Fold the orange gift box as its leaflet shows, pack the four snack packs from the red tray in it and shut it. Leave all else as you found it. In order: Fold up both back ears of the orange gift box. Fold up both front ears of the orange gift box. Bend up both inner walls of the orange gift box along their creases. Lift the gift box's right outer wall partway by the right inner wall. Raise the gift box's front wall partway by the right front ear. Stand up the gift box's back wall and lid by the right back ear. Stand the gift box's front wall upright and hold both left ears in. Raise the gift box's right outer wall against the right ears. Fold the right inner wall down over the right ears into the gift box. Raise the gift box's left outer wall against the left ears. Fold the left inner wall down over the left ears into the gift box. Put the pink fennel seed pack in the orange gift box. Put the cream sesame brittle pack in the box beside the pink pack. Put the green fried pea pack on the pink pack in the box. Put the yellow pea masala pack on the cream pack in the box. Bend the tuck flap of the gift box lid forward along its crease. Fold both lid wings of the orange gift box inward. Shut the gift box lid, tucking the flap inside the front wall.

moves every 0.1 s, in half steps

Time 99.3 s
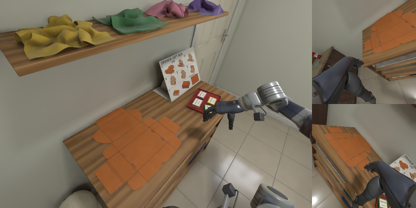C542 R580626362500600500408500540096t515488623i521606624m504606625r487607622l472604602e661612390 L524639272500600500592500460096t515512623i521394624m504394625r487393622l472396602e602632284

R501498496 L500500498
B503501497
B511505490
B523510481
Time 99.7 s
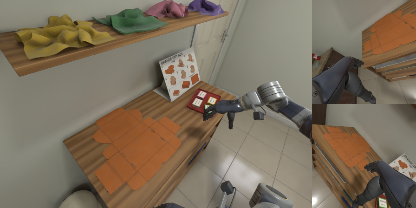C542 R580625363499600500409500542096t515488623i521606624m504606625r487607622l472604602e661612390 L522638274500600500591500458096t515512623i521394624m504394625r487393622l472396602e600633284

L494502497 B534515472
R492502499 B542519465
B549521460
B553522456
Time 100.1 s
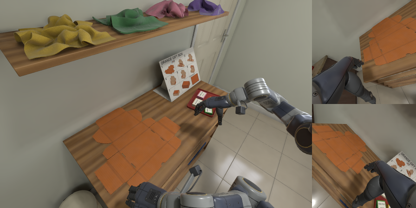C542 R569625371500600500414500552096t515488623i521606624m504606625r487607622l472604602e654612388 L501639289500600500586500448096t515512623i521394624m504394625r487393622l472396602e583632290

B555522454
B554522454
B550521457
B544519462
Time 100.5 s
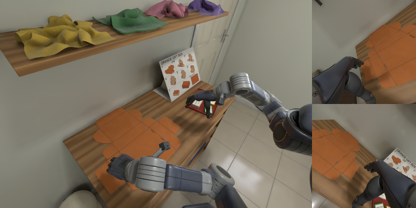C542 R560626382500600500422500563096t515488623i521606624m504606625r487607622l472604602e647612388 L481639310500600500578500437096t515512623i521394624m504394625r487393622l472396602e562632300

B537516469
B528512477
B517507485
hold
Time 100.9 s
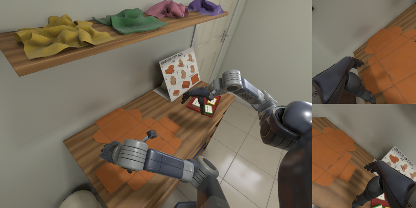C542 R556626388500600500426500568096t515488623i521606624m504606625r487607622l472604602e643612388 L473639321500600500574499432096t515512623i521394624m504394625r487393622l472396602e552632307

hold
hold
hold
hold
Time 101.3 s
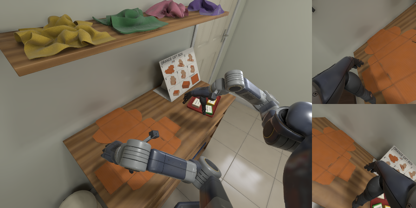C542 R557625387500600500426500568096t515488623i521606624m504606625r487607622l472604602e643612388 L475638320500600500574500433096t515512623i521394624m504394625r487393622l472396602e552632307

hold
hold
hold
hold
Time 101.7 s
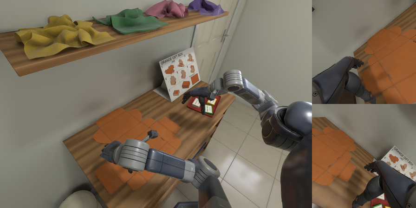C542 R557626388500600500426500567096t515488623i521606624m504606625r487607622l472604602e643612388 L474639321500600500574500433096t515512623i521394624m504394625r487393622l472396602e552632307

R501504496 L501504496
R498518498e498518502 L498518498e498518500
R498528498e498530502 L498530498e498530502
R500526498e498530502 L500530498e498530502
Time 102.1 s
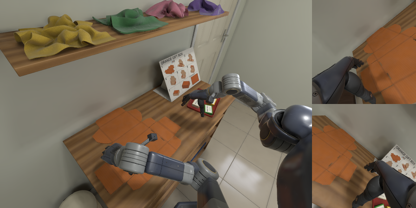C542 R556630388500600500426500568096t515488623i521606624m504606625r487607622l472604602e643616388 L474643321500600500574500433096t515512623i521394624m504394625r487393622l472396602e552636307

R500514498e498518502 L500516498e500518502
hold
hold
hold
hold
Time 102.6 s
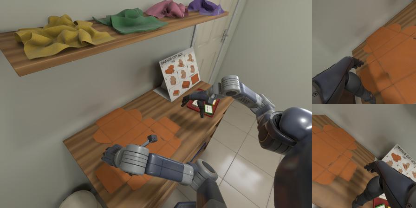C542 R557631388500600500426500568096t515488623i521606624m504606625r487607622l472604602e642618388 L474645321500600500574500433096t515512623i521394624m504394625r487393622l472396602e552638307

hold
L500498498
L495492503502502502500
L488484512505504505500e486500502
L480472523509508509500e478504501
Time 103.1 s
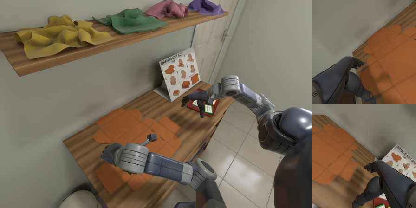C542 R557631388500600500426500568096t515488623i521606624m504606625r487607622l472604602e642618388 L473643322498600501573502431096t515512623i521394624m504394625r487393622l472396602e550638307

L475462530512510514500e469504501
L470452538516514517500e461502502
L466442545515518519500e455502503
L466434551517520523500e446502497
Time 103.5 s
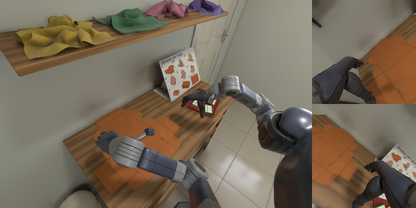C542 R557631388500600500426500568096t515488623i521606624m504606625r487607622l472604602e642618388 L466633332487598512564517425096t515512623i521394624m504394625r487393622l472396602e542638308

L469430554516522525500e440508493
L471428556516524525500e433504489
L475430557514528525500e427504486
L481434554512532524500e422504480
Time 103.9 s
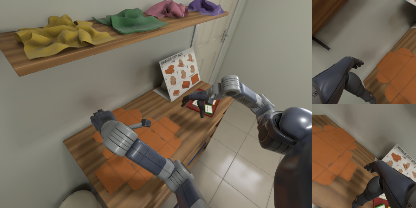C542 R557632388500600500426500567096t515488623i521606624m504606625r487607622l472604602e642618388 L459617345473593526544536418096t515512623i521394624m504394625r487393622l472396602e527639306

L488444551508532524500e420504471
L492458549505532519500e419504465
L495478544502534514500e420504457
L496496536498534512500e421504449
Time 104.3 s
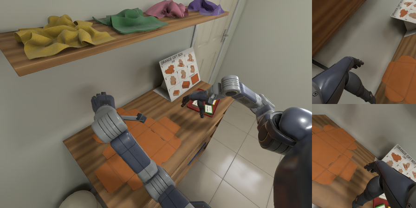C542 R557631388500600500426500568096t515488623i521606624m504606625r487607622l472604602e642618388 L456608357467587536517543411096t515512623i521394624m504394625r487393622l472396602e510639299

L498514528494534509500e424502443
L499526520491534507500e428498440
L500536514487532506500e435494439
L497548506485530504500e439492436
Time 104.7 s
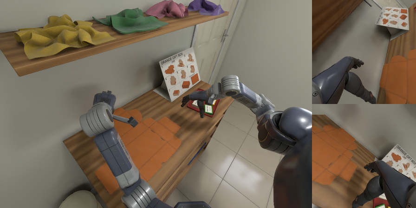C542 R556631388500600500426500568096t515488623i521606624m504606625r487607622l472604602e643618388 L456613363471588536492536407096t515512623i521394624m504394625r487393622l472396602e494639286

L493560495486528498500e446492435
L486568484485524494500e452492434
L482572473485518490500e458490435
L481572467486512488500e466492434
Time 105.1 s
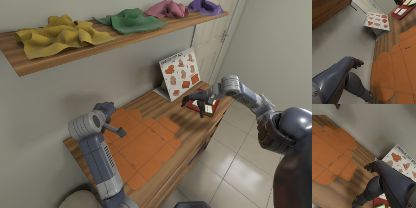C542 R556631388500600500426500567096t515488623i521606624m504606625r487607622l472604602e643618388 L454628360480593530476525406096t515512623i521394624m504394625r487393622l472396602e483637271

L480570460488510484500e472492437
L479568456488506484500e475490441
L477562454490502484500e480490446
L479554456492500485500e485492453
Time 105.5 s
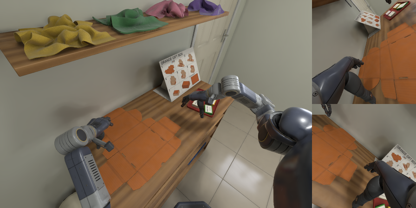C542 R556631388500600500426500568096t515488623i521606624m504606625r487607622l472604602e643618388 L449643351492597522474519405096t515512623i521394624m504394625r487393622l472396602e478635258

L480548458494500485500e488492460
L484540461494498487500e491492466
L487530468495498491500e494494473
L492522476497498493500e497496481
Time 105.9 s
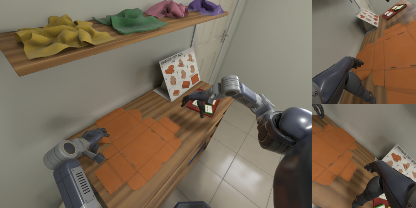C542 R556631388500600500426500568096t515488623i521606624m504606625r487607622l472604602e643618388 L446653342502598518477518404096t515512623i521394624m504394625r487393622l472396602e476634250

L496512485499498496500e498496489
L499504492
hold
L502500498
hold
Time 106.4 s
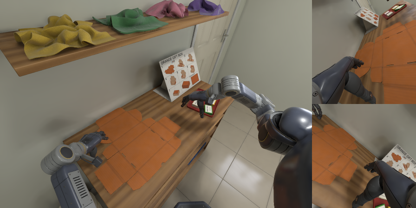C542 R556631388500600500426500567096t515488623i521606624m504606625r487607622l472604602e643618388 L445655341503598517478517404096t515512623i521394624m504394625r487393622l472396602e476634248

hold
hold
hold
L503496496
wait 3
Lm500502500
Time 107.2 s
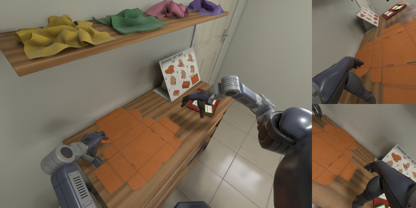C542 R556631388500600500426500568096t515488623i521606624m504606625r487607622l472604602e643618388 L445654340503598517478517404096t515512623i521394624m504394625r487393622l472396602e476634248

Li498500500m500519499r500511501l500502501
Li496500500m500544485r500542494l502524507
Li495500500m501556462r502564467l506554496
Lm502542456r503552448l507562468
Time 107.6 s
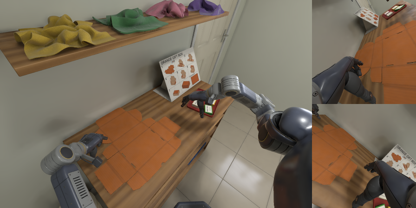C542 R556631388500600500426500568096t515488623i521606624m504606625r487607622l472604602e643618388 L445654340503598517478517404076t515512623i517395624m505447601r488449604l476436606e476634248

Li498500500m502519468r502523454l504539454
Lr501504475l502512462
Lm501501493
Lm500500495r500500498
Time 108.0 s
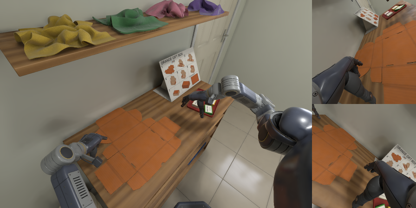C542 R556631388500600500426500568096t515488623i521606624m504606625r487607622l472604602e643618388 L445654340503598517478517404072t515512623i516395624m506457577r490460568l479461561e476634248

Rm500498500 Lr500500498l500500498
Ri498500500m500481499r500489501l500498501
Ri496500500m500456485r500458494l502476507
Ri495500500m502444462r502436467l506446496
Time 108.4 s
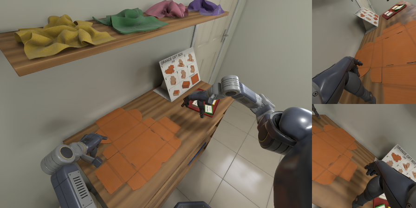C542 R556631388500600500426500568087t515488623i518605624m504574618r487579621l473590608e643618388 L445654340503598517478517404072t515512623i516395624m506456574r490460566l478461560e476634248

Rm502458456r503448447l507438468
Ri498500500m502481468r502475456l504461454
Rl502488462
Rm500498493
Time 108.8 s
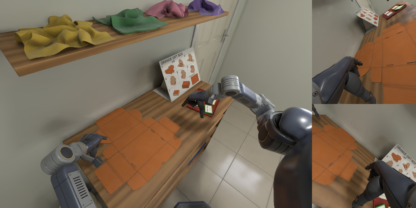C542 R556631388500600500426500568072t515488623i516605624m506544579r490539571l478539563e643618388 L445654340503598517478517404072t515512623i516395624m506456574r490460566l478461560e476634248

Rt500501500i499499500m500500495r500501495l501500494 Lt500499500i500501500
R487510504500492502500t500509501i499491501l500500498 L502504500t500491501i500509501
R468526513501480504500t500513501i500489501 L502510500500500498500t500489501i500511501
R454536519501472504500t500514499i500485496 L502514502t500486500i499515497
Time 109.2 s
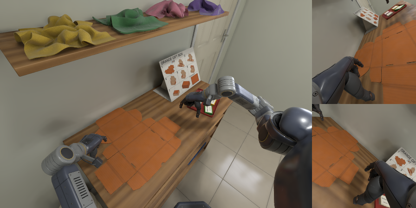C542 R552635390498600500420499560056t515498624i515595625m506544574r490540567l478539560e642621387 L445656340504598517478518404057t515503624i516405625m506456574r490460566l478461560e476634248

R450538520501470504500t500512494i500487491 L501514504t500488495i500514490
R452538521501470506500t500513486i501485483 L502514502t500487487i501515483
R452536521503470507500t500511484i501489486e486524496 L502514500t500488484i501511486
R452536521503470507500t501511488i501490492e482518499 L502512502t501490487i501510492
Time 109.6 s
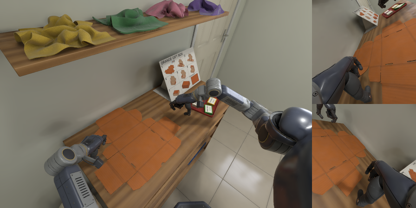C542 R540644395495600500408495540031t516514610i516577608m506544574r490540567l478539560e638627386 L445659341504598517478518404032t516486611i516423608m506456574r490460566l478461560e477636248

R452536521501470506500t501513494i501490498e478518501 L502514502t501487493i501510498
R452538521501470506500t501510498i500495500 L500514502i500505500
R450538520503470507500t501509499i501495500 L500514502t501490499i500505500
R450536520503470507500t500499500i500498500 L502514502t500499500i500501500
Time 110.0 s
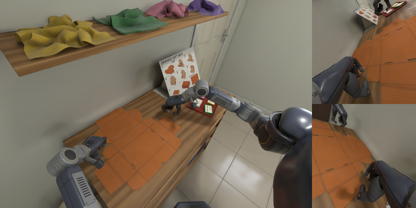C542 R529652400491600499402491518015t517526606i517569608m506544574r490540567l478539560e632631386 L445663342504598517478518404015t517474606i517431608m506456574r490460566l478461560e478637249

R452536521501470506500t500501499i501493498m500500498r500500498l501500498 L502514500t500501499i501505498m500500499r500499499l501500499
R452536521501470506500t501500500i500497500m501500500r500500499l501500500 L502514500t500504500i500503500m500500501r500499500l501500500
R452536521503470507500t500503500m500500501 L502514502t500497500m500500501
R452536521503470507500t500502500i500498500m500500501 L502514502t501496500m500500501r500500501
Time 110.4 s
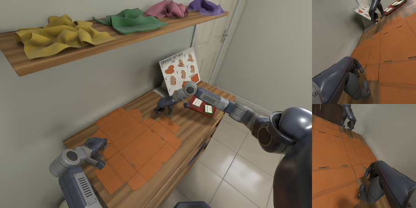C542 R518661404487599497401487495013t517527606i517565608m506543574r490540566l479539559e623633387 L445666343504598517478518404015t517475606i517434608m506457575r490459566l479461560e479638250

R452536523501470506500t500507498i501492497m500500497r500500498l500501498 L502514502
R452536523501470506500t500501499i500498499m500500499r501500500l499500500 L502514502t500496498i501506498m500500498r500500499l500500499
R452536521503470507500t500500501i499503501m500500501r500500501l500500501e432490505 L502512502t500501500i500501500m500500499r500501500l500500499
R466528513503478505500i499505502l500500501e449490504 L500508500t500497499i501503498m500500499r500500499
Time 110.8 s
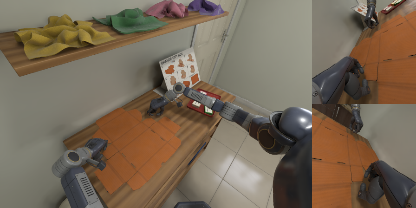C542 R507669409484599495405483473010t517529606i518564607m506543573r490540566l478539559e610633389 L445669344504598517478518404010t517472605i518437607m506457573r490460566l479461559e479639250

R485510506 L500504498t500501501i499497501m500500501r500500501l500500501
R500500500502498502500
L504496499500500500500
L502498498i500499500
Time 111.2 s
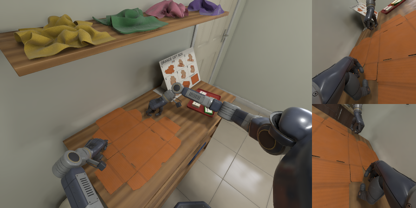C542 R506670410483598495406482471011t517529607i517565608m506543574r490540566l478539559e607632389 L445670344504598517478518404011t517472606i517434608m506457574r490460566l479461560e479639250

hold
hold
hold
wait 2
R499518494 L502518498
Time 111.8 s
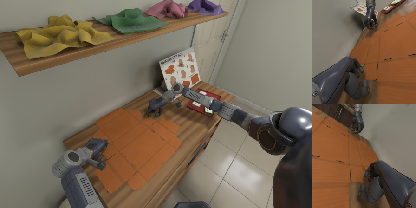C542 R506670410483598495406482471011t517529607i517565608m506543574r490540566l478539559e607632389 L445670344504598517478518404011t517472606i518434607m506457574r490460567l479461560e479639250

R495536491 L503538496
R495540491 L503540496
R499530496 L500528498
R501516496 L502516498
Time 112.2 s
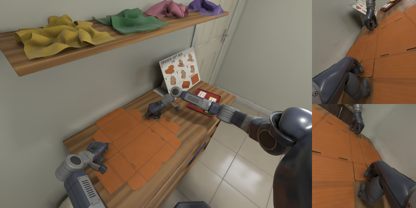C542 R505676408483598495406482471010t517529606i517565608m506543574r490540566l478539559e606635387 L445676344504598517478518404011t517471605i518434607m506457574r490460567l479461560e481642251

R500514498t501498501
hold
Lt501501502
R500512498t502497502 L502512500500500498500t501502502
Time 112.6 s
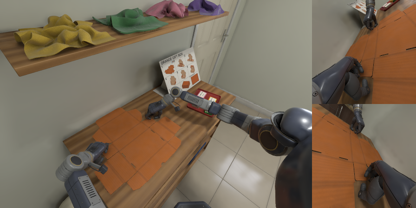C542 R505676408483599496406483471010t517529605i517565608m506543574r490540566l478539559e605635387 L445676343504599517478517404011t517471605i518434607m506457574r490460567l479461560e481641251

R497508493498500500500 L505508505
R493502491 L509502507t501502502
R492502487t502498502 L511502510t501502502e498498500
R492502487 L513504510t501501502
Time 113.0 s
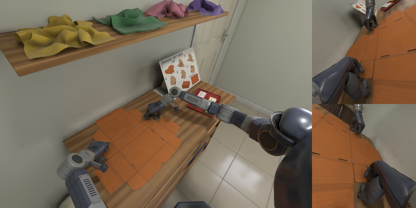C542 R504676408484599495406483471012t517527606i517565608m506543574r490540566l478539559e605635387 L446676345504599517479517404012t517472606i518434607m506457574r490460567l479461560e481641251

R492504485t502499502 L513504508
R494504487 L513504508t501501502
R496500489 L511500508
R495498491t503501501 L509498506
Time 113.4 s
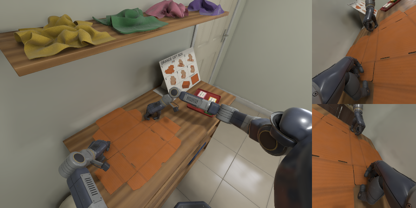C542 R503675406484599495406483471013t516526608i517565608m506543574r490540566l478539559e605635387 L447675346504599517479517404014t516474608i518434607m506457574r490460567l479461560e481641251

R497492491 L507492505t503498500
R497484491t503502499 L508484503
R497474491t503504498e499484508 L510474504t504496498
R496466489 L511468506t504495497
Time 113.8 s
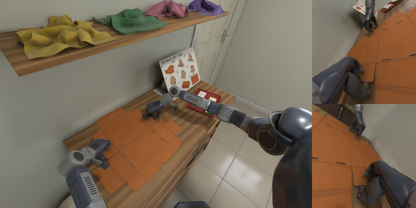C542 R503673406484599495406483471015t517524609i517565608m506543574r490540566l478539559e605634388 L447673346504599517479517404016t516476609i518434607m506457574r490460567l479461560e480640251

R491464482t503505497 L515464510t504494497
R485464479t503506497 L520462517t504493497
R478464472 L527464524
R475468468t503507498 L530468529t503493497
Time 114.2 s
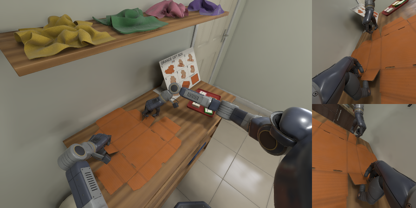C542 R500665403483599495406483471013t517526606i517565608m506543574r490540566l478539559e604630389 L450665349504598517479518404014t517474606i518434607m506457574r490460567l479461560e479638253

R471478465t502506498 L531478531t503493498
R467486464t502505500 L533486534
R467494464t501502501 L533494536t501497501
R469498465t500500502e478492501 L533498534t500500502
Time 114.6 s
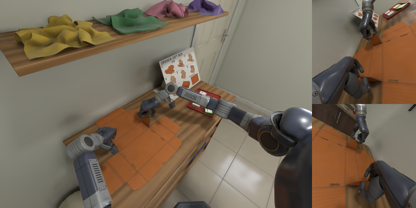C542 R494660396483598495406483471006t520533603i517565608m506543574r490540566l478539559e599629389 L456660356505598517478518404007t521467603i518434607m506457574r490460567l479461560e478636257

R469506465t499498503 L531504533t498502503
R471512467t498496504 L530512531t498503503e503498517
R478524472t498495504 L527524524t497504503
R483530479t498495503 L522528518t498504502
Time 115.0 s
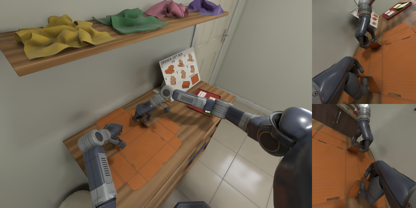C542 R488663390484599495406483471009t518530607i517565608m506543574r490540566l478539559e595629388 L462663362505598517478517404009t519469606i518434607m506457574r490460567l479461560e479637260

R490532484 L515530510t498504502
R495530491t499497501 L509530506
R499528496t499498500 L506526503
R500524498 L504524501t500501500
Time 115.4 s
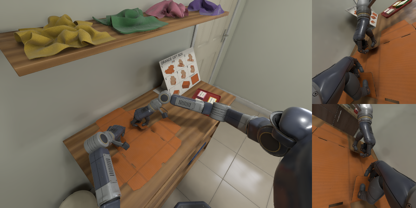C542 R486669388483598495406483471013t517527607i517567608m506543574r490540566l478539559e594632386 L464669364505598517478518404012t517472607i517433608m506457574r490460567l479461560e481639261

R502522500t500499500 L502524498
R504520503 L498522498
R504518503i500497498 L498518498t501501501i500502499
R505512505t501502500i501494497m500500499r500500499 L497510495t501498500i500505498m500500499r500500498l500500499
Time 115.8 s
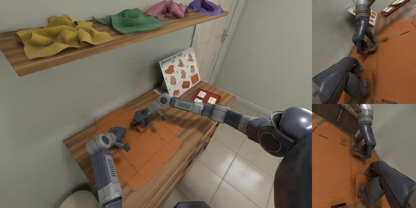C542 R486673387483598495406483470013t517529605i517570609m506543574r490540566l478539559e593633385 L465673365505598517478518404013t517471606i517430609m506457574r490460567l479461560e483641261

R514488516t501504499i501491496m500500497r500500497l501500497 L486486486t501497499i501506497m500500497r500500497l500500497
R524460528t501503500i501493497e516480517 L474460474t501497500
R538442540m500500497r500500497 L462442460m500500497r500500497l501500497
R551440547m500500497r500501498l500500498 L458440447m500500497l501499498
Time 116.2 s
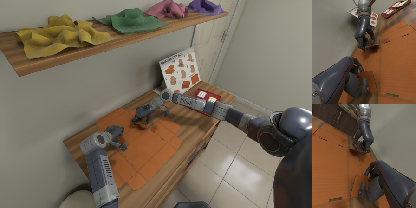C542 R489665391483598495406482470010t518532605i517569607m506543571r490540563l479540557e596630388 L461665361504598518478518404010t518468605i518430607m506457571r490460563l479461557e480638259

R567450539r500501498 L468450432r500499498e483486457
R579454523i500497500 L485454419i500502500e489496442
R597468501t500496501i500502501m500500505r500499503l500500502 L505468404t500504501i499499502m500500505r500499503l500501503
R606486482r500499505e591520490 L525486395
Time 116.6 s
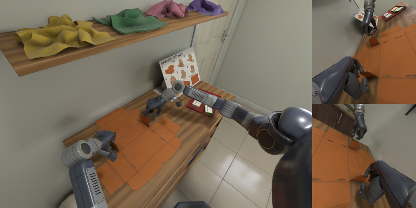C542 R506656396483598495406482471007t518531605i518563606m506543570r490541562l479540556e611630390 L457656344504598517479518404007t518468605i518436607m506457570r490459562l479460556e479639246

R605506466m500500502e591528478 L541504397r500500502
R598520455m500500501r500500502l500500502e587538465 L553518405r500500502l500500501
R590534443m500500501e581546452 L564534415r500501501l500500501
R585544435e576550439 L571544420
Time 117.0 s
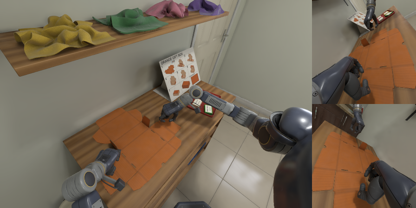C542 R528660387483598495406482471011t518528606i518566607m506543574r490540566l478539558e631638382 L468660323504598518479518404011t518471606i517434608m506457574r490459566l479461559e490650231

R582548430l501500501e572550428 L575548423
R575544435e565544425 L572544428
R547526459e536526451 L545526457
L516510486
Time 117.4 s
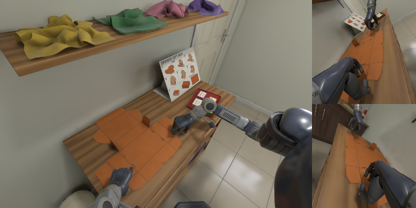C542 R543668375483598495406482471011t518528606i518566607m506543574r490540566l479539559e645648367 L482668309504598518479518404011t518471606i517434608m506457574r490460566l479461560e510662223

hold
hold
hold
R503498496
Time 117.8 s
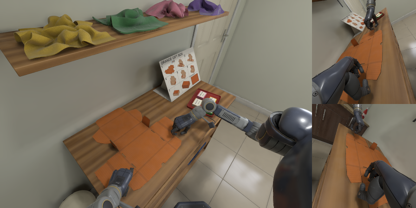C542 R542669375483598495406483471011t518528606i518566607m506543574r490540566l479539559e644648368 L481669309505598517478518404011t518471606i517434608m506457574r490460566l479461560e510662223

R503498496 L503498496
R503498496 L502498498
hold
hold
hold
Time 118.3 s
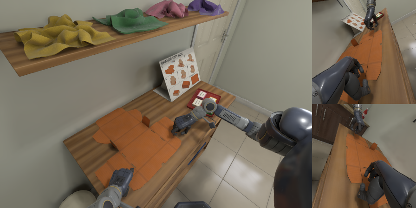C542 R543669375483598495406483471011t518528606i518566607m506543574r490540566l479539559e645648367 L482669309505598517479518404011t518471606i517434608m506457574r490460566l479461560e510662223

R499518494 L503518496
R497534491 L505534497
R499536494 L506536499
R501526496 L504528501
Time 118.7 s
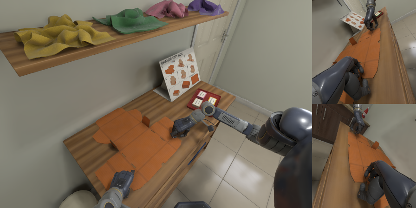C542 R542674374483598495406483471011t518528606i518566607m506543574r490540566l479539559e644650364 L482674309505598517479518404011t518471606i517434608m506457574r490460566l479461560e515664224

R497514493 L506514503
R495504493 L507504505
R492502489t500500501 L509500507
R490502488 L511500510t500501501
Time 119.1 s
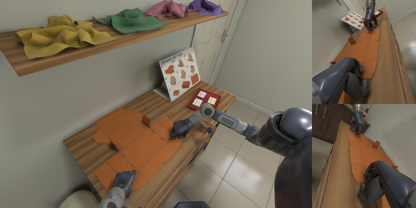C542 R541676372484599495406483471011t517528606i518566607m506543574r490540566l479539559e644651364 L483676310504598517479517404011t517471606i517434608m506457574r490460566l479461560e516665225

R490502488 L511500510
R490502488 L511500510
R492498489 L509498507
R493496491 L507494507t503498499
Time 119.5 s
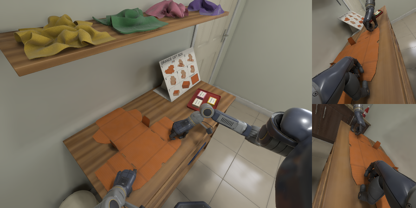C542 R540675372484599496406483471013t515526607i518566607m506543574r490540566l479539559e643651364 L484675311504599517479517404014t515474608i517434608m506457574r490460566l479461560e515665225

R493490491t503502499 L507490505
R495482491t503503499 L508482503
R496474489t503504498 L510474504t504496497
R494468487t504505497 L511468506t504495497e476488496
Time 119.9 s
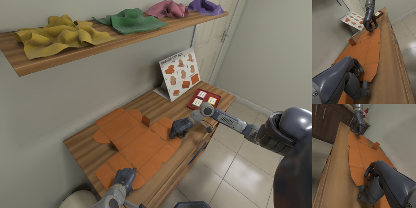C542 R540672372484599495406483471015t515525608i518566607m506543574r490540566l479539559e642650366 L484672311504599517479517404014t515475608i517434608m506457574r490460566l479461560e513664225

R491464482 L515466510t504495497e472486498
R485464477t504506497 L520466517t504495497
R478466472 L525466522t504495498
R475470468t505506498e477486529 L528470527t504495498
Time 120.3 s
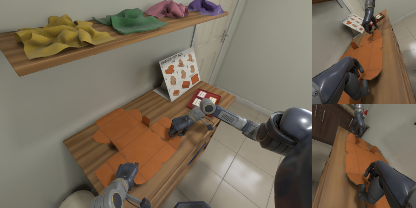C542 R537665369483599495406483471012t516527605i518566607m506543574r490540566l479539559e640648371 L487664314504598517478517404011t517472604i517434608m506457574r490460566l479461560e507661225

R471478465t504505498 L530476529t504497500
R469484463t504504499 L531484531
R469490463t502501501 L533490532t502500503
R471496463t501499503 L533496532t501501503
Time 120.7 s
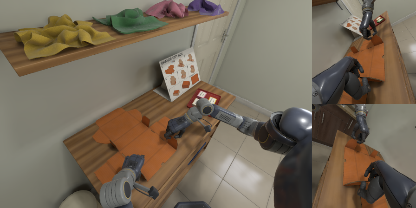C542 R531661362484599495406483471006t520533602i518566607m506543574r490540566l479539559e633646376 L493660321505598517478517404007t520468603i517434608m506457574r490460566l479461560e502659229

R471502463t500497504 L533502532t500503504
R473510465t500495505 L532510529t499504504
R478522470t499494505 L527522524t498505504
R483530479t499495503 L520530517t498505503
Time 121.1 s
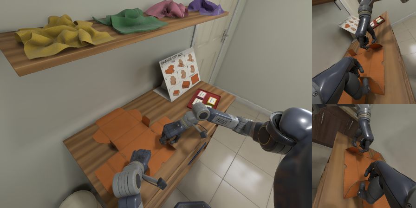C542 R525663355484599495406483471010t519529607i518566607m506543574r490540566l479539559e628647376 L499663328505599517478517404010t519470607i517434608m506457574r490460566l479461560e502660233

R488532486t499497502 L513532510t498504502
R493530491t499498501e502508490 L507530505t499503501e521508495
R499526494t499499500 L504528503t499501500e517506495
R501524496 L504524501t499500499
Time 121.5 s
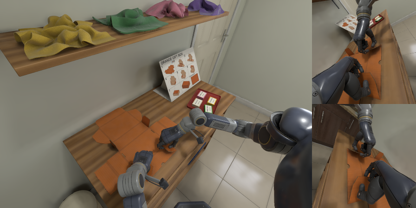C542 R523669353483598495406483471013t518527608i518567607m506543574r490540566l479539559e628650374 L501669330505598517478518404014t517473608i517433608m506457574r490460566l479461560e507663233

R500522498 L502522500i500501499
R500520500t499500500i499497500 L498520498
R502516502 L496516497t500501500i501504498
R501512504i499494499 L496512499
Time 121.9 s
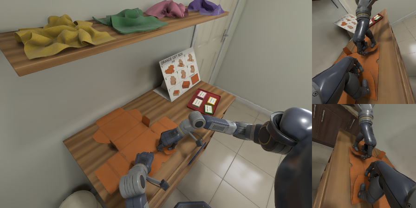C542 R523673352483598494406482471013t517529606i517570609m506543574r490540566l479539559e628651372 L502673330505598517478518404013t517471606i517430609m506457574r490460566l479461560e510664232

L496508499t500502501i501506497
R501506506t500498502i501492497 Li500507497
R501506506 L496504497i500508497
Ri501491496
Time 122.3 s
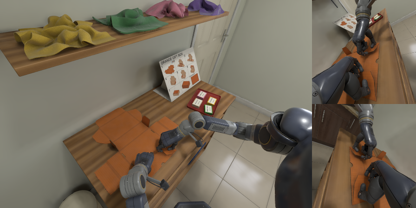C542 R523673352484599495406483470013t517528605i517570610m506543574r490540566l479539559e628651372 L502673330505598517478517404014t517472605i517430609m506457574r490460566l479461560e510664233

R503500509t500492503i500496496 L493500495t500509504i500502497
R511480518t499484503i499504496 L484480485t498514503i499495497
R524458530t498483503i499506496 L472456473t498516503i499494497
R534442542t499488500i499505497 L459440463t499511500i499495498
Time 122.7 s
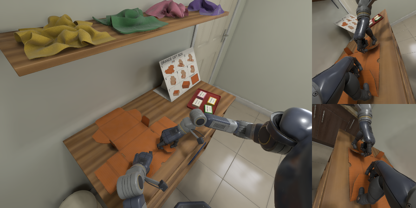C542 R525669355484599495406483471029t516515608i517574606m506543574r490540566l479539559e629649373 L500669328505598517478518404028t515484608i516425606m506457574r490460566l479461560e507663232

R539436551t500499499i499503499 L452436458t500501499i499497500
R534446566500500502500t501503499i499502500 L436448459t501497499
R525462583499500504500t500504499i499502502 L420464467504500499500i499499502
R511486599497500506500e512478514 L404484483507500497500i500500502e463470488
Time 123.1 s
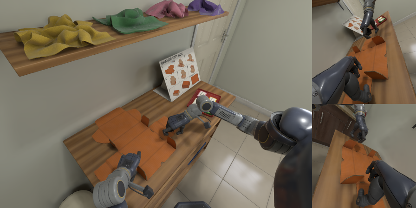C542 R532658369482598495406481471031t516515607i516578606m506543574r490540566l479539559e635644377 L486658320505598518479519404030t516484607i516422606m506457574r490460566l479461560e499657229

R497502609497500508500i500500502 L391502495509500497500e464470494
R494514612497500508500 L387516496508500499500
R502522606499500508500 L392524491508500499500
R518538594499500506500 L407538475
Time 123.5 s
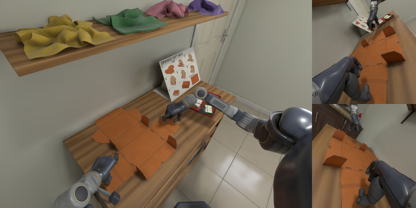C542 R531661393477597492407475471030t516516607i516578608m506543574r490540566l479539559e633642379 L462661319507597524479525406030t516484607i516422608m506457574r490460566l479461560e492651229

R530548578 L425548464
R523532544 L458532473
R510510512502500500500 L488510488
R502500498
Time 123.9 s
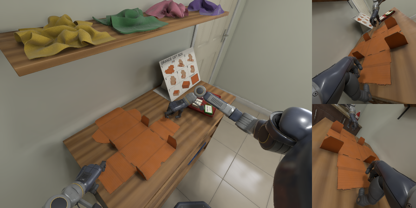C542 R535667404475597492408474471030t516516607i516578608m506543574r490540566l479539559e633643378 L451667314507597525479526406030t516484607i516422608m506457574r490460566l479461560e491650228

hold
hold
hold
R500498500 L502500500
R500500502 L500500502
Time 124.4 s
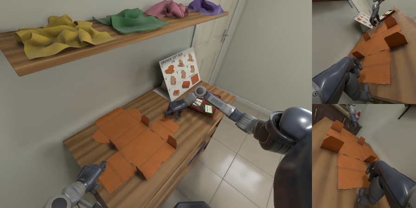C542 R535667404475597492408474471030t516516607i516578608m506543574r490540566l479539559e633643378 L451667314507597525479525406030t516484607i516422608m506457574r490460566l479461560e492651228

hold
hold
R500498498
L502500498
R498510500 L500512500502498500500
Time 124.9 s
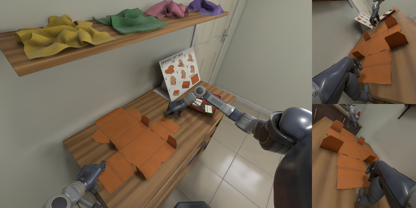C542 R534667404475597492408474471030t516516607i516578608m506543574r490540566l479539559e633643378 L451668314507597525479525406030t516484607i516422608m506457574r490460566l479461560e491650229

R491532505e490504500 L497532506
R489540504e488506500 L495540507
R494530501 L499530504
R497516495 L504516503
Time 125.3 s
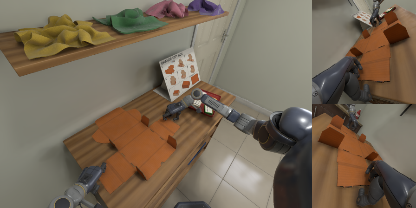C542 R532674405475597492408474471030t516516607i516578608m506543574r490540566l479539559e631644378 L450674315506597525480526406030t516484607i516422608m506457574r490460566l479461560e493652230

R495506491 L509508506
R492506489 L513508510
R490506488 L512506512
R490506486t502500500 L512506512
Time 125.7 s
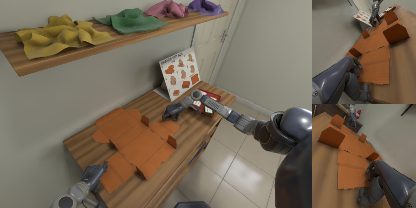C542 R531674404476597493408475471029t515516607i516578608m506543574r490540566l479539559e630645378 L451674317506597525480526406029t515484607i516422608m506457574r490460566l479461560e494653230

R490506486 L513506510t502501500
R492504489 L511506508
R494502489t503500500 L509502507
R493498491 L507500507t504500500
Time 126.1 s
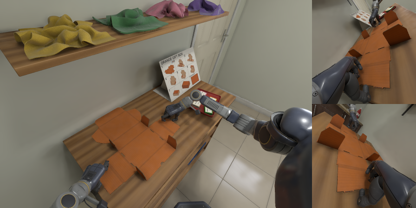C542 R530674403476597493408475471031t514515607i516578608m506543574r490540566l479539559e630645378 L452674318505597525480525405031t514485607i516422608m506457574r490460566l479461560e494653231

R493492491t504501500 L507494505t504499500e496496497
R496486489t504502499 L509488506
R496482487t504503499 L509482506t504497499
R496478487 L511478506
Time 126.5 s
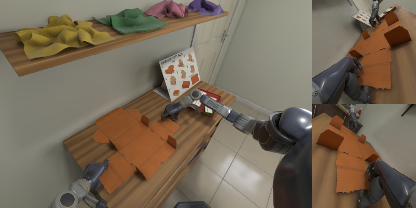C542 R530672403476597493408475471032t514514608i516578608m506543574r490540566l479539559e630644378 L452672318506597525480525405032t514487608i516422608m506457574r490460566l479461560e493652230

R492476485t505504498 L515476508t505496498
R490476484t505505498 L517476511t505496498
R487474482t505505497 L518474515t505495498
R483474477 L522474518t506495498
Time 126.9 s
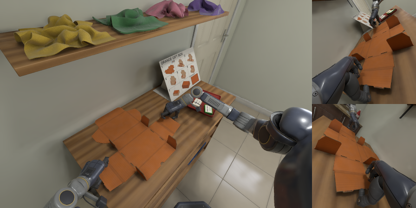C542 R529667402476597493408475471030t515515607i516578608m506543574r490540566l479539559e630642380 L453667319505597525480526406031t515485607i516422608m506457574r490460566l479461560e491651230

R480474473t505504498e492490511 L525476522
R474478470e492490511 L528478527
R473484467 L530482531
R473488467 L531488531
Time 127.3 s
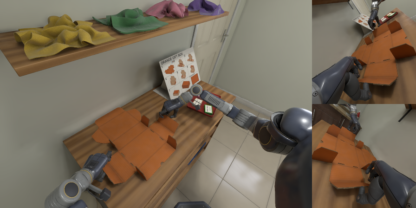C542 R525660398476597493408475471026t517520605i516578608m506543574r490540566l479539559e628639382 L457660323506597525479526406026t517481606i516422608m506457574r490460566l479461560e489649232

R473492467t503498500 L531492531t503501500
R473496465t502497501 L532496529t502503501
R475498466t501496501 L532500529
R477502468t501495501 L530502527t501504501e499500508
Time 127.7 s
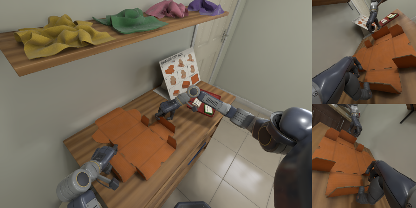C542 R519658392476597493408475471026t518519606i516578608m506543574r490540566l479539559e625639383 L463658330506597525480526406026t519481606i516422608m506457574r490460566l479461560e488649235

R478506470t500495501 L527506522t500504501
R480508473 L523508520t500505501
R484510475t499496501e490502500 L523510518t499505501
R491510482 L516510513
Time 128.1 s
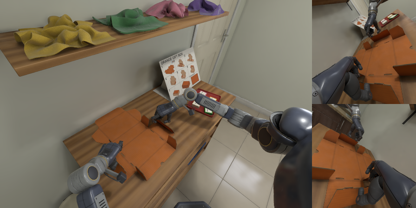C542 R515659386476597492408475471029t518516607i516578608m506543574r490540566l479539559e622640384 L467660335506597525480526406030t518484607i516422608m506457574r490460566l479461560e488650236

Rt499497500 L509504506t499503500
R499500496 Lt499501500
Rt499500500 Lt499500499
Rt499500499 Lt499500499
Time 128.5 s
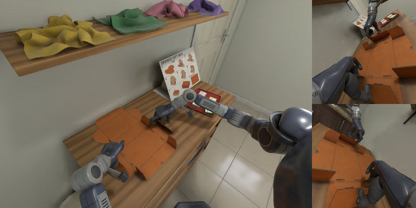C542 R514660385476597492408474471032t517514608i516578608m506543574r490540566l479539559e622640384 L468660335506597525480526406032t517486607i516422608m506457574r490460566l479461560e489650237

Rt499501499 Lt499499499
R508502503500486500500t499501500i500495500 L497488493498502502500t499499499
R521508509500464502500t500501500 L491468482496504501500
R530510517497450504500i500495500 L494458485485508506500
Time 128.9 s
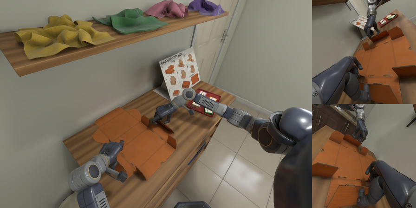C542 R516661386476597489412474460029t515515607i516574608m506543574r490540566l479539559e621639384 L467657334506597524478524406030t515485607i516422608m506457574r490460566l479461560e487648237

R531508519497444504500i501495500 L512464498470518513500
R529508521497452506500t500503500i500498499r500500499 L532474513460526520500
R529510523495468505500t500505500i500497499m500500498r500501498l500500499 L543482523458526522500
R531512523495484505500t500507499i500497499m500500497r500500497l500500498e497492506 L547486526456526521500t501500500
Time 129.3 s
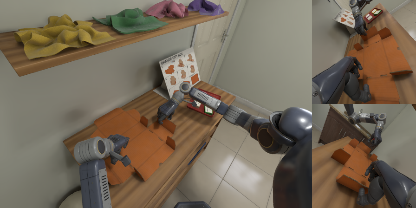C542 R523663391478595479431470434024t516517607i517570607m506543574r490540566l479539559e615637386 L472651335495600497461495408030t515484607i516422608m506457574r490460566l479461560e475633247

R530512525495494505500t501507498i501495499m500500497r500500497l500500497 L549486526456526519500
R523508520t501506498i501495499m500500497r500500497 L549486524458526520500
R511504508500500502500t501505499i501495499m500500497l500500498 L549488524458526520500e500428599
Rt500500501i499502501m500500503r500500503l500499503 L538490518467520515500
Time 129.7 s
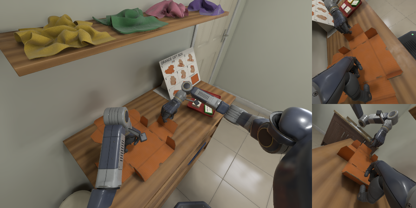C542 R527665395476594476434466433014t516525605i518565606m506543570r490540562l479540556e617636386 L482648340477592468448460425030t516484607i516422608m506457574r490460566l479461560e472617267

Rt501500501i499504502r500501503l500499503 L517494507485510508500
Rr500501503 L504498499
Rr500500502
Ri500501500
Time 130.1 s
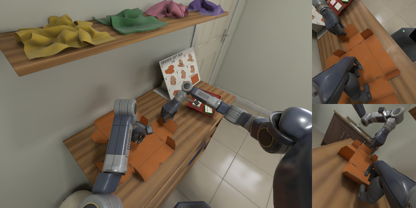C542 R527665395476594476434466433016t517525606i517568608m506543574r490541566l479539559e617637386 L484648341472588462446453430030t516484607i516422608m506457574r490460566l479461560e473614272

hold
hold
Lt514493503i500494502m500500506r500500502
R500498498 Lt538474501i501470507m498489531r499500517l500500504
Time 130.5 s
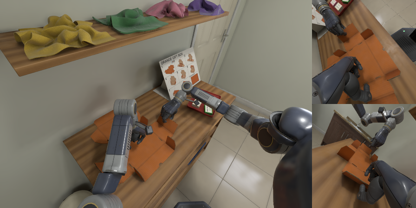C542 R527665395476594476434466433016t517525606i517569608m506543574r490540566l479539559e617637386 L484648341472588462446453430029t519483608i516421608m506457575r490460566l479461560e473614272

Lt550454491i504452502m497447551r496473548l497492529
Lt540439475i509449490m498403529r493422546l487458544
Lt510437467i508464484m500402496r493402517l478425525
Lt489454473i507482487r496424488l482426498
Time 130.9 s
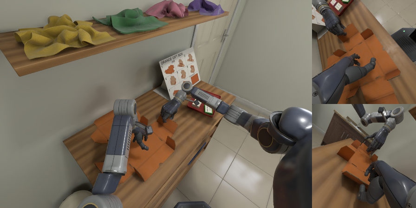C542 R527665395476594476434466433016t517525606i517569608m506543574r490540566l479539559e617636386 L484648341472588462446453430040t574422588i523364604m503369619r484393620l466425605e473614272

Lt483474484i504492493m501482487l492457484
Lt489491496i502497496m500494494r500490491l500486490
Rt500504500i500496500 L500504498t494497500i501497496r500494494l502495495
Rt500505500i500495500 L507526505t497499501m500497497l502496496
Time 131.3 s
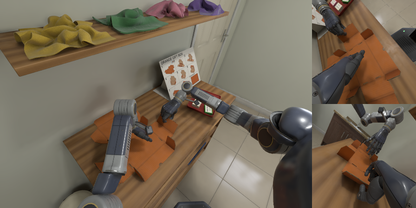C542 R527665395476594476434466433015t517526606i517568608m506543574r490540566l479539559e617636386 L484648341472588463446453430029t558397574i527357598m504347603r483358600l459380588e473614272

Ri501495500 L514550514500502500500i500499498
Ri501495500 L516560517i500498497
Ri501495500 L514558514t501500500
Rt500502500i500495500 L509548507i500498497
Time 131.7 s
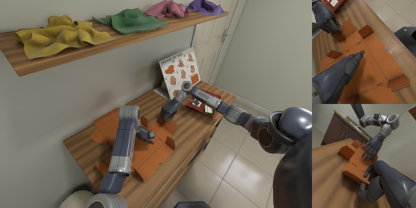C542 R527665395476594476434466433007t517530607i518562608m506543574r490540566l479539559e617636386 L486660344472588462445453431029t556396574i526359600m504347602r483356598l460378585e476620273

Rt500503500i500495500 L502536500
Rt500504500i500495500 L497528493e499508492
Rt500504500i501495500 L496524489t499500500
Rt500504500i501495500 L494526489
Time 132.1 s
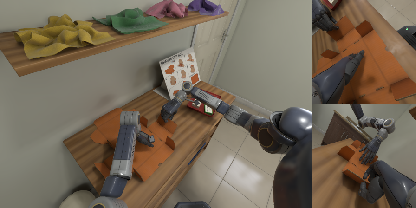C542 R527665395476594476434466433001t517534607i519556608m506543574r490540566l479539559e617636386 L486666344472589464445455430030t557396574i526359601m504344599r483356598l460378585e476623271

Ri501495500 L492530489
Rt500499499i500499499 L495526491m500504505
Rt500501498i500498498m500500499r500500499l500501500 Lm499505506
Rt501507495i501494495m500500497r500500497l501501498 Lm499508510
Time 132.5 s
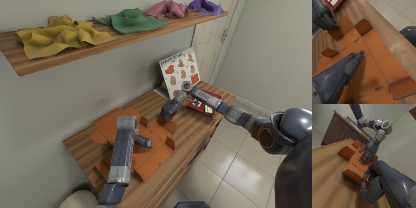C542 R527665394476594476434466433000t517535606i519553607m506543574r490540566l479539559e617636386 L485668343474591468444459428031t556396574i526359600m505341595r483356598l460378585e476625268

Rt502514493i503488493 Lm498509511
Rm500500497r500500497l501500497 Li501497496m498509512
Ri503488493m500500497r500500497 Li501497495m498510512
R502500502m500500497l500500498 Lm498509511
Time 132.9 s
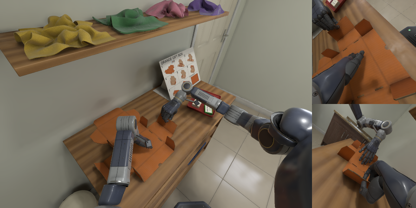C542 R527665394476594476434466433000t518537606i519552607m507544570r491540563l479539556e617637386 L485668343475591468444460428031t556396574i527359600m505342596r483356598l460378585e476626268

Rm500500497r500500497l500500498 Li500497496
R501500504m500500497l500500498 Lm498510512
Ri503487492m500500497r499500497l500501498 Lm498511513
Lm498512513
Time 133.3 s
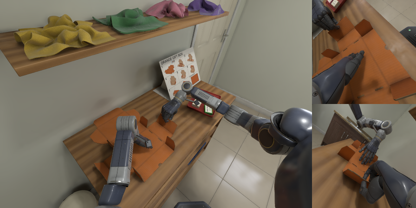C542 R527665395476594476435466433000t518537606i519552607m507544566r491540560l479540554e617636386 L485668343475592469444460428031t556396574i526359600m505343597r483356598l460378585e476626268

Rm500500497r500501498l500501498
R495494493500502498500 Lm498512513
R481484477503504494500 Lm498515515
R473478467507504491500i503488491m500501499r500501499l500501499
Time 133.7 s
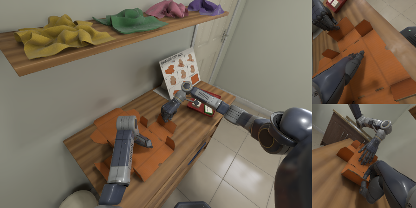C542 R525664393477594477433467433000t518537606i519551608m507544563r491541558l479541552e616636386 L486668344475592469444460428030t556396574i526359600m505344598r483356598l460378585e476626268

R473474467512502490500 Lm497516515
R474474470514500488500 Lm497515515
R474474470512500486500r499501499e479466519
R473476467512500486500e475464518 Lm498515515
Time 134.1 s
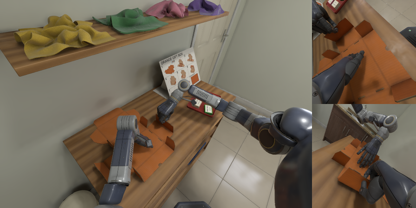C542 R521659388486598486430480432000t517536605i519551608m507545563r490542557l478542551e613631390 L486667344475592469443460428030t556396574i526359600m504345600r483356598l460378585e476626268

R471476467512498488500e471466516
R471478467512498488500 Lm498516516
R471480465512498488500
R469482465510500489500t502512495i503486489r500501499 Lm498517516
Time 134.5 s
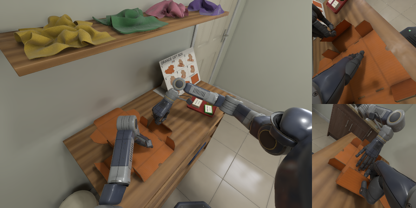C542 R515654382496600496429494430000t517536605i519553609m507545563r490542556l478542551e606624393 L486667344475592469443460428030t556396574i526359600m504345600r483356598l460378585e476626268

R469486465507500491500 Lm498517516
R471488467505498495500
R474490470 Lm498518516
R478492474t502511496i503485487
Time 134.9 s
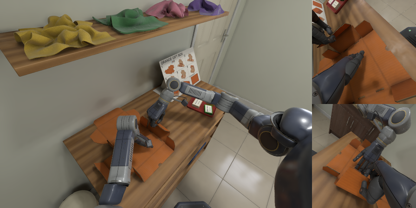C542 R510651376500600500428500430000t517537604i519553610m507545563r490543556l478542551e599620393 L486667344475592469443461428029t556396574i526359600m504346601r483356598l460378585e476626268

R481496477 Lm498518517
R486498484
Lm499518517
R497502493
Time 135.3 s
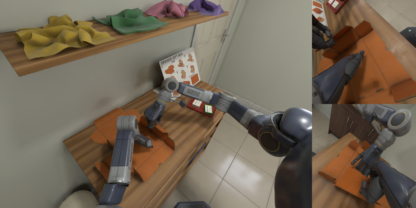C542 R507650373500600500428500430000t517537604i519553610m507545563r490543556l478542551e597619393 L486667344475592469443461428029t556396574i526359600m504346601r483356598l460378585e476626268

Rt502510498i503484486e500494502 Lm499519517
hold
hold
Lm499519517
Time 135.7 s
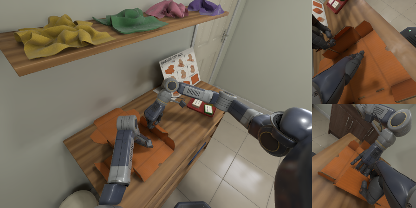C542 R507650373500600500428500430000t517537604i519553610m507545563r490543556l478542551e597618393 L486667344475592470443461428029t556396574i526359600m504346601r483356598l460378585e476626268

R502502500t501505499i501491493
R509502507t500500499i500499500 Lm499519517
R518500515t500498500i500501500
R525494524498500502500t500497502i500503500 Lm499520518
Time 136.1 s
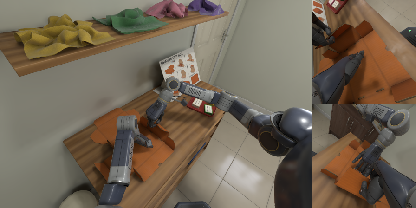C542 R510650376500600500429500430000t517535604i519554610m507545563r490543556l478542551e599619393 L486667344475592470443461428029t556396574i526359600m504346601r483356598l460378585e476626268

R533490534495500503500t500496502i500504500
R538486540495500503500t500492501i499511499m500499503r500499502l500499501
R534478526500500500500t500487501i499514498m500499506r500497503l500500503
R525466498505500497500t500490501i499511498m500500507r500498506l500499503
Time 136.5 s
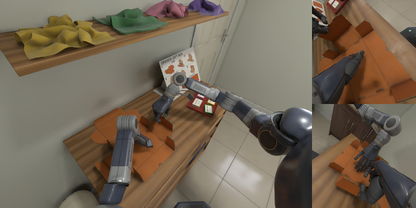C542 R517646382498600499428498430015t516525606i518567609m507543567r490541558l478541553e606620394 L486667344475592470443461428029t556396574i526359600m504346602r483356598l460378585e476626268

R526470466505498495500t500495501i499505499m500500506r500499504l501497504e515482506
R539490435503496496500t500501500m500500505l501498505e532500501
R552508417t501503500m500500504r500500502l500500503e543520495
R557516412498496500500r500500502l500501503e546528491
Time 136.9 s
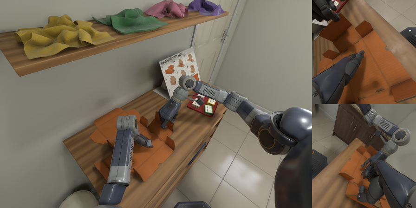C542 R527644368500600501430500429018t517524606i517569608m507544573r490540562l478540558e612620394 L486667344475592470443461428029t556396574i526359600m504346602r483356598l460378585e476626268

R549524421r500500502l500500502 Lm499521518
R534536441t500501500r500500502
R518550462r500500502
R505562483500498500500r500500502
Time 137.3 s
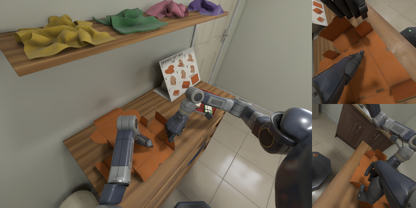C542 R534653357500600500431500428016t517525606i517569608m507544574r490540565l478539559e619627391 L486667344475592470443461427029t556396574i526358600m504347602r483356598l460378585e476626268

R497552493
R496526499
R498506500
hold
hold
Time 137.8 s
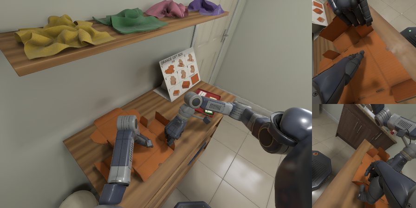C542 R533658356500600500431500427016t517525606i517569608m507544574r490540566l478539559e620631389 L486667344475592470443461427029t556396574i526358599m504347602r483356598l460378585e476626268

hold
hold
R496500497
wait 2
Lm500520517
hold
R498502500
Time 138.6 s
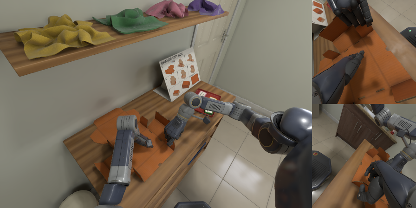C542 R533658356500600500431500427016t517525606i517569608m507544574r490540566l478539559e620631389 L486667344475592470443461427029t556396574i526358599m504347602r483356598l460378585e476626268

R500512502 L494520489482500509500
R504524503e509506495
R506528503
R504528503
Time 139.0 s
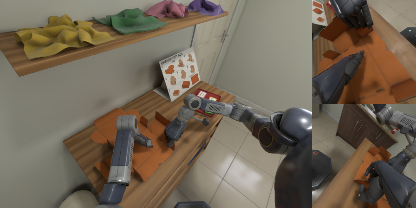C542 R534663357500600500431500427016t517525606i517569608m507544574r490540566l478539559e622633388 L486667344475592470443461428029t556396574i526358599m505347602r483356598l460378585e476626269

R502518500 Lm499520517
Rm499500502
R498504498500500498500
hold
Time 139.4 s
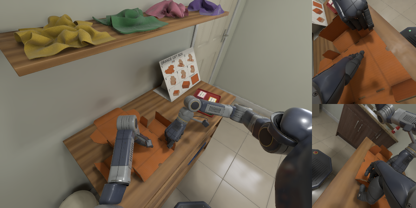C542 R534665357500600500431500427016t517525606i517569608m506544574r490540566l478539559e622634387 L486667344475592470443461428029t556396574i526358599m504347602r483356598l460378585e476626269

hold
Rt500504500i500495500
Rt500505500
R500500500i501494500
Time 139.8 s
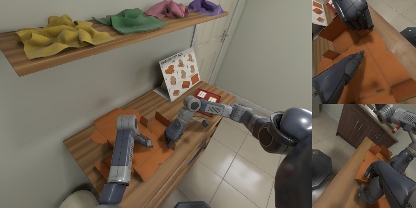C542 R534665357500600500431500427012t517528606i517566608m506544574r490540566l478539559e622634387 L486667344475592470443461428029t556396574i527358599m504347602r483356598l460378585e476626269

Ri501494500
Ri501494500
Rt500501500i500494500
Rt500502500i500494500
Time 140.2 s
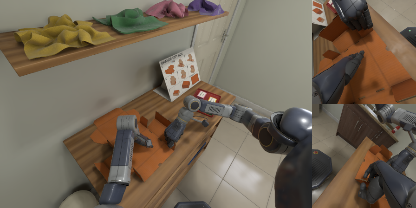C542 R534665357500600500431500427006t517531606i518560609m506543574r490540566l478539559e622634387 L486667344475592470443461428029t556396574i527358599m504347602r483356598l460378585e476626269

Rt500503500i500494500 Lm499520518
Rt501504500i501494499
Rt501504500i501495499
Rt500504500
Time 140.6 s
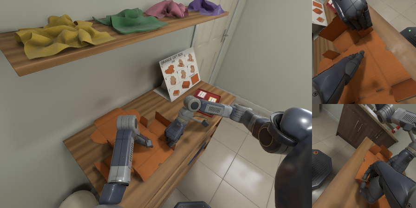C542 R534665357500600500431500427000t518535607i519553608m506543574r490540566l478539559e622634387 L486667344475592470443461428029t556396574i527358599m504346602r483356598l460378585e476626269

Rt500503500
Rt500501499i500497499 Lm499521518
Rt501506495i501493495m500500498r500500498l501500498
Rt501511493i502488492m500500497r500500497
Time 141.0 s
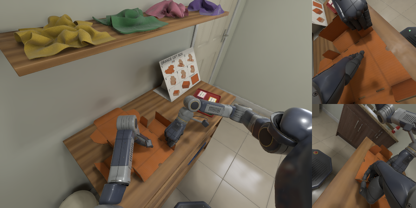C542 R534665357500600500431500427000t518536606i519552608m506543573r490540565l479539559e622634387 L486667344475592470443461428029t556396574i527358599m504347602r483356598l460378585e476626269

Rt502513492i503487491m500500497l501501497
Ri503486491m500500497r500500497
R496496499m500500497r500500497l501500498
R492492501t501513493m500500497l500500498
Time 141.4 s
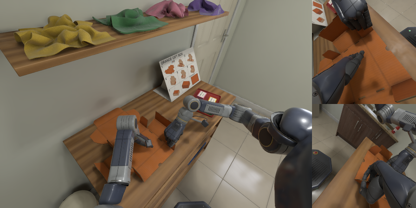C542 R533664357500600500431500427000t518537606i519551608m506544569r490540561l479540556e622634387 L486667344475592470443461428029t556396574i527358599m504347602r483356598l460378585e476626269

R485490504m500500497r500500497l500500498 Lm500521517
R481486507
R473484514m500500497r500501497l500501498
R469484519
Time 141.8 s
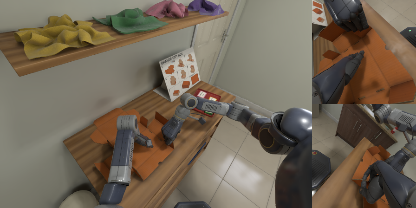C542 R529662358500600500432500427000t518537606i519551608m506544566r490541558l479540553e618632389 L486667344475592470443461428029t556396574i527358599m504347602r483356598l460378585e476626269

R466488525m500500497r500501498l500501498 Lm500521518
R463492531
R460498532e470482509 Li500499498
R460504532m500501499r500501499l500501499 L494522489
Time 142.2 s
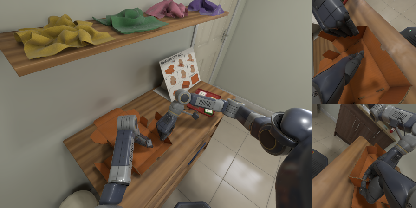C542 R522660364500600500431500427000t518537606i519551608m506544564r490541557l478541552e611628391 L486667344475592470443461428029t556396574i526358600m504347602r483356598l460378585e476626269

R464510533 Li500498497
R467516531 Li500497497
R471520530r499501499
R476522525
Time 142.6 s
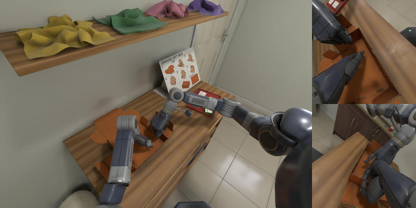C542 R515663370500600500431500427000t518537606i519551608m506545563r490542556l478542551e606628391 L486667344475592470443461428030t556396574i526357597m504347602r483356598l460378585e476626269

R479522519 Li501498497
R483520516 Li500499499
R488516512 Li500500499
R491512507 Li500501501m500522519
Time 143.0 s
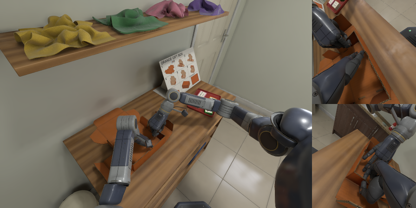C542 R513666372500600499431500427000t518537606i519551607m506545563r490542556l478542551e603628390 L486667344475592470443461428030t556396574i527356596m504347602r483356598l460378585e476626268

R493508505
hold
Lm501521519
hold
Rt501510496i502490494
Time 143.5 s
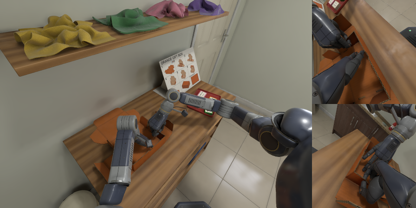C542 R513666372500600500431500427000t518536605i520550607m506545563r490542556l478542551e603628390 L486667344475592470443461428030t556396574i527356597m504347602r483356598l460378585e476626269

R497504504t500503499i500497498 Lm501520518
R498500502t500499500i500501500 Lm501522518
R500496500t500497500i500502500
R500488500t500496500i500503500e501488504
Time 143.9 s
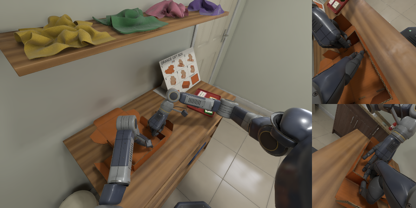C542 R513665372500600500431500427000t518535606i519552607m506545563r490542556l478542551e603628390 L486667345475592470443461428030t556396574i527356597m505347603r483356598l460378585e476626268

R490460511t500495500i500504500e488472510 Lm500521517
R474438526502500502500t499490501i498515500m500499505r500500503l501498503e472458512
R456448548507500507500i498515500m500500506r500499503l500499503e460460508 Lm500520517
R441470564511500510500t499495500m500500507r500498507l500499504e453464503 Lm500520517
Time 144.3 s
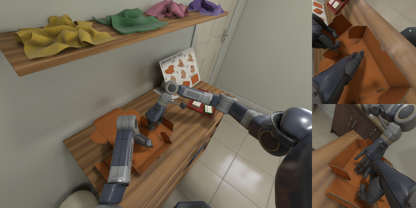C542 R507655379498600502431500427013t517526606i518564607m506544567r490542558l478541553e598621392 L486667345475592470443461428030t556396574i527356597m505347602r483356598l460378585e476625268

R434488575510500512500t500499500m500500506r500499504l500499502
R431500578510500512500m500499505l501498504
R440518570511500510500r500500502
R453530555511500508500m500500502l501499503
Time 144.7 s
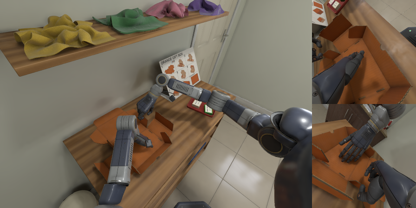C542 R493655395490599509431500427016t517525606i517569607m506543573r490541562l478539557e586616390 L486667345475592470443461428030t556396574i527356597m505347602r483356598l460378585e476626268

R473524532r500500502 Lm499520517
Rr500500502l500500502
R500500500502500502500r500500502
hold
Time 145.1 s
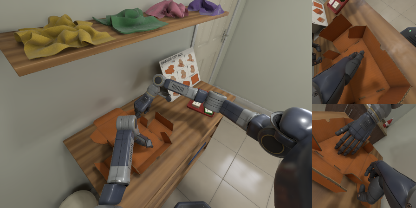C542 R489658399488598512431500427016t517525606i517569607m506544574r490541565l478539560e582616389 L486667344475592470443461428030t556396574i527356597m504347602r483356598l460378585e476626268

hold
R498514500
R498526500
R500530500 Lm500519517
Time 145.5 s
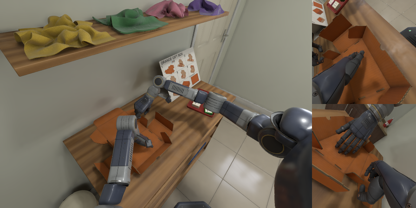C542 R489661400487598512431500427016t517525606i517569607m506544574r490541566l478539560e582618388 L486667344475592470443461428030t556396574i527356597m504347602r483356598l460378585e476626268

R500528500e498504498
R500518500
hold
Lm499520518
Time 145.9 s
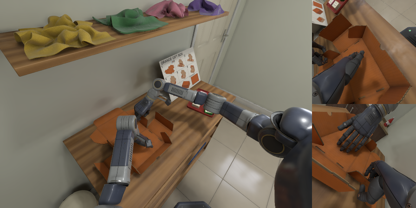C542 R489665400487598512431500427016t517525606i517569607m506544574r490541566l478539560e582618388 L486667344475592470443461428030t556396574i527356597m504346602r483356598l460378585e476625268

hold
Rt500504500i500496500
Rt500505500i500495500
hold
Ri500495500
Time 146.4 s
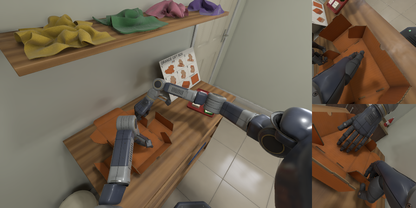C542 R489665400487598512431500427010t517529606i518564608m506544574r490541566l478539560e582618388 L486667344475592470443461428030t556396574i527356597m504346602r483356598l460378585e476625268

Rt500502500i500495500
hold
Rt500503500i500495500
Rt500503500i500495500
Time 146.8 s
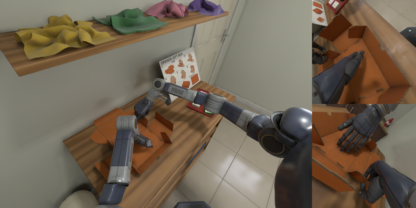C542 R489665400487598512431500427004t517532606i518559608m506544574r490541566l478539560e582618388 L486667344475592470443461428030t556396574i527356597m504346602r483356598l460378585e476625268

Rt500503500i500495500
Rt500503500i500495500 Lm499521517
Rt501503500i501495500
Rt500503500
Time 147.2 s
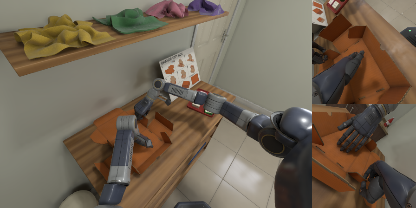C542 R489665400487598512431500427000t518535607i519553608m506543574r490541566l478539560e582618388 L486667344475592470443461428030t556396574i527356597m504347602r483356598l460378585e476625268

Rt500503500
Rt500501499i500498499 Lm499521518
Rt501506496i501493495m500500498r500500498l501501498
Rt501511493i502488492m500500497r500500497
Rt502513492i503487491m500500497l501501497
R501496494t502513493i503486491m500500497r500500497l501500497
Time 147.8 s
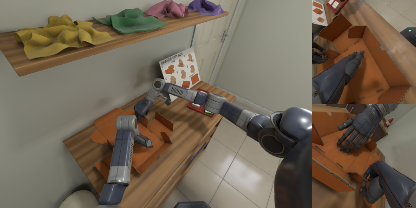C542 R489665400487598512431500427000t518537606i519552608m506544572r490541563l479540558e582618388 L486667344475592470443461428030t556396574i527356597m504347601r483356598l460378585e476626268

R504492490m500500497r500500497
R506490485m500500497l500500498
R511488480m500500497r500500497l500500498
R516486474500500500500 Lm499521519
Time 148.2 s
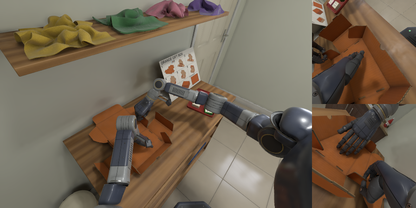C542 R490663397487598512431500427000t518538606i519552608m506544568r490541560l479540555e585619389 L486667344475592470443461428030t556396574i527356597m505347601r483356598l460378585e476626268

R521486471502500502500m500500497r500501497l500501498
R523488467504500503500
R526492466505500505500m500500497r500501498l500501498
R528496464505500505500
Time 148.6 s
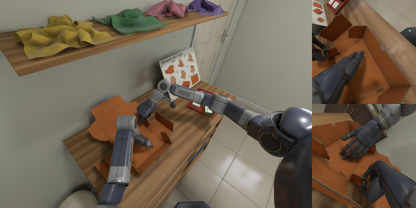C542 R494660391484597515431500427000t518538606i519551608m506544565r490541558l478541553e592621391 L486667344475592470443461428030t556396574i527356597m505347602r483356598l460378585e476626268

R530502464505498505500
R530508466505498507500m500501499r500501499l500501499e542514505 Lm499520517
R529512468505500507500e542518501
R527516472505500505500
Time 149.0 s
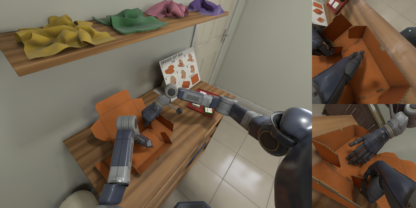C542 R500660385478596520431500427000t518538606i519551608m506545563r490542556l478542551e601625391 L486667344475592470443461428030t556396574i527356597m504347603r483356598l460378585e476626268

R524520475505500505500
R520522479506500503500
R515522482504500503500
R510520485
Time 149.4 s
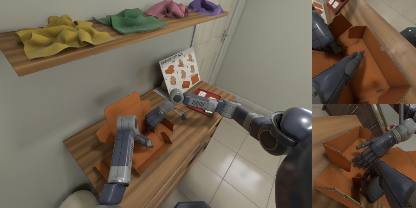C542 R504663381475594524431500428000t518538606i519551608m506545563r490542556l478542551e607629390 L486667344475592470443461428030t556396574i527356597m504347603r483356598l460378585e476625268

R507516493 Lm499519516
R503510496
hold
hold
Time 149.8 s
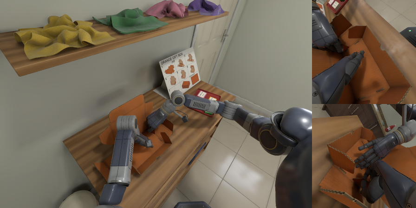C542 R505665380475594524431500427000t518538606i519551608m506545563r490542556l478542551e608630390 L486667344475592470443461428030t556396574i527356597m504347602r483356598l460378585e476625268

L497496467489498508500
L500474447497500504500
R498504500 L500474447517502495500m501516512
L498482459539502486500m501497498
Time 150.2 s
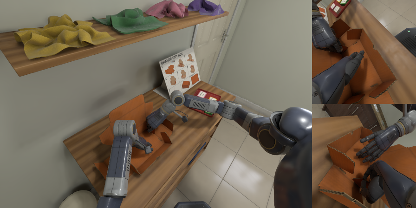C542 R505665380475594523431500427000t518537606i519551608m506545563r490542556l478542551e608630390 L486664337477594477442467425021t556396574i527356597m503365618r483356598l460378585e475629258

R500504500 L495494467550502480500m501484487
R500504500 L492500472552504478500m501482485e548578402
L492504474554504478500e564580413
L492506474556502479500m500495495e582580428
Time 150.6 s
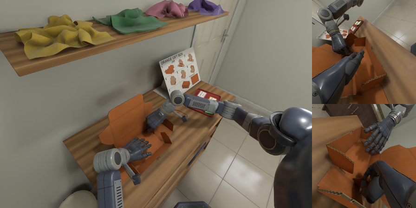C542 R504664380475594524431500427000t518537606i519551608m506545563r490542556l478542551e608630390 L485663332493598516438508422029t556396574i527356597m504348604r483356598l460378585e485646237

L488508474556502479500
L482512471554502480500
L467516466544502489500
L453518462532502501500
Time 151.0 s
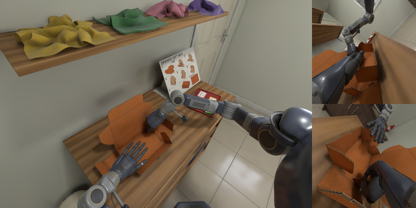C542 R504664380475594524431500427000t518537606i519551608m506545563r490542556l478542551e608630390 L481665327506584553441546434030t556396574i527356597m504346602r483356598l460378585e504660229

L468512475517502505500
L489504492
hold
L502500500
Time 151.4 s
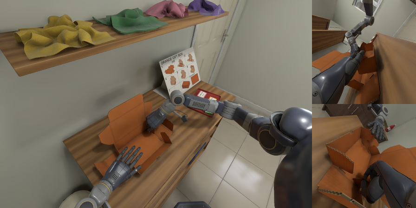C542 R504664380475594524431500427000t518537606i519551608m506545563r490542556l478542551e608630390 L477666324505580560439550438030t556396574i527356597m504347602r483356598l460378585e506661228

hold
L500502500
L497506508
L491510517
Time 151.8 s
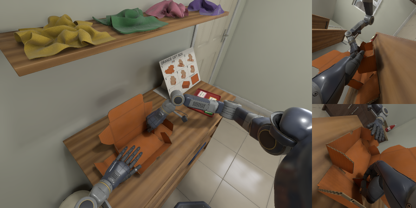C542 R504664380475594524431500427000t518537606i519551608m506545563r490542556l478542551e608630390 L476668325505580560439550438030t556396574i527356597m504347602r483356598l460378585e506661229

L487510520496500497500
L485508520495500493500t499499500
L487508518495500493500
L489508517493500495500
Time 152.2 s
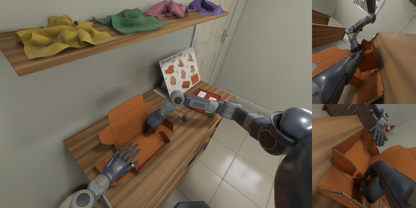C542 R504664380475594524431500427000t518537606i519551608m506545563r490542556l478542551e608630390 L473669330509582557441550437029t555395573i527356597m504347602r483356598l460378585e501658231

L490512513491500493500
L488514510491500491500t501501502
L490516511489500490500
L493516509487500490500e474484510
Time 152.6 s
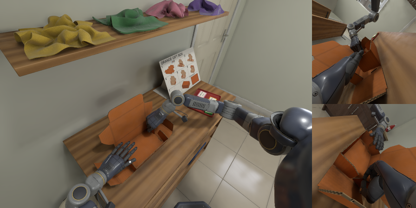C542 R504664380475594524431500427000t518537606i519551608m506545563r490542556l478542551e608630390 L471671332516585550445550433029t555395573i527356597m504347602r483356598l460378585e496655234

L495518505486498488500t497500502e476484508
L497520504484498485500t496500503
L502520502484500487500
L506516499486500488500t500502503
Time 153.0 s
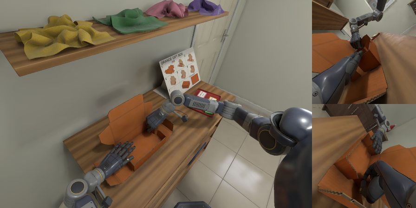C542 R504664380475594524431500427000t518537606i519551608m506545563r490542556l478542551e608630390 L471674332525588541451548427028t551394574i527356597m504347602r483356598l460378585e491652236

L511516496490500484500t502503503
L515514494493500483500t503503502
L513514496494500489500t508504502
L510512500t509505502l500501501
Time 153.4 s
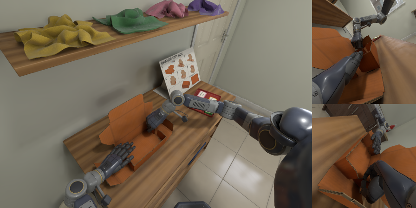C542 R504664380475594524431500427000t518537606i519551608m506545563r490542556l478542551e608630390 L473675332534586537457550425028t553395574i527356597m504347602r483356598l460376584e490652238

L510512502t508505503l500501501
L510514502498502502500t506504503l500501502
L508514501t507505503l500501502
L506514499
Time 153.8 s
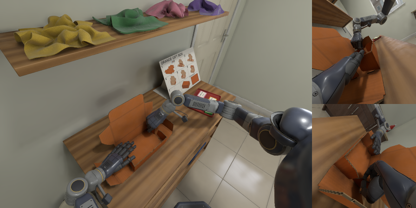C542 R505664380475594524431500427000t518537606i519551608m506545563r490542556l478542551e608630390 L474675332535586537457550425030t557396573i527356597m504347602r483356598l460376584e490652238

Lt503504504
Lt505505504
hold
Rt500509495i502490493 Lt504504505l499502502
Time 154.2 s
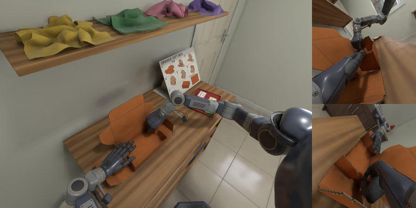C542 R505665380475594524431500427000t518537606i519551608m506545563r490542556l478542551e608630390 L474674332535586537457550425031t559397573i527356597m504347602r483356598l460376584e490652238

R500500500t500503499i501496498 Lt503504505
R500496500t500499500i500501500
R498492500t500498500i499502500 Lt500503505l500502502
R500484498t500496501i499504500
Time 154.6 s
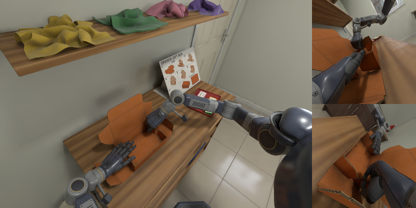C542 R504663381475594523431500427000t518536606i519553608m506545563r490542556l478542551e608630390 L473674333535586537457550425031t558397574i527356597m504347602r483356598l459377585e490652238

R507460491t500495501i499504500
R514436486498500498500t499489501i498514500m500500502r500500503l501498502e502468514 Lt499502504
R519426485485500490500t499492500i498514500m500499507r500499504l500499503e489454519 Ll501502503
R519426485469502479500t500494500m500499509r500500505l501498506e477452517
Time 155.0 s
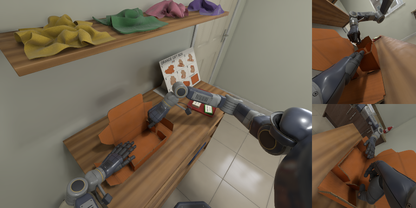C542 R508650378480597516431498428014t517526607i517567608m507544567r490542559l478540553e607624393 L474675332535586537457550425030t555396575i527356597m504347602r483356598l460377585e490652238

R519428483462504474500t500498499r500500504
R521434483463504476500m500500505r500500504l500500503
R514460488476502484500l500500502
R507486495l500500502
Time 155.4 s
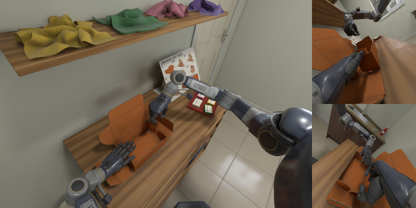C542 R512639374495600495429493430016t517525606i517569608m506544574r490542564l478540558e602617394 L474674332534586537456550425030t555396575i527356597m504347602r483356598l460377585e490652238

Rr500499502
Lt502503503
hold
Rr500499501 Lt503503503
Lt503502503
R500502498
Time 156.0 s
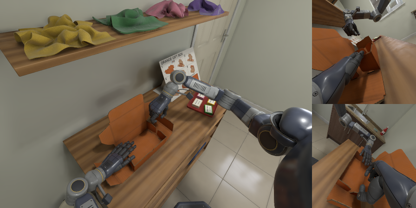C542 R512639374495600495429493430016t517525606i517569608m506544574r490540566l478540559e602617394 L474674332534586537456550425030t555396575i527356597m504347602r483356598l460377585e490652238

Lt503503502
Lt504503502
Lt504503503
hold
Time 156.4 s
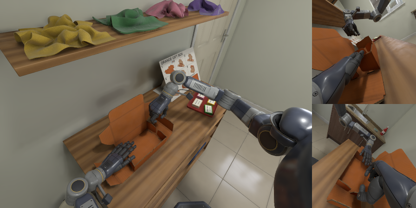C542 R512639374495600495429493430016t517525606i517569608m506544574r490540566l478540559e602617394 L474675332534586537456550425030t556396574i527356597m504347602r483356598l460377585e491652238

Lt503503503
Lt503504503
Rt500500502i500501502m500500501 Lt503503503
Rt500495509i500508511m499501512
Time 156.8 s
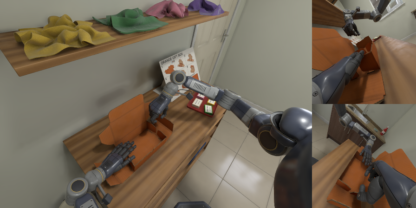C542 R512639374495600495429493430017t517525606i517569609m506544574r490540566l478540559e602617394 L474674333534586537456550425030t556396574i527356597m504347602r483356598l460377585e490652238

Rt502482517i502522517m498509532 Lt502503503
Rt499470515i506531513m499538546 Lt502503503
Rt498470508m500559538 Ll500503502
Rt498481501i505511500m502545520 Lt502503503
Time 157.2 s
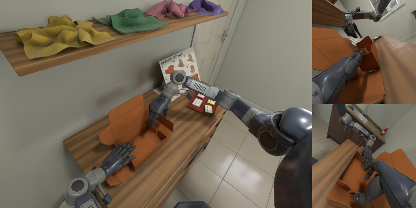C542 R512639374495600495429493430076t517497624i521600625m505576622r490540566l478540559e602617394 L474675332534586537456550425030t555396574i527356597m504347602r483356598l460377585e490652238

Rt498492499i502504499m502527502
Rt499496499i501504499m501512499
Lt503503503l500500501
Lt504503503
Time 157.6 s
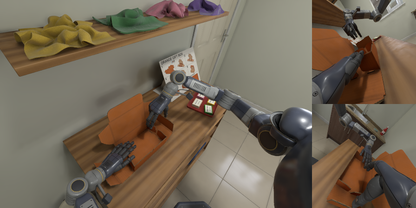C542 R512639374495600495429493430096t515488623i523606624m507605625r490540566l478540559e602617394 L474675333535586537457550425030t554396574i527356597m504347602r483356598l460378585e490652238

hold
Ll501503503
Rt502507501i499510496m498511497 Ll501503503
Rt502515503i500508497 Lt502503503l501503504
Rt502516503i500507497m498511497 Ll501501502
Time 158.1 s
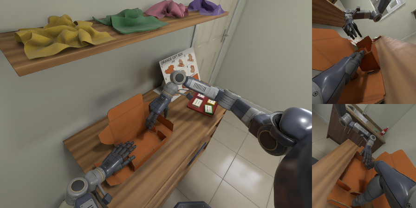C542 R512639374495600495429493430096t517494624i523613621m505614623r490540566l478540559e602617394 L473675333535586537457550425030t556396574i527356597m504347602r483356598l460378585e490652238

Rt502518501i500504498m499511496
Rt502515500i500504498m500511496 Lt505504503
Rt502513499i500504498m500509496 Ll500502503
Rt501508499i500504498m500507498
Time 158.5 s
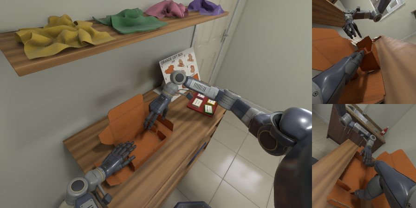C542 R512639374495600495429493430094t519514625i523618619m504627619r490540566l478540559e602617394 L473674333535586537457550425030t556397574i527356597m504347602r483356598l460377585e490652238

Ri500504497m500505498 Lt503504503
Ri500504498m500504499 Ll500504505
Ri501504497m500504498 Lt501503504l500505506
Rt500499500 Lt496501504l500506506
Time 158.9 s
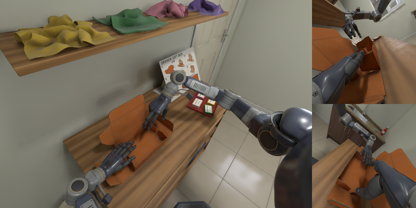C542 R512639374495600495429493430094t519518625i523621617m504633617r490540566l478540559e602617394 L474674332534586537456550425031t557397574i527356597m504347602r483356598l461377585e490652238

Ri501505497m500504499 Lt494500505l500503502
Ri501508494m500503499 Lt494500504
Ri500508494m500503499 Lt500502503
Ri500504497m500503498 Lt500502503
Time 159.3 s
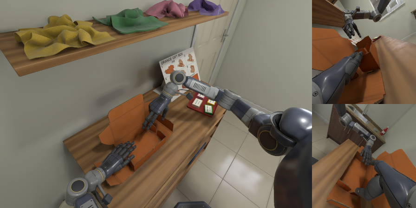C542 R512640374495600495429493430096t519517625i524628612m504637615r490540566l478540559e602617394 L473675332534586537456550425029t549395575i527356597m504347602r483356598l460378586e490652238

R502498498i500504497 Lt501502503l499501501
R512498512497506504500i500504497 Lt501501502l499500501
R529496535490516511500i500504497
R539498549487524516500e570534493 Ll500501502
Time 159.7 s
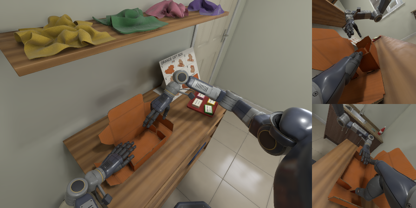C542 R514639377491599493425488435096t519517625i524632609m504639614r490540566l478540559e607620394 L473675332534586537456550425028t549395575i527356597m504347602r483356598l459376584e491652238

R541502549487526518500 Ll501503504
R539510545485522520500
R534518540484514524500i501502498 Lt502501501
R531526533483506528500
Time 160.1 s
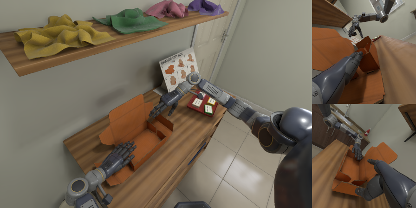C542 R522641387474595484419469449096t519517625i524633608m504639614r490540566l478540559e621631389 L474675332534586537456550425028t549395575i527356597m504347602r483356598l460376584e491652238

R528534527481502529500 L505514497496500499500
R523542520481502529500
R518548513481500527500e511556453 L502514498
R513550508483500528500e505550456 Lt502502501
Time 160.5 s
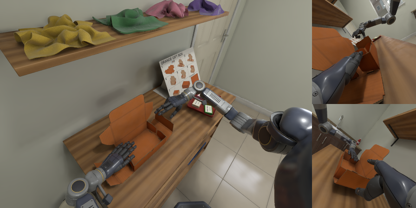C542 R527649392453584472428445457096t519517625i525632609m504639614r490540566l478540559e626645379 L474675332534586537456550425028t550395575i527356597m504347602r483356598l460376584e491652238

R507554505483500528500e497548457
R501556496484500524500e488542460
R492558489489500519500e485532467 L502514498t501501502l499503503
R485546481494498511500 Lt501501502
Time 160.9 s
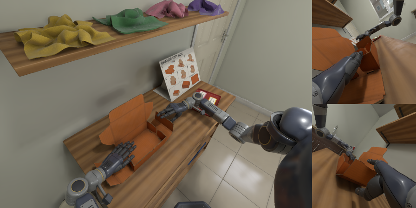C542 R526661391439570463440429464096t519517625i525632609m504639614r490540566l478540559e625654370 L474675333534586537456550425029t551395574i527356597m504347602r483356598l461377585e491652238

R478524474497494504500 Lt502501502l499503503
R474506472500490502500 Lt500501502l500503503
R474500472500488502500i500504496 Ll500503503
R481494479497488504500 Lt498501502
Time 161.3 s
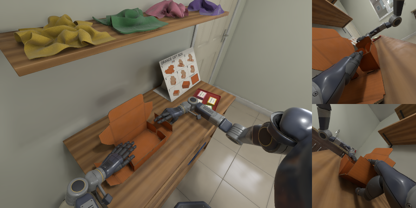C542 R521664385439568458445426461096t519517625i525633608m504639614r490540566l478540559e620655369 L474675333534586537456550425028t551395574i527356597m504347602r483356598l460378585e490652238

R488488484495490505500 L502512498t500501502l500503503
R490484486495492507500
R488480486493492509500i500503497
R486480484490490511500i500502498
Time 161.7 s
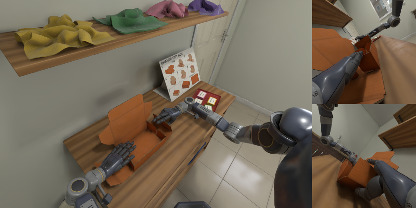C542 R518660382439562451452422461096t519517625i525633608m504639614r490540566l478540559e617655371 L473675333534586537456550425028t551395574i527356597m504347602r483356598l460379586e490652238

R483482481490488511500 Lt499501502
R481486479492488511500t501499501 Lt500501502l500502502
R481494479494492509500t501501501
R483500479495494505500t502503501
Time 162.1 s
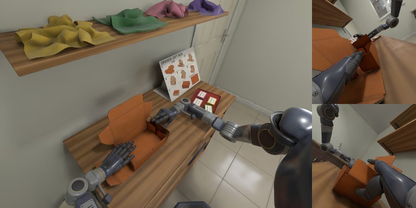C542 R515657378439554442461416462096t520514626i525633608m504639614r490540566l478540559e612654371 L473675333534586537456550425028t551395574i527356597m504347602r483356598l460379586e490652238

R485502481495496503500t502503501 Lt501502502l499501502
R490502486t502501501e494498501
R495502493498500502500t502498500e500498502 Lt502502501
Rt502494500 Ll500503504
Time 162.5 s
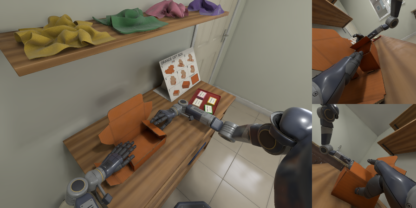C542 R513657376439552440463414464096t520516626i525633608m504639614r490540566l478540559e610654372 L473675333534586537456550425029t551395575i527356597m504347602r483356598l460377584e490652238

Rt502492499 Lt501501501
Rt501492498 Lt501501502
Rt500495498 Ll500503503
Rt500501498 Lt499501502
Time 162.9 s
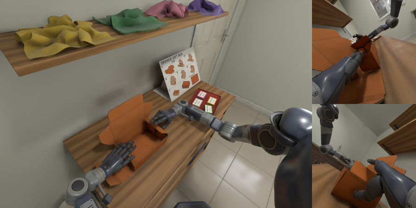C542 R512658375439552440463414464096t521507625i525633608m504639614r490540566l478540559e610654372 L473675333534586538456550425029t553395574i527356597m504347602r483356598l460377585e490652238

Rt500509500 Ll500503503
Rt501514501 Ll501503503
Rt499510501
Rt499510501 Lt500501502
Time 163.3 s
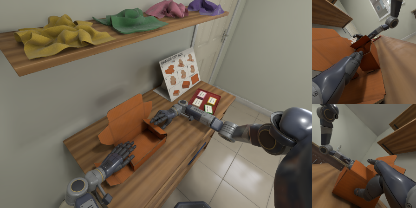C542 R512658376439552440463414464096t522515625i525633608m504639614r490540566l478540559e610654372 L473675333534586537456550425029t551395574i527356597m504347602r483356598l461378586e490652238

Rt499510501 Ll500503504
hold
Rt499505501 Ll500502503
Rt498496500
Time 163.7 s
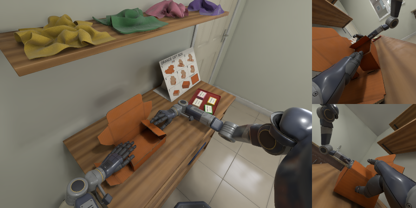C542 R513658375439552440463414464096t521521627i525633608m504639614r490540566l478540559e610654372 L473675333534586538456550425029t551395574i527356597m504347602r483356598l461378586e490652238

Rt497489499 Ll499502502
Rt497487498 Ll499502502
Rt498490497
Rt499497498 Ll499502503
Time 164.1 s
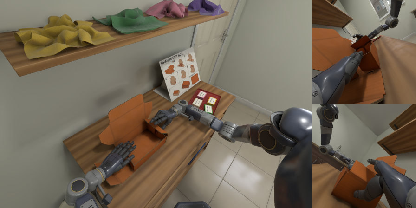C542 R512658375439552440463414464096t519507625i525633608m504639614r490540566l478540559e610654372 L473675333534586537456550425028t551395574i527356597m504347602r483356598l460377585e490652238

Rt500504498
Rt501518498 Ll500503503
Rt501522498 Ll500503503
Ll500503503
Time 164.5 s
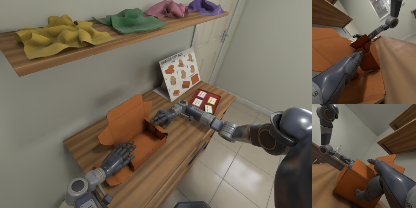C542 R512658375439552440463414464096t520517623i525633608m504639614r490540566l478540559e610654372 L473675333534586538456550425028t551395574i527356597m504347602r483356598l460377585e490652238

Lt500501501l500503503
hold
Ri498491507m500490507
Ri498492506m499490506 Ll500503503
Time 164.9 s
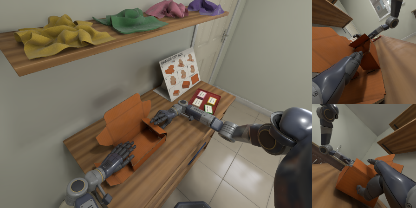C542 R512658376439552440463414464096t520524622i524632609m504638615r490540566l478540559e610654372 L473675333534586537456550425028t550395574i527356597m504347602r483356598l460378586e490652238

Ri499491506m499490506
Ri500490506m499489505 Ll500502503
Ri500490506m500489505
Ri500490505m500489505
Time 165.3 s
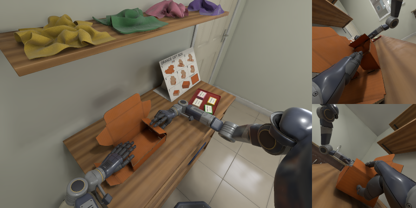C542 R513658376439552440463414464079t520525622i523615620m503623623r490540566l478540559e610654372 L473675333534586538456550425028t550395574i527356597m504347602r483356598l460377585e490652238

Ri499490505m500489504 Lt501501502
Ri499489504m500489503 Ll500503503
Ri499489504m500488503
Ri499491503m500488503 Lt500501502
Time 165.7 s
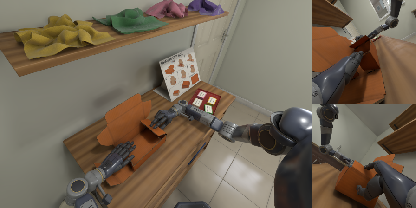C542 R512658375439552440463414464066t520524622i522601626m503609627r490540566l478540559e610654372 L473675333534586538456550425028t551395574i527356597m504347602r483356598l460378586e490652238

Ri500499501m500488502 Ll499502502
Ri500503499m500488502
Ri501505499m500488501
Rm500488501
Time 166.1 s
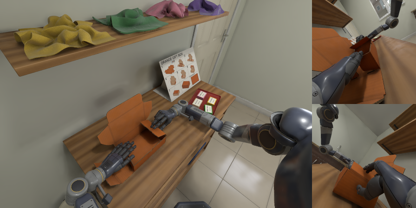C542 R512658375439552440463414464058t520525622i522601626m504595630r490540566l478540559e610654372 L473675333534586537456550425028t551395574i527356597m504347602r483356598l460378585e490652238

Ri500501500m500488500
Ri500497501m501490500
Rt495494502i501497500m501505498
R499498496502502498500i502490500m503520495
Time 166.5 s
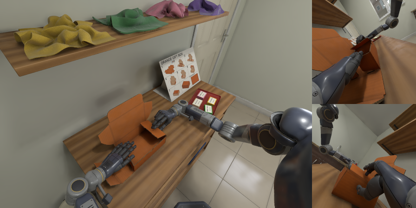C542 R512658376439552440463414464054t520524623i522600626m504586630r490540566l478540559e610654372 L473675333534586537456550425028t551395574i527356597m504347602r483356598l460378585e490652238

R497498493505502495500 L503512496496502499500l500502503
R497500493512502488500t498497501
R493500493519502481500t499497500i500493499 L502514498l500502503
R491500491522500477500i500489500 L502514498l500502503
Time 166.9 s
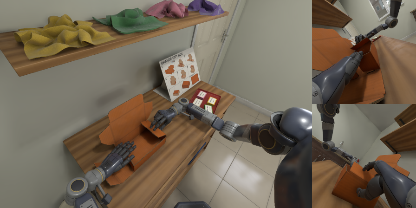C542 R512658375443562446455421457066t515518624i524591626m507606625r490540566l478540559e612653373 L473675333534586537455550426028t551395574i527356597m504347602r483356598l460376584e490652238

R491500493524500475500t500497500i500489500 L502514498494502497500l500502502
R491504493526500474500t500501500i500501500m500499500 Lt500501501l500503503
R491504493526500474500t500507499i500503500m500496500r500500499l501500499e501464533 Ll500504505
R491504491524500473500i499501500m500495500r500501498e499460534 Ll499503504
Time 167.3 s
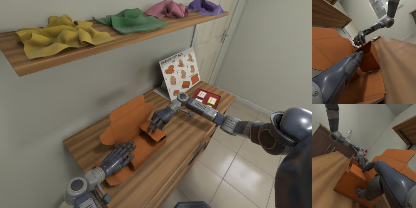C542 R510659373457581459442441444063t515518624i524587626m507605625r490540566l479540559e612647379 L473674332534586537455550426029t551395575i527356597m504347602r483356598l461376584e490651239

R493504493524500473500r500500497l500500498 Ll498504504
R491506491524500473500i500496500r500501498 Ll498503503
R491508491526500474500t500504500i500497500m500498500r500500498 Ll498503502
R491510491526500474500 Ll498502502
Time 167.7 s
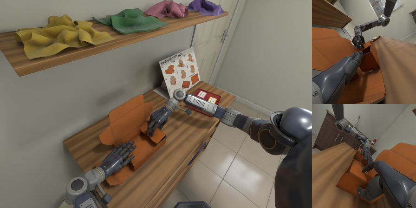C542 R510661373475594476432465435057t515521623i524584625m507601625r490541563l478540557e610638385 L473675333535586537455550426029t551395574i527356597m504347602r483356598l460377585e490651239

R492510489524500473500t500504500i500498500m500498500 Ll499503502
R491512491524500473500t500505500l501500499 Ll499503503
R493512491524500473500m500498500e464452521
R495508493517500482500t501508499i500498500m500498500e475464514 Ll499502502
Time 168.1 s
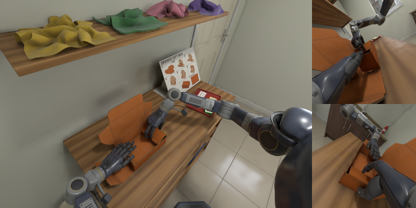C542 R509663372495600495428492431055t515521624i524583625m506599625r491540562l479540556e603628390 L473675333535586536455550426028t551395574i527356597m504347602r483356598l460378585e490651239

Rt501509499i500497500m500497501r499501499 Lt500501502
R499504496t501511498i500497500m500497500l500501499 Ll500502503
Rt501513498i500496500m500497500r500501498 Ll500501502
Rt501514498m500497500 Ll500502503
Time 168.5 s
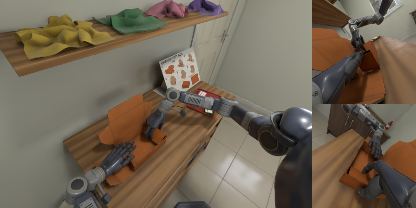C542 R509663372498600498428497431052t515522624i524581625m506595625r490541561l479540555e602626391 L473675333535586536455549426029t551395574i527356597m504347602r483356598l460377584e490651239

Rt501514497i500495499m500497500l500500499
Rt501515497m500497500r500500499l500500499
Rt501516497i499495500m500497500
Rt502517496i499496500r499501499l500500499 Ll500504504
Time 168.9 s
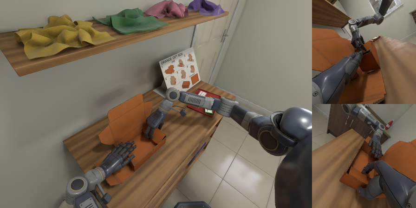C542 R509663373498600498427497431047t515523624i524579625m506592626r490541560l478540554e602626391 L473675333535586536455550426029t551395574i527356597m504347602r483356598l460377585e490651239

R499502494t502520495i499493500m500495500
R501502494t502518496i499490499m500494500r500501499 Ll501503504
R501502494t502518495i500490498m500494499r500500499l501500499 Ll501503504
R501500496495500503500t502519495i500489498m500494499 Ll501503503
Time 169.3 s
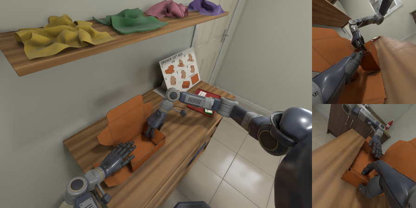C542 R510664373498600498427497431033t515531623i523573625m506586625r490542559l478540554e603627391 L473675333535586536455550426029t552395574i527356597m504347602r483356598l460377585e490651239

R502500498493498507500t502520494i500491499m500494499r500500499 Ll500503504
R502500498493498509500t501521493i499491499m500494499l500501499
R502500500491500509500t501521492i499491498m500494499r500501499 Ll500502502
R502498500488500510500t502521492i499489497m500495499 Ll500505505
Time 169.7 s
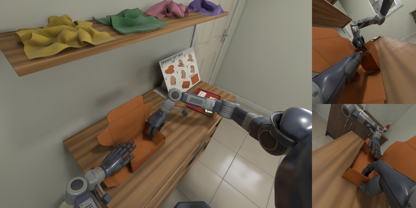C542 R511664373493600493428490431022t515537622i523570625m506579624r490542558l478541552e606630390 L473674333535586537455550426029t552396575i527356597m504347602r483356598l460376584e490651239

R502498500488500512500t502521492i499487497m500496499r500500499l500500499 Ll501506507
R504498501490500513500t502521492i499485497m500496500r500500499 Ll501506506
R504498503490500511500t502522491i498483496m500496499 Ll500503502
R502498502488498510500i498481495r500501499 Ll499502501
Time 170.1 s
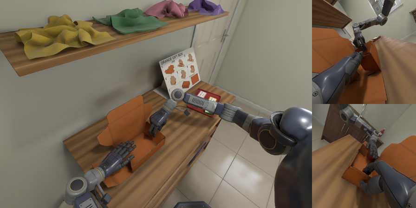C542 R511664374485598486429480433016t516541622i524571626m506574623r490543557l478541552e609634388 L473674333534586538455550426029t552396575i527356597m504347602r483356598l461378587e490651239

R504498503491498509500t502521491i498479494m500496499l500501499 Ll499502501
R504498503493500507500 Lt499499499l499502501
Rt502521491 Ll499502501
R504500501i497479494 Ll499502500
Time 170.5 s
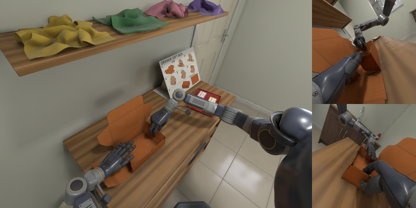C542 R511664374480596482430473434015t516542622i525571626m506572623r490544557l478542551e610637386 L473674333534586538455550426029t551395575i527356597m504347602r483356598l461377586e490651239

R504502501m500496499 Ll499503500
R504504501t501521491i497478493 Ll499502500
R502508500503498494500 Ll499503501
R502514500507498491500 Ll499499498
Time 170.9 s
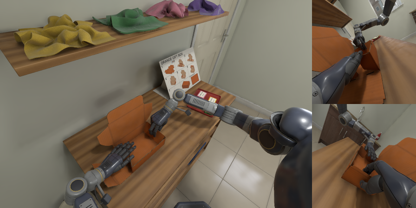C542 R512664374481597482430474433014t516543623i524571626m506572623r490544557l478542551e610636386 L473675332535586536455549425027t551394572i527356597m504347602r483356598l460379585e490651239

R500518498512500488500e490482511 Ll499497496
R500524498513500484500e486476514 Lt500501503
R498528498513500482500 Lt500502503l500501501
R499532496513500480500t503523489i497483495 Lt500502503l500500501
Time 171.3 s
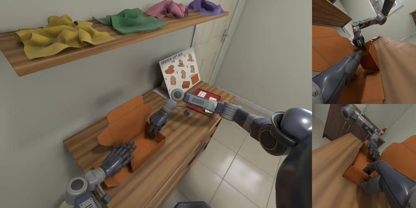C542 R512664374489599492428486432010t516544622i525568625m506570623r490544556l478542551e608631389 L474675332536586535455549425027t551394573i527356597m504347602r483356598l459376582e489651239

R498536498511498480500 Ll501499501
R500538498509498481500 Lt498501503l501500502
R500542498509500483500 Lt498501503l501501502
R499542496507500483500t502521489 Lt498501503
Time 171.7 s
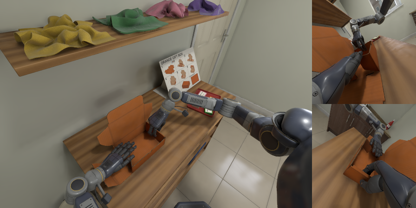C542 R512664375496600502428499431006t517545622i523564625m506569622r490544555l478542550e605627391 L474675332536586535455549425028t550394574i527356597m504347602r483356598l460376583e489651239

Ll501502503
hold
R500540498 Ll501502503
R500540498
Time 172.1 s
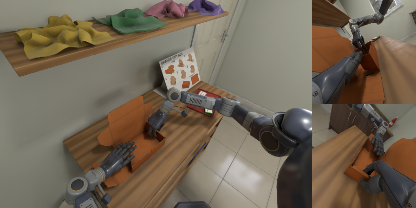C542 R512665375499600504428502431006t517545621i523564625m506569622r490544555l478542551e603626391 L474675332535586536455549425028t549394575i527356597m504347602r483356598l460376584e489651239

hold
Ll500502502
R500540498t502519491m500501501
R500544498498502489500t502518492i499489497
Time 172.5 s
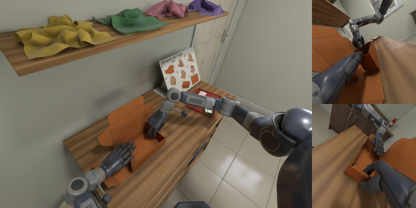C542 R512665375499600504428502431006t517545622i523564625m506569622r490544555l478542551e603626391 L474675332535586536455549425028t548394575i527356597m504347602r483356598l461378586e489651239

R501550496500502486500i499490497m500502501 Ll499501501
R501556496503500484500t501517492 Lt501501501
R500558498503500484500 L498512502
R502560498501502484500
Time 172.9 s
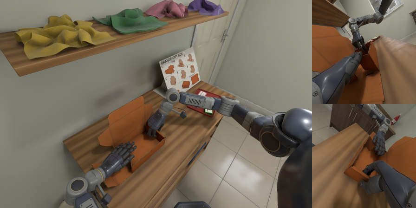C542 R511666374502600508428507431009t516542623i524562624m506570623r490543553l478542550e602625391 L474675332535586536455549425028t547394575i527356597m504347602r483356598l460378586e489651239

R504564501501502484500i499493498r499500502
Lt502501501
R495504505498500500500t502521491 L495504505500500500500
R497504506498500500500 Lt503501501
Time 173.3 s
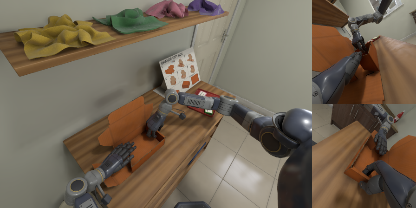C542 R511666374503599512428510431009t516542623i524561624m506571623r490543554l478542551e601624392 L473675332535586536455549425028t548394575i527356597m504347602r483356598l460378586e489651239

Rt502521491i498491497m500498499 L500504502l499500500
Rt502522491 L505504497498500500500
Lt501501501
Rt502520491 Lt502501501
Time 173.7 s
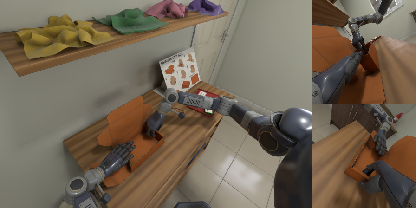C542 R510666375503599511428510431008t516543623i523562624m506569622r490544555l478542551e601624392 L473675333535586536456549425028t549394575i527356597m504347602r483356598l459377585e489651239

R503512496t501517493i499492498m500502501 L505508497
R503516496t501514494i500494498m500504501 L505510497496500501500l501500500
R505522497499500496500t501513495 L505510497t504502500
R505526497497500493500t501512496i500495499m500503501 L505506497t505503501
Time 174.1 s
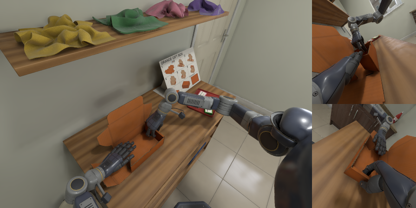C542 R510666375503599511428509431010t516542623i524562624m506572623r490544555l478542551e601624392 L473675333535587535455548425028t550394574i527356597m504347602r483356598l460377585e489651239

R507530497t501511496i499496499m500502501 Lt505502501
R509534497497500493500 Lt503501501l500501501
R508540499i499497499m500501500 Lt501500501
R510544500497502491500t501512496 Lt502502500
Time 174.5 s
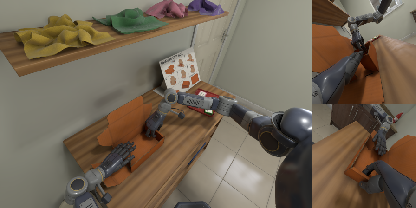C542 R510666374503599510428509431012t515540624i523560624m506574624r490543554l478542550e600625391 L473675332535587535456548424029t552395575i527356597m504347602r483356598l460377585e490651239

R512548500496502489500t501512496m500501500
R512552502 Ll501500501
R514556502i500499500e501514494 Lt500501501
R516560503494502489500 Lt500500501
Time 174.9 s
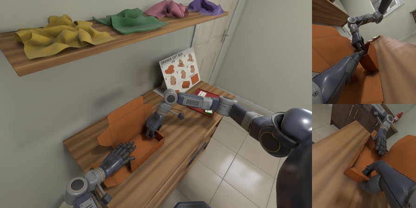C542 R509667374504599511428510431014t515538625i523559624m506575624r490543552l477542550e599624391 L473675332535587535456548425030t556397574i527356597m504347602r483356598l460376584e489651239

R516562503 Lt499500501l500500501
R517564507492502487500 Ll500501501
R517564507t502516495 Lt503501501l500502502
R499504506500500500500r500501505 L499502506500500500500t502501500l500502502
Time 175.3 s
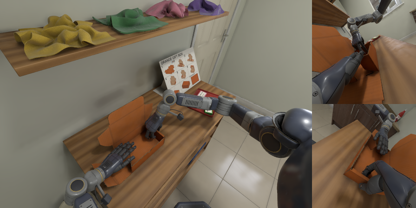C542 R509668373506599512429512431017t514535625i523559624m506575624r490542550l477542550e598624391 L473675332534587536455548425030t554396575i527356597m504347602r483356598l460377585e490651239

Lt501500500
Lt501500500
hold
hold
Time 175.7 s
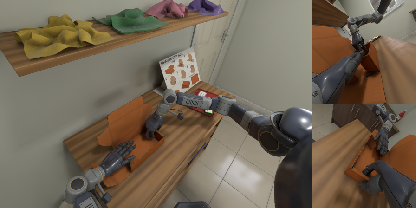C542 R509667374504599513429512431014t515538625i523560624m506575624r490543554l478542551e599624391 L473674333534587536455549425030t556397575i527356597m504347602r483356598l461379588e490651239

Lt501501499l499499498
Lt501500499l499499497
Lt500500499l499498497
Lt502500500l499498496
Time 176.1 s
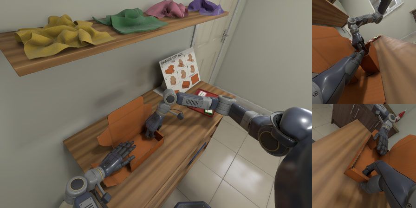C542 R509667374504599513429512431014t515538625i523560624m506575624r490543554l478542551e599624391 L473674333534587536455549425030t557397574i527356597m504347602r483356598l461379588e490651239

Lt499500500l499498496
R506520501495502495500 L502508498496500497500l498498495
R514546500489504490500 L505510497l498497494
R522566501488504488500e506524491 L505512495496502497500t501501500l498497494
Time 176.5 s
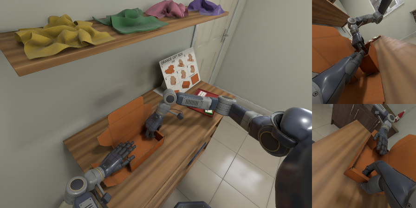C542 R509667374504599511428511431016t514536625i523559624m506575624r490543553l478542551e599624391 L473674332534587536456549425030t555396574i527356597m504347602r483356598l459377586e490651239

R524568504 Lt502501501l499497493
R499502506500500500500 L499502506500500500500l500497493
R496496512497502504500 L501500508t502501501l500497493
Lt499500501l501500501
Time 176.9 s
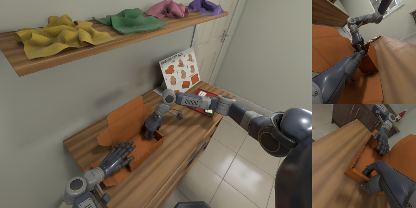C542 R508667374504599511429511431015t515537625i523559624m506575624r490543554l478542551e598624391 L473675333535587535456549425030t557397574i527356597m504347602r483356598l459374578e489651239

Rt501516495i500498500m500499500 Lt496499501l501502505
R506508499496502497500 Lt495499501
L502502498t495499501l501503505
Rt502516495 Lt497500501l501502503
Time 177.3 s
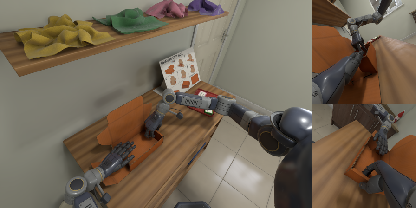C542 R509667374505599511429511431014t514537625i523559624m506574624r490544555l478542551e598624391 L473675332535587536456549425029t553395574i527356597m504347602r483356598l460376583e490651239

Rt502515495
R504506501494502497500t501507498i500499500 L502500500
R504502501491504494500t500499500i500501500r500500501 L504496503
R504500501488504496500t500498500i500502500m500502500r500500501 L504484503
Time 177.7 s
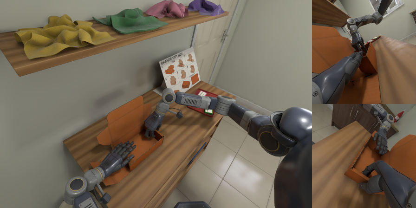C542 R509667374507599508428510431015t514536625i523559625m506574624r490544555l478542551e598624391 L473674332535587535456549425029t551395574i527356597m504347602r483356598l460377585e490651239

R504498503490502500500t501498500i500503500m500504500r500500501 L504470501
R504496503491502505500t501497499i500504500m500505500r499500500 L494462499503500505500t501500500
R504494503493502507500m500501500r500500499 L478460499506500511500t502500500
R504490501493500507500m500498500r500500499e510502500 L459464475504504513500t503500500
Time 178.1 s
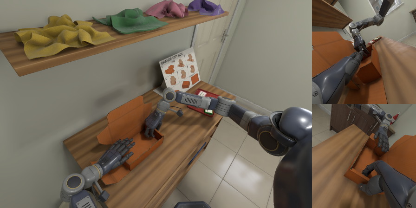C542 R509666374504600502427504431022t514533625i523563625m506578624r490544555l478542551e599626391 L471667333532587537454549426029t552396575i527356597m504347602r483356598l460377585e488649239

R504486499493500507500t500494500i500501501m500496501r500498504l501498503 L440474442498510514500t503501500
R502470500491500509500t500494500i500502501m500495501l500499503 L428482418492512515500e463450480
R502448500486500514500m500495501r500499505l501498506 L427484411488512514500e461446480
R497432493493500507500t501498500m500494500r500499503 L427486413486508514500e466448484
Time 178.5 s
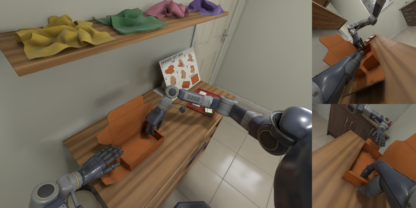C542 R509659374497600494427493432026t514527625i523565625m506572625r490542559l478541554e602626391 L456662317525592531443540428030t555396575i527356597m504347602r483356598l460377585e481639235

R487432480509500491500t501500500i501501500m500494500r500499507l500500503 L426494417486504514500e470450487
R465454454520500479500l500500502 L424500419484502514500e473450492
R444486432522500477500 L424506419484500512500e474450496
R442516432517500484500m500499500l501500501 L429524424484500512500e480456501
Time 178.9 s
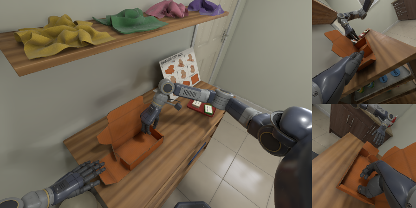C542 R502650366508600505428509432024t515527625i524566625m506567625r490541565l478540558e589614392 L439662299516597520439526425030t555396575i527356597m504347602r483356598l460377585e475629232

R456540448507500493500l501500501 L440548434486500512500e482468511
R476556470 L462544458491500509500
R494564487 L486520484
R501562496l500499501
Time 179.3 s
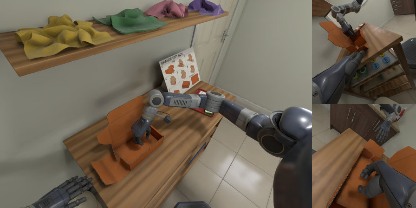C542 R495661358512599508428514432024t515527625i524566625m506566625r490541566l479540559e581617388 L429671288511598513437518424030t555396575i527356597m504347602r483356598l460377585e473625233

R503558496e501526492
R501548496
R500534498
R502526498 L504498501
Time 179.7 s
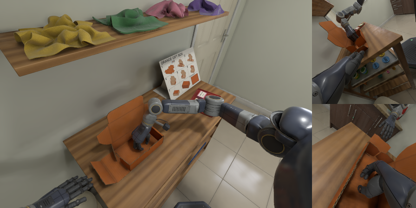C542 R494671357511599508428513432022t515527625i524564625m506565625r490541566l478539559e581621386 L429670289511599513437517424030t555396575i527356597m504347602r483356598l460377585e473624233

R506528503
R507530505i500504501
Ri500506502m500504502
Ri500508503m500506503
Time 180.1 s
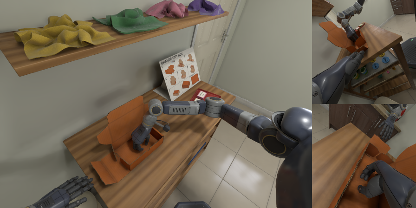C542 R494671356509599507428511432019t515527625i523561623m506562623r490541566l478539559e582623386 L429670288511599513437517424030t555396575i527356597m504347602r483356598l460377585e473624233

Ri501509503
Ri501511504m501508504
Ri501512504m501508504
Ri501513504m501509504
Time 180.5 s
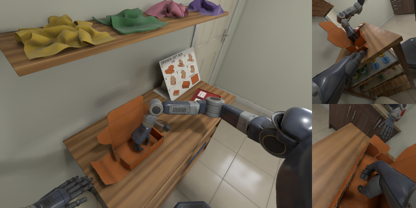C542 R494671357509599507428511432020t515527625i523561624m506563624r490541566l478539559e582623386 L429670288511599513437517424030t555396575i527356597m504347602r483356598l460377585e473624234

Ri501513504m501509504 L497500504
Ri501514504m501510504
Ri501515504
Ri501516503m501510504
hold
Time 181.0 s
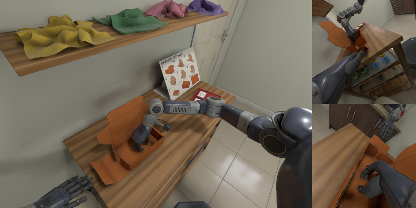C542 R494671357509599507428511432021t515527625i523562625m506564625r490541566l478539559e582623386 L429670289511599513437517424030t555396575i527356597m504347602r483356598l460377585e472624234

Ri502517502m501510503 L503492507498500502500
L517462523489500508500
Ri502518503m501511504 L532440543481500515500
Rm501511504 L553462561481500515500
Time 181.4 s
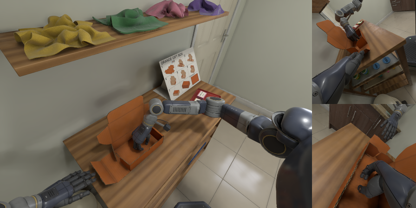C542 R494671357509599507428511432022t515527625i523563624m506565624r490541566l478539559e582623386 L432663293505600506437508423030t555396575i527356597m504347602r483356598l460377585e473624232

Ri502519503 L564498569486500510500e506516501
Rm501511504 L559522560
Ri502519503 L547530548
L538524540
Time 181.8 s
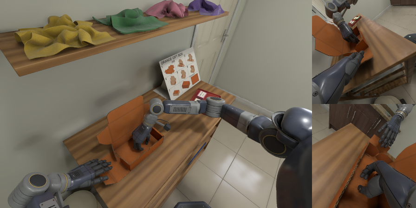C542 R495671357509599507428511432023t515527625i524564625m507566625r490541566l478539559e582623386 L445666306500600499436499423030t555396575i527356597m504347602r483356598l460377585e474629233

Ri502519503 L534512538
Ri502520503 L533506536
Rm500510504 L533504536500500500500
Ri502520502 L533502534e500502510
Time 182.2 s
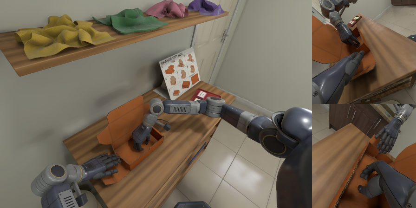C542 R495671357509599507428511432023t515527625i524565625m507566625r490541566l478539559e582623386 L452667314500600500436500423030t555396575i527356597m504347602r483356598l460377585e476632236

Ri502521502 L526500526
L501496504
L473492476
Ri502521502 L442486444
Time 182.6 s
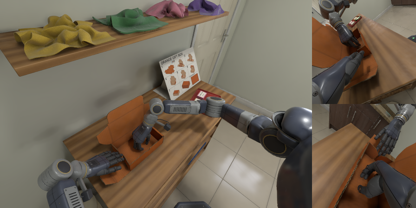C542 R495671357508599507428511432023t515527625i523565625m506567625r490541566l478539559e582622386 L453666315500600500436499423030t555396575i527356597m504347602r483356598l460377585e475631236

R502532500i502522502 L421482423503500496500
L414484416514500488500
L416496416521500483500e487472490
L426528428516500486500e487474506
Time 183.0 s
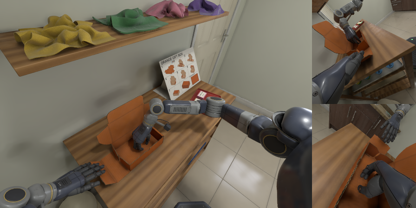C542 R495671357509599507428511432023t515527625i523565625m506566625r490541566l478539559e582623386 L436663297507599509437512423030t555396575i527356597m504347602r483356598l460377585e473626233

L442550446509500493500e489482520
Ri502523502 L468538473
L489514492
Ri503524502 L498502500498500500500
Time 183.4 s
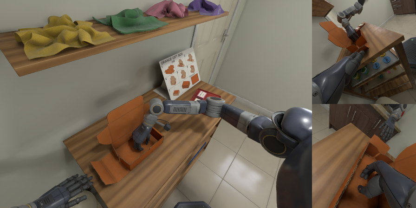C542 R495671357509599507428511432023t515527625i523565625m506566625r490541566l478539559e582623386 L429670290511599514437517424030t555396575i527356597m504347602r483356598l460377585e472623236

hold
hold
L500502502
Ri503524502
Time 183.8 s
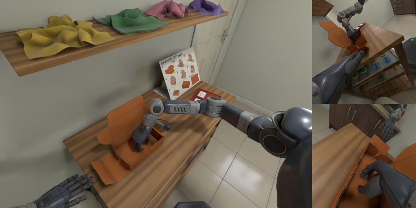C542 R495671357509599507428511432024t515527625i523565625m506567625r490541566l478539559e582623386 L429670290511599513437517424030t555396575i527356597m504347602r483356598l460377585e472623236

L505520507
Ri503525502m500509505 L512548514
L519558521
L523552524
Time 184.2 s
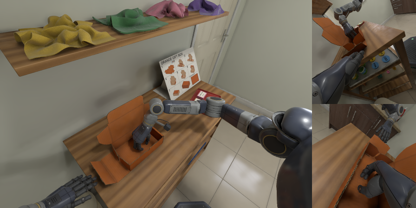C542 R495671357509599507428511432024t515527625i523566625m506566625r490541566l478539559e582623386 L431678293511599513437517424030t555396575i527356597m504347602r483356598l460377585e473628237

L523534524
L521516522
L519504521
Ri504524502m500510504 L519502521
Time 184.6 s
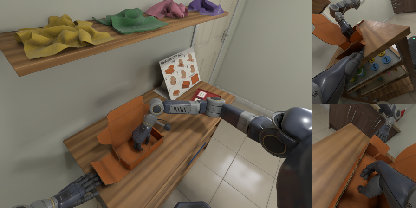C542 R494671357508599507428511431024t515527625i523566625m506566626r490541566l478539559e582623386 L436682297511599513437517424030t555396575i527356597m504347602r483356598l460377585e476632237

L517502519
L518500517e503506492
Ri504523502m500510504 L517500519
L519502521m501500499
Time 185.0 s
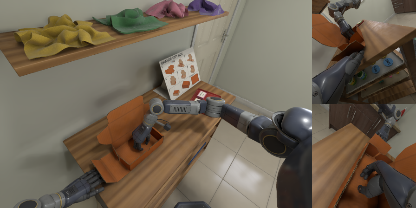C542 R495671357508599507428511432024t515527625i524567626m507566626r490541566l478539559e582623386 L440682301511599513438517424029t555396575i527356597m504348604r483356598l460377585e477634235

L519502521
L519500521m501499498
Rm499510503 L517496521m501498497
Ri504522501 L517490521m501497496
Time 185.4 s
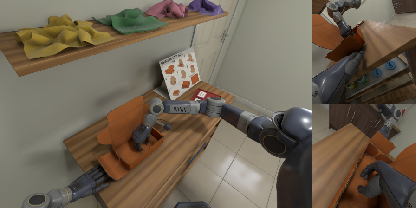C542 R494671357508599507428511432024t515527625i524567626m506566626r490541566l478539559e582623386 L444682305511599513438517424029t555396575i527356597m504349604r483356598l460377585e478636235

L517482519
L516474517m500497497
Rm500509503 L516470517m500497497
Ri503522502 L519470519m500497498
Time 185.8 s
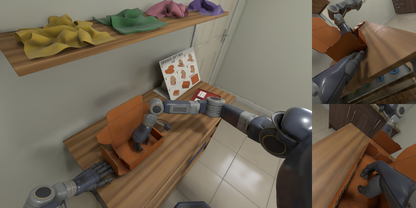C542 R494671357508599507428511432024t515527625i524567625m506567625r490541566l478539559e582623386 L448677309511599513437517424029t555396575i527356597m505348603r483356598l460377585e479637235

L521476522
L519482521m500496495e498498500
Rm501509503 L494488497505500497500m500496495e497492495
L456492459511500492500m500495494e491484494
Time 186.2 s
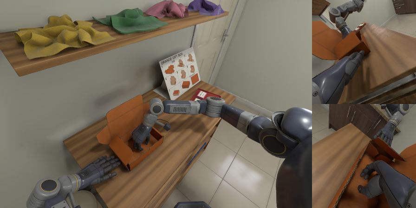C542 R494671357508599507428511432025t515527625i524567625m506567625r490541566l478539559e582623386 L450673312511598513437517424029t555396575i527356597m504349605r483356598l460377585e478636235

Rm501508503 L444490447523498483500m500495494
Ri502521502 L454482460532496475500m500495493
L479468491539492472500m500497495
Ri502520502m501507503 L505452521541486470500m500499499
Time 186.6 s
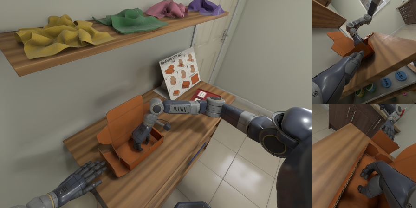C542 R494671357509599506428511432025t515527625i524567625m506567625r490541566l478539559e582623386 L442667305526590536445544429031t555396575i527356597m504345601r483356598l460377585e477635236

L522442538541482470500m500499499
L529438545541480470500e537550494
Ri501520502 L523454536532486477500e529538496
L510480516
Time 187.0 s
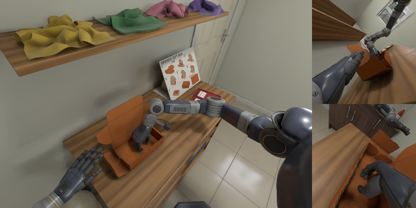C542 R494671357508599506428510432025t515527625i524567625m506567625r490541566l478539559e582623386 L448654314536569563465573441031t555396575i527356597m504345600r483356598l460377585e484643235

Rm501507503
Rm501506503 L500502502500500500500
Lm500502502
Ri501520502 Lt505502501i500502502
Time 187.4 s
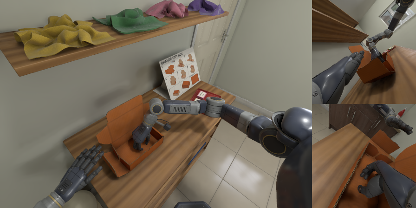C542 R494671357508599506428511432025t515527625i524567625m506567625r490541566l478539559e582623386 L448654315537567564466574442031t555396575i527356597m504345601r483356598l460377585e484644235

Ri501519502 Lt520521513i499511512m501509509r500511510l500503503
Lt521550531i498522520m501519515r502553523l502522516
Rm501506503 Lt497578545i497531523m502533520r506593501l512564513
Lt453591539i498522515m501534516r507589461l517579482
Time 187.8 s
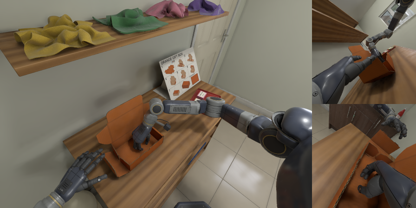C542 R494671357508599506428511432024t515527625i524567625m506567625r490541566l478539559e582623386 L448654315537567564466574442054t576440603i525377615m505365617r485409620l465403602e484644235

Lt442571520i499517508m501528508r505552450l514558459
Lt459541504i500508504m500516503l509522464
Ri501519503m501506503 Lt484518497r501501490l505502486
Lt492507498r500500494l502500495
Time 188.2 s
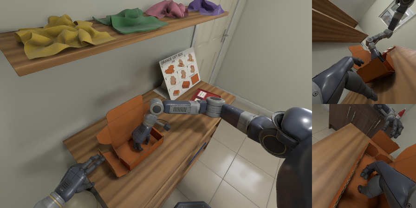C542 R494671357508599506428511432024t515527625i524566625m506567625r490541566l478539559e582623386 L448654315537567564466574442096t521510624i524393624m506393625r490460570l478461563e484644235

Ri501519503 Lt494499500i498502501m498498500l501500496
Ri501519502m501506503 Lt496500500i498495498m498494499
Lt500492502i499497499l500500499
Rm500505502 Lt501492502m500494499
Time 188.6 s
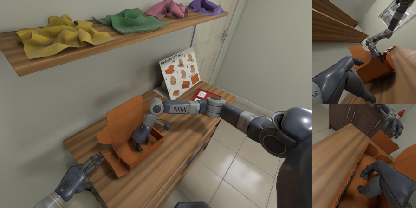C542 R494670357508599506428510432024t515527625i523565626m507566626r490541566l478539559e582623386 L448654315537567564466574442096t516510624i522392623m504389625r490460566l479461560e484644235

Li501498499m500494498
Ri502520501 Lt501494501i500498499m500494498
Lt501495500m500494498
Lt501495500m500494498
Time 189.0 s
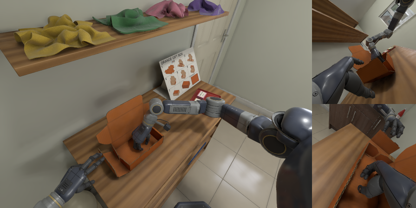C542 R494671357508599506428511431024t515527625i523565625m506566625r490541566l478539559e582623386 L448654315537567564466574442096t517500626i523392623m504382623r490460566l479461560e484644235

Lt501494500m500494498
Lt501492500m500494498
Lt501491500m500495498
Lt501491500m500495497
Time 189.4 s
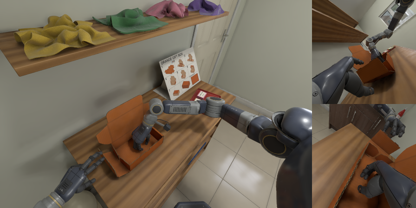C542 R494671357508599507428511431024t515527625i523566625m506566625r490541566l478539559e582623386 L448654315537567564466574442093t519492626i522392623m504374620r490460566l479461560e484644235

Ri502521502 Lt501492499m500495497
Lm500495497
Ri503521502 Lt500498500m500497499
Rm501506503
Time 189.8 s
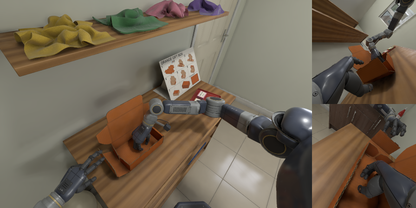C542 R494671357508599507428511431024t515527625i524566625m506566625r490541566l478539559e582623386 L448654315537567564466574442089t519484625i522392623m504368617r490460566l479461560e484644235

L498502500m500499500
Lm500498499
Rm500506503
Lm500498499
hold
L501506504m500499500
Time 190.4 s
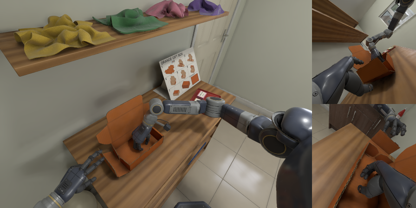C542 R494671357508599507428511432024t515527625i524566625m507566625r490541566l478539559e582623386 L448654315537567564466574442091t519485626i522392623m504366616r490460566l479461560e484644235

L512520516m500499500
L524536528m500499500
L529544533498500502500m500498499
Ri503521503 L529540533498502502500
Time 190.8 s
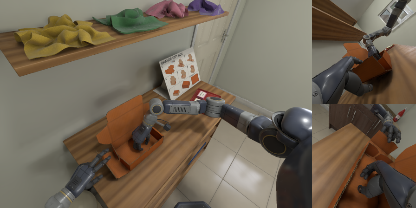C542 R494671357508599507428511432024t515527625i524566625m507566625r490541566l478539559e582623386 L453662320536568563466573441092t519485626i522391623m504364616r490460566l479461560e487647237

L529526533498506500500m500498499
Rm499506503 L528512531500508500500
L524504526502510498500
L523498522503512496500i501498499m500499500
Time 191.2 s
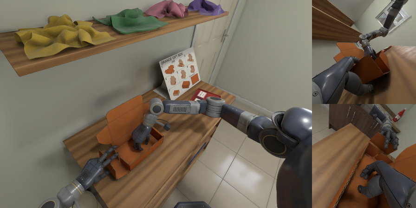C542 R494671357508599506428510432024t515527625i524566626m506567626r490541566l478539559e582623386 L459664327541568561463574444093t519485626i522391623m504362615r490460566l479461560e488649241

Rm500505502 L518492517505510497500i501498499
L510490512507508495500m500498499
L510486512509508493500
L512482512511510492500
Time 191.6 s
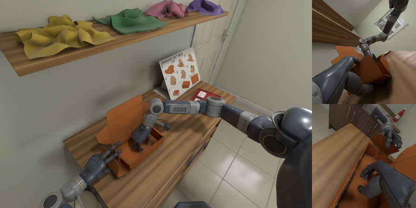C542 R494671357508599506428510432024t515527625i524566626m506567626r490541566l478539559e582623386 L462660329548562562462578451095t519486626i523391623m504361614r490460566l479461560e487648244

Ri502522501m500504502 L516484517511512492500t500501500e491490519
L519486519509512491500t501500500i500498499e493490521
L521494522509510491500i499498499e498494524
Rm501504502 L521500522507508493500t502494501i499498499e501500522
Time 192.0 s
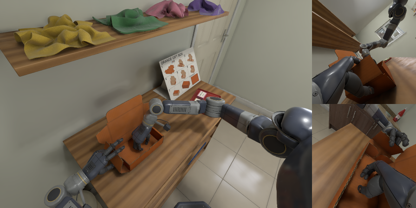C542 R494671357509599507428511432024t515527625i524565625m506566625r490541566l478539559e582622386 L466657333556555562463584459096t519493625i523390622m504360614r490460566l479461560e485646249

L521506520505506495500t503493501i499498499
L520506517t503490500i500498499
L514508512503500496500
hold
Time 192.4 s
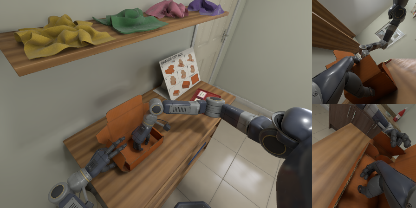C542 R494671357509599507428511432023t515527625i524565625m506566625r490541566l478539559e582623386 L468657334557553562464585461096t519497625i522386621m504360614r490460566l479461560e486647250

Li502498499
Ri502523503m501505503
Li501498499
Li501498499
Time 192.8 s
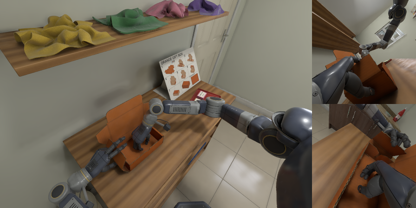C542 R494671357509599507428511432024t515527625i524565626m506566625r490541566l478539559e582623386 L468657335557553562464585461096t519496625i523383619m504360614r490460566l479461560e486647250

Ri502524502 Lt502492500i501498499
Li501498499
L507508507i501498499
Lt502494501i501498499
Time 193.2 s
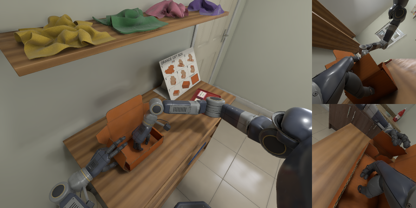C542 R494671357508599507428511432024t515527625i524566626m506567626r490541566l478539559e582623386 L468657335558553562464585461096t520494625i524378616m504360614r490460566l479461560e486647251

Ri502524501 Li501498499
hold
Rm501504502
hold
hold
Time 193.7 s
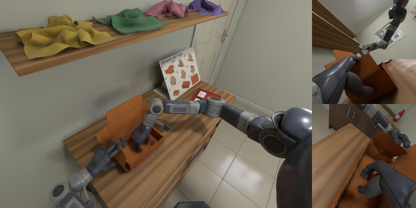C542 R494671357508599506428510432025t515527625i524569625m507566625r490541566l478539559e582623386 L468657335558553562464585461096t520494626i525375615m504360614r490460566l479461560e486647251

Ri502520502 L504502503505502497500
L500498500507502493500
Ri502519502 L500494500505500493500i500498498
L500490500505500495500t502494500i499498498
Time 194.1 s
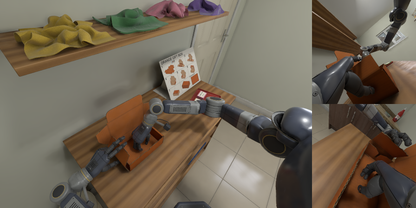C542 R494671357508599506428510432025t515527625i524569625m507566626r490541566l478539559e582623386 L468656335560549563467587464096t520493626i525376615m504360614r490460566l479461560e486647252

Ri502518502 L500492500
Lt501493500
Ri501517502 Lt501493500i500498499
Rm500504501 Lt501493500
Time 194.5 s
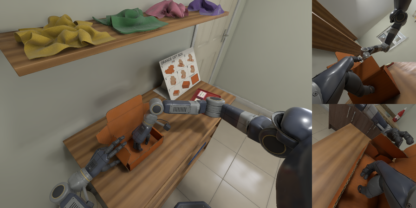C542 R494671357508599506428510432025t515527625i524569625m507566626r490541566l478539559e582623386 L468655335560548564467588466096t521491626i524377616m504360614r490460566l479461560e486647252

R500500500500500500500i501516503 Lt501493500
Li501498499
Ri501509501m499500500 Lt501494500i501498499
Ri500503500m500497499 Lt500494500
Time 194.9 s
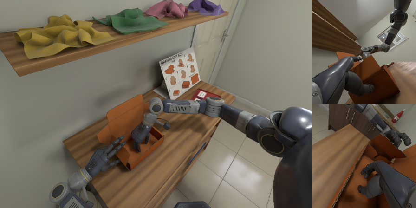C542 R494670357508600505428509431032t515527625i525578628m506570626r490541566l478539559e582623386 L468655335560547564467588465096t522488626i525375614m504360614r490460566l479461560e486647252

Ri500501500m500496499 Li500498499
R504512501i500498499 Li500497498
R506524501507500495500i500496499 L506496501
R510534502511498492500i500496499 L508496501
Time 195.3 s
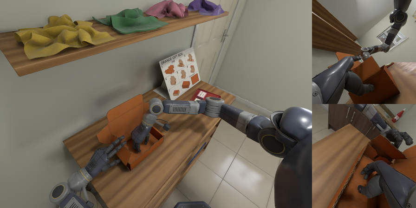C542 R493670357507599507428510432029t515527625i524576627m506566625r490541566l478539559e582623386 L468655335560547564467588466096t522486626i525372612m504360614r490460566l479461560e486647251

R512536504i500494499 L508504503497498504500i500498499
R513536508i500493499 L505510505495498505500i500498499
Ri500492500
Ri500491500
Ri500490500 Li500497497
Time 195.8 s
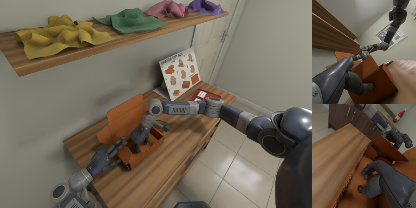C542 R493670356507599507428510431027t515527625i524573626m506566625r490541566l478539559e581623386 L469656335559550564465587464096t521483626i525370611m504360614r490460566l479461560e487648250

Ri500489499 Li500496497
R518534513507500493500i499488499
R516534513502500498500i499492499 L503502505503500496500i500499500
R515532510498500502500m500502501 L503502505505500495500i501500500
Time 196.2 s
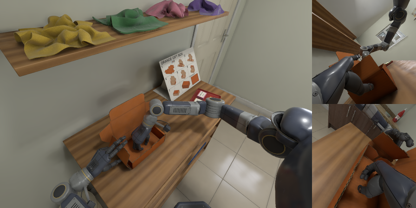C542 R494671357506600507428509432018t515527625i523557623m506563623r490541566l478539559e583624386 L469656335559549564466587464096t522484626i525367608m504360614r490460566l479461560e487648251

R513530508493500503500i501505502 L502502502505500495500i500500499
R511530506491498507500i501507502m500505503 L502504502505500495500i500499499
R509532506491498507500i501508502 L501504504505500495500
R508534503491500507500i501509502m500505502e521524495 L501504504505500495500i500502502
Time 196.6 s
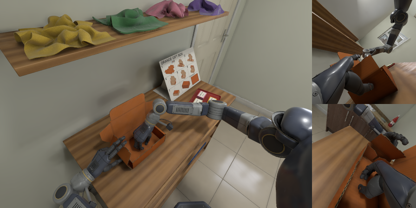C542 R494671358500600501428501431018t516530624i523561624m506565625r490541566l478539559e587627386 L469656336561544566470590468096t522483626i525366607m504360614r490460566l479461560e487648253

Rt499497501i501508502 Li500501501
R506536501t499496501i501506501
Rt499495501
Rt499494502i501506501m500503502 Li500499499
L502500502
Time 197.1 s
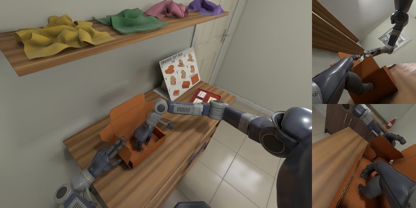C542 R495671358498600499427498431020t516530623i524565625m506566625r490541566l478539559e588628386 L469657336562543566471590469096t522483626i525367608m504360614r490460566l479461560e488648253

Rt499496502i500503501m500501501 L505500507
Rt500502500i500498499m500498499r500500499l501500499 L509502509500500502500i500501501
Rt500505499i499496499m500496498r500500497l501501497 L510502512
Rt500504499m500497499 L511502510498500502500
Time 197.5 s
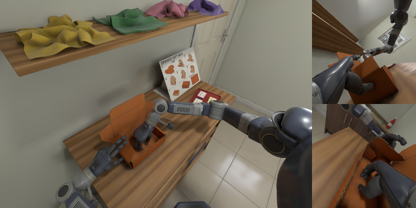C542 R495671358498600499427498431020t516530623i524566625m506565624r490541565l479539558e588628386 L471656337561544566470590469096t522482626i525367608m504360614r490460566l479461560e488649253

Rt500505499i499496499m500497499r500500497 L507502507498500500500i500499499
Rt500506499i499495499r500500497l501500498
Rt501507499l500500498 Li500499499
Rr500500497l500500498 L500500500
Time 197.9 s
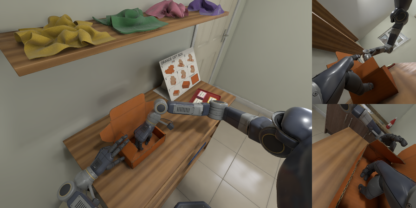C542 R495671358498600498427498431018t515530623i523565625m506562624r490541561l479540555e588628386 L472657338561544566470590468096t522482626i525367608m504360614r490460566l479461560e489649253

Rr500500497l500500498 Li500501501
Rl500501498 Li499502502m500505504
Rr500501497l500501498 Li498502502
Rt500506499l500501498 Li498504503m499505503
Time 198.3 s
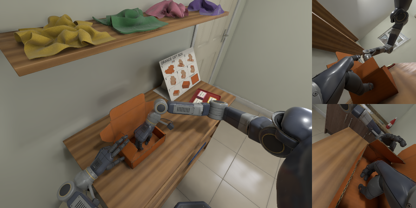C542 R495671358498600498427498431018t515530622i523565625m506562624r490541558l478541553e588628386 L472656338561544566470590468096t522482626i524368609m504364617r490460566l479461560e489649253

Rt500506500i500496500 Li499505503m499505503
Rt500505500r500501499l500501499 Li500505503m499505503
L500502502i500505503m499505503
Rt500504500i500498500m500501501r500501499 Li500505503m500505503
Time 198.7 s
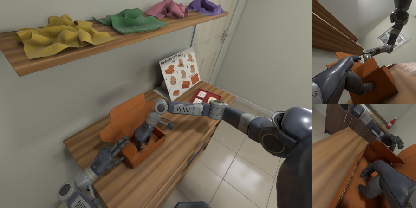C542 R494671358498600498427497431018t516530623i524564625m506562624r490542557l478542551e588628386 L472657338561544566470590468095t522482626i523374613m503370620r490460566l479461560e489649253

Rt500503500 Li500505503m500506503
Rt500502501i500499500m500502501r500500501l501499501 Li500505503m500506503
Rt500501501r500500502l501499502 Li500505503m500506503
Rt500500501i500501500m500502500r500499503l501499503 Li500505502m500506502
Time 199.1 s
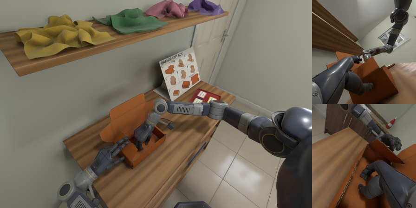C542 R495671358498600498427498431019t516530623i524564625m506563625r490542557l478541552e588628386 L472657338561544566470590468089t522482626i523381617m503377624r490460566l479461560e489649253

Rt500499501r500499503 Li500505502m500506502
Rr500499503l500499503 Li500505502m500506502
Rr500500503 L502502502498500502500t493499499i501524507m503519500
Rt500501500i500499500m500499500r500500501 L503502505488500510500i501530507m503523500
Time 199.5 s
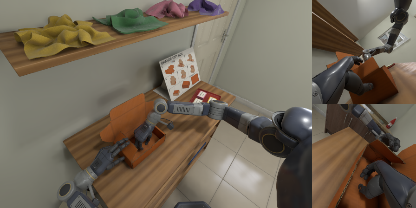C542 R495671358499600499427498431019t516530623i524565625m506565625r490541561l478540555e588628386 L472657338561545565469589467078t521482626i523390621m504387626r490460566l479461560e489649253

Rt500503500i500498500r500500499l501500500 L503504509481500519500
Rm500498500l501501498 L505502509478500523500i500516501m501510499
Rt500505500i500498500r500501498 L505502509476500523500i500512500m500511500
Rt500504500r500501498l500501498 L507502509474500522500i500511500m500512500e484486483
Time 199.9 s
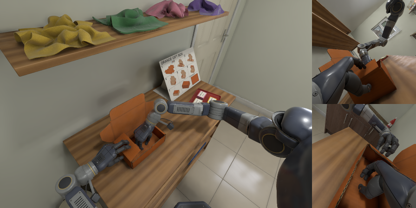C542 R495671358498600498427498431019t516530623i524565625m506563625r490541560l479541554e588628386 L473658339553564556456577454054t515482625i524417626m506408625r490460566l479461560e487648250

Rt500503500r499501498 L507504509474500524500i500498500m500512500
Rt500502500i500499500m500501500 L507504509474500526500t500502500m500512500
Rt500501501 L507504509474500524500t500498500i499502500m500499500
Rt500500501m500502500r500500501l500499501 L507506507474500524500t501494499i499507500m500498500r500499498l500499498
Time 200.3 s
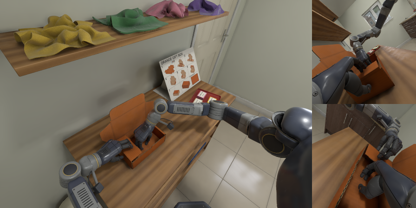C542 R495671358498600498427498431019t516530623i524565625m506563625r490542558l478541553e588628386 L474659340539582541443557440048t515482625i524417626m506421625r490460566l479461560e483644248

Rr500499502 L507508507474500526500r500500497l501500497
Rl501499502 L507508509474500526500t500493499i500506499m500501499r500500497
Rt500501501 L507508509474500524500t500494499i500506499m500503499r500500497l500500497e479470507
Rm500499500 L507510509474500524500t500494499e478468509
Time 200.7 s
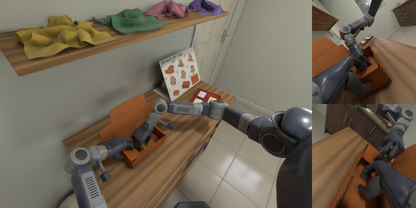C542 R494671358498600499427498431019t516530623i524565625m506565625r490541560l479540555e588628386 L474661341522595523435532431041t515478624i524425625m506419625r490460563l479461557e479638249

Rt500502500 L507512509474500524500t500494499i500502500r500499498e482468513
Rl500500499 L507514509474500526500t500494499m500501500r500499498l500499499
Rt500501500 L507514507476500523500i500501500m500501500l500499499
L505510505486500512500t500494499i500502500m500502500r500499498l501499498
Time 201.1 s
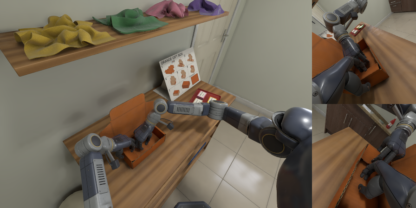C542 R494671358498600499427498431019t516530623i524564625m506564625r490541560l478540555e588628386 L475663341503600504432505427038t515477624i524427625m506421624r490459560l478460555e475631252

Rt500502500 L503506505t500495499i500501500m500501500r500499498
Rt500503500i500499500r500501499 Lt500496500i500500501m500500501l500499498
Lt500498500i500499500m500498500
Rm500499500r500501498l500501499 Lt501493499i500501500m500501500r499500501l500500501
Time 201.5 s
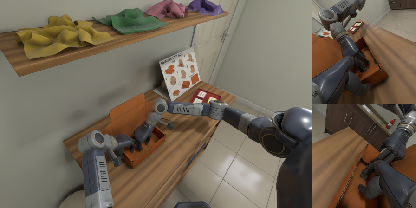C542 R494671358498600498427498431019t516530623i524564625m506564624r490542560l478540554e588628386 L475663341501600502432502427039t515478624i524427625m506421625r490458558l478459552e475630253

L502506500t501484497i500504499m500504499
L502506498m500505499
L502506498503500496500t502482496i499507499m500506499
L502504498505502495500t502482496i499508499m500505499
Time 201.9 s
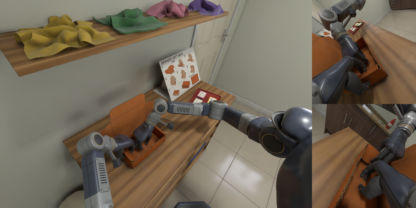C542 R494671358498600498427498431019t516530623i524564625m506563624r490542558l478541553e588628386 L474663341502600503432504427031t514474624i523429625m506427624r490458560l478459554e475631252

Rm500501500l501500500 L502504500505502493500t503482495i499509498m500504499r500500499
L500504500507500491500t503481495i499508499m500504500l500500499
Rt500502501r500500501 L500502500510500489500t503480494i499508498m500504499
Rt500503501 L500502498512502490500t503480494m500504499r500499499
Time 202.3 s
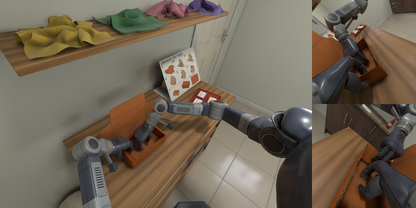C542 R494671358498600498427498431019t516530623i524564625m506564625r490542559l479541553e588628386 L473663340507599508432511427020t514469623i523435624m506432623r490458559l478459553e476633251

Rt500503500m500499500 L500502498512502490500t503479493i500508498m500504499r500499499
Rr500500499 L500502500510500487500t503480493i500508498m500504499l501500499
L500500500510500487500t503480493i499510498m500504499r500500499
Rt500502500m500501500 L500500498512502488500t503479493i499512497m500505499
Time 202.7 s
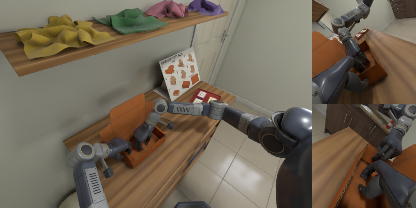C542 R494671358498600498427498431019t516530623i524564625m506563624r490542559l479541553e588628386 L473663339514598516433521429016t514465622i523435625m506434623r490458558l479459552e478636249

Rr500500501 L500500498510502489500t504478492i498513496m500506498r500500499l500499499
Rl500500501 L500500500507502493500t504477492i498515496m499508498r500499499
L502502500t504478491
Rt500504500m500499500 L502502500503500496500i498515495m499508497r500499499
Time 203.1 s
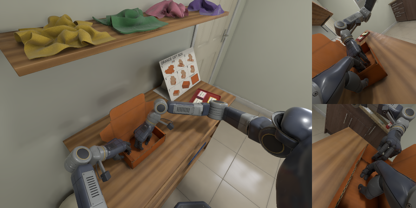C542 R494671358498600498427498431019t516530623i524564625m506564625r490542560l478541554e588628386 L473663339517597519434526430014t514463623i523435625m506434623r490457557l478458552e479638248

Rr500500499l500500499 L500504500
Ri500498500 L500508500500500498500m500508496l500500499
L502512500495500503500
Ri500498500r500500499 L502516502491502507500
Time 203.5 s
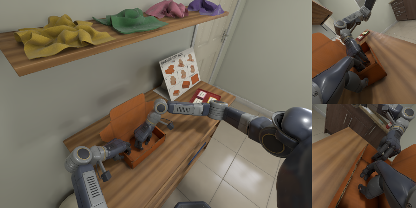C542 R494671358498600498427497431019t516530623i524564625m506563624r490542559l478541553e588628386 L472664339516597518434524429013t514462622i523435625m506434623r490457556l478458551e479638248

Rt500503501i500499500 L504520503488502510500e491488505
L503524505486500512500t504481493i499515495m500509497
Rt500502501m500501500 L505526505484500514500
Rt500500501r500500501l501500501 L505530505484500514500t504480492i499513496m500506499
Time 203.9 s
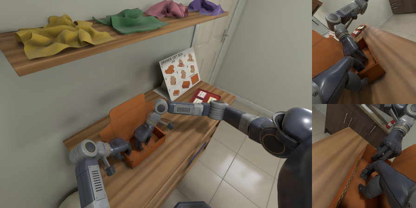C542 R495671358498600499427498431018t515531623i524564625m506563625r490542558l478541553e588628386 L472665339506599508432510427009t515461622i524438624m506437622r490457556l478458551e476634249

Ri499500500m500502500r500500502 L505532505484502512500
Rt500499501r500499503l501499502 L505534505486502510500
Rt500498501i500501500r500499503l500499502 L505536505487500508500
Rl500499503 L505536505487500506500
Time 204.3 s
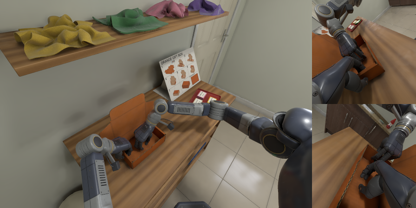C542 R495671358498600499427498431019t514531623i523564625m506565625r490541561l479540555e588628386 L472665339497600501432498427005t515460621i523442623m506440621r490456555l478458550e475631251

Rt501499501r500500502 L506536503
Rt501500500i501500500m500499500
Rt501502500i500499500m500498500r500500499l500500499 L504534503
Rt501503500r500500497l501501498
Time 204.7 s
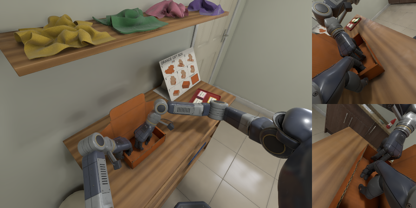C542 R495671358498600499427498431019t515530623i523564625m506564625r490541562l478539556e588628386 L472665339495600499432497427005t515461622i523442623m506440621r490456554l478458550e475631252

Rt501506500i500498500m500498500
Rt501505500r500500497l501501498
Rr500500497l500500498
Rt501502500i500499500m500501500r500501498l500500498
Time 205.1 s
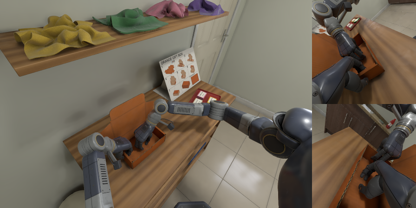C542 R495671358498600499427498431017t515531623i523564625m506562625r490541558l479540554e588628386 L472666339495600499432496427005t515461622i523442623m506440621r490456554l478458550e475631252

Rt501501501 L504534503t503481492i498506498
Rt501500501i500500501m500502500r499501501l500500501 L504536503492502499500t503482492i499505498m500499500
Rt501499501r499500502l500500502 L504540503488502502500t503483493i499505499
Ri500501500r500499503l500500503 L504542503487500504500
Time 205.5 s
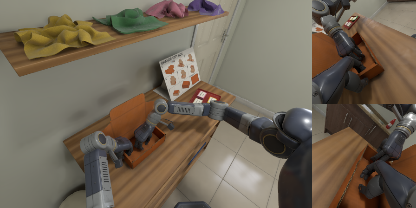C542 R495671358498600499427498431019t514530623i523563625m506564625r490542559l478540554e588628386 L472666339492600496432492428006t515461622i523442623m506440621r490457554l478458550e474630253

Rt501499501m500501501r500499503 L504542503488500502500i499505499
Rt501498501r500499503l501499502 L504542501490500498500t502484494m500499501
Rt501499501 L502540500492500497500
Rt501500501i501500500 Li499503499
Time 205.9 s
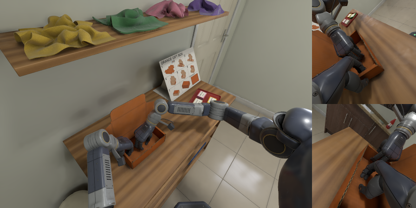C542 R495671358498600499427498431019t514531623i523564625m506565625r490540563l479539557e588628386 L473667339489599493432488428007t515463622i523443623m506439622r490457553l478458550e474629254

Rt501501501i500499500m500499500r500501499l500500499
Rr500501498 Lt502484494i500502499m500499500
Rl500501498 L500540498t502487496i500501500m500498501
L500544498t502489497i500499500m500497501
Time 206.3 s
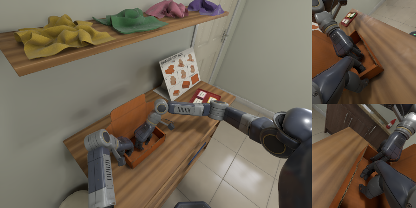C542 R495671358498600499427498431018t514531623i523564625m506564625r490541561l478540555e588628386 L473667339488599494432487428009t515464623i522443623m506437623r490457553l478458550e474629254

Rt501500501 L501546496t502490497m500497501
Rt501499501i501500500m500501500l501500500 L501546494495498493500t501491497i500498500m500497500
Rt501498501r500500501l501499501
Rt501497501r500499502l500499502 Lt502490497i501499501
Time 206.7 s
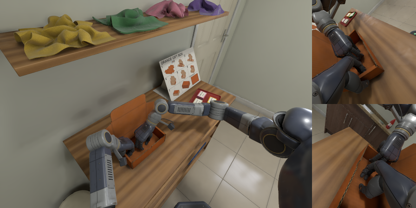C542 R495671358498600499427498431018t514532623i524565625m506564625r490541561l479540556e588628386 L473668340488599493432487428015t514468624i522441623m506434623r490457552l478458550e474630254

Ri500501500m500501500 Li501499501m500499501
Ri499500500r500500502 Lm500499501
Rt501500501i499499500m500499500r500500501 Lt502489497
R494504501500500500500r500500499l501501499 L494504501500500500500
Rr500500498
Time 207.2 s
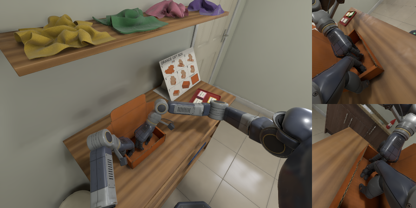C542 R495671358499600499428498431018t515532623i523565625m506564625r490541563l478539557e588628386 L473668340486599493432485428015t515467624i523441624m506433624r490457554l478458550e474629254

Rl501501498 Lt501489497i500501500m500501500
Rr500501498 Lm500502500
Rl500500499 Li500502500
Rt499496501i501502501m500503501r500499505l500499504
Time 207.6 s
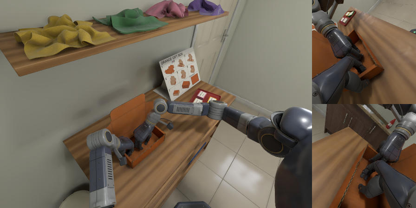C542 R494671358498600499427498431018t515531623i523564625m506563625r490541561l479540555e588628386 L473668340486599493432485428013t515466624i523442624m506435624r490456555l478458551e474629254

hold
Rt500495501l500499504
Rt500495501m500501500
R504514501498500500500t500494502 L501522494497498491500
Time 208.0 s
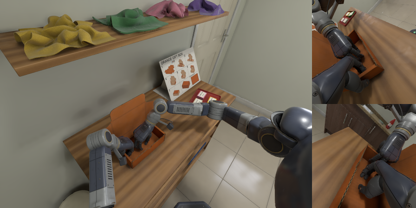C542 R494671358498600499427498431021t515530624i524566626m506566626r490540566l479539559e588628386 L473668340486599494432486428012t515466624i523443624m506435624r490456555l478458551e474629254

R508528499 L500542490494496485500
R508534499498500500500 L498550488495496483500
R504536501t501492502 L496550485
Rt503490502 Lr500500503
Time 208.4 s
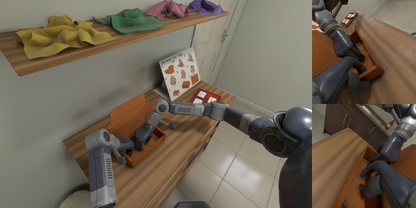C542 R495671358496600498427496432018t513533623i524566626m506566625r490540566l479539559e588629386 L473668340490599493432489428015t514469624i523443624m506435624r490457552l478458550e475630255

R500536500498498498500t503488503 L494548485
R494504501500500500500t504487503 L492504501500500498500
R494504501t504487503
Rt504488502 Lt502487497m500501500
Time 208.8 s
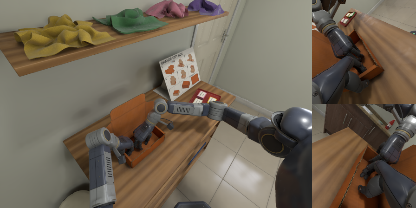C542 R493671358497600498427497431024t516527625i524566626m506566625r490540566l479539559e588629386 L473668341488599493431487429013t515467624i523443624m506436624r490457554l478458551e475629255

Rt502491501
Rt502492501
hold
Rt501495501
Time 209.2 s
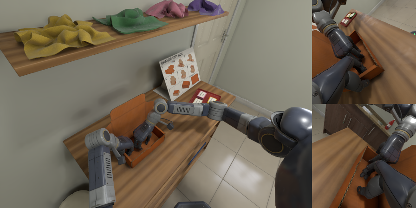C542 R494671358497600498427496432028t516523625i524566626m506566625r490540566l479539559e588629386 L473668341489599493431487429012t515467624i523443624m506436624r490457554l478458551e475630255

Rt501497501 Lt501488496
Rt500498500
R506518501498500498500t500499500 L499524492499496494500
R510534502498498498500t500499500 L498544486496494489500
R510540502498498498500t501500500 L497552481494494489500
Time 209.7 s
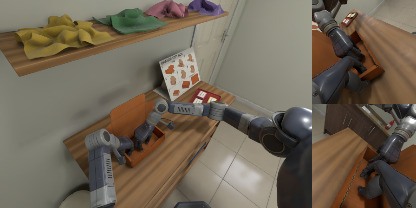C542 R495671358497600498427496431024t514527624i524566626m506566625r490540566l479539559e588629386 L473668341490599494432488428014t514469625i523443624m506436624r490457553l478458550e475630255

Rt501499501
L495550481
Rt502495502
Rt502494502
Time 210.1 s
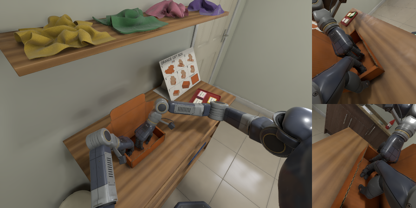C542 R495671359498600498427497431022t514529623i524566626m506566625r490540566l479539559e588629386 L473669341489599493432487428015t514469625i523443624m506436624r490457552l478458550e475630256

hold
Rt503494503
Rt503494503
Rt503493503
Rt503493502
hold
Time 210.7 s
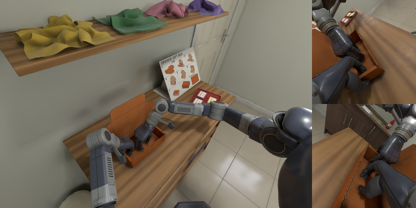C542 R495671358498600498427497431023t514528624i524566626m506566625r490540566l479539559e588629386 L473669341489599492432487428015t514469625i523443624m506436624r490457552l478458550e475630256

hold
Rt504493502
hold
hold
hold
Rt504493502
hold
hold
hold
hold
Rt504492502
hold
Rt505492502
hold
hold
hold
hold
hold
hold
hold
Rt504492501
hold
hold
Rt505492502
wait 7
Rt505492503
hold
hold
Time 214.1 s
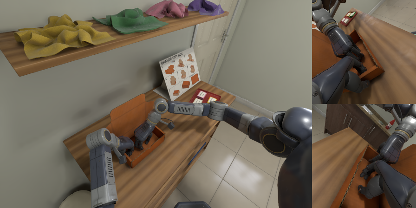C542 R495671358498600498427497431023t515528624i524566626m506566625r490540566l479539559e588629386 L473669341489599492432487428015t514469625i523443624m506436624r490457552l478458550e475630256

Rt505492502
hold
hold
hold
hold
hold
hold
hold
hold
Rt504493502
hold
hold
hold
hold
hold
hold
hold
hold
Rt504492501
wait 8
Rt505493503
hold
hold
Rt505493502
hold
hold
hold
hold
hold
hold
Rt504493502
hold
hold
hold
hold
hold
hold
hold
Rt504492501
hold
hold
hold
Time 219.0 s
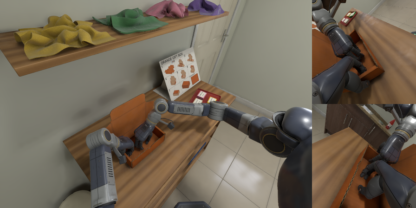C542 R495671358498600498428497431023t515528624i524566626m506566625r490540566l479539559e588629386 L473669341489599492432487428015t514469625i523443624m506436624r490457552l478458550e475630256

R505534497t504489502i500504500m500503500 L491540482498496488500r500500503
R505528497t505479502i500512500m500512500 L488530486500496486500t501489497i500498500m500499500l500501501
R502520498t505467500i500520500m500519500 L488518486504494485500t501498499i500493501m500497501r500502507l501501503e505512483
R502508498t506464499m500517500 L486504484506494485500t501505500i500489501m500495501r500502509l501501506
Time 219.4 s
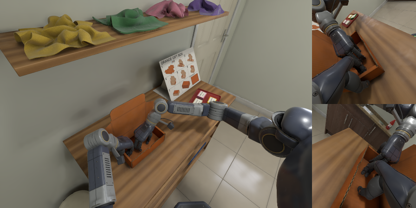C542 R495671358498600498428497431046t516519625i524581626m507579626r490540566l479539559e588629386 L473668341493600494432490428017t514469624i523439625m506436624r490457554l478459552e475630255

R504490501t506463498m500513500 L486496484506494485500t501507500i500490501r500503513l501502508
R503466505500502498500t505474495m500508499e502478511 L488486488506494485500t501508500m501494501r500502512
R506428513512502488500t503490497m500502500e483436520 L495466491508496485500t500504500m501498500r500501511l501501503
R516408525522502477500t497512502m500499500e468408521 L499446494510498487500t500501500r500500506l501500501
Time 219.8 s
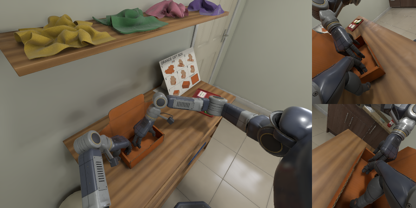C542 R496660361505600504427506431086t522486621i524586626m506589625r490540566l479539559e586622388 L471662339501600499433500426031t515476624i523431625m507430625r490460568l478461559e474630253

R537408534517504484500t494519503 L497428491512500488500m500501500r500500501
R560422544505508497500t494517503 L492424487510498485500r500500498
R579452563495516505500t497510501m500499500 L484438473503480484500
R591482579492524511500e612520520 L476454460490462484500r500500498
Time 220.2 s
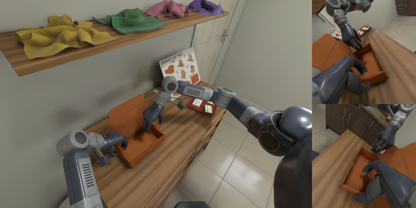C542 R509646373507600506421509439066t516506625i524586626m506587625r490540566l479539559e595613394 L468647335511599504441509420031t515476624i523431625m507431625r490460567l479461559e473627250

R596498586490528511500e622530507 L468464448484454483500e493486456
R596502586492528511500e616534494 L463470441483452481500e495486453
R591504587495530507500e603530486 L461476439481450481500e497488455
R587506591497532504500e588522482 L462478443480452483500
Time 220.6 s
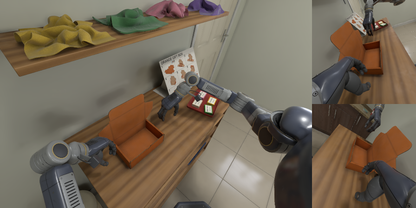C542 R530647392500600500409500458064t515507625i524586626m506587625r490540566l479539559e621620393 L461640322525597497475503403031t515476624i523431625m506431625r490460566l479461559e472624239

R584508594500534502500e576514480 L477486464487470490500
R584510594500536500500e570508479 L494496487
R584510594500536500500e560506479
R584508594500534500500e550504480
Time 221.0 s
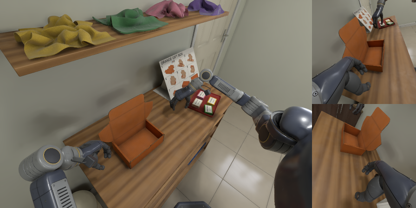C542 R548649413499600499401499484064t515507625i524586626m506587625r490540566l479539559e637622388 L459639319528596496484500401031t515476624i523431625m506431625r490460566l479461559e472623236

R584508594500534500500e542502480
R584508594502536500500e535500483
R582508594502536500500e530496487
R583508592500534500500e522494491
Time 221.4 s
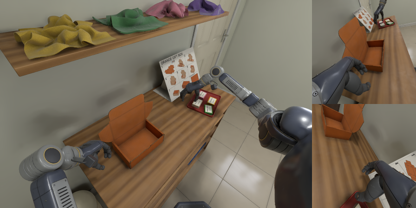C542 R566650434498600499401498511064t515507625i524586626m506587625r490540566l479539559e646622384 L459639319528596496484500401031t515476624i523431625m506431625r490460566l479461559e472623236

R585508592500534500500e515490496
R584506594502536498500e510488500
R582506594502536498500e503484505
R581508592502534500500e497484508
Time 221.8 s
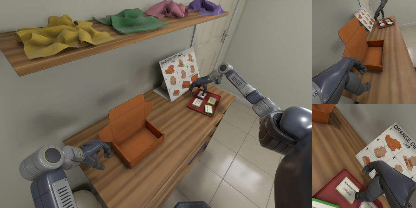C542 R584652455498600500407499537064t515507625i524586626m506587625r490540566l479539559e648620384 L459639319528596495484500401031t515476624i523431625m506431625r490460566l479461559e472623236

R579510589502534500500e493482509
R572516580502534500500e486488512
R550534555502522500500e484498512
R526548528502510500500
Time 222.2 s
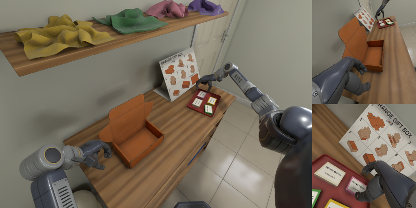C542 R598658471498600500416498554064t515507625i524586626m506587625r490540566l479539559e646617386 L459639320528596495484500401031t515476624i523431625m506431625r490460566l479461559e472623236

R507534509
R500510500
hold
hold
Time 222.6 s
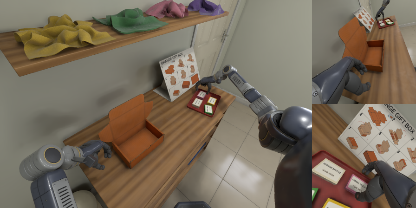C542 R598661471498600501416498555064t515507625i524586626m506587625r490540566l479539559e645619386 L459639320528596495484500401031t515476624i523431625m506431625r490460566l479461559e472623236

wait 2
R501496496 L502498498
hold
L503498496
hold
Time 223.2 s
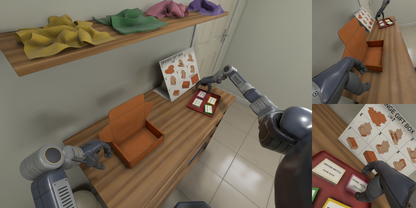C542 R598661471498600501416498555064t515507625i524586626m506587625r490540566l479539559e646619386 L459639320528596495484500401031t515476624i523431625m506431625r490460566l479461559e472623236

hold
R512518500
R520536503
R514538502
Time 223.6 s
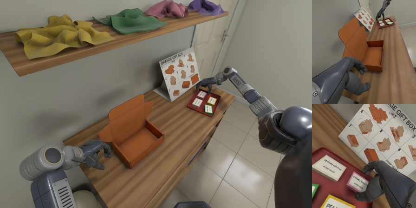C542 R600665472498600501416498555064t515507625i524586626m506587625r490540566l479539559e645621385 L459639319528596495484500401031t515476624i523431625m506431625r490460566l479461559e472623236

R504528499
R501524496
R501520496
R500510498
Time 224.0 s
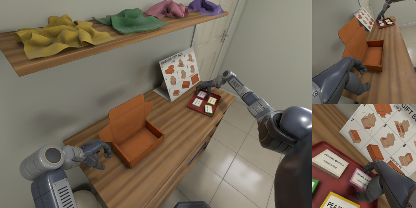C542 R601671472498600501416498555064t515507625i524586626m506587625r490540566l479539559e644623385 L459639319528596495484500401031t515476624i523431625m506431625r490460566l479461559e472623236

hold
hold
Rt499502500i500497500m500496500
Rt499503500i500496500m500495500
Rm500495500
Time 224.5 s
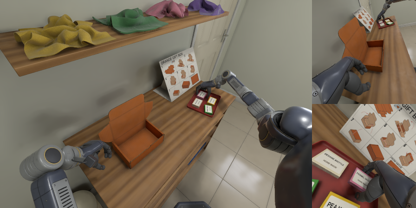C542 R601671472498600501416498555062t515507625i524584626m506584625r490540566l479539559e644623385 L459639319528596496484500401031t515476624i523431625m506431625r490460566l479461559e472623236

Rt500504500i500496500m500495500
R500502498500500500500i500495500m500495500
Rm500495500
R500502498t499504500i500495500m500495500
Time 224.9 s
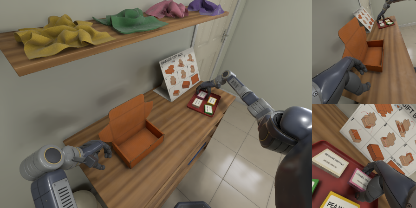C542 R601671472498600501416498555056t516508625i524579626m506578626r490540566l479539559e644623385 L459639319528596496484500401031t515476624i523431625m506431625r490460566l479461559e472623236

Ri500494500m500495500
Rt499500500i500494500m500495500
Ri500494500m500494500
Ri500494500m500494500
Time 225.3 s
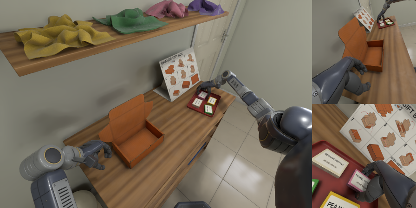C542 R601671472498600501416498555050t515507625i524573626m506572626r490540566l479539559e644623385 L459639319528596496484500401031t515476624i523431625m506431625r490460566l479461559e472623236

Ri500499500m500497500
Rt500506500i499498499m500499499
Rt500511500i499497499m500498499r500500498l500500498
R503500496t500515499i499494498m500496498r500500497l501500497
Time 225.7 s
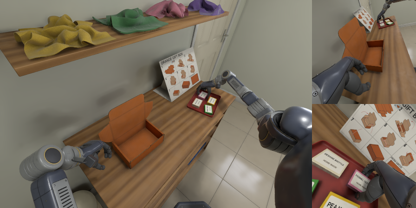C542 R601671472498600501416498555049t515507625i524571625m506571625r490540565l478539558e644623385 L459639319528596496484500401031t515476624i523431625m506431625r490460566l479461559e472623236

R500484498t500514499
R500466498t500514499i499493499m500494498r500500497l501501497
R500448498r500500497
R501442496l500500498e509472506
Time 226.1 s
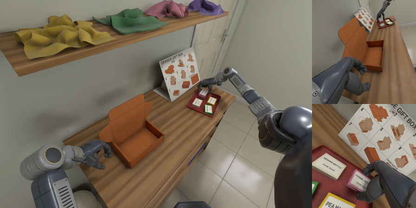C542 R601663472498600501416498555047t515509624i523571626m507571625r490540561l479540555e645621386 L459639320528596495484500401031t515476624i523431625m506431625r490460566l479461559e472623236

R501460496r500500497l500500498
R500484498
Rt501513499r500501497l500501498
hold
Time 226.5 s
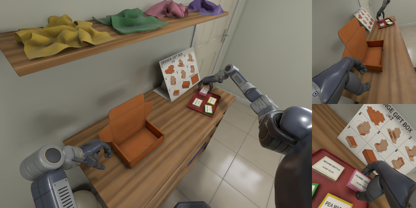C542 R601660472498600501416498555047t515509624i523571626m507571625r490540558l479540553e646618386 L459639320528596495484500401031t515476624i523431625m506431625r490460566l479461559e472623236

R495496491500498500500
R464490456500486500500r499501499l500501499
R430484420500474500500
R414482403500468500500e515520484
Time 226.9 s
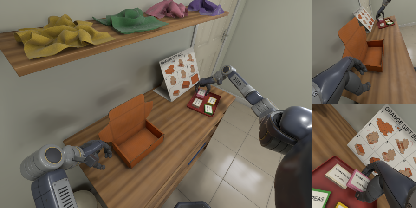C542 R591658461498600501410498543047t515509624i523571626m507571625r490541557l478541552e648621384 L459639320528596495484500401031t515476624i523431625m506431625r490460566l479461559e472623236

R412480401500466498500r500501499l500501499e507512491
R413482399500464500500e499510496
R412482401498464500500e489508502
R412482401498466500500r500501499e483506507
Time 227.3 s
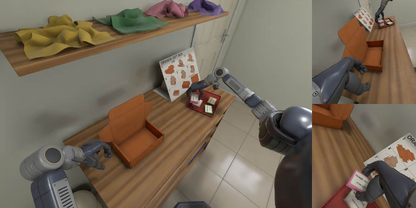C542 R572654440499600501402499518047t515509624i523571626m507571625r490542556l478542551e648624382 L459639319528596495484500401031t515476624i523431625m506431625r490460566l479461559e472623236

R412482401500466500500e476504512
R412482401500466500500e469500517
R414482401498466500500e460498522
R414480403498466500500e454494525
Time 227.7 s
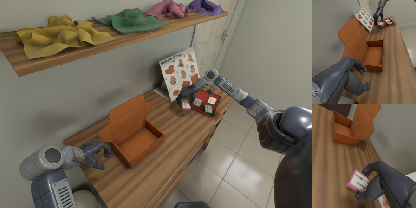C542 R552651418500600500400500493047t515509624i523571626m507571625r490543556l478542551e643624385 L459639319528596495484500401031t515476624i523431625m506431625r490460566l479461559e472623236

R414482403500466500500e445492526
R414482403500466500500e437490526
R414482403500466500500e429486527
R414484403498466500500e421486524
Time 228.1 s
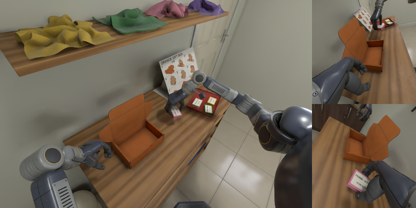C542 R533647397500600501406501467047t515509624i523571626m507571625r490543556l478542551e630622391 L459639319528596495484500401031t515476624i523431625m506431625r490460566l479461559e472623236

R412486405498468500500e412486520
R407490410500472502500e409488514
R404494414500478502500e404488507
R404498416500482502500e399490498
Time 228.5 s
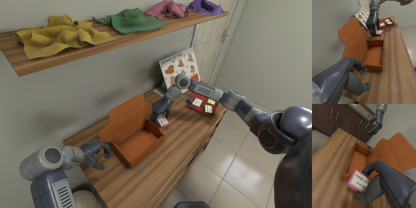C542 R512646378500600500414500449047t515509624i523571626m507571625r490543556l478542551e609618394 L459639319528596495484500401031t515476624i523431625m506431625r490460566l479461559e472623236

R402500416497484504500e396486492
R402498418497482504500
R403500420499482504500
R410510427500484502500
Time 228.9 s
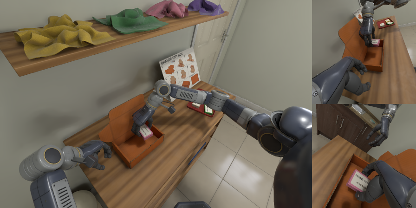C542 R491646360499600499422498438047t515509624i523571626m507571625r490543556l478542551e586615390 L459639319528596495484500401031t515476624i523431625m506431625r490460566l479461559e472623236

R427522438500486502500e421496463
R457548463e458514473
R484570485e490530484
R500580498500500502500
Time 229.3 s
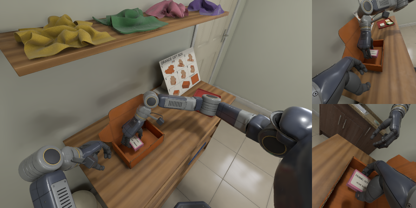C542 R482658353499600498425498434047t515509624i523571626m507571625r490543556l478542551e575618384 L459639319528596496484500401031t515476624i523431625m506431625r490460566l479461559e472623236

R504576503
R504562501
R504544499
R502522500
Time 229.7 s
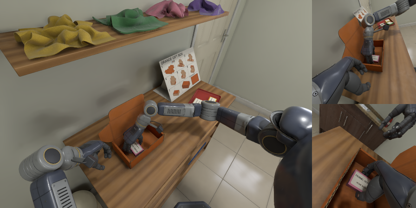C542 R482671353499600498425498434047t515509624i523571626m507571625r490543556l478542551e577625382 L459639319528596496484500401031t515476624i523431625m506431625r490460566l479461559e472623236

hold
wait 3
R504498501
R506498503
hold
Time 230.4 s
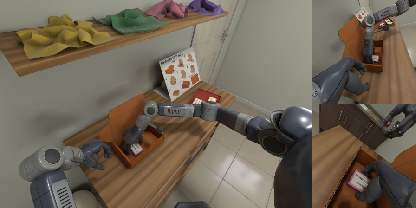C542 R482671353499600498425498434047t515509624i523571626m507571625r490543556l478542551e577626382 L459639319528596496484500401031t515476624i523431625m506431625r490460566l479461559e472623236

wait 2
Rt501507500i500496499m499497499
Rt500501500i500499500m500499500
Rt500498500i500502500m500502500
Rt500497500i500503500m500503500
Rt500497500i500504500m500504500
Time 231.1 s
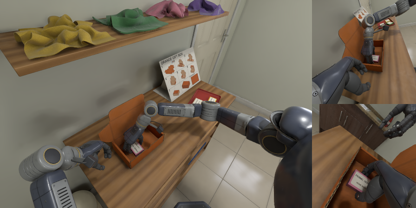C542 R482671354499600498425498434051t515506624i524573626m506573625r490543556l478542551e577626382 L459639319528596496484500401031t515476624i523431625m506431625r490460566l479461559e472623236

Rt500495500i500510500m500510500r500499502l500499501
Rt500498500i500510500m500510500r500497503l501498505
Rt500502500m500508500r500498506l500499503
Rt500506500r500499504l501498505
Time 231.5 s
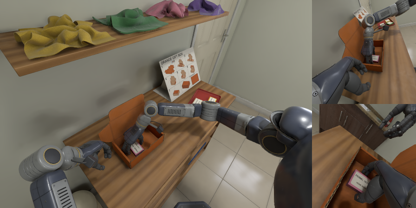C542 R482671354499600498425498434064t515504624i524583626m506583625r490540559l478541554e577626382 L459639319528596496484500401031t515476624i523431625m506431625r490460566l479461559e472623236

Rr500500503l500500503
R502496500r500500502
Rr500500502l500500502
R502496498r500500502
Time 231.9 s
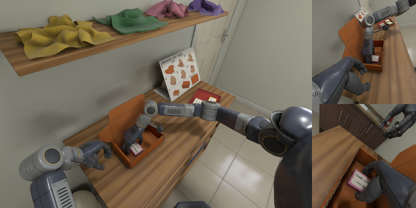C542 R482671354498600498425498434061t516508624i524584626m506584625r490540563l478540557e577626382 L459639319528596496484500401031t515476624i523431625m506431625r490460566l479461559e472623236

R502494498r500500502
R502482498r500500502l501500501
R502464498r500500502
R504442501l500499501e494468511
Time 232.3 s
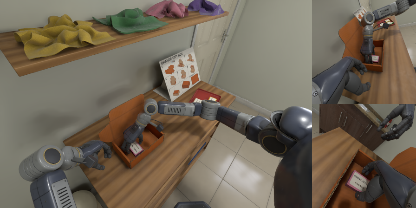C542 R482667353498600498425498434060t515509624i524584626m506584625r490540565l479540559e577624383 L459639319528596496484500401031t515476624i523431625m506431625r490460566l479461559e472623236

R504422501l500499501e492458513
R519414511500502500500e507458519
R548418530500504500500
R574438554500508500500
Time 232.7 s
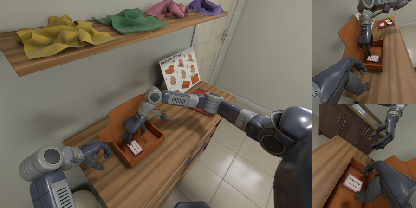C542 R486649356498600499424498435060t515509624i524584626m506584625r490540566l479539560e580616388 L459639319528596496484500401031t515476624i523431625m506431625r490460566l479461559e472623236

R592468571500514498500e588500534
R601490581500518498500e601510528
R602500583500518498500e604516519
R602500583500518498500e602514510
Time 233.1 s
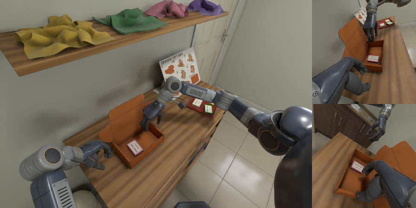C542 R507645373499600499417498445060t515509624i524584626m506584625r490540566l479539560e602618394 L459639319528596496484500401031t515476624i523431625m506431625r490460566l479461559e472623236

R602498583501520496500e597510503
R600502585501524496500e594512495
R598506586500532498500e591512488
R595506590500538498500e588510482
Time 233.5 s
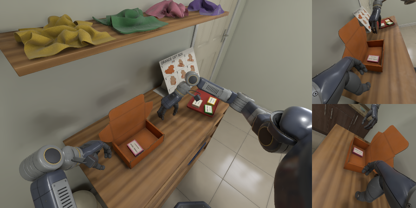C542 R529646392500600500407500462060t515509624i524584626m506584625r490540566l479539560e624620393 L459639319528596496484500401031t515476624i523431625m506431625r490460566l479461559e472623236

R595508590500542498500e581510476
R593508590501544496500e573506475
R593508590501544496500e565504474
R593508592500544498500e557500475
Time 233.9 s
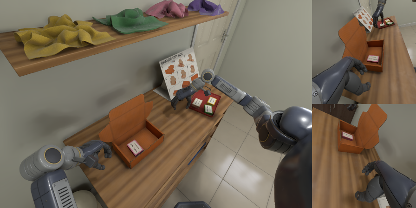C542 R550648413501600499400501494060t515509624i524584626m506584625r490540566l479539560e641622387 L459639319528596496484500401031t515476624i523431625m506431625r490460566l479461559e472623236

R593508592500544498500
R593508590500544498500
R593508590500544498500e533496481
R591510587502544498500e528490486
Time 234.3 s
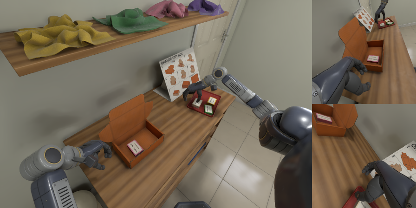C542 R570650433502600498404502528060t515509624i524584626m506584625r490540566l479539560e650623382 L459639319528596496484500401031t515476624i523431625m506431625r490460566l479461559e472623236

R588512585503544496500
R570524568500534498500
R544542541500520498500
R520544517
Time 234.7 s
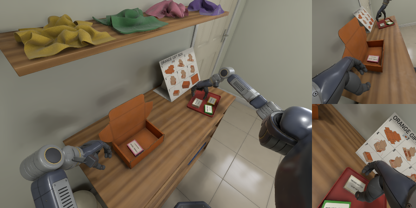C542 R585656448503600498414504551060t515509624i524584626m506584625r490540566l479539560e653624379 L459639319528596495484500401031t515476624i523431625m506431625r490460566l479461559e472623236

R506522503
R502502498502500500500
hold
hold
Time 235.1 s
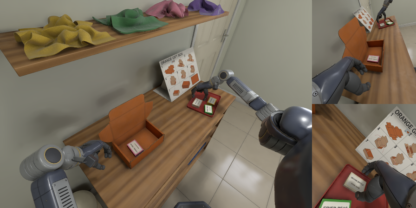C542 R586659449503600498414503551060t515509624i524584626m506584625r490540566l479539560e653625378 L459639319528596495484500401031t515476624i523431625m506431625r490460566l479461559e472623236

hold
R498500498
R499500496
R499498494
hold
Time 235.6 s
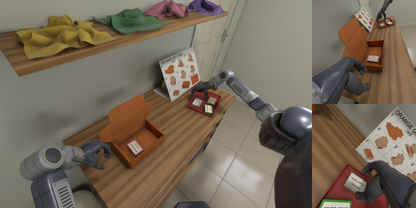C542 R586659448503600498414503551060t515509624i524584626m506584625r490540566l479539560e653625378 L459639319528596495484500401031t515476624i523431625m506431625r490460566l479461559e472623236

R500498498
hold
R500502498t500498500i500503500m500503500
R500516498500502500500
R503532496m500502500e499510496
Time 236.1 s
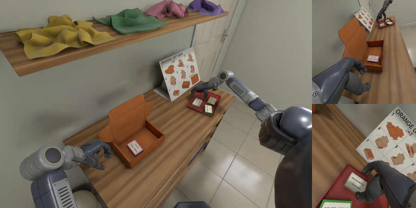C542 R586661448503600498415503552063t515508624i524586626m506586625r490540566l479539560e653626378 L459639319528596495484500401031t515476624i523431625m506431625r490460566l479461559e472623236

R503534496
R502528498
R500524498
R500522498
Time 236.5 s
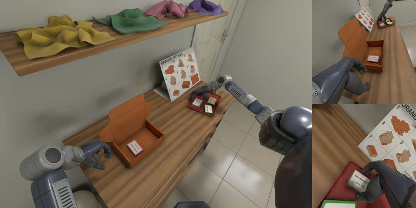C542 R586668448503600498415503552065t515507624i524587626m506587625r490540566l479539560e653629376 L459639319528596495484500401031t515476624i523431625m506431625r490460566l479461559e472623236

R500512498
hold
R500498498
hold
Rt500504500i500497500m500496500
Rt500505500i500496500m500495500
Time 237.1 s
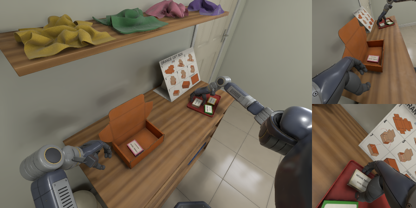C542 R586669448503600498415503552061t515509624i524585626m506585625r490540566l479539560e652630376 L459639319528596495484500401031t515476624i523431625m506431625r490460566l479461559e472623236

Rm500495500
Rt500505500i500496500m500495500
Ri500496500m500495500
Rt499504500i500496500m500495500
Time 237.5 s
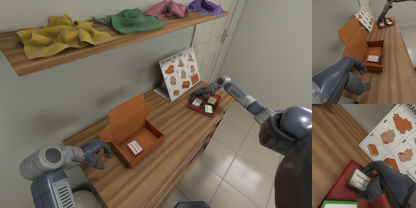C542 R586669448503600498415504552051t516513624i524580626m506579626r490540566l479539560e652630376 L459639319528596495484500401031t515476624i523431625m506431625r490460566l479461559e472623236

Rt499504500i500495500m500495500
Rt500499500i500495500m500500499
Rt500499500i500494500m500501500
Rt500503499i500499499m500498499
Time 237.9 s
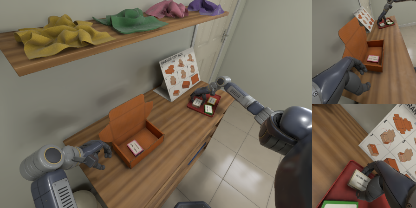C542 R586669448503600498415504552051t515512625i524576626m506578625r490540566l479539560e652630376 L459639319528596495484500401031t515476624i523431625m506431625r490460566l479461559e472623236

Rt501510499i500498499m500495499r500501498l500500498
Rt501515498i499497499m500493498r500500497l501500497
R500496498t501513499i499495500m500494499
R500482498i499494500m500493499r500500497l501501497
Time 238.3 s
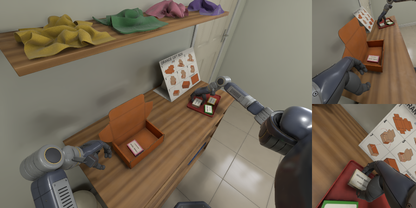C542 R586669448503600498415504552047t515515624i524577625m506577625r490540563l479539557e652630376 L459639319528596495484500401031t515476624i523431625m506431625r490460566l479461559e472623236

R500464498r500500497
R500448498l501500498
R500442498i500494499r500500497l500500498e504468515
R501462496
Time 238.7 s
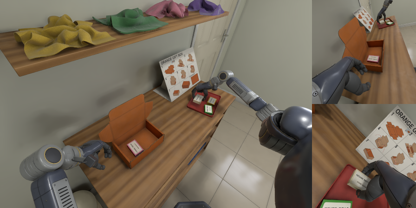C542 R586659448503600498415503552047t515514624i524577626m506576625r490540560l479540554e653625378 L459639319528596495484500401031t515476624i523431625m506431625r490460566l479461559e472623236

R502486498t500512499r500501497l500500498
R502498498
Rl500501498
R493496491500498500500r499501498
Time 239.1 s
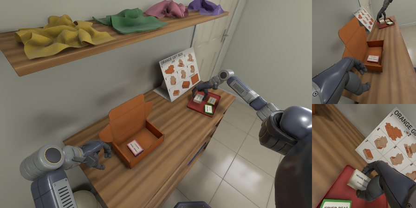C542 R586658448503600498415504552047t515514624i524576626m507576625r490541558l479540552e654624378 L459639320528596495484500401031t515476624i523431625m506431625r490460566l479461559e472623236

R460488457500480500500
R421482421500462500500e484504510
R402478403500454502500r500502499l500501499e477500517
R401478399500454502500e470498522
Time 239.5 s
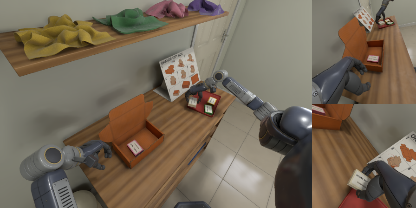C542 R569655432503600499404503527047t515514624i524576626m507576625r490542556l478541551e651625380 L459639319528596495484500401031t515476624i523431625m506431625r490460566l479461559e472623236

R404478402500454502500e462498524
R404478402500454502500e453496529
R404478402500454502500e442492533
R404478402500452502500e434490534
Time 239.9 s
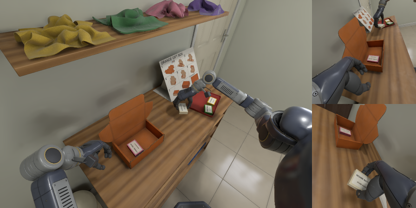C542 R548650410502600500400502492047t515514624i524576626m507576625r490543556l478542551e641624386 L459639319528596495484500401031t515476624i523431625m506431625r490460566l479461559e472623236

R404478404499454504500e426486533
R404478404499454504500e414484531
R402482403500456502500e403484527
R399484407500458500500e393482522
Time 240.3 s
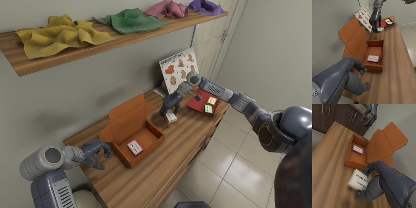C542 R526646390501600500409501458047t515514624i524576626m507576625r490543556l478542551e623620393 L459639319528596495484500401031t515476624i523431625m506431625r490460566l479461559e472623236

R397492411500464500500e384478514
R394498416500470498500e380476503
R397504421502472498500e378478491
R406514426502474498500e388484480
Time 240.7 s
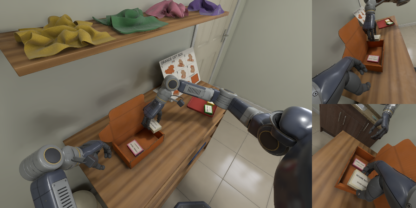C542 R503647372503600502422503438047t515514624i524576626m507576625r490543556l478542551e597615394 L459639319528596495484500401031t515476624i523431625m506431625r490460566l479461559e472623236

R437540450502484500500
R470566475502494500500
R493582493
R502582500500500502500
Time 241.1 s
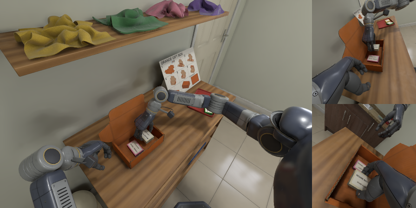C542 R496661366504600503425505434047t515514624i524576626m507576625r490543556l478542551e587620390 L459639319528596496484500401031t515476624i523431625m506431625r490460566l479461559e472623236

R504566501
R502546500e503520492
R502524500t502513498i499495499e501508496
Re500502498
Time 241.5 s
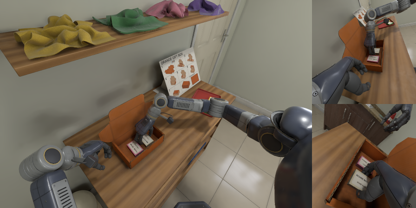C542 R496669367502600502425503434047t515514624i524576625m507576625r490543556l478542551e589625388 L459639319528596496484500401031t515476624i523431625m506431625r490460566l479461559e472623236

hold
hold
R500500500500500500500t500512499
hold
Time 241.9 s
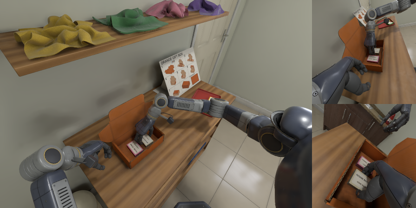C542 R496669367501600502425502434047t516514624i524576625m507576625r490543556l478542551e589625388 L459639319528596496484500401031t515476624i523431625m506431625r490460566l479461559e472623236

hold
hold
R502498498500500500500
hold
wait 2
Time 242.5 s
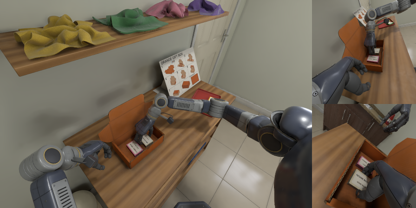C542 R495669367501600501425501434047t516514625i524576625m507576625r490543556l478542551e589626388 L459639319528596496484500401031t515476624i523431625m506431625r490460566l479461559e472623236

Rt499512499
R504502501t499506500i500498500m500497500
R506506501503500496500t501500500i500501500m500501500
R506508501t501498500i500502500m500502500
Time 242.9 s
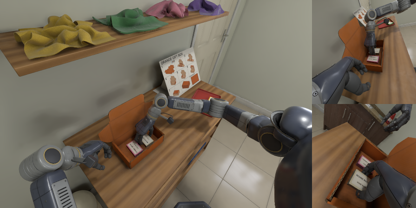C542 R496670367502600502425503434049t516513625i524577625m507577625r490543556l478542551e589625388 L459639319528596496484500401031t515476624i523431625m506431625r490460566l479461559e472623236

Rt501497500i500503500m500503500
R502502500500500498500t500496500i500504500m500504500
Rt500496500i500505500m500507500r500498502l500499502
Rt499498500i500504500m500507500r500499504l500499503
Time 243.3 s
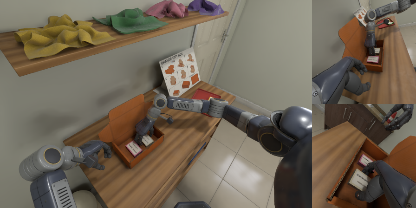C542 R496670367503600502425504434058t516509625i524582625m507582625r490542557l478541552e589625388 L459639319528596496484500401031t515476624i523431625m506431625r490460566l479461559e472623236

Rt499500500m500504500r500498507l501498506
R502496498l500500504
Ri500501500r500500504l500500502
R502494498m500499500r500500502l500500502
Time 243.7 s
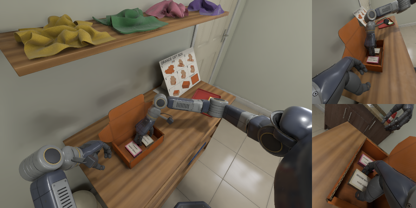C542 R496670367503600503425504434060t515509625i524584625m507585625r490541563l478540556e589625388 L459639319528596496484500401031t515476624i523431625m506431625r490460566l479461559e472623236

R502494500r500500502
R502482500r500500502
R502464498r500500502l501500501
R502440498r500499501l501500501
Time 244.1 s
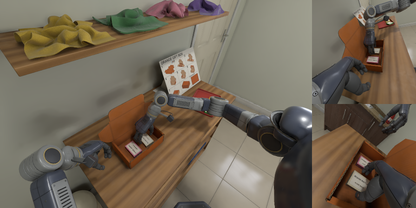C542 R496664367503600502425504434060t515509625i524584625m507584625r490541565l478540558e588624388 L459639319528596496484500401031t515476624i523431625m506431625r490460566l479461559e472623236

R502422500r500499501e490458513
R520416511500502500500l500499501
R552420532500506500500
R581442553498510502500
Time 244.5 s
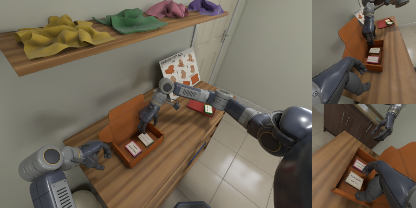C542 R503647372503600503423504436060t515509625i524584625m507584625r490540566l479539559e592616392 L459639319528596496484500401031t515476624i523431625m506431625r490460566l479461559e472623236

R597474568497518504500e598506518
R604494575497522504500e612518508
R608500574498524502500e608522497
R608502570498526500500e603520488
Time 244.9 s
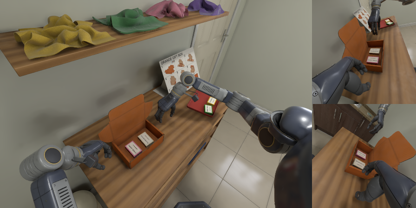C542 R526646388500600501413501450060t515509625i524584625m507584625r490540566l478539559e615619394 L459639319528596496484500401031t515476624i523431625m506431625r490460566l479461559e472623236

R609506566498530498500e600514481
R611506564501532496500
R612508562501532494500
R612508562501530494500e581508464
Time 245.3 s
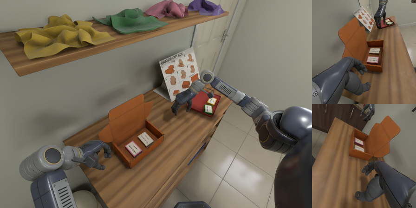C542 R550647402503600500404503472060t515509625i524584625m507584625r490540566l478539559e637623388 L459639319528596496484500401031t515476624i523431625m506431625r490460566l479461559e472623236

R612506562501530496500e575504461
R612506562501532496500e567504460
R612508562501532496500e559502461
R612508562501532494500e550500463
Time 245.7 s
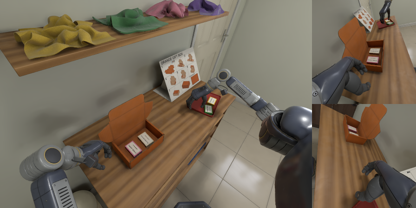C542 R574649416505600499400505496060t515509625i524584625m507584625r490540566l478539559e653624379 L459639319528596496484500401031t515476624i523431625m506431625r490460566l479461559e472623236

R612506562501530494500e544498466
R608508560501530496500e537496469
R602512557501532496500e531496472
R580526545501524496500e520504479
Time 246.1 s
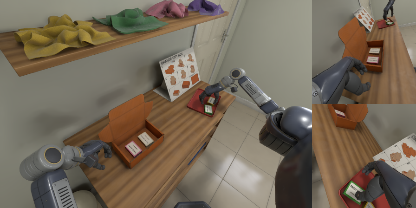C542 R597652429508600498402508519060t515509625i524584625m507584625r490540566l478539559e662624371 L459639319528596496484500401031t515476624i523431625m506431625r490460566l479461559e472623236

R549544526503512496500e507516483
R520542511502504498500e500518490
R506520503
R500502498
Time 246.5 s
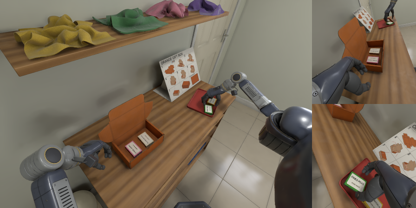C542 R602659432509600498403509523060t515509625i524584625m507584625r490540566l478539559e663627368 L459639320528596495484500401031t515476624i523431625m506431625r490460566l479461559e472623236

R501496496500500500500
R501498496t500499500i500501500m500502500
R502512500501500506500t500498500i500502500m500503500
R505534507505500519500
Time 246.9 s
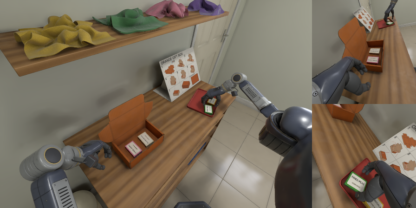C542 R602661432505600499403505523063t515508625i524585625m507586625r490540566l478539559e663628368 L459639319528596496484500401031t515476624i523431625m506431625r490460566l479461559e472623236

R505542507505500521500
R504534503i500501500
R500526500
R498524498
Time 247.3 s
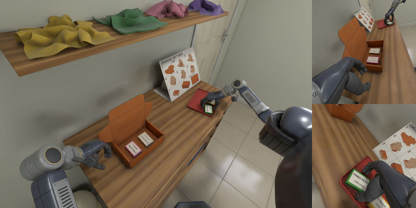C542 R602668434498600500403498523064t515507625i524586625m507587625r490540566l478539559e662635364 L459639319528596495484500401031t515476624i523431625m506431625r490460566l479461559e472623236

R501516496
hold
R500500498
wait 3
Rt500504500i500495500m500495500
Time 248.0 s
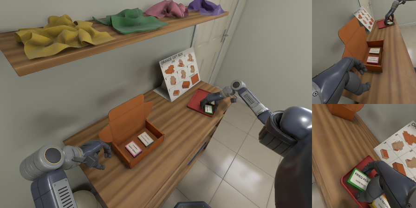C542 R602670433498600500403498523064t515507625i524586625m507587625r490540566l478539559e661636363 L459639319528596495484500401031t515476624i523431625m506431625r490460566l479461559e472623236

hold
Ri500495500m500495500
Rt500503500i500495500m500495500
Rt500503500i500495500m500495500
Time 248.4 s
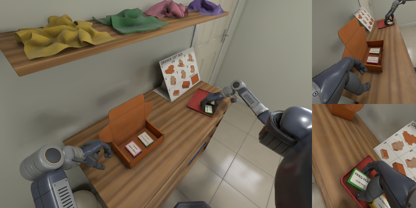C542 R602670433498600500403498523055t515511625i524581625m507581625r490540566l478539559e661636363 L459639319528596495484500401031t515476624i523431625m506431625r490460566l479461559e472623236

Rt500504500i500495500m500495500
Rt500504500i500495500m500495500
Rt500499500i499500500m500498500
Rt500504499i500499499
Rt500509499i500497500m500497499r500500497l501501498
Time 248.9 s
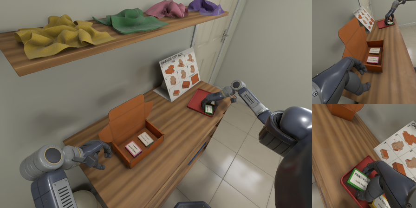C542 R602670433498600500403498523050t515512625i523577625m507577626r490540566l478539559e661636363 L459639319528596495484500401031t515476624i523431625m506431625r490460566l479461559e472623236

R500494498t501513498i500495499m500496498
R500480498i499494500m499495499r500500497l501501497
R500462498t501512499i499493499m499493499r500500497e509478509
R500448498r500500497l500500498
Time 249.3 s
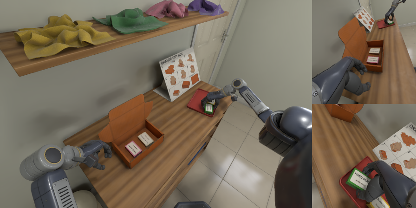C542 R602666434498600500403498523047t515514624i523577625m506577625r490540563l479540556e662634364 L459639319528596495484500401031t515476624i523431625m506431625r490460566l479461559e472623236

R502444498r500500497l500500498
R500464498r500500497l500500498
hold
Rr500501497l500501498
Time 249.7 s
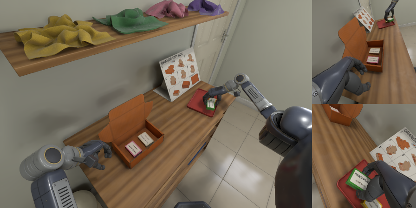C542 R602659434498600500403498523047t515514624i523576625m506576626r490540559l479540554e663631366 L459639319528596495484500401031t515476624i523431625m506431625r490460566l479461559e472623236

hold
R491496491500498500500
R450490468500486500500m500494498r499501499l500501498
R407482445500474500500e480498523
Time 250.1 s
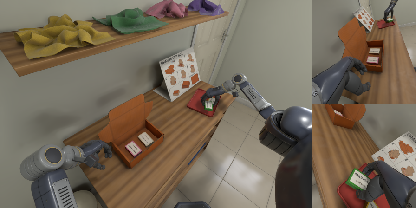C542 R595658429498600500401498516047t515514624i523576625m506576625r490541557l478541552e662631367 L459639319528596495484500401031t515476624i523431625m506431625r490460566l479461559e472623236

R391480434500470498500e475492532
R391478432502468498500t500513499r500501499e465492539
R391480432500468500500e457492544
R391480434500470500500e450488549
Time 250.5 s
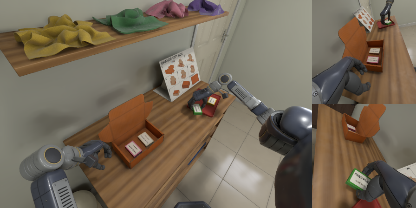C542 R570653415499600500400499492047t515514625i523576625m506576625r490542556l478542551e655629375 L459639319528596495484500401031t515476624i523431625m506431625r490460566l479461559e472623236

R391480434500470500500e441484551
R391478434500470500500e431482552
R393480434500470500500e421480550
R393480432500468500500e414478547
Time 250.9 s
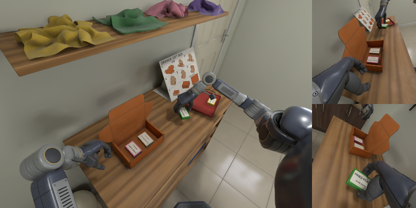C542 R546649401500600500405500469047t515514625i523576625m506576625r490542556l478542551e640625386 L459639319528596495484500401031t515476624i523431625m506431625r490460566l479461559e472623236

R393480432500468500500e404476544
R393480434500470500500e399478535
R394484430500476502500e397480524
R396488427500480502500e399480514
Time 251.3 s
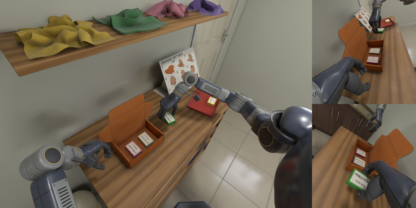C542 R522646386500600500414500450047t515514625i523576625m506576625r490542556l478542551e618620393 L459639319528596495484500401031t515476624i523431625m506431625r490460566l479461559e472623236

R401496424500482502500e400482506
R401500420500486502500e399488496
R401500420498488502500e399490488
R403498420499488504500e398488480
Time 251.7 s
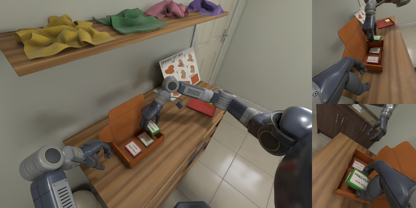C542 R500646368500600499420499440047t515514625i523576625m506576625r490542556l478542551e596616393 L459639319528596495484500401031t515476624i523431625m506431625r490460566l479461559e472623236

R405500422499488504500e399486472
R410508427499488504500e406488465
R434530445500492502500
R461550465500496502500
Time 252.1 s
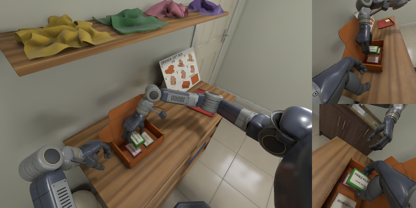C542 R483650354499600499424499434047t515514625i523576625m506576625r490542556l478542551e577615386 L459639319528596496484500401031t515476624i523431625m506431625r490460566l479461559e472623236

R486566488500498502500
R500572498
R504560501
R504542501e503518494
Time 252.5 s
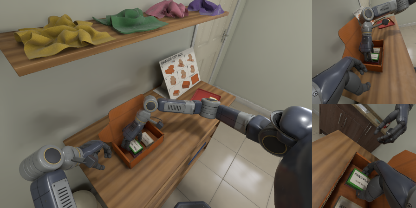C542 R482664353499600498425498434047t515514625i523576625m506576625r490542556l478542551e576622383 L459639319528596496484500401031t515476624i523431625m506431625r490460566l479461559e472623236

R504520501e502506498
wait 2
Rt500512498m500495499r500501500
Rt500506500i500497500m500498500
Rt500499500i500501500m500501500r500499500
Rt500498500i500502500m500502500r500499500
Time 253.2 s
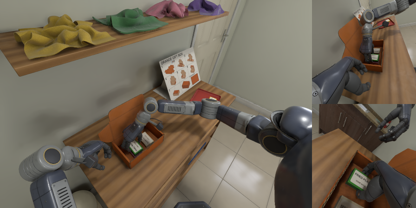C542 R482666353498600498425498434048t515513625i523576625m506576625r490542556l478542551e576623383 L459639319528596496484500401031t515476624i523431625m506431625r490460566l479461559e472623236

Rt500497500i500503500m500503500
R502500500t500497500i500504500m500504500
R502498500t500496500i500506500m500506500r500499502l500499502
Rt500498500r500499504l500499503
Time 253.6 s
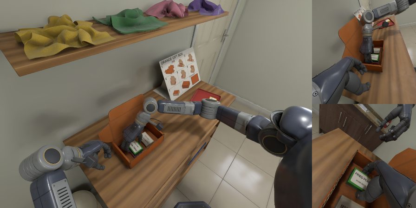C542 R482666353499600498425498434057t515509625i523581625m506581625r490541557l478541551e576623383 L459639319528596496484500401031t515476624i523431625m506431625r490460566l479461559e472623236

Rl501497504
Rt500501500r500499506l501499505
R502496500
R502494500r500500504l500500503
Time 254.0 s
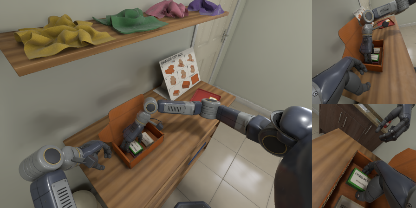C542 R482666354498600499425498434060t515509625i523584625m506584625r490540563l479539557e576623383 L459639319528596496484500401031t515476624i523431625m506431625r490460566l479461559e472623236

R502494498r500500502
R504482499r500500502l500500502
R504462499
R502450500
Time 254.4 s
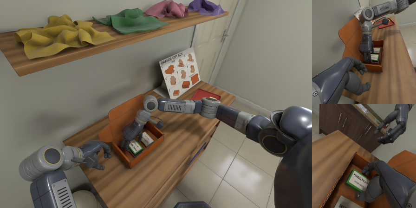C542 R482662353499600499425498434059t515509625i523584625m506584625r490540566l478539559e576621383 L459639319528596496484500401031t515476624i523431625m506431625r490460566l479461559e472623236

R502448500
R522444512500502500500e511472518
R552434532500504500500e538474530
R578446557500508500500e569486537
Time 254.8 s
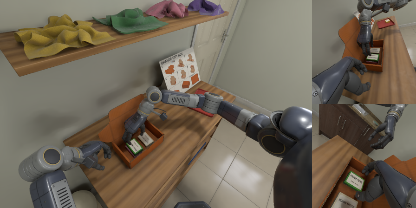C542 R486649357498600499424498435059t515509625i523584625m506584625r490540566l478540559e580616387 L459639319528596496484500401031t515476624i523431625m506431625r490460566l479461559e472623236

R594472572500514498500e590502534
R601492579500518498500e599512528
R601498581500518498500e602516518
R601500579500518498500e600514510
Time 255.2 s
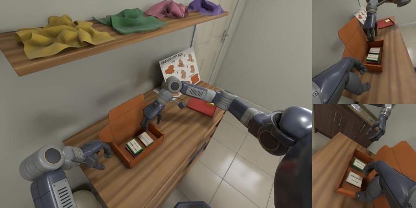C542 R507645374499600499417499445059t515509625i523584625m506584625r490540566l478540559e602618394 L459639319528596496484500401031t515476624i523431625m506431625r490460566l479461559e472623236

R601498579500520498500e597514501
R603500579501522496500e594512495
R603504579501526496500e591510488
R603506577501530496500e590508482
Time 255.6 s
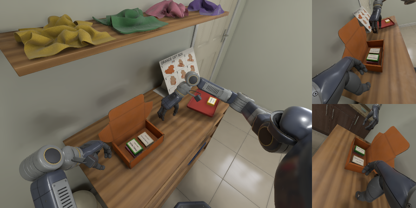C542 R529646391500600500408500460059t515509625i523584625m506584625r490540566l478540559e624621393 L459639319528596496484500401031t515476624i523431625m506431625r490460566l479461559e472623236

R604506575501532496500e583508477
R604504573501532496500e577508472
R604504575501534496500e569504471
R604506575501534496500e564502470
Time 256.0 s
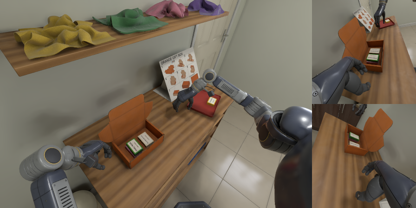C542 R552647408502600500401502484059t515509625i523584625m506584625r490540566l478540559e642623386 L459639319528596496484500401031t515476624i523431625m506431625r490460566l479461559e472623236

R604506575499532496500e555500470
R604504575499532496500e547498471
R602504575501534496500e541496474
R602506575501534496500e536494477
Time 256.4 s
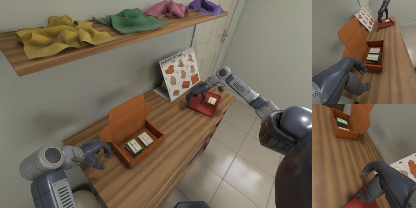C542 R575648425505600498401505510059t515509625i523584625m506584625r490540566l478540559e653623379 L459639319528596496484500401031t515476624i523431625m506431625r490460566l479461559e472623236

R604506575501532496500e529490482
R604504575501532496500e525488486
R604504575503534496500e518488491
R600506573501534496500e513486494
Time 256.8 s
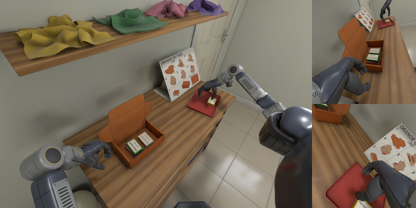C542 R598650442506600497406507534059t515509625i523584625m506584625r490540566l478540559e659621376 L459639319528596495484500401031t515476624i523431625m506431625r490460566l479461559e472623236

R595510568501534496500e508482501
R575524552501526496500
R546544532502512498500
R518542513502504498500
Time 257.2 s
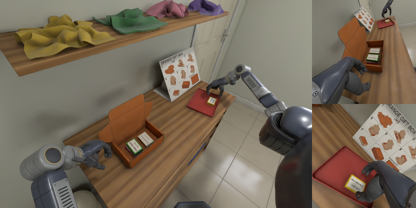C542 R614656454507600495414509551059t515509625i523584625m506584625r490540566l478540559e660620375 L459639319528596496484500401031t515476624i523431625m506431625r490460566l479461559e472623236

R506520503
hold
hold
hold
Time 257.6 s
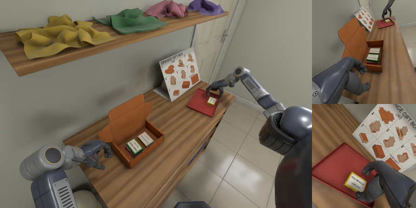C542 R615659455508600496415509552059t515509625i523584625m506584625r490540566l478540559e660621375 L459639319528596495484500401031t515476624i523431625m506431625r490460566l479461559e472623236

hold
R498498498
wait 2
R499500496t500499500i500501500m500501500
R501516496502500502500t500498500i500503500m500503500
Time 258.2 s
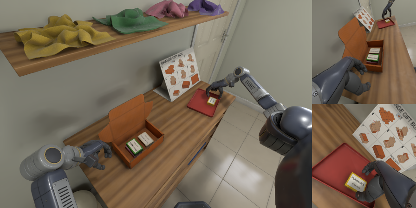C542 R614659454508600496415509551060t515509625i523584625m506584625r490540566l478540559e659621375 L459639319528596495484500401031t515476624i523431625m506431625r490460566l479461559e472623236

R502534498501500504500
R502536498
R500528498
R500524498
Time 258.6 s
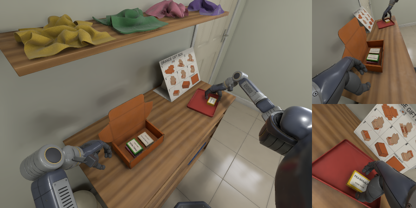C542 R614667455506600496415507551064t515508625i523587625m506587625r490540566l478540559e659625374 L459639320528596495484500401031t515476624i523431625m506431625r490460566l479461559e472623236

R501522496
R501512496
hold
hold
R500498498t500504500i500495500m500496500
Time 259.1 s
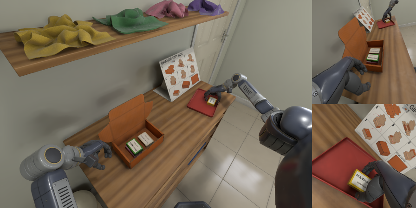C542 R614669454506600496415507551064t515508625i523587625m506587625r490540566l478540559e658627373 L459639319528596495484500401031t515476624i523431625m506431625r490460566l479461559e472623236

Rm500495500
Rt500504500i500495500m500495500
Rt500504500i500495500m500495500
Rt500504500i500495500m500495500
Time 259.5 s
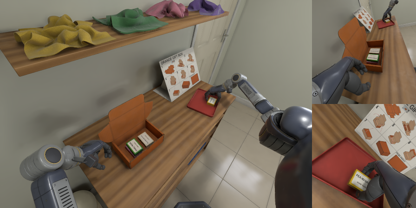C542 R614669454506600496415507551053t515512625i523580625m506580625r490540566l478540559e658627373 L459639319528596495484500401031t515476624i523431625m506431625r490460566l479461559e472623236

Rt500504500i500495500m500495500
Rt500499500i500495500m500495500
Rt500502500i500499500m500499500
Rt501507499i500499500m500498499r500500499l501500499
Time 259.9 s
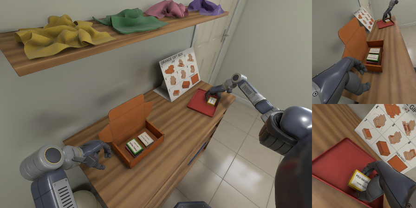C542 R614669454506600496415507551050t515512625i523577625m506577626r490540566l478540559e658627373 L459639319528596495484500401031t515476624i523431625m506431625r490460566l479461559e472623236

Rt501513499i500498500m500498499r500500497l501500497
R500496498t501513499i500496500m500496499
R500480498t501512499i500493499m500493499r500500497e506486503
R500464498i499492499r500500497l500500498
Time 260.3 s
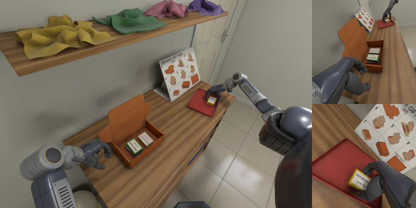C542 R614667454506600496415507551047t515515625i524578626m506578625r490540563l479540556e659626373 L459639320528596495484500401031t515476624i523431625m506431625r490460566l479461559e472623236

R500448498l500500498
R500442498t500512498r500500497l500500498
R500460498r500500497l500501498
hold
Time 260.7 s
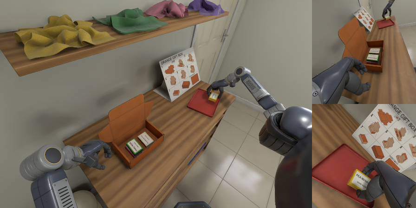C542 R614658454506600496415507552047t515515624i523577625m506577625r490540559l479540554e660622375 L459639319528596495484500401031t515476624i523431625m506431625r490460566l479461559e472623236

Rr500501498l500501498
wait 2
Rr499501499l500501499
R477494480500492500500
R435488449502480502500e501508496
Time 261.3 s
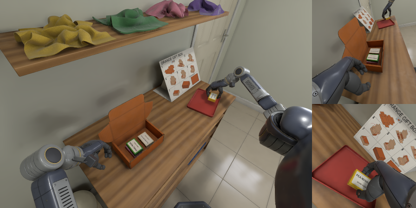C542 R611657452506600496412507548047t515515624i523577625m506577625r490541557l478542552e660622375 L459639320528596495484500401031t515476624i523431625m506431625r490460566l479461559e472623236

R404484426502470502500r500501499l500500499e496510497
R397484419500466502500e489510504
R395484421500466502500e482510511
R397484423499468504500r500502499e475508518
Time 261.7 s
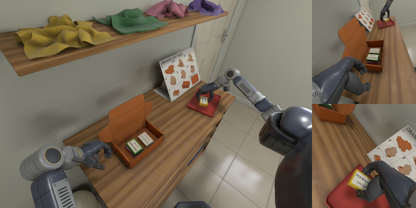C542 R588654435505600499403505525047t515515624i523577625m506577625r490542556l478542551e658624375 L459639319528596495484500401031t515476624i523431625m506431625r490460566l479461559e472623236

R399484421499466504500e470504522
R399484421499466504500e463502527
R399484421500466502500e457500532
R399484421500468502500e450496535
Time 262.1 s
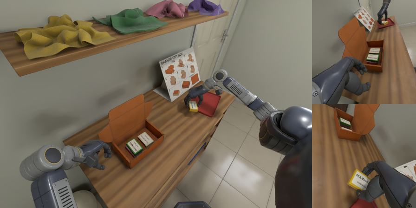C542 R565651418504600500400504499047t515515624i523577625m506577625r490543555l478542551e651625380 L459639319528596495484500401031t515476624i523431625m506431625r490460566l479461559e472623236

R397484423499468504500e441494537
R397484423499466504500e435492538
R399484423499466504500e427490537
R399484423499468504500e422486534
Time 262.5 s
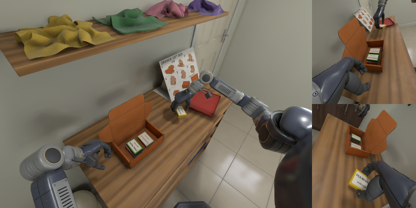C542 R543648401502600500404502474047t515515624i523577625m506577625r490543555l478542551e637623388 L459639319528596495484500401031t515476624i523431625m506431625r490460566l479461559e472623236

R399484423500468502500
R401486424500468502500
R399488421502468502500e398480520
R399494421502470498500e391474513
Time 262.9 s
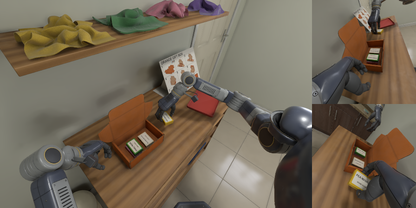C542 R520646385501600501413502451047t515515624i523577625m506577625r490543555l478542551e616619394 L459639319528596495484500401031t515476624i523431625m506431625r490460566l479461559e472623236

R399498423503474496500e382474504
R397502423505474495500e378474491
R411512433505476497500e392484481
R435532449502482498500e423500478
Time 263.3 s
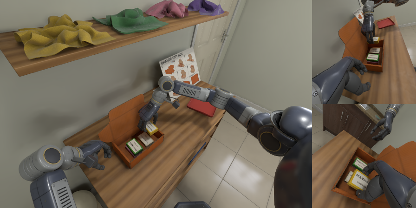C542 R499648369505600504424507436047t515515624i523577625m506577625r490543555l478542551e591614393 L459639319528596496484500401031t515476624i523431625m506431625r490460566l479461559e472623236

R464554470502490498500e458518481
R488570488e488532486
R500568500500500502500e504538488
R504554501e507530491
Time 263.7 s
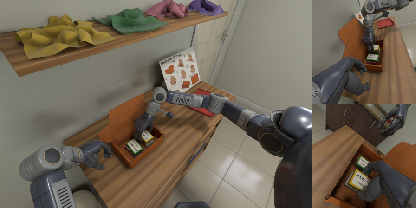C542 R496662367506600505426507434047t515515624i523577625m506577625r490543555l478542551e586619389 L459639319528596496484500401031t515476624i523431625m506431625r490460566l479461559e472623236

R504532501
R504512501
hold
hold
R502502500
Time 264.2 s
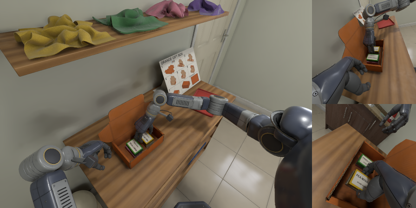C542 R496665367505600505425507434047t515515624i523577625m506577625r490543555l478542551e587621389 L459639319528596496484500401031t515476624i523431625m506431625r490460566l479461559e472623236

Rt501506500i500497500m500497500 L509474509504486499500t500497500i500501500m500501500
Rt500501500i500500501m500500501 L518428525509464493500t500492498i500503499m500503499r500499498l500500498
Rt500499500i500502500m500502500 L525396532514448490500t500497500i500501500m500501500r500500499l500500501
R504498501t500498500i500503500m500503500 L527388535516442490500t500501500r500500501l500500501e489468490
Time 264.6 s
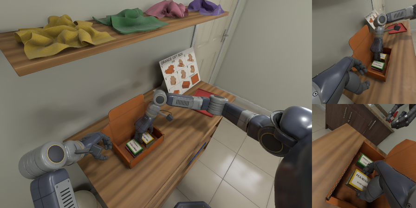C542 R496665367505600505425507434050t515513624i524578626m506578626r490543555l478542551e587622389 L462626324531595508507506400023t515471623i523433625m506433625r490460565l479461558e471622235

Rt500496500i500504499m500504499 L529390537516442490500m500499501r500500501
R502494498t500495500i500505500m500506500r500499502l500499501 L528392539514442490500
R502482498t500497500r500496504l501498505 L529406549514448490500
R502464500t500499500m500503500r500499505l500499504 L526428565511456492500t500501500
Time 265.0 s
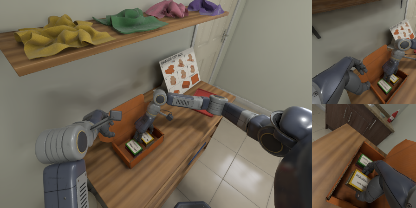C542 R496663367505600505425507434060t515509624i524583626m506584626r490542557l478541552e587621389 L467603334529590531548515413028t515474624i523432625m507432625r490460566l479461560e468612236

R502454500r500499503l501498504 L523458587507464495500
R502452498r500500506l501499504 L519486608503474496500e493454584
R513452506l501499504 L518502616500482498500e500458591
R531448519r500499505 L516512614500482500500
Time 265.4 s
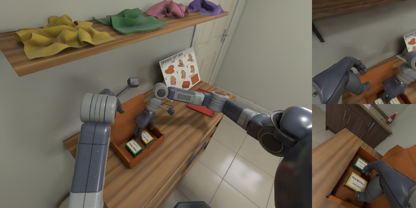C542 R497653368505600505425507434060t515509624i524584626m506584625r490540564l479539558e587616390 L471598357524589539565515425028t515475624i523432625m507432625r490460566l479461560e467601252

R552452532500506502500r500500502e544484519 L515522596502484502500
R562464540497512504500l500500501e564492520 L514532567
R568478545495518503500e572504516 L509530536500496500500
R569490547495520503500e578516508 L502514512
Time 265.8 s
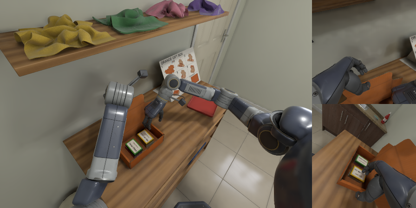C542 R509645376503600503420504440060t515509624i524584626m506584625r490540566l479539559e600615394 L473604373521589541570516431028t515475624i523432625m507432626r490460566l479461560e469600265

R571498552497520506500e581522501
R573500552497518506500e580520496 L501500496
R562492544490524500500
R540476529479534493500
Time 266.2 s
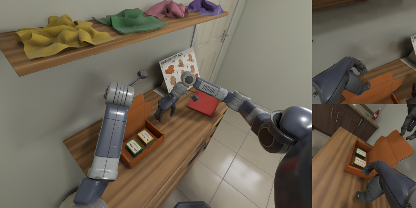C542 R524645387500600498411499454060t515509624i524584626m506584625r490540566l479539559e617619394 L473604373521589541571516431028t515475624i523432625m507432626r490460566l479461560e469601265

R523466518469542489500
R518464515468544487500
R514472512475534490500
R508486503488516496500
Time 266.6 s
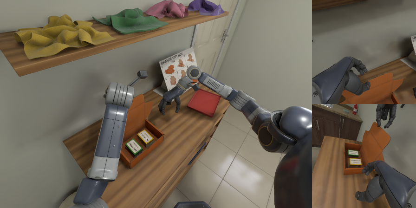C542 R528638390504597476402500482060t515509624i524584626m506584625r490540566l479539560e621618394 L473604373521589541571516431028t515475624i523432625m507432626r490460566l479461560e469601265

hold
R500498498
R500498498
hold
hold
L501498496
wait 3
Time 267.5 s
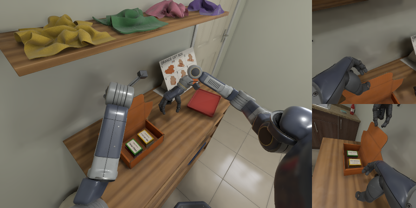C542 R529637390504597474401500484060t515509624i524584626m506584625r490540566l479539560e621618394 L473604373521589541571516431028t515475624i523432625m507432626r490460566l479461560e469601265

Rt500509500i500493500m500491500 L509510495502502502500
Rt500512500i500489500m500488500 L515520496501502506500
Rt500512500i500489500m500488500 L513528496
Rt500509500m500495500 L507528497
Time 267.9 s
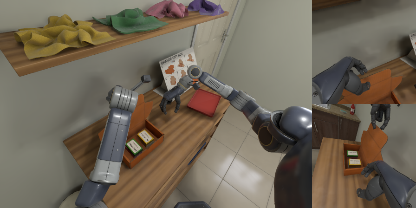C542 R529637390504597474401500484040t515519624i524574626m506574625r490540566l479539560e621618394 L475608373519589541569518430028t515475624i523432625m507432626r490460566l479461560e469603264

Rt500503500i500495500m500496500 L503518496
Rt500503500 L501506496
Rt500502499i500496499m500497499
Rt500501500i500499500m500499500
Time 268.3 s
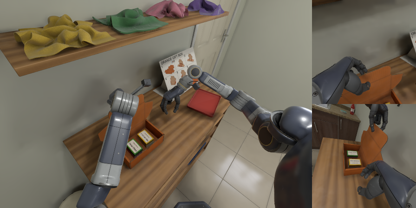C542 R529637390504597474401500484029t515524624i524568625m506569625r490540566l479539560e621618394 L475611372519589541569518430028t515475624i523432625m507432626r490460566l479461560e469605263

hold
Ri500501500
Lt500496500i500504500m500506500
hold
Lt500496500i500505500m500506500
Lt500496500i500505500m500506500
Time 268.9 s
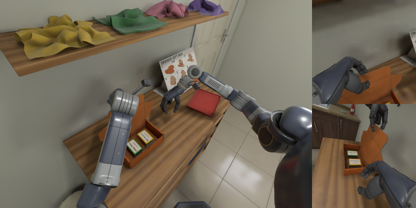C542 R529637390504597474401500484031t515524624i524569625m506569625r490540566l479539560e621618394 L475611372519589541569518430020t515471624i523436625m506437626r490460566l479461560e469605263

Li500505500m500506500
Lt500497500i500505500m500506500
Lt500496500i500505500m500506499
Lt500496500i500505500m500506500
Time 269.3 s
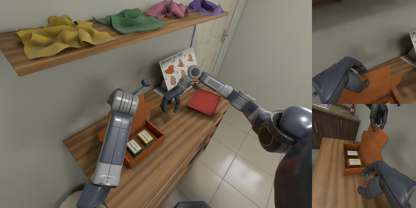C542 R529637390504597474401500484031t515524624i524569625m506569625r490540566l479539560e621618394 L475611372519589541569518430010t515468624i523442625m507444626r490460566l479461560e469605263

Lt500496500i500505500m500505500
Lt500496500i500505500
Lt500496500i500505500
Lt500499500i500503500
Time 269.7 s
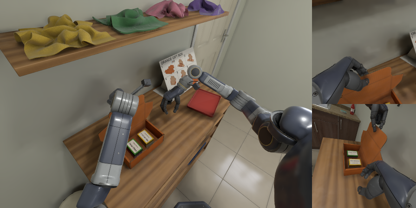C542 R529637390504597474401500484031t515524624i524569625m506569625r490540566l479539560e621618394 L475611372519589541569518430001t515464625i524447626m507448626r490460566l479461560e469605263

Lt500493497i499503498m499505497r500500499l500500499
Lt501485494i498507496m499509495r500500497l501500497
Lt502479491i498509495m499511494
Lt502480492r500500497
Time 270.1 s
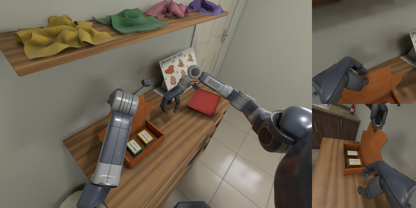C542 R529637391504597474401500484031t515524624i524569625m506569625r490540566l479539560e621618394 L475611372519589541569518430000t515462624i523448625m507450625r490460564l479461557e469605263

Lr500500497l501500497e503510507
L502496498e512534524
Li497508497r500500497e521556534
Lr500500497l500500498e527562537
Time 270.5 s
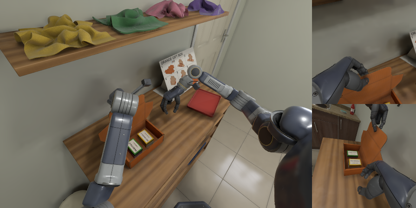C542 R529637390504597475401500484031t515524624i524569625m506569625r490540566l479539560e621618394 L475611372519589541569518430000t516462624i524449625m508450625r490460561l480461555e471612267

Le530558539
Le534554540
Lr499499498l500499498e536548540
Le540542541
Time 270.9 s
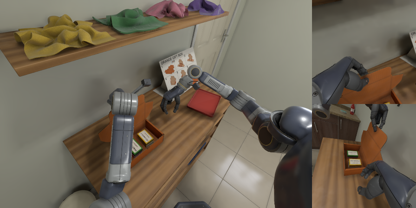C542 R529637391504597474401500484031t515524624i524569625m506569625r490540566l479539560e621618394 L475611373519589541569518430000t516462624i523449625m508450625r490460558l479461553e478624275

L503500494503500505500e539542533
L512504486518500517500e533560495
L522510475530500529500m497511494r500499499l500499499
L525512472535500536500
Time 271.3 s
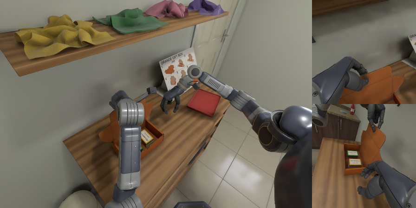C542 R529637391504597474401500484031t515524624i524569625m506569625r490540566l479539560e621618394 L477611371508585552566534433000t516462623i523448625m509450625r490459557l479460552e486636275

L522516477537500536500
L517522480537500536500t501482493r500498499l500499500
L517528482535500536500
L517532484535500534500t500484494i498511495m496512493
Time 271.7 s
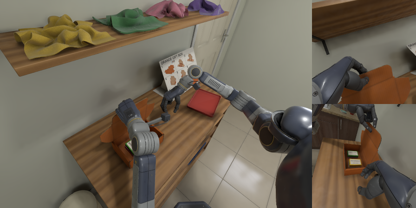C542 R529637390504597474401500484031t515524624i524569625m506569625r490540566l479539560e621618394 L481612367486567573552568448000t517460623i524446626m509449626r490457556l478458551e498655262

L514538486535500534500
L512546490535500536500t499486494i497514494m496514492
L507552495533500536500t499485494i496513495m496512494
L504556499533500534500
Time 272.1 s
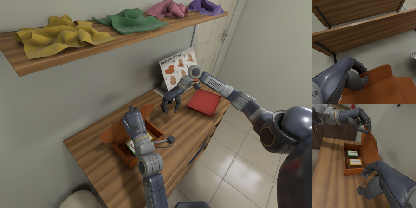C542 R529637390504597475401500484031t515524624i524569625m506569625r490540566l479539560e621618394 L484616364472538588530591470000t518457622i525444626m507447626r490457556l478458551e519667250

L502556502535502534500
L500556502535502536500
L500550500531500531500t502484493i499510496
L500532500520500517500
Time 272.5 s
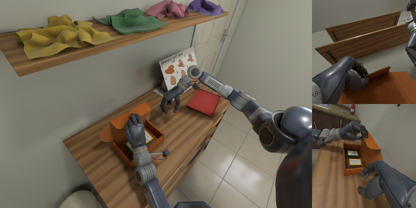C542 R529637390504597474401500484031t515524624i524569625m506569625r490540566l479539560e621618394 L484625364466506594504600495000t516460623i523447625m505446627r490457556l478458551e533670249

Lt503482492i499508497
L498508502
hold
R498500500498502500500 L498504502497500495500t502487495i498505498m500510495
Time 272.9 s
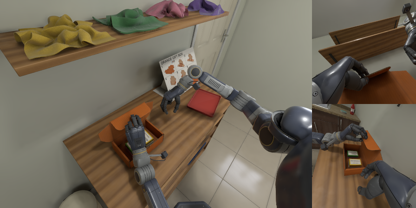C542 R529637390504597475401500484031t515524624i524569625m506569625r490540566l479539560e621618394 L484625364466502594501600499000t516460623i524447625m505446627r490457556l478458551e533670249

R495498507494510501500 L500494500488500488500t500496499i500501500m500503499
R492496515489518504500 L500482500481502481500t500501500i500499500m500499500
R491496517487520506500 L500476500477502476500t500502500i500498500m499498500
R493496517485520506500e507508497 L500472500477500476500t500503500i500496500m499497500
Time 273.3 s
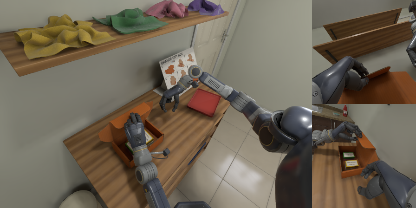C542 R527637393499595467400497494031t515524624i524569625m506569625r490540566l479539560e621620393 L484623364467517593512598487002t516462624i524445626m505444627r490457556l478458551e532670248

R491496517485520504500e507506497 L498472500479500476500t500505500i500494500m499495500
R491498517485522504500e505508497 L498472500479500478500t500514500i501488500m500488498r500501502l500500503
R490498515487522506500 L498474500479500478500t500511501i500488499m501487498r500502506l501502505
R492496515487520506500 L500474498479500478500t500508501i499489499m501491499r500502504l501503505
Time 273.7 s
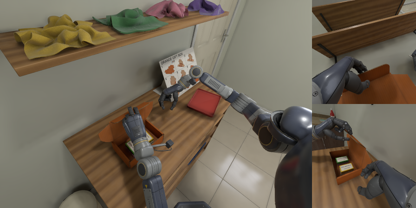C542 R524636397489590458401494511031t515524624i524569625m506569625r490540566l479539560e623622392 L483618364471536589529592472024t516472624i525434625m505433625r490458558l478459553e518667248

R494496515485520504500 L510468489481500481500i499496500m501497500r500502506l501502504
R493496517485522504500 L520462479484500483500t500501500r500501505l500500503
R491496517487522506500 L526460474484500485500l500500502
R492496515487520506500 L516466466483502481500i500501500l500500502
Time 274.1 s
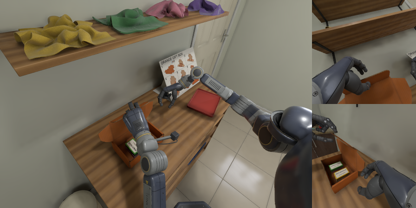C542 R522635401479584451404492528031t515524624i524569625m506569625r490540566l479539560e624624391 L487611361477551583540583460030t515475624i524430625m506430625r490460565l478460558e506662252

R492498515487520504500 L475484443479506468500r500500501
R492498515487522504500 L437502423476508458500r500500501
R490498515485522504500 L423508411477510454500
R490496513485520504500e505506497 L423508411477512454500
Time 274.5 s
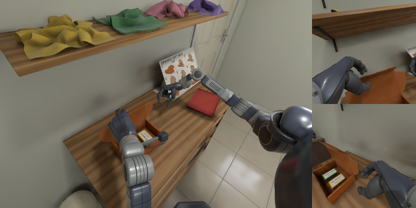C542 R520635405468578446410493543031t515524624i524569625m506569625r490540566l479539560e625627390 L477610346498568574558561446030t515475624i524430625m506430625r490460566l478461559e495655246

R494496515487520506500e505504497 L424508415477514454500
R494496515487520506500 L425514425479512454500
R492498515485520504500 L425524448483510457500
R492498513485522504500 L423538472486508459500
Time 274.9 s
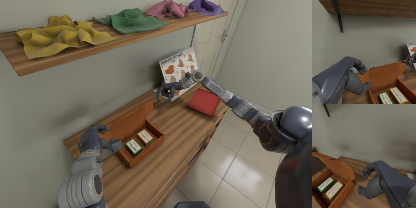C542 R517634408457570444418496557031t515524624i524569625m506569625r490540566l479539560e626628389 L462614330529573562568529433030t515475624i524430625m506430625r490460566l478461559e487647238

R489498508487522506500 L417554497492506462500
R487498504487520506500 L418566517495504467500
R488498502489516504500 L427566529497502469500
R486498500491512503500 L442558533496502471500
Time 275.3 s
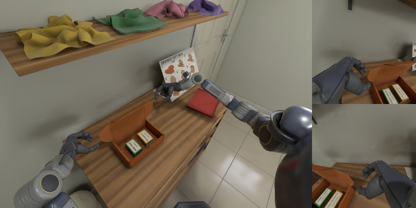C542 R514634410446563444428499569031t515524624i524569625m506569625r490540566l479539560e626631387 L445627332550565557570507429030t515475624i524430625m506430625r490460566l478461559e483643242

R478498486496508501500 L472542536497500481500
R475498478 L499526534
R484498483500500500500 L507512519
hold
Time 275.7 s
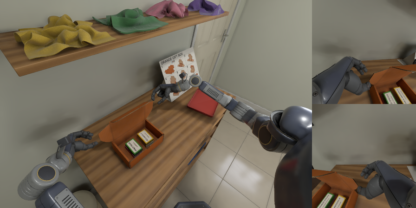C542 R509634407444562445430500571031t515524624i524569625m506569625r490540566l479539560e624631388 L442634339556562556570500429030t515475624i524430625m506430625r490460566l478461559e482642247

L502498498500500500500
R502498498
hold
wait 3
R504500499
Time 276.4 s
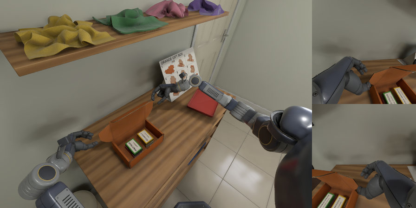C542 R509633407444562445430500571031t515524624i524569625m506569625r490540566l479539560e624631388 L442634339556562555570500429030t515475624i524430625m506430625r490460566l478461559e482642247

Re501494504
hold
hold
R499498496 L504498501
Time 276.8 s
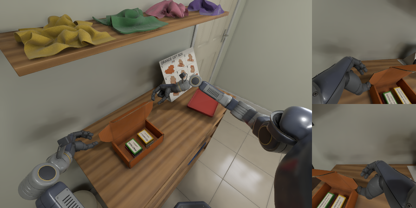C542 R509634407444562445430500571031t515524624i524569625m506569625r490540566l479539560e625631388 L442634339556562555570500429030t515475624i524430625m506430625r490460566l478461559e482642247

R486498484 L514498512
R472498471502502500500 L526498526502500500500
R467498466 L531500533e502502511
R471500467 L530500531
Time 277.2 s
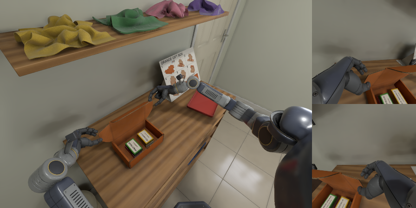C542 R504634403443562446431500572031t515524624i524569625m506569625r490540566l479539560e622630389 L446633344556561556570501429030t515475624i524430625m506430625r490460566l478461559e483643248

R481498477 L520498517
hold
hold
hold
Rt500506500i500495500m500495500 Lt500495500i500505500m500505500
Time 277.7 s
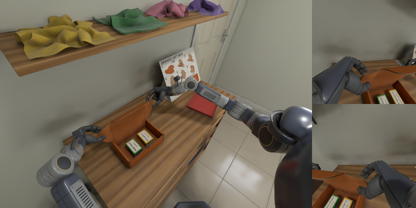C542 R502633400443562446431500572030t515524624i524569625m506569625r490540566l479539560e621630389 L448633347556561556570501429030t515475624i524430625m506430625r490460566l478461559e483643249

hold
Ri500495500m500495500 Li500505500m500505500
Rt500505500i500495500m500494500 Lt500496500i500505500m500505500
Rt500504500i500495500m500495500 Lt499496500i500505500m500505500
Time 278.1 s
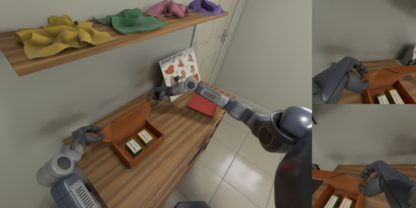C542 R502633400443562446431500572016t515531625i524562625m506562626r490540566l479539560e621630389 L448633346556561556570501429017t516469624i524437625m506437626r490460566l478461559e483643249

Rt500505500i500495500m500494500 Li500505500m500505500
Rt500505500i500495500m500494500 Lt500496500i500505500m500505500
Rt500505500i500495500m500494500 Lt500496500i500505500m500505500
Rt500505500i500495500m500494500 Lt500496500i500506500m500505500
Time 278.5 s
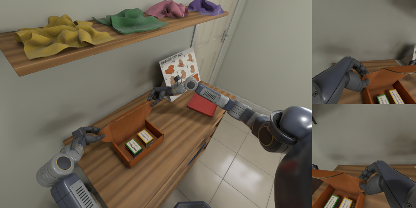C542 R502633400443562446431500572004t515536625i524556626m506555626r490540566l479539560e621630389 L448633346556561556570501429006t515465624i524443626m506443626r490460566l478461559e483643249

Rt500505500i500494500m500495500 Lt500496500i500506500m500506500
Ri500495500 Lt500496500i500506500m500506500
Rt501508497i499497498m500496497r500500499l500500499 Lt500496500i500501499
Rt502516493i498495496m499493495r500500497l501500498 Lt500496498i499503498m500502498
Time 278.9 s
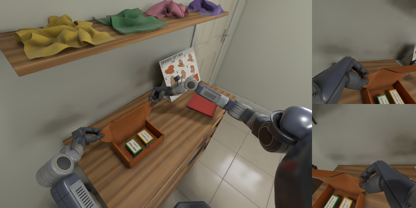C542 R502633400443562446431500572000t515538625i524553625m507553626r490540565l478539559e621630389 L448633346556561556570501429000t515463625i524447626m506448626r490460566l478461559e483643249

Rt503522490i498492496m499490494l501500497 Lt501487495i498506497m500505496r500500498l501500498
Rr500500497 Lt502480491i497510496m499509494r500500497
R502498500t502519492r500500497l501500497 Lt502479492i497511496m499510495l501500497
R505498497500510500500t502519492r500500497 L505500497500490500500r500500497
R507500493498530500500r500500497l500501498 L507500493498472500500r500500497l501500498
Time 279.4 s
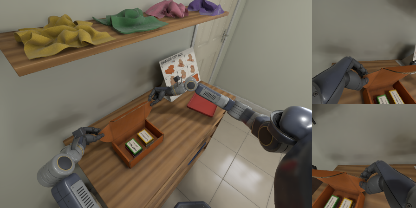C542 R502634400442562447433500574000t515540624i524552625m507553625r490540561l479539555e621631389 L448633347554561558573501431000t515461624i523448625m506448625r490460563l479461556e484644248

R512500486498542500500r500500497l500500498 L514500488498458500500l500500498
R513500480500546500500 L520500487500454500500m499510494r500500497l500500498
R512500476500546500500m498489494r500501497l500501498e494522489 L524500488500454500500
R508500473500546500500e478526488 L526502490500454500500t503481492m499511494r500499497l500499498
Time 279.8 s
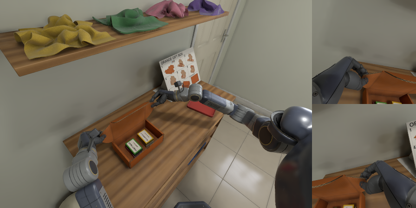C542 R504634397428562469460500592000t514540624i524552625m507554626r491540558l479539553e624634386 L451633344533561572591500458000t514460624i523449625m505446626r490460560l479461554e492652245

R507500469500548500500e459528488 L532502491500452500500
R504500462500548500500i498493497m498487493r499501499l500501499e443524489 L537502494498454500500
R499500457500546500500e426516492 L542502501500454498500t505482492i498509496m501513493r499499498l500499498
R491500452498544500500e410508494 L547502508500454498500
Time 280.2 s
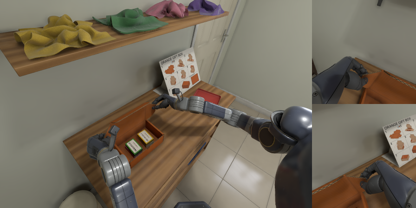C542 R506633392421562497496499600000t514541623i524553625m507554626r490542557l478541551e614639384 L456633343505561579600500494000t514459623i523448626m505447626r490459557l479459552e499658248

R484502447500544500500t504518493r500502499l500501499e398500494 L550502514500458500500
R478502448502540502500e395494487 L551504520500460500500i498512495m499510495r500498499
R480508448503534505500i497490496m499490495e410496482 L550508518504466503500
R487516451505526507500 L548516514507476507500
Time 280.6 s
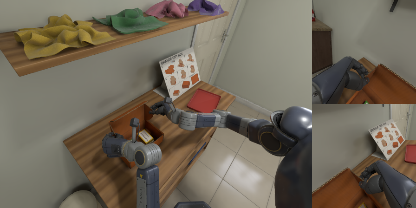C542 R503634384423559522527499596000t517539624i524555626m507552624r490543556l478542551e594639381 L464634345479560578597501525000t518462624i525446626m507449624r490457556l478459551e503659257

R497526453511516510500 L548526504511484510500t499479492i496512495m498507496
R507536457512508512500 L543534495514492512500
R510542461514500512500t499521491e521546467 L540542490514500514500
R512548465514496512500e539558458 L534548489514504514500
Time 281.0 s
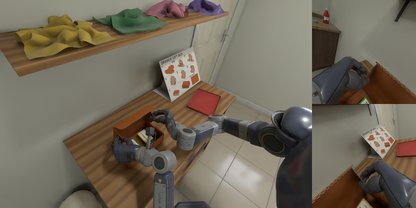C542 R506638377420548537538493592001t518538624i523556626m508553625r490543556l478542551e592645375 L471638342465548581593507536000t518461624i524444626m505449625r490457556l478459551e516666251

R511552469514494512500e548558455 L530554491514506514500t498480491
R508554473514494512500t498520491i498488495e552552456 L526554492514506514500
R509554481512498512500e550546453 L517554493512502512500
R514550490510502512500t497519492e548540451 L510550489513498508500t497481492m500507497
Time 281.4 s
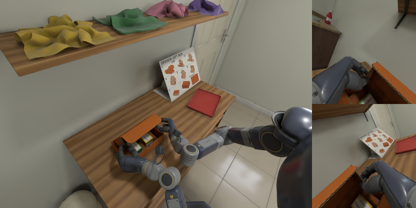C542 R510646373416533543541487590000t518539624i524557626m508553625r490543556l478542551e603657366 L475646338459533585591514539000t517461624i524444626m505449624r490457556l478459551e544671240

R511538494505502507500i498486495e537528461 L506538491509498506500
R503522496e515514482 L504522499i497516493
Re505504497
Ri497489495 Li497514495m500508496
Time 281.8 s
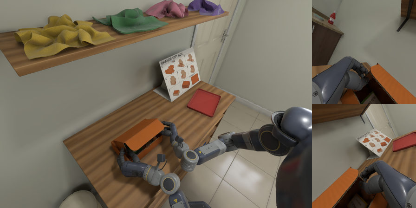C542 R512650373415528546544486589000t517539624i525555626m508552625r490543556l478542551e608661361 L475650336456527586590515541000t516461624i525445626m505449625r490457556l478459551e554670239

Ri496490496
R497506495
R497506495501498496500t499510497i499495499m498495498 L505506507498500498500
Rt500499500i501500500m500499500e504506490 L505504507499494496500
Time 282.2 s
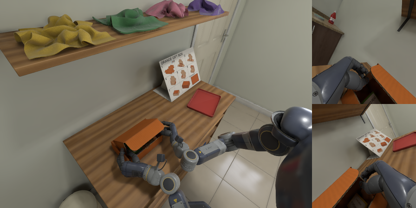C542 R511650373415528546543486589000t517539624i524555626m508553625r490543556l478542551e608661361 L475650336455527585590514542000t517461624i526446626m506449625r490457556l478459551e553670239

Rt500498500i501501500m500501500e507510483 L505504507499492494500
R498508498t500497500i501502500m501503500e509510481 L505504507501490494500t497481492i495514494m500507496
R509506493499496496500t499497500i500503500m501505500e516508486 L505504507501490496500
R527502484499494496500t499492500i500507499m500511500r500499502l500499501 L505504505501490496500
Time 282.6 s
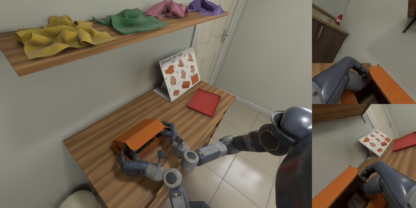C542 R512651372415529544542486590006t517536624i526560626m508556626r490543556l478542551e610663357 L475650336449527582586510550000t516461624i524447626m507449625r490457556l478459551e544671240

R542490488496486485500t499484500i499514498m499515499r500496504l501498505 L506506503501488494500
R548474506491476468500t498477500i499521498m499519499r500499505l500498504 L506506503501488494500
R549462520485468455500t499476500i499522500m499520500r500499503l501498504e550460555 L504504503501492496500
R551456524482464450500t499484500i499515501m499518501r500501504l500499504e540456557 Le477496504
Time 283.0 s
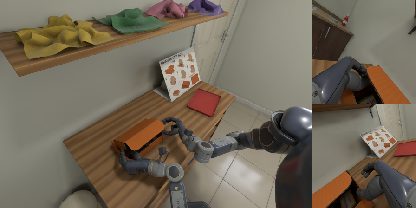C542 R522647373417549528524485596048t515514624i525580625m508576625r490541560l478540555e621658364 L475650337443527578582506557000t515461624i523447626m507448625r490457556l478459551e534671242

R539450520485462451500e516448563
R517442511495456455500m499505500r500501503l500501503e489430581
R492432501505452458500r500500502l501500502e466414590
R471424491514450464500e448404583
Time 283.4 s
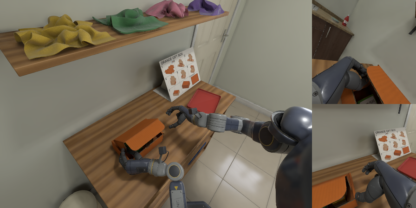C542 R527635375435576502488487598066t515506624i524587626m506587625r490542564l478539559e620643380 L475651337443527578582506558000t515460624i523447626m507448625r490457556l478459551e533671242

R453428478515450470500r500499501e435406567
R437444464514456476500r500499501e420418546
R419464449511464481500e405432527
R405484436508470487500r500499501e397448508
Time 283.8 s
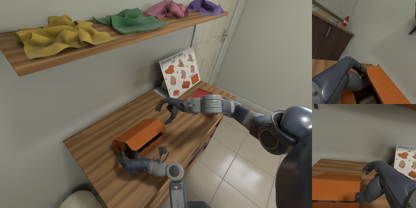C542 R514624368452587492454482587066t515506624i524587626m506587625r490541565l479539559e602625391 L475651337443527578582506558000t515461624i523447626m507448625r490457556l478459551e533670242

R400494429508474489500e394458491
R398496427508476489500e396460481
R407500435507476491500
R421508447507480493500e430492469
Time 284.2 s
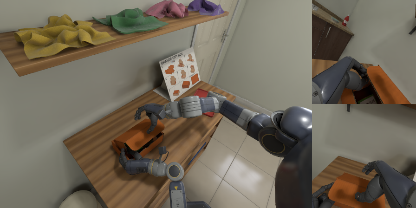C542 R492623352462592488436483575066t515506624i524587626m506587625r490540566l479539559e580616387 L475651337443527578582506557000t515461624i523447626m507448625r490457556l478459551e533671242

R447520463505488497500
R477532482500494498500
R499534496500498500500
R506528499
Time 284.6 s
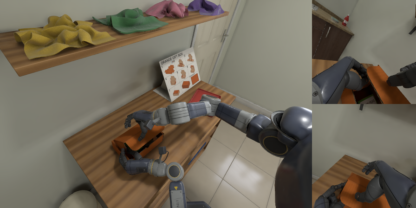C542 R485629347465593488431483570066t515506624i524587626m506587625r490540566l479539559e574618384 L475651337443528578582506557000t515461624i523447626m507448625r490457556l478459551e533670242

R505518497
hold
R502502498
hold
R502500500
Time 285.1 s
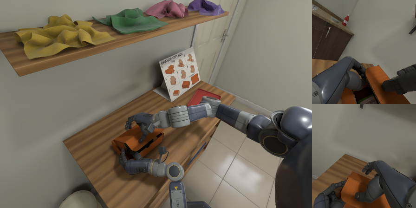C542 R485631347464593488431483570065t515507624i524587626m506587625r490540566l479539559e575620383 L475651337443528578582506557000t515461624i523447626m507448625r490457556l478459551e533670242

hold
hold
R502502502
hold
Rt499500500
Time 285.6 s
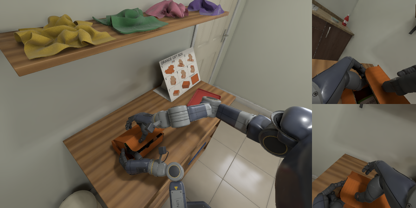C542 R485631347464593488431483570066t516506624i524587626m506587625r490540566l479539559e575620384 L475651337443528578582506557000t515461624i523447626m507448625r490457556l478459551e533670242

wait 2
Lt499490497i499506498m499504498
R500502498t498501500 L500502500498504502500t500499500i500501500m500501500
R500504498 L500502498497508504500t500501500i500498500m500498500
L501502496495512503500t500502500i500497500m500497500
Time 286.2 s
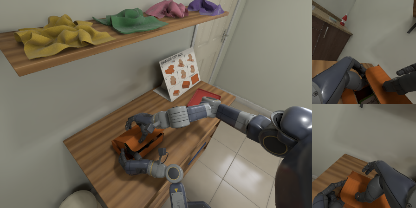C542 R485632347464593488431483570066t515506624i524587626m506587625r490540566l479539559e575620383 L475651337446528579584508554002t516462624i524445626m507447625r490457556l478459551e537671241

R502502500 L504498486493522505500t499503499i500497499m500496499
R502502500 L510494473491528507500t499508500i500492500m500490500r500501502l500501501e643484482
L508490463489530504500t500518500i500484500m500484500r500503503l501503503e608478483
R502500498 L496490461486528498500t500527499i499481500m500481500r500502506l501502505e547486485
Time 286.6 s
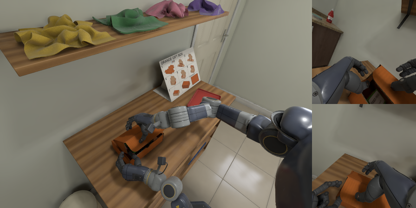C542 R486632348464593488431483571065t515507624i524587626m506587625r490540566l479539559e576621383 L477650331463534586593513535026t515475624i524434626m507434625r490459558l478461553e561668238

L482488463485526492500t500527500i499476500m499480501r500501504e499498492
L479486468485528490500t500523500i500475500m499478501r500500503e474506500
L478484470483530489500t500512500m500481500r500500502l500500502
L474484470481530489500r500500502
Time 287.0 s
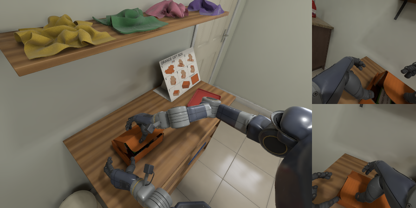C542 R485632348465593488431483570066t514506624i524587626m506587625r490540566l479539559e576621383 L472648324484546587599509514078t515500624i524406626m506409626r490459562l479461557e558669237

L474484470482532487500r500500502l500500502
Rt501501500 L470488475484538487500m500498500r500500502
L455498491487550490500r500500502l501500502
L440510509495558493500r500500502
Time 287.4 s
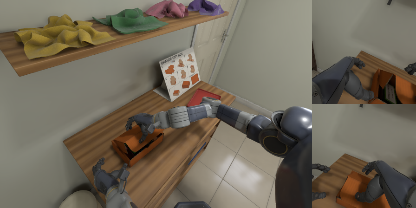C542 R485632348464593488431483570065t514507624i524587626m506587625r490540566l479539559e576621383 L464647321515556582598500481081t515501624i524405626m507405625r490459565l479461559e538671244

Rt501500500 L433518526503562496500
L432522536507564497500l500500501
L437524541507560497500
R502500498 L445524542507554497500
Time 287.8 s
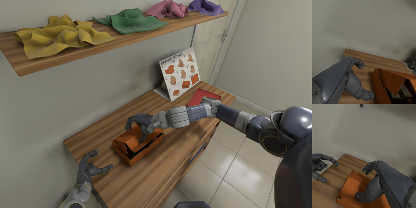C542 R485632347464593488431483570066t515506624i524587626m506587625r490540566l479539559e576621383 L451652328552552568579499439081t515501624i524405626m507405625r490459566l479461560e510664248

L465532553504550499500
L484540564502546500500
L501544571500544500500
L519540570500546500500
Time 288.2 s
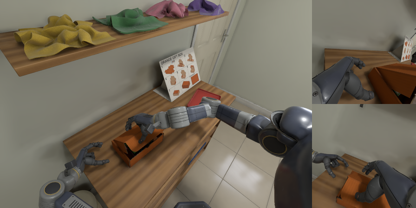C542 R485632347464593488431483570065t515507624i524587626m506587625r490540566l479539559e576621383 L448660341574550545552500415081t515501624i524405626m507405625r490459566l479461560e492651256

L534534564500546500500
L543524549500538502500
L544516531500530502500
L537508510500516500500
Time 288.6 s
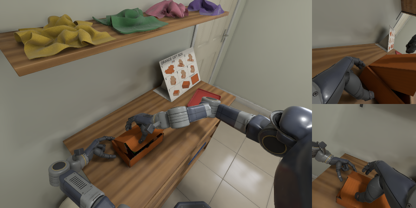C542 R485632347464593488431483570065t515507624i524587626m506587625r490540566l479539559e576621383 L457665349583550524527501404081t515501624i524405626m507405625r490459566l479461560e484639269

L527502496
hold
L505498497
hold
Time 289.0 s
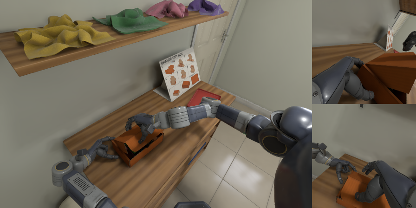C542 R485632347464593488431483570066t516506624i524587626m506587625r490540566l479539559e576621383 L459665349583550524527501404081t515501624i524405626m507405625r490459566l479461560e486642268

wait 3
L504498499
Rt499501500 L506498501
L504500501
hold
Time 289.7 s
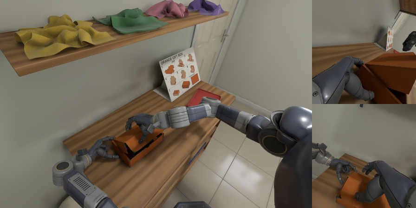C542 R485632347464593488431483570066t516506624i524587626m506587625r490540566l479539559e576621383 L460665349583550524527501404081t515501624i524405626m507405625r490459566l479461560e486642268

hold
hold
R501510504505502505500
R499522506509502509500t498501500
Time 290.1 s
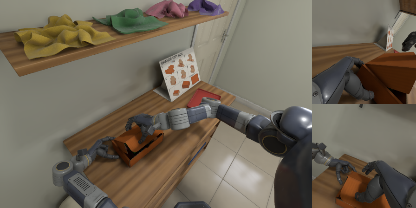C542 R485634348462592490432480571066t516506624i524587626m506587625r490540566l479539559e576621383 L460665349583550524527501404081t515501624i524405626m507405625r490459566l479461560e486642268

R499526508511500510500t498501500
R499526508511500510500
R497526508510500512500e518514503
R495528507512500512500t497502500
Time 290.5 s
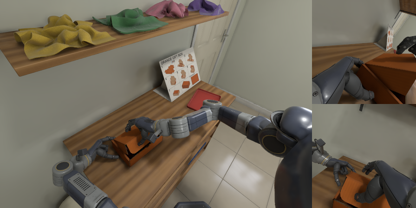C542 R484639349455589497434470569068t516504624i524587626m506587625r490540566l479539559e580625384 L460665349583550524527501404081t515501624i524404626m507405625r490459566l479461560e486642268

R494528509513500510500t497504500 Li500502500
R497528508513500510500
R497528506511500510500t498506501 Li500504500
R499528504509500509500 L504498499
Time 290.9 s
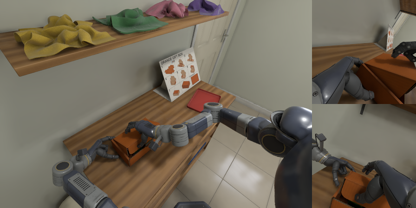C542 R483644350450586503436460566069t515503624i524587626m506587625r490540566l479539559e582629383 L459665349583550524528501404082t515501624i523402625m507405625r490459566l479461560e486642268

R502530502t498507501 Li500505500
R504530499t498508500 Li501506501
R504528499t499509500 L505498497500502500500i501507501
R504524499t499508500e507508497 L505498497
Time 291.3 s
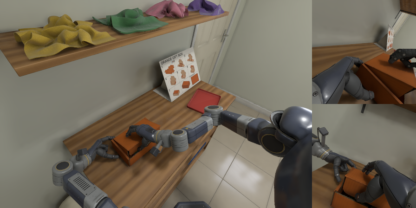C542 R484650349448586504436459565067t514505624i524587626m506587625r490540566l479539559e585633382 L459665349583550524527500404082t515501624i523403625m507405625r490459566l479461560e486642268

R504516501e504502501 Li501508501m500501500
Rt499507500
Li501508501
Rt500506500
R502500502 Li500508502
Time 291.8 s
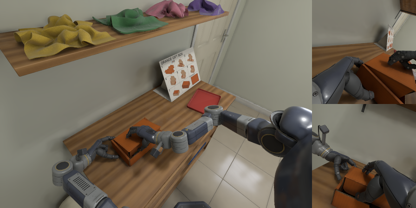C542 R484652349449586504436459565065t514507625i524587626m506587625r490540565l479539559e585634382 L459665349583550524527500404081t515501624i524404625m507406625r490459566l479461560e486642268

R508488499501502494500r499500502
R515474494500502486500 Li500508501
R520472487497502481500
R525478484493504479500
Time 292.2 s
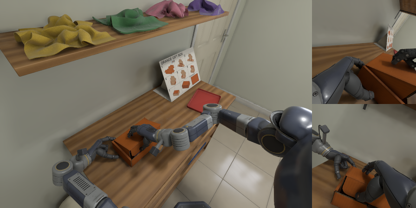C542 R487648348457590504433465566065t514507625i524587626m506587625r489540567l479539560e581630382 L459665349584550524527500404078t515501624i524410626m507406625r490459566l479461560e486642268

R525486482494504477500 Li500502500
R525496482494502477500t501498500r500500499e476480496 Li501500500
R518512489493502481500t501495500e486490498 Li501498500
R513528494493502483500e493502495 Li500496500
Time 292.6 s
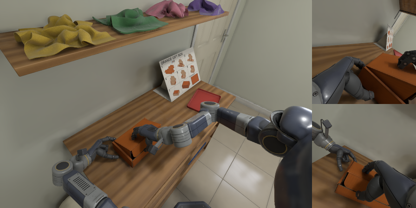C542 R492647345472596500431480569064t515510625i524587626m507590625r490540567l479539559e577627381 L460665349584550523527500404078t515501624i524411626m507406625r490459566l479461560e486642268

R511536496493502481500e493506493 Li499495500
R509536497495502479500m499496500
R505530497499502484500t500499500
R503522496504502490500m499495500 Li500499499
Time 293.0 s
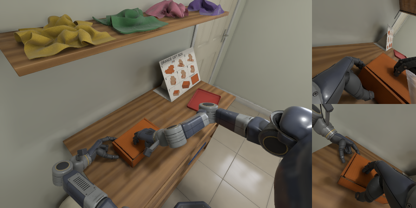C542 R493654344485599498429491570066t515507625i524587626m507589625r490540566l479539559e574627379 L460665349584550523527500404080t515501624i523406626m507406625r490459566l479461560e486642268

R503512496
hold
R504504499
Rm499495501
R504500499 L500498500
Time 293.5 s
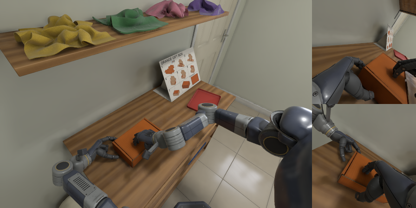C542 R494656344486599500430490570066t515507625i524587626m507588625r490540566l479539559e574627379 L460665349584550523527500404080t515501624i524405625m507406625r490459566l479461560e486642268

R507480497 L487494504
R509456497498500500500m499495500 L472490508500496500500
R518440503497500504500m500501500e502476514 L462484496500490502500
R533438511497498508500m501503500 L461480478500486502500
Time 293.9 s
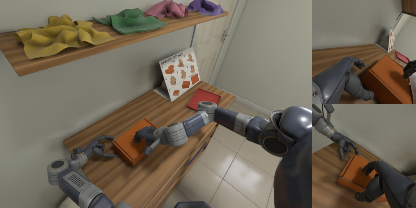C542 R495648344486599498430491570063t515507625i524587626m505583626r490540566l479539559e573624380 L454664349583550526530500405080t515501624i524405625m507406625r490459566l479461560e483637269

R551442520496498512500 L460474459500480500500
R564448528495498517500 L460474447500476500500
R570454533495498519500e580512531 L459474441500476500500
R566460531495498517500e579512525 L460474445500478500500
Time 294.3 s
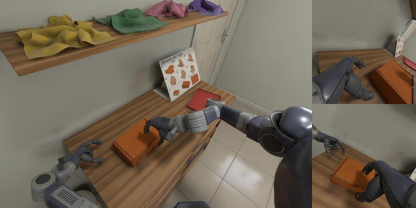C542 R508636349474596495430485570065t515507625i524587626m506586626r490540566l479539559e586625387 L444659339577550539545500411080t515501624i524405625m507406625r490459566l479461560e484642261

R542476519 L475484466500486500500
R515492506500500502500
R500500500500500500500
L502498500
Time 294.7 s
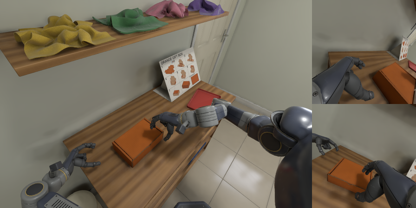C542 R512633352470595494430483570065t515507625i524587626m506586626r490540566l479539559e592626388 L440657335575550544551500414080t515501624i524405625m507406625r490459566l479461560e484643258

hold
hold
hold
R502498500
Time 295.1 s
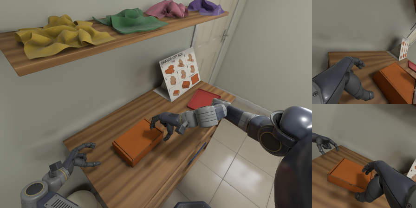C542 R512633352470595494430483569065t515507625i524587626m506586626r490540566l479539559e592626388 L440657335575550544551500414080t515501624i524405625m507406625r490459566l479461560e484643258

hold
hold
hold
hold
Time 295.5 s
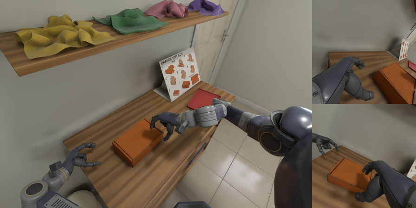C542 R512633352470595494430483570065t515507625i524587626m506586626r490540566l479539559e592626388 L440657335575550544551500414080t515501624i524405625m507406625r490459566l479461560e484643258

hold
hold
hold
hold
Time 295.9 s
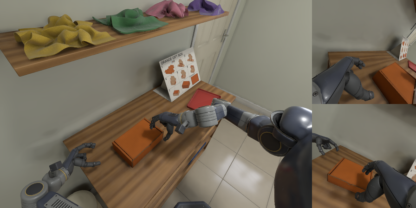C542 R512633352470595494430483570065t515507625i524587626m506586626r490540566l479539559e592626388 L440657335575550544551500414080t515501624i524405625m507406625r490459566l479461560e484643258

done
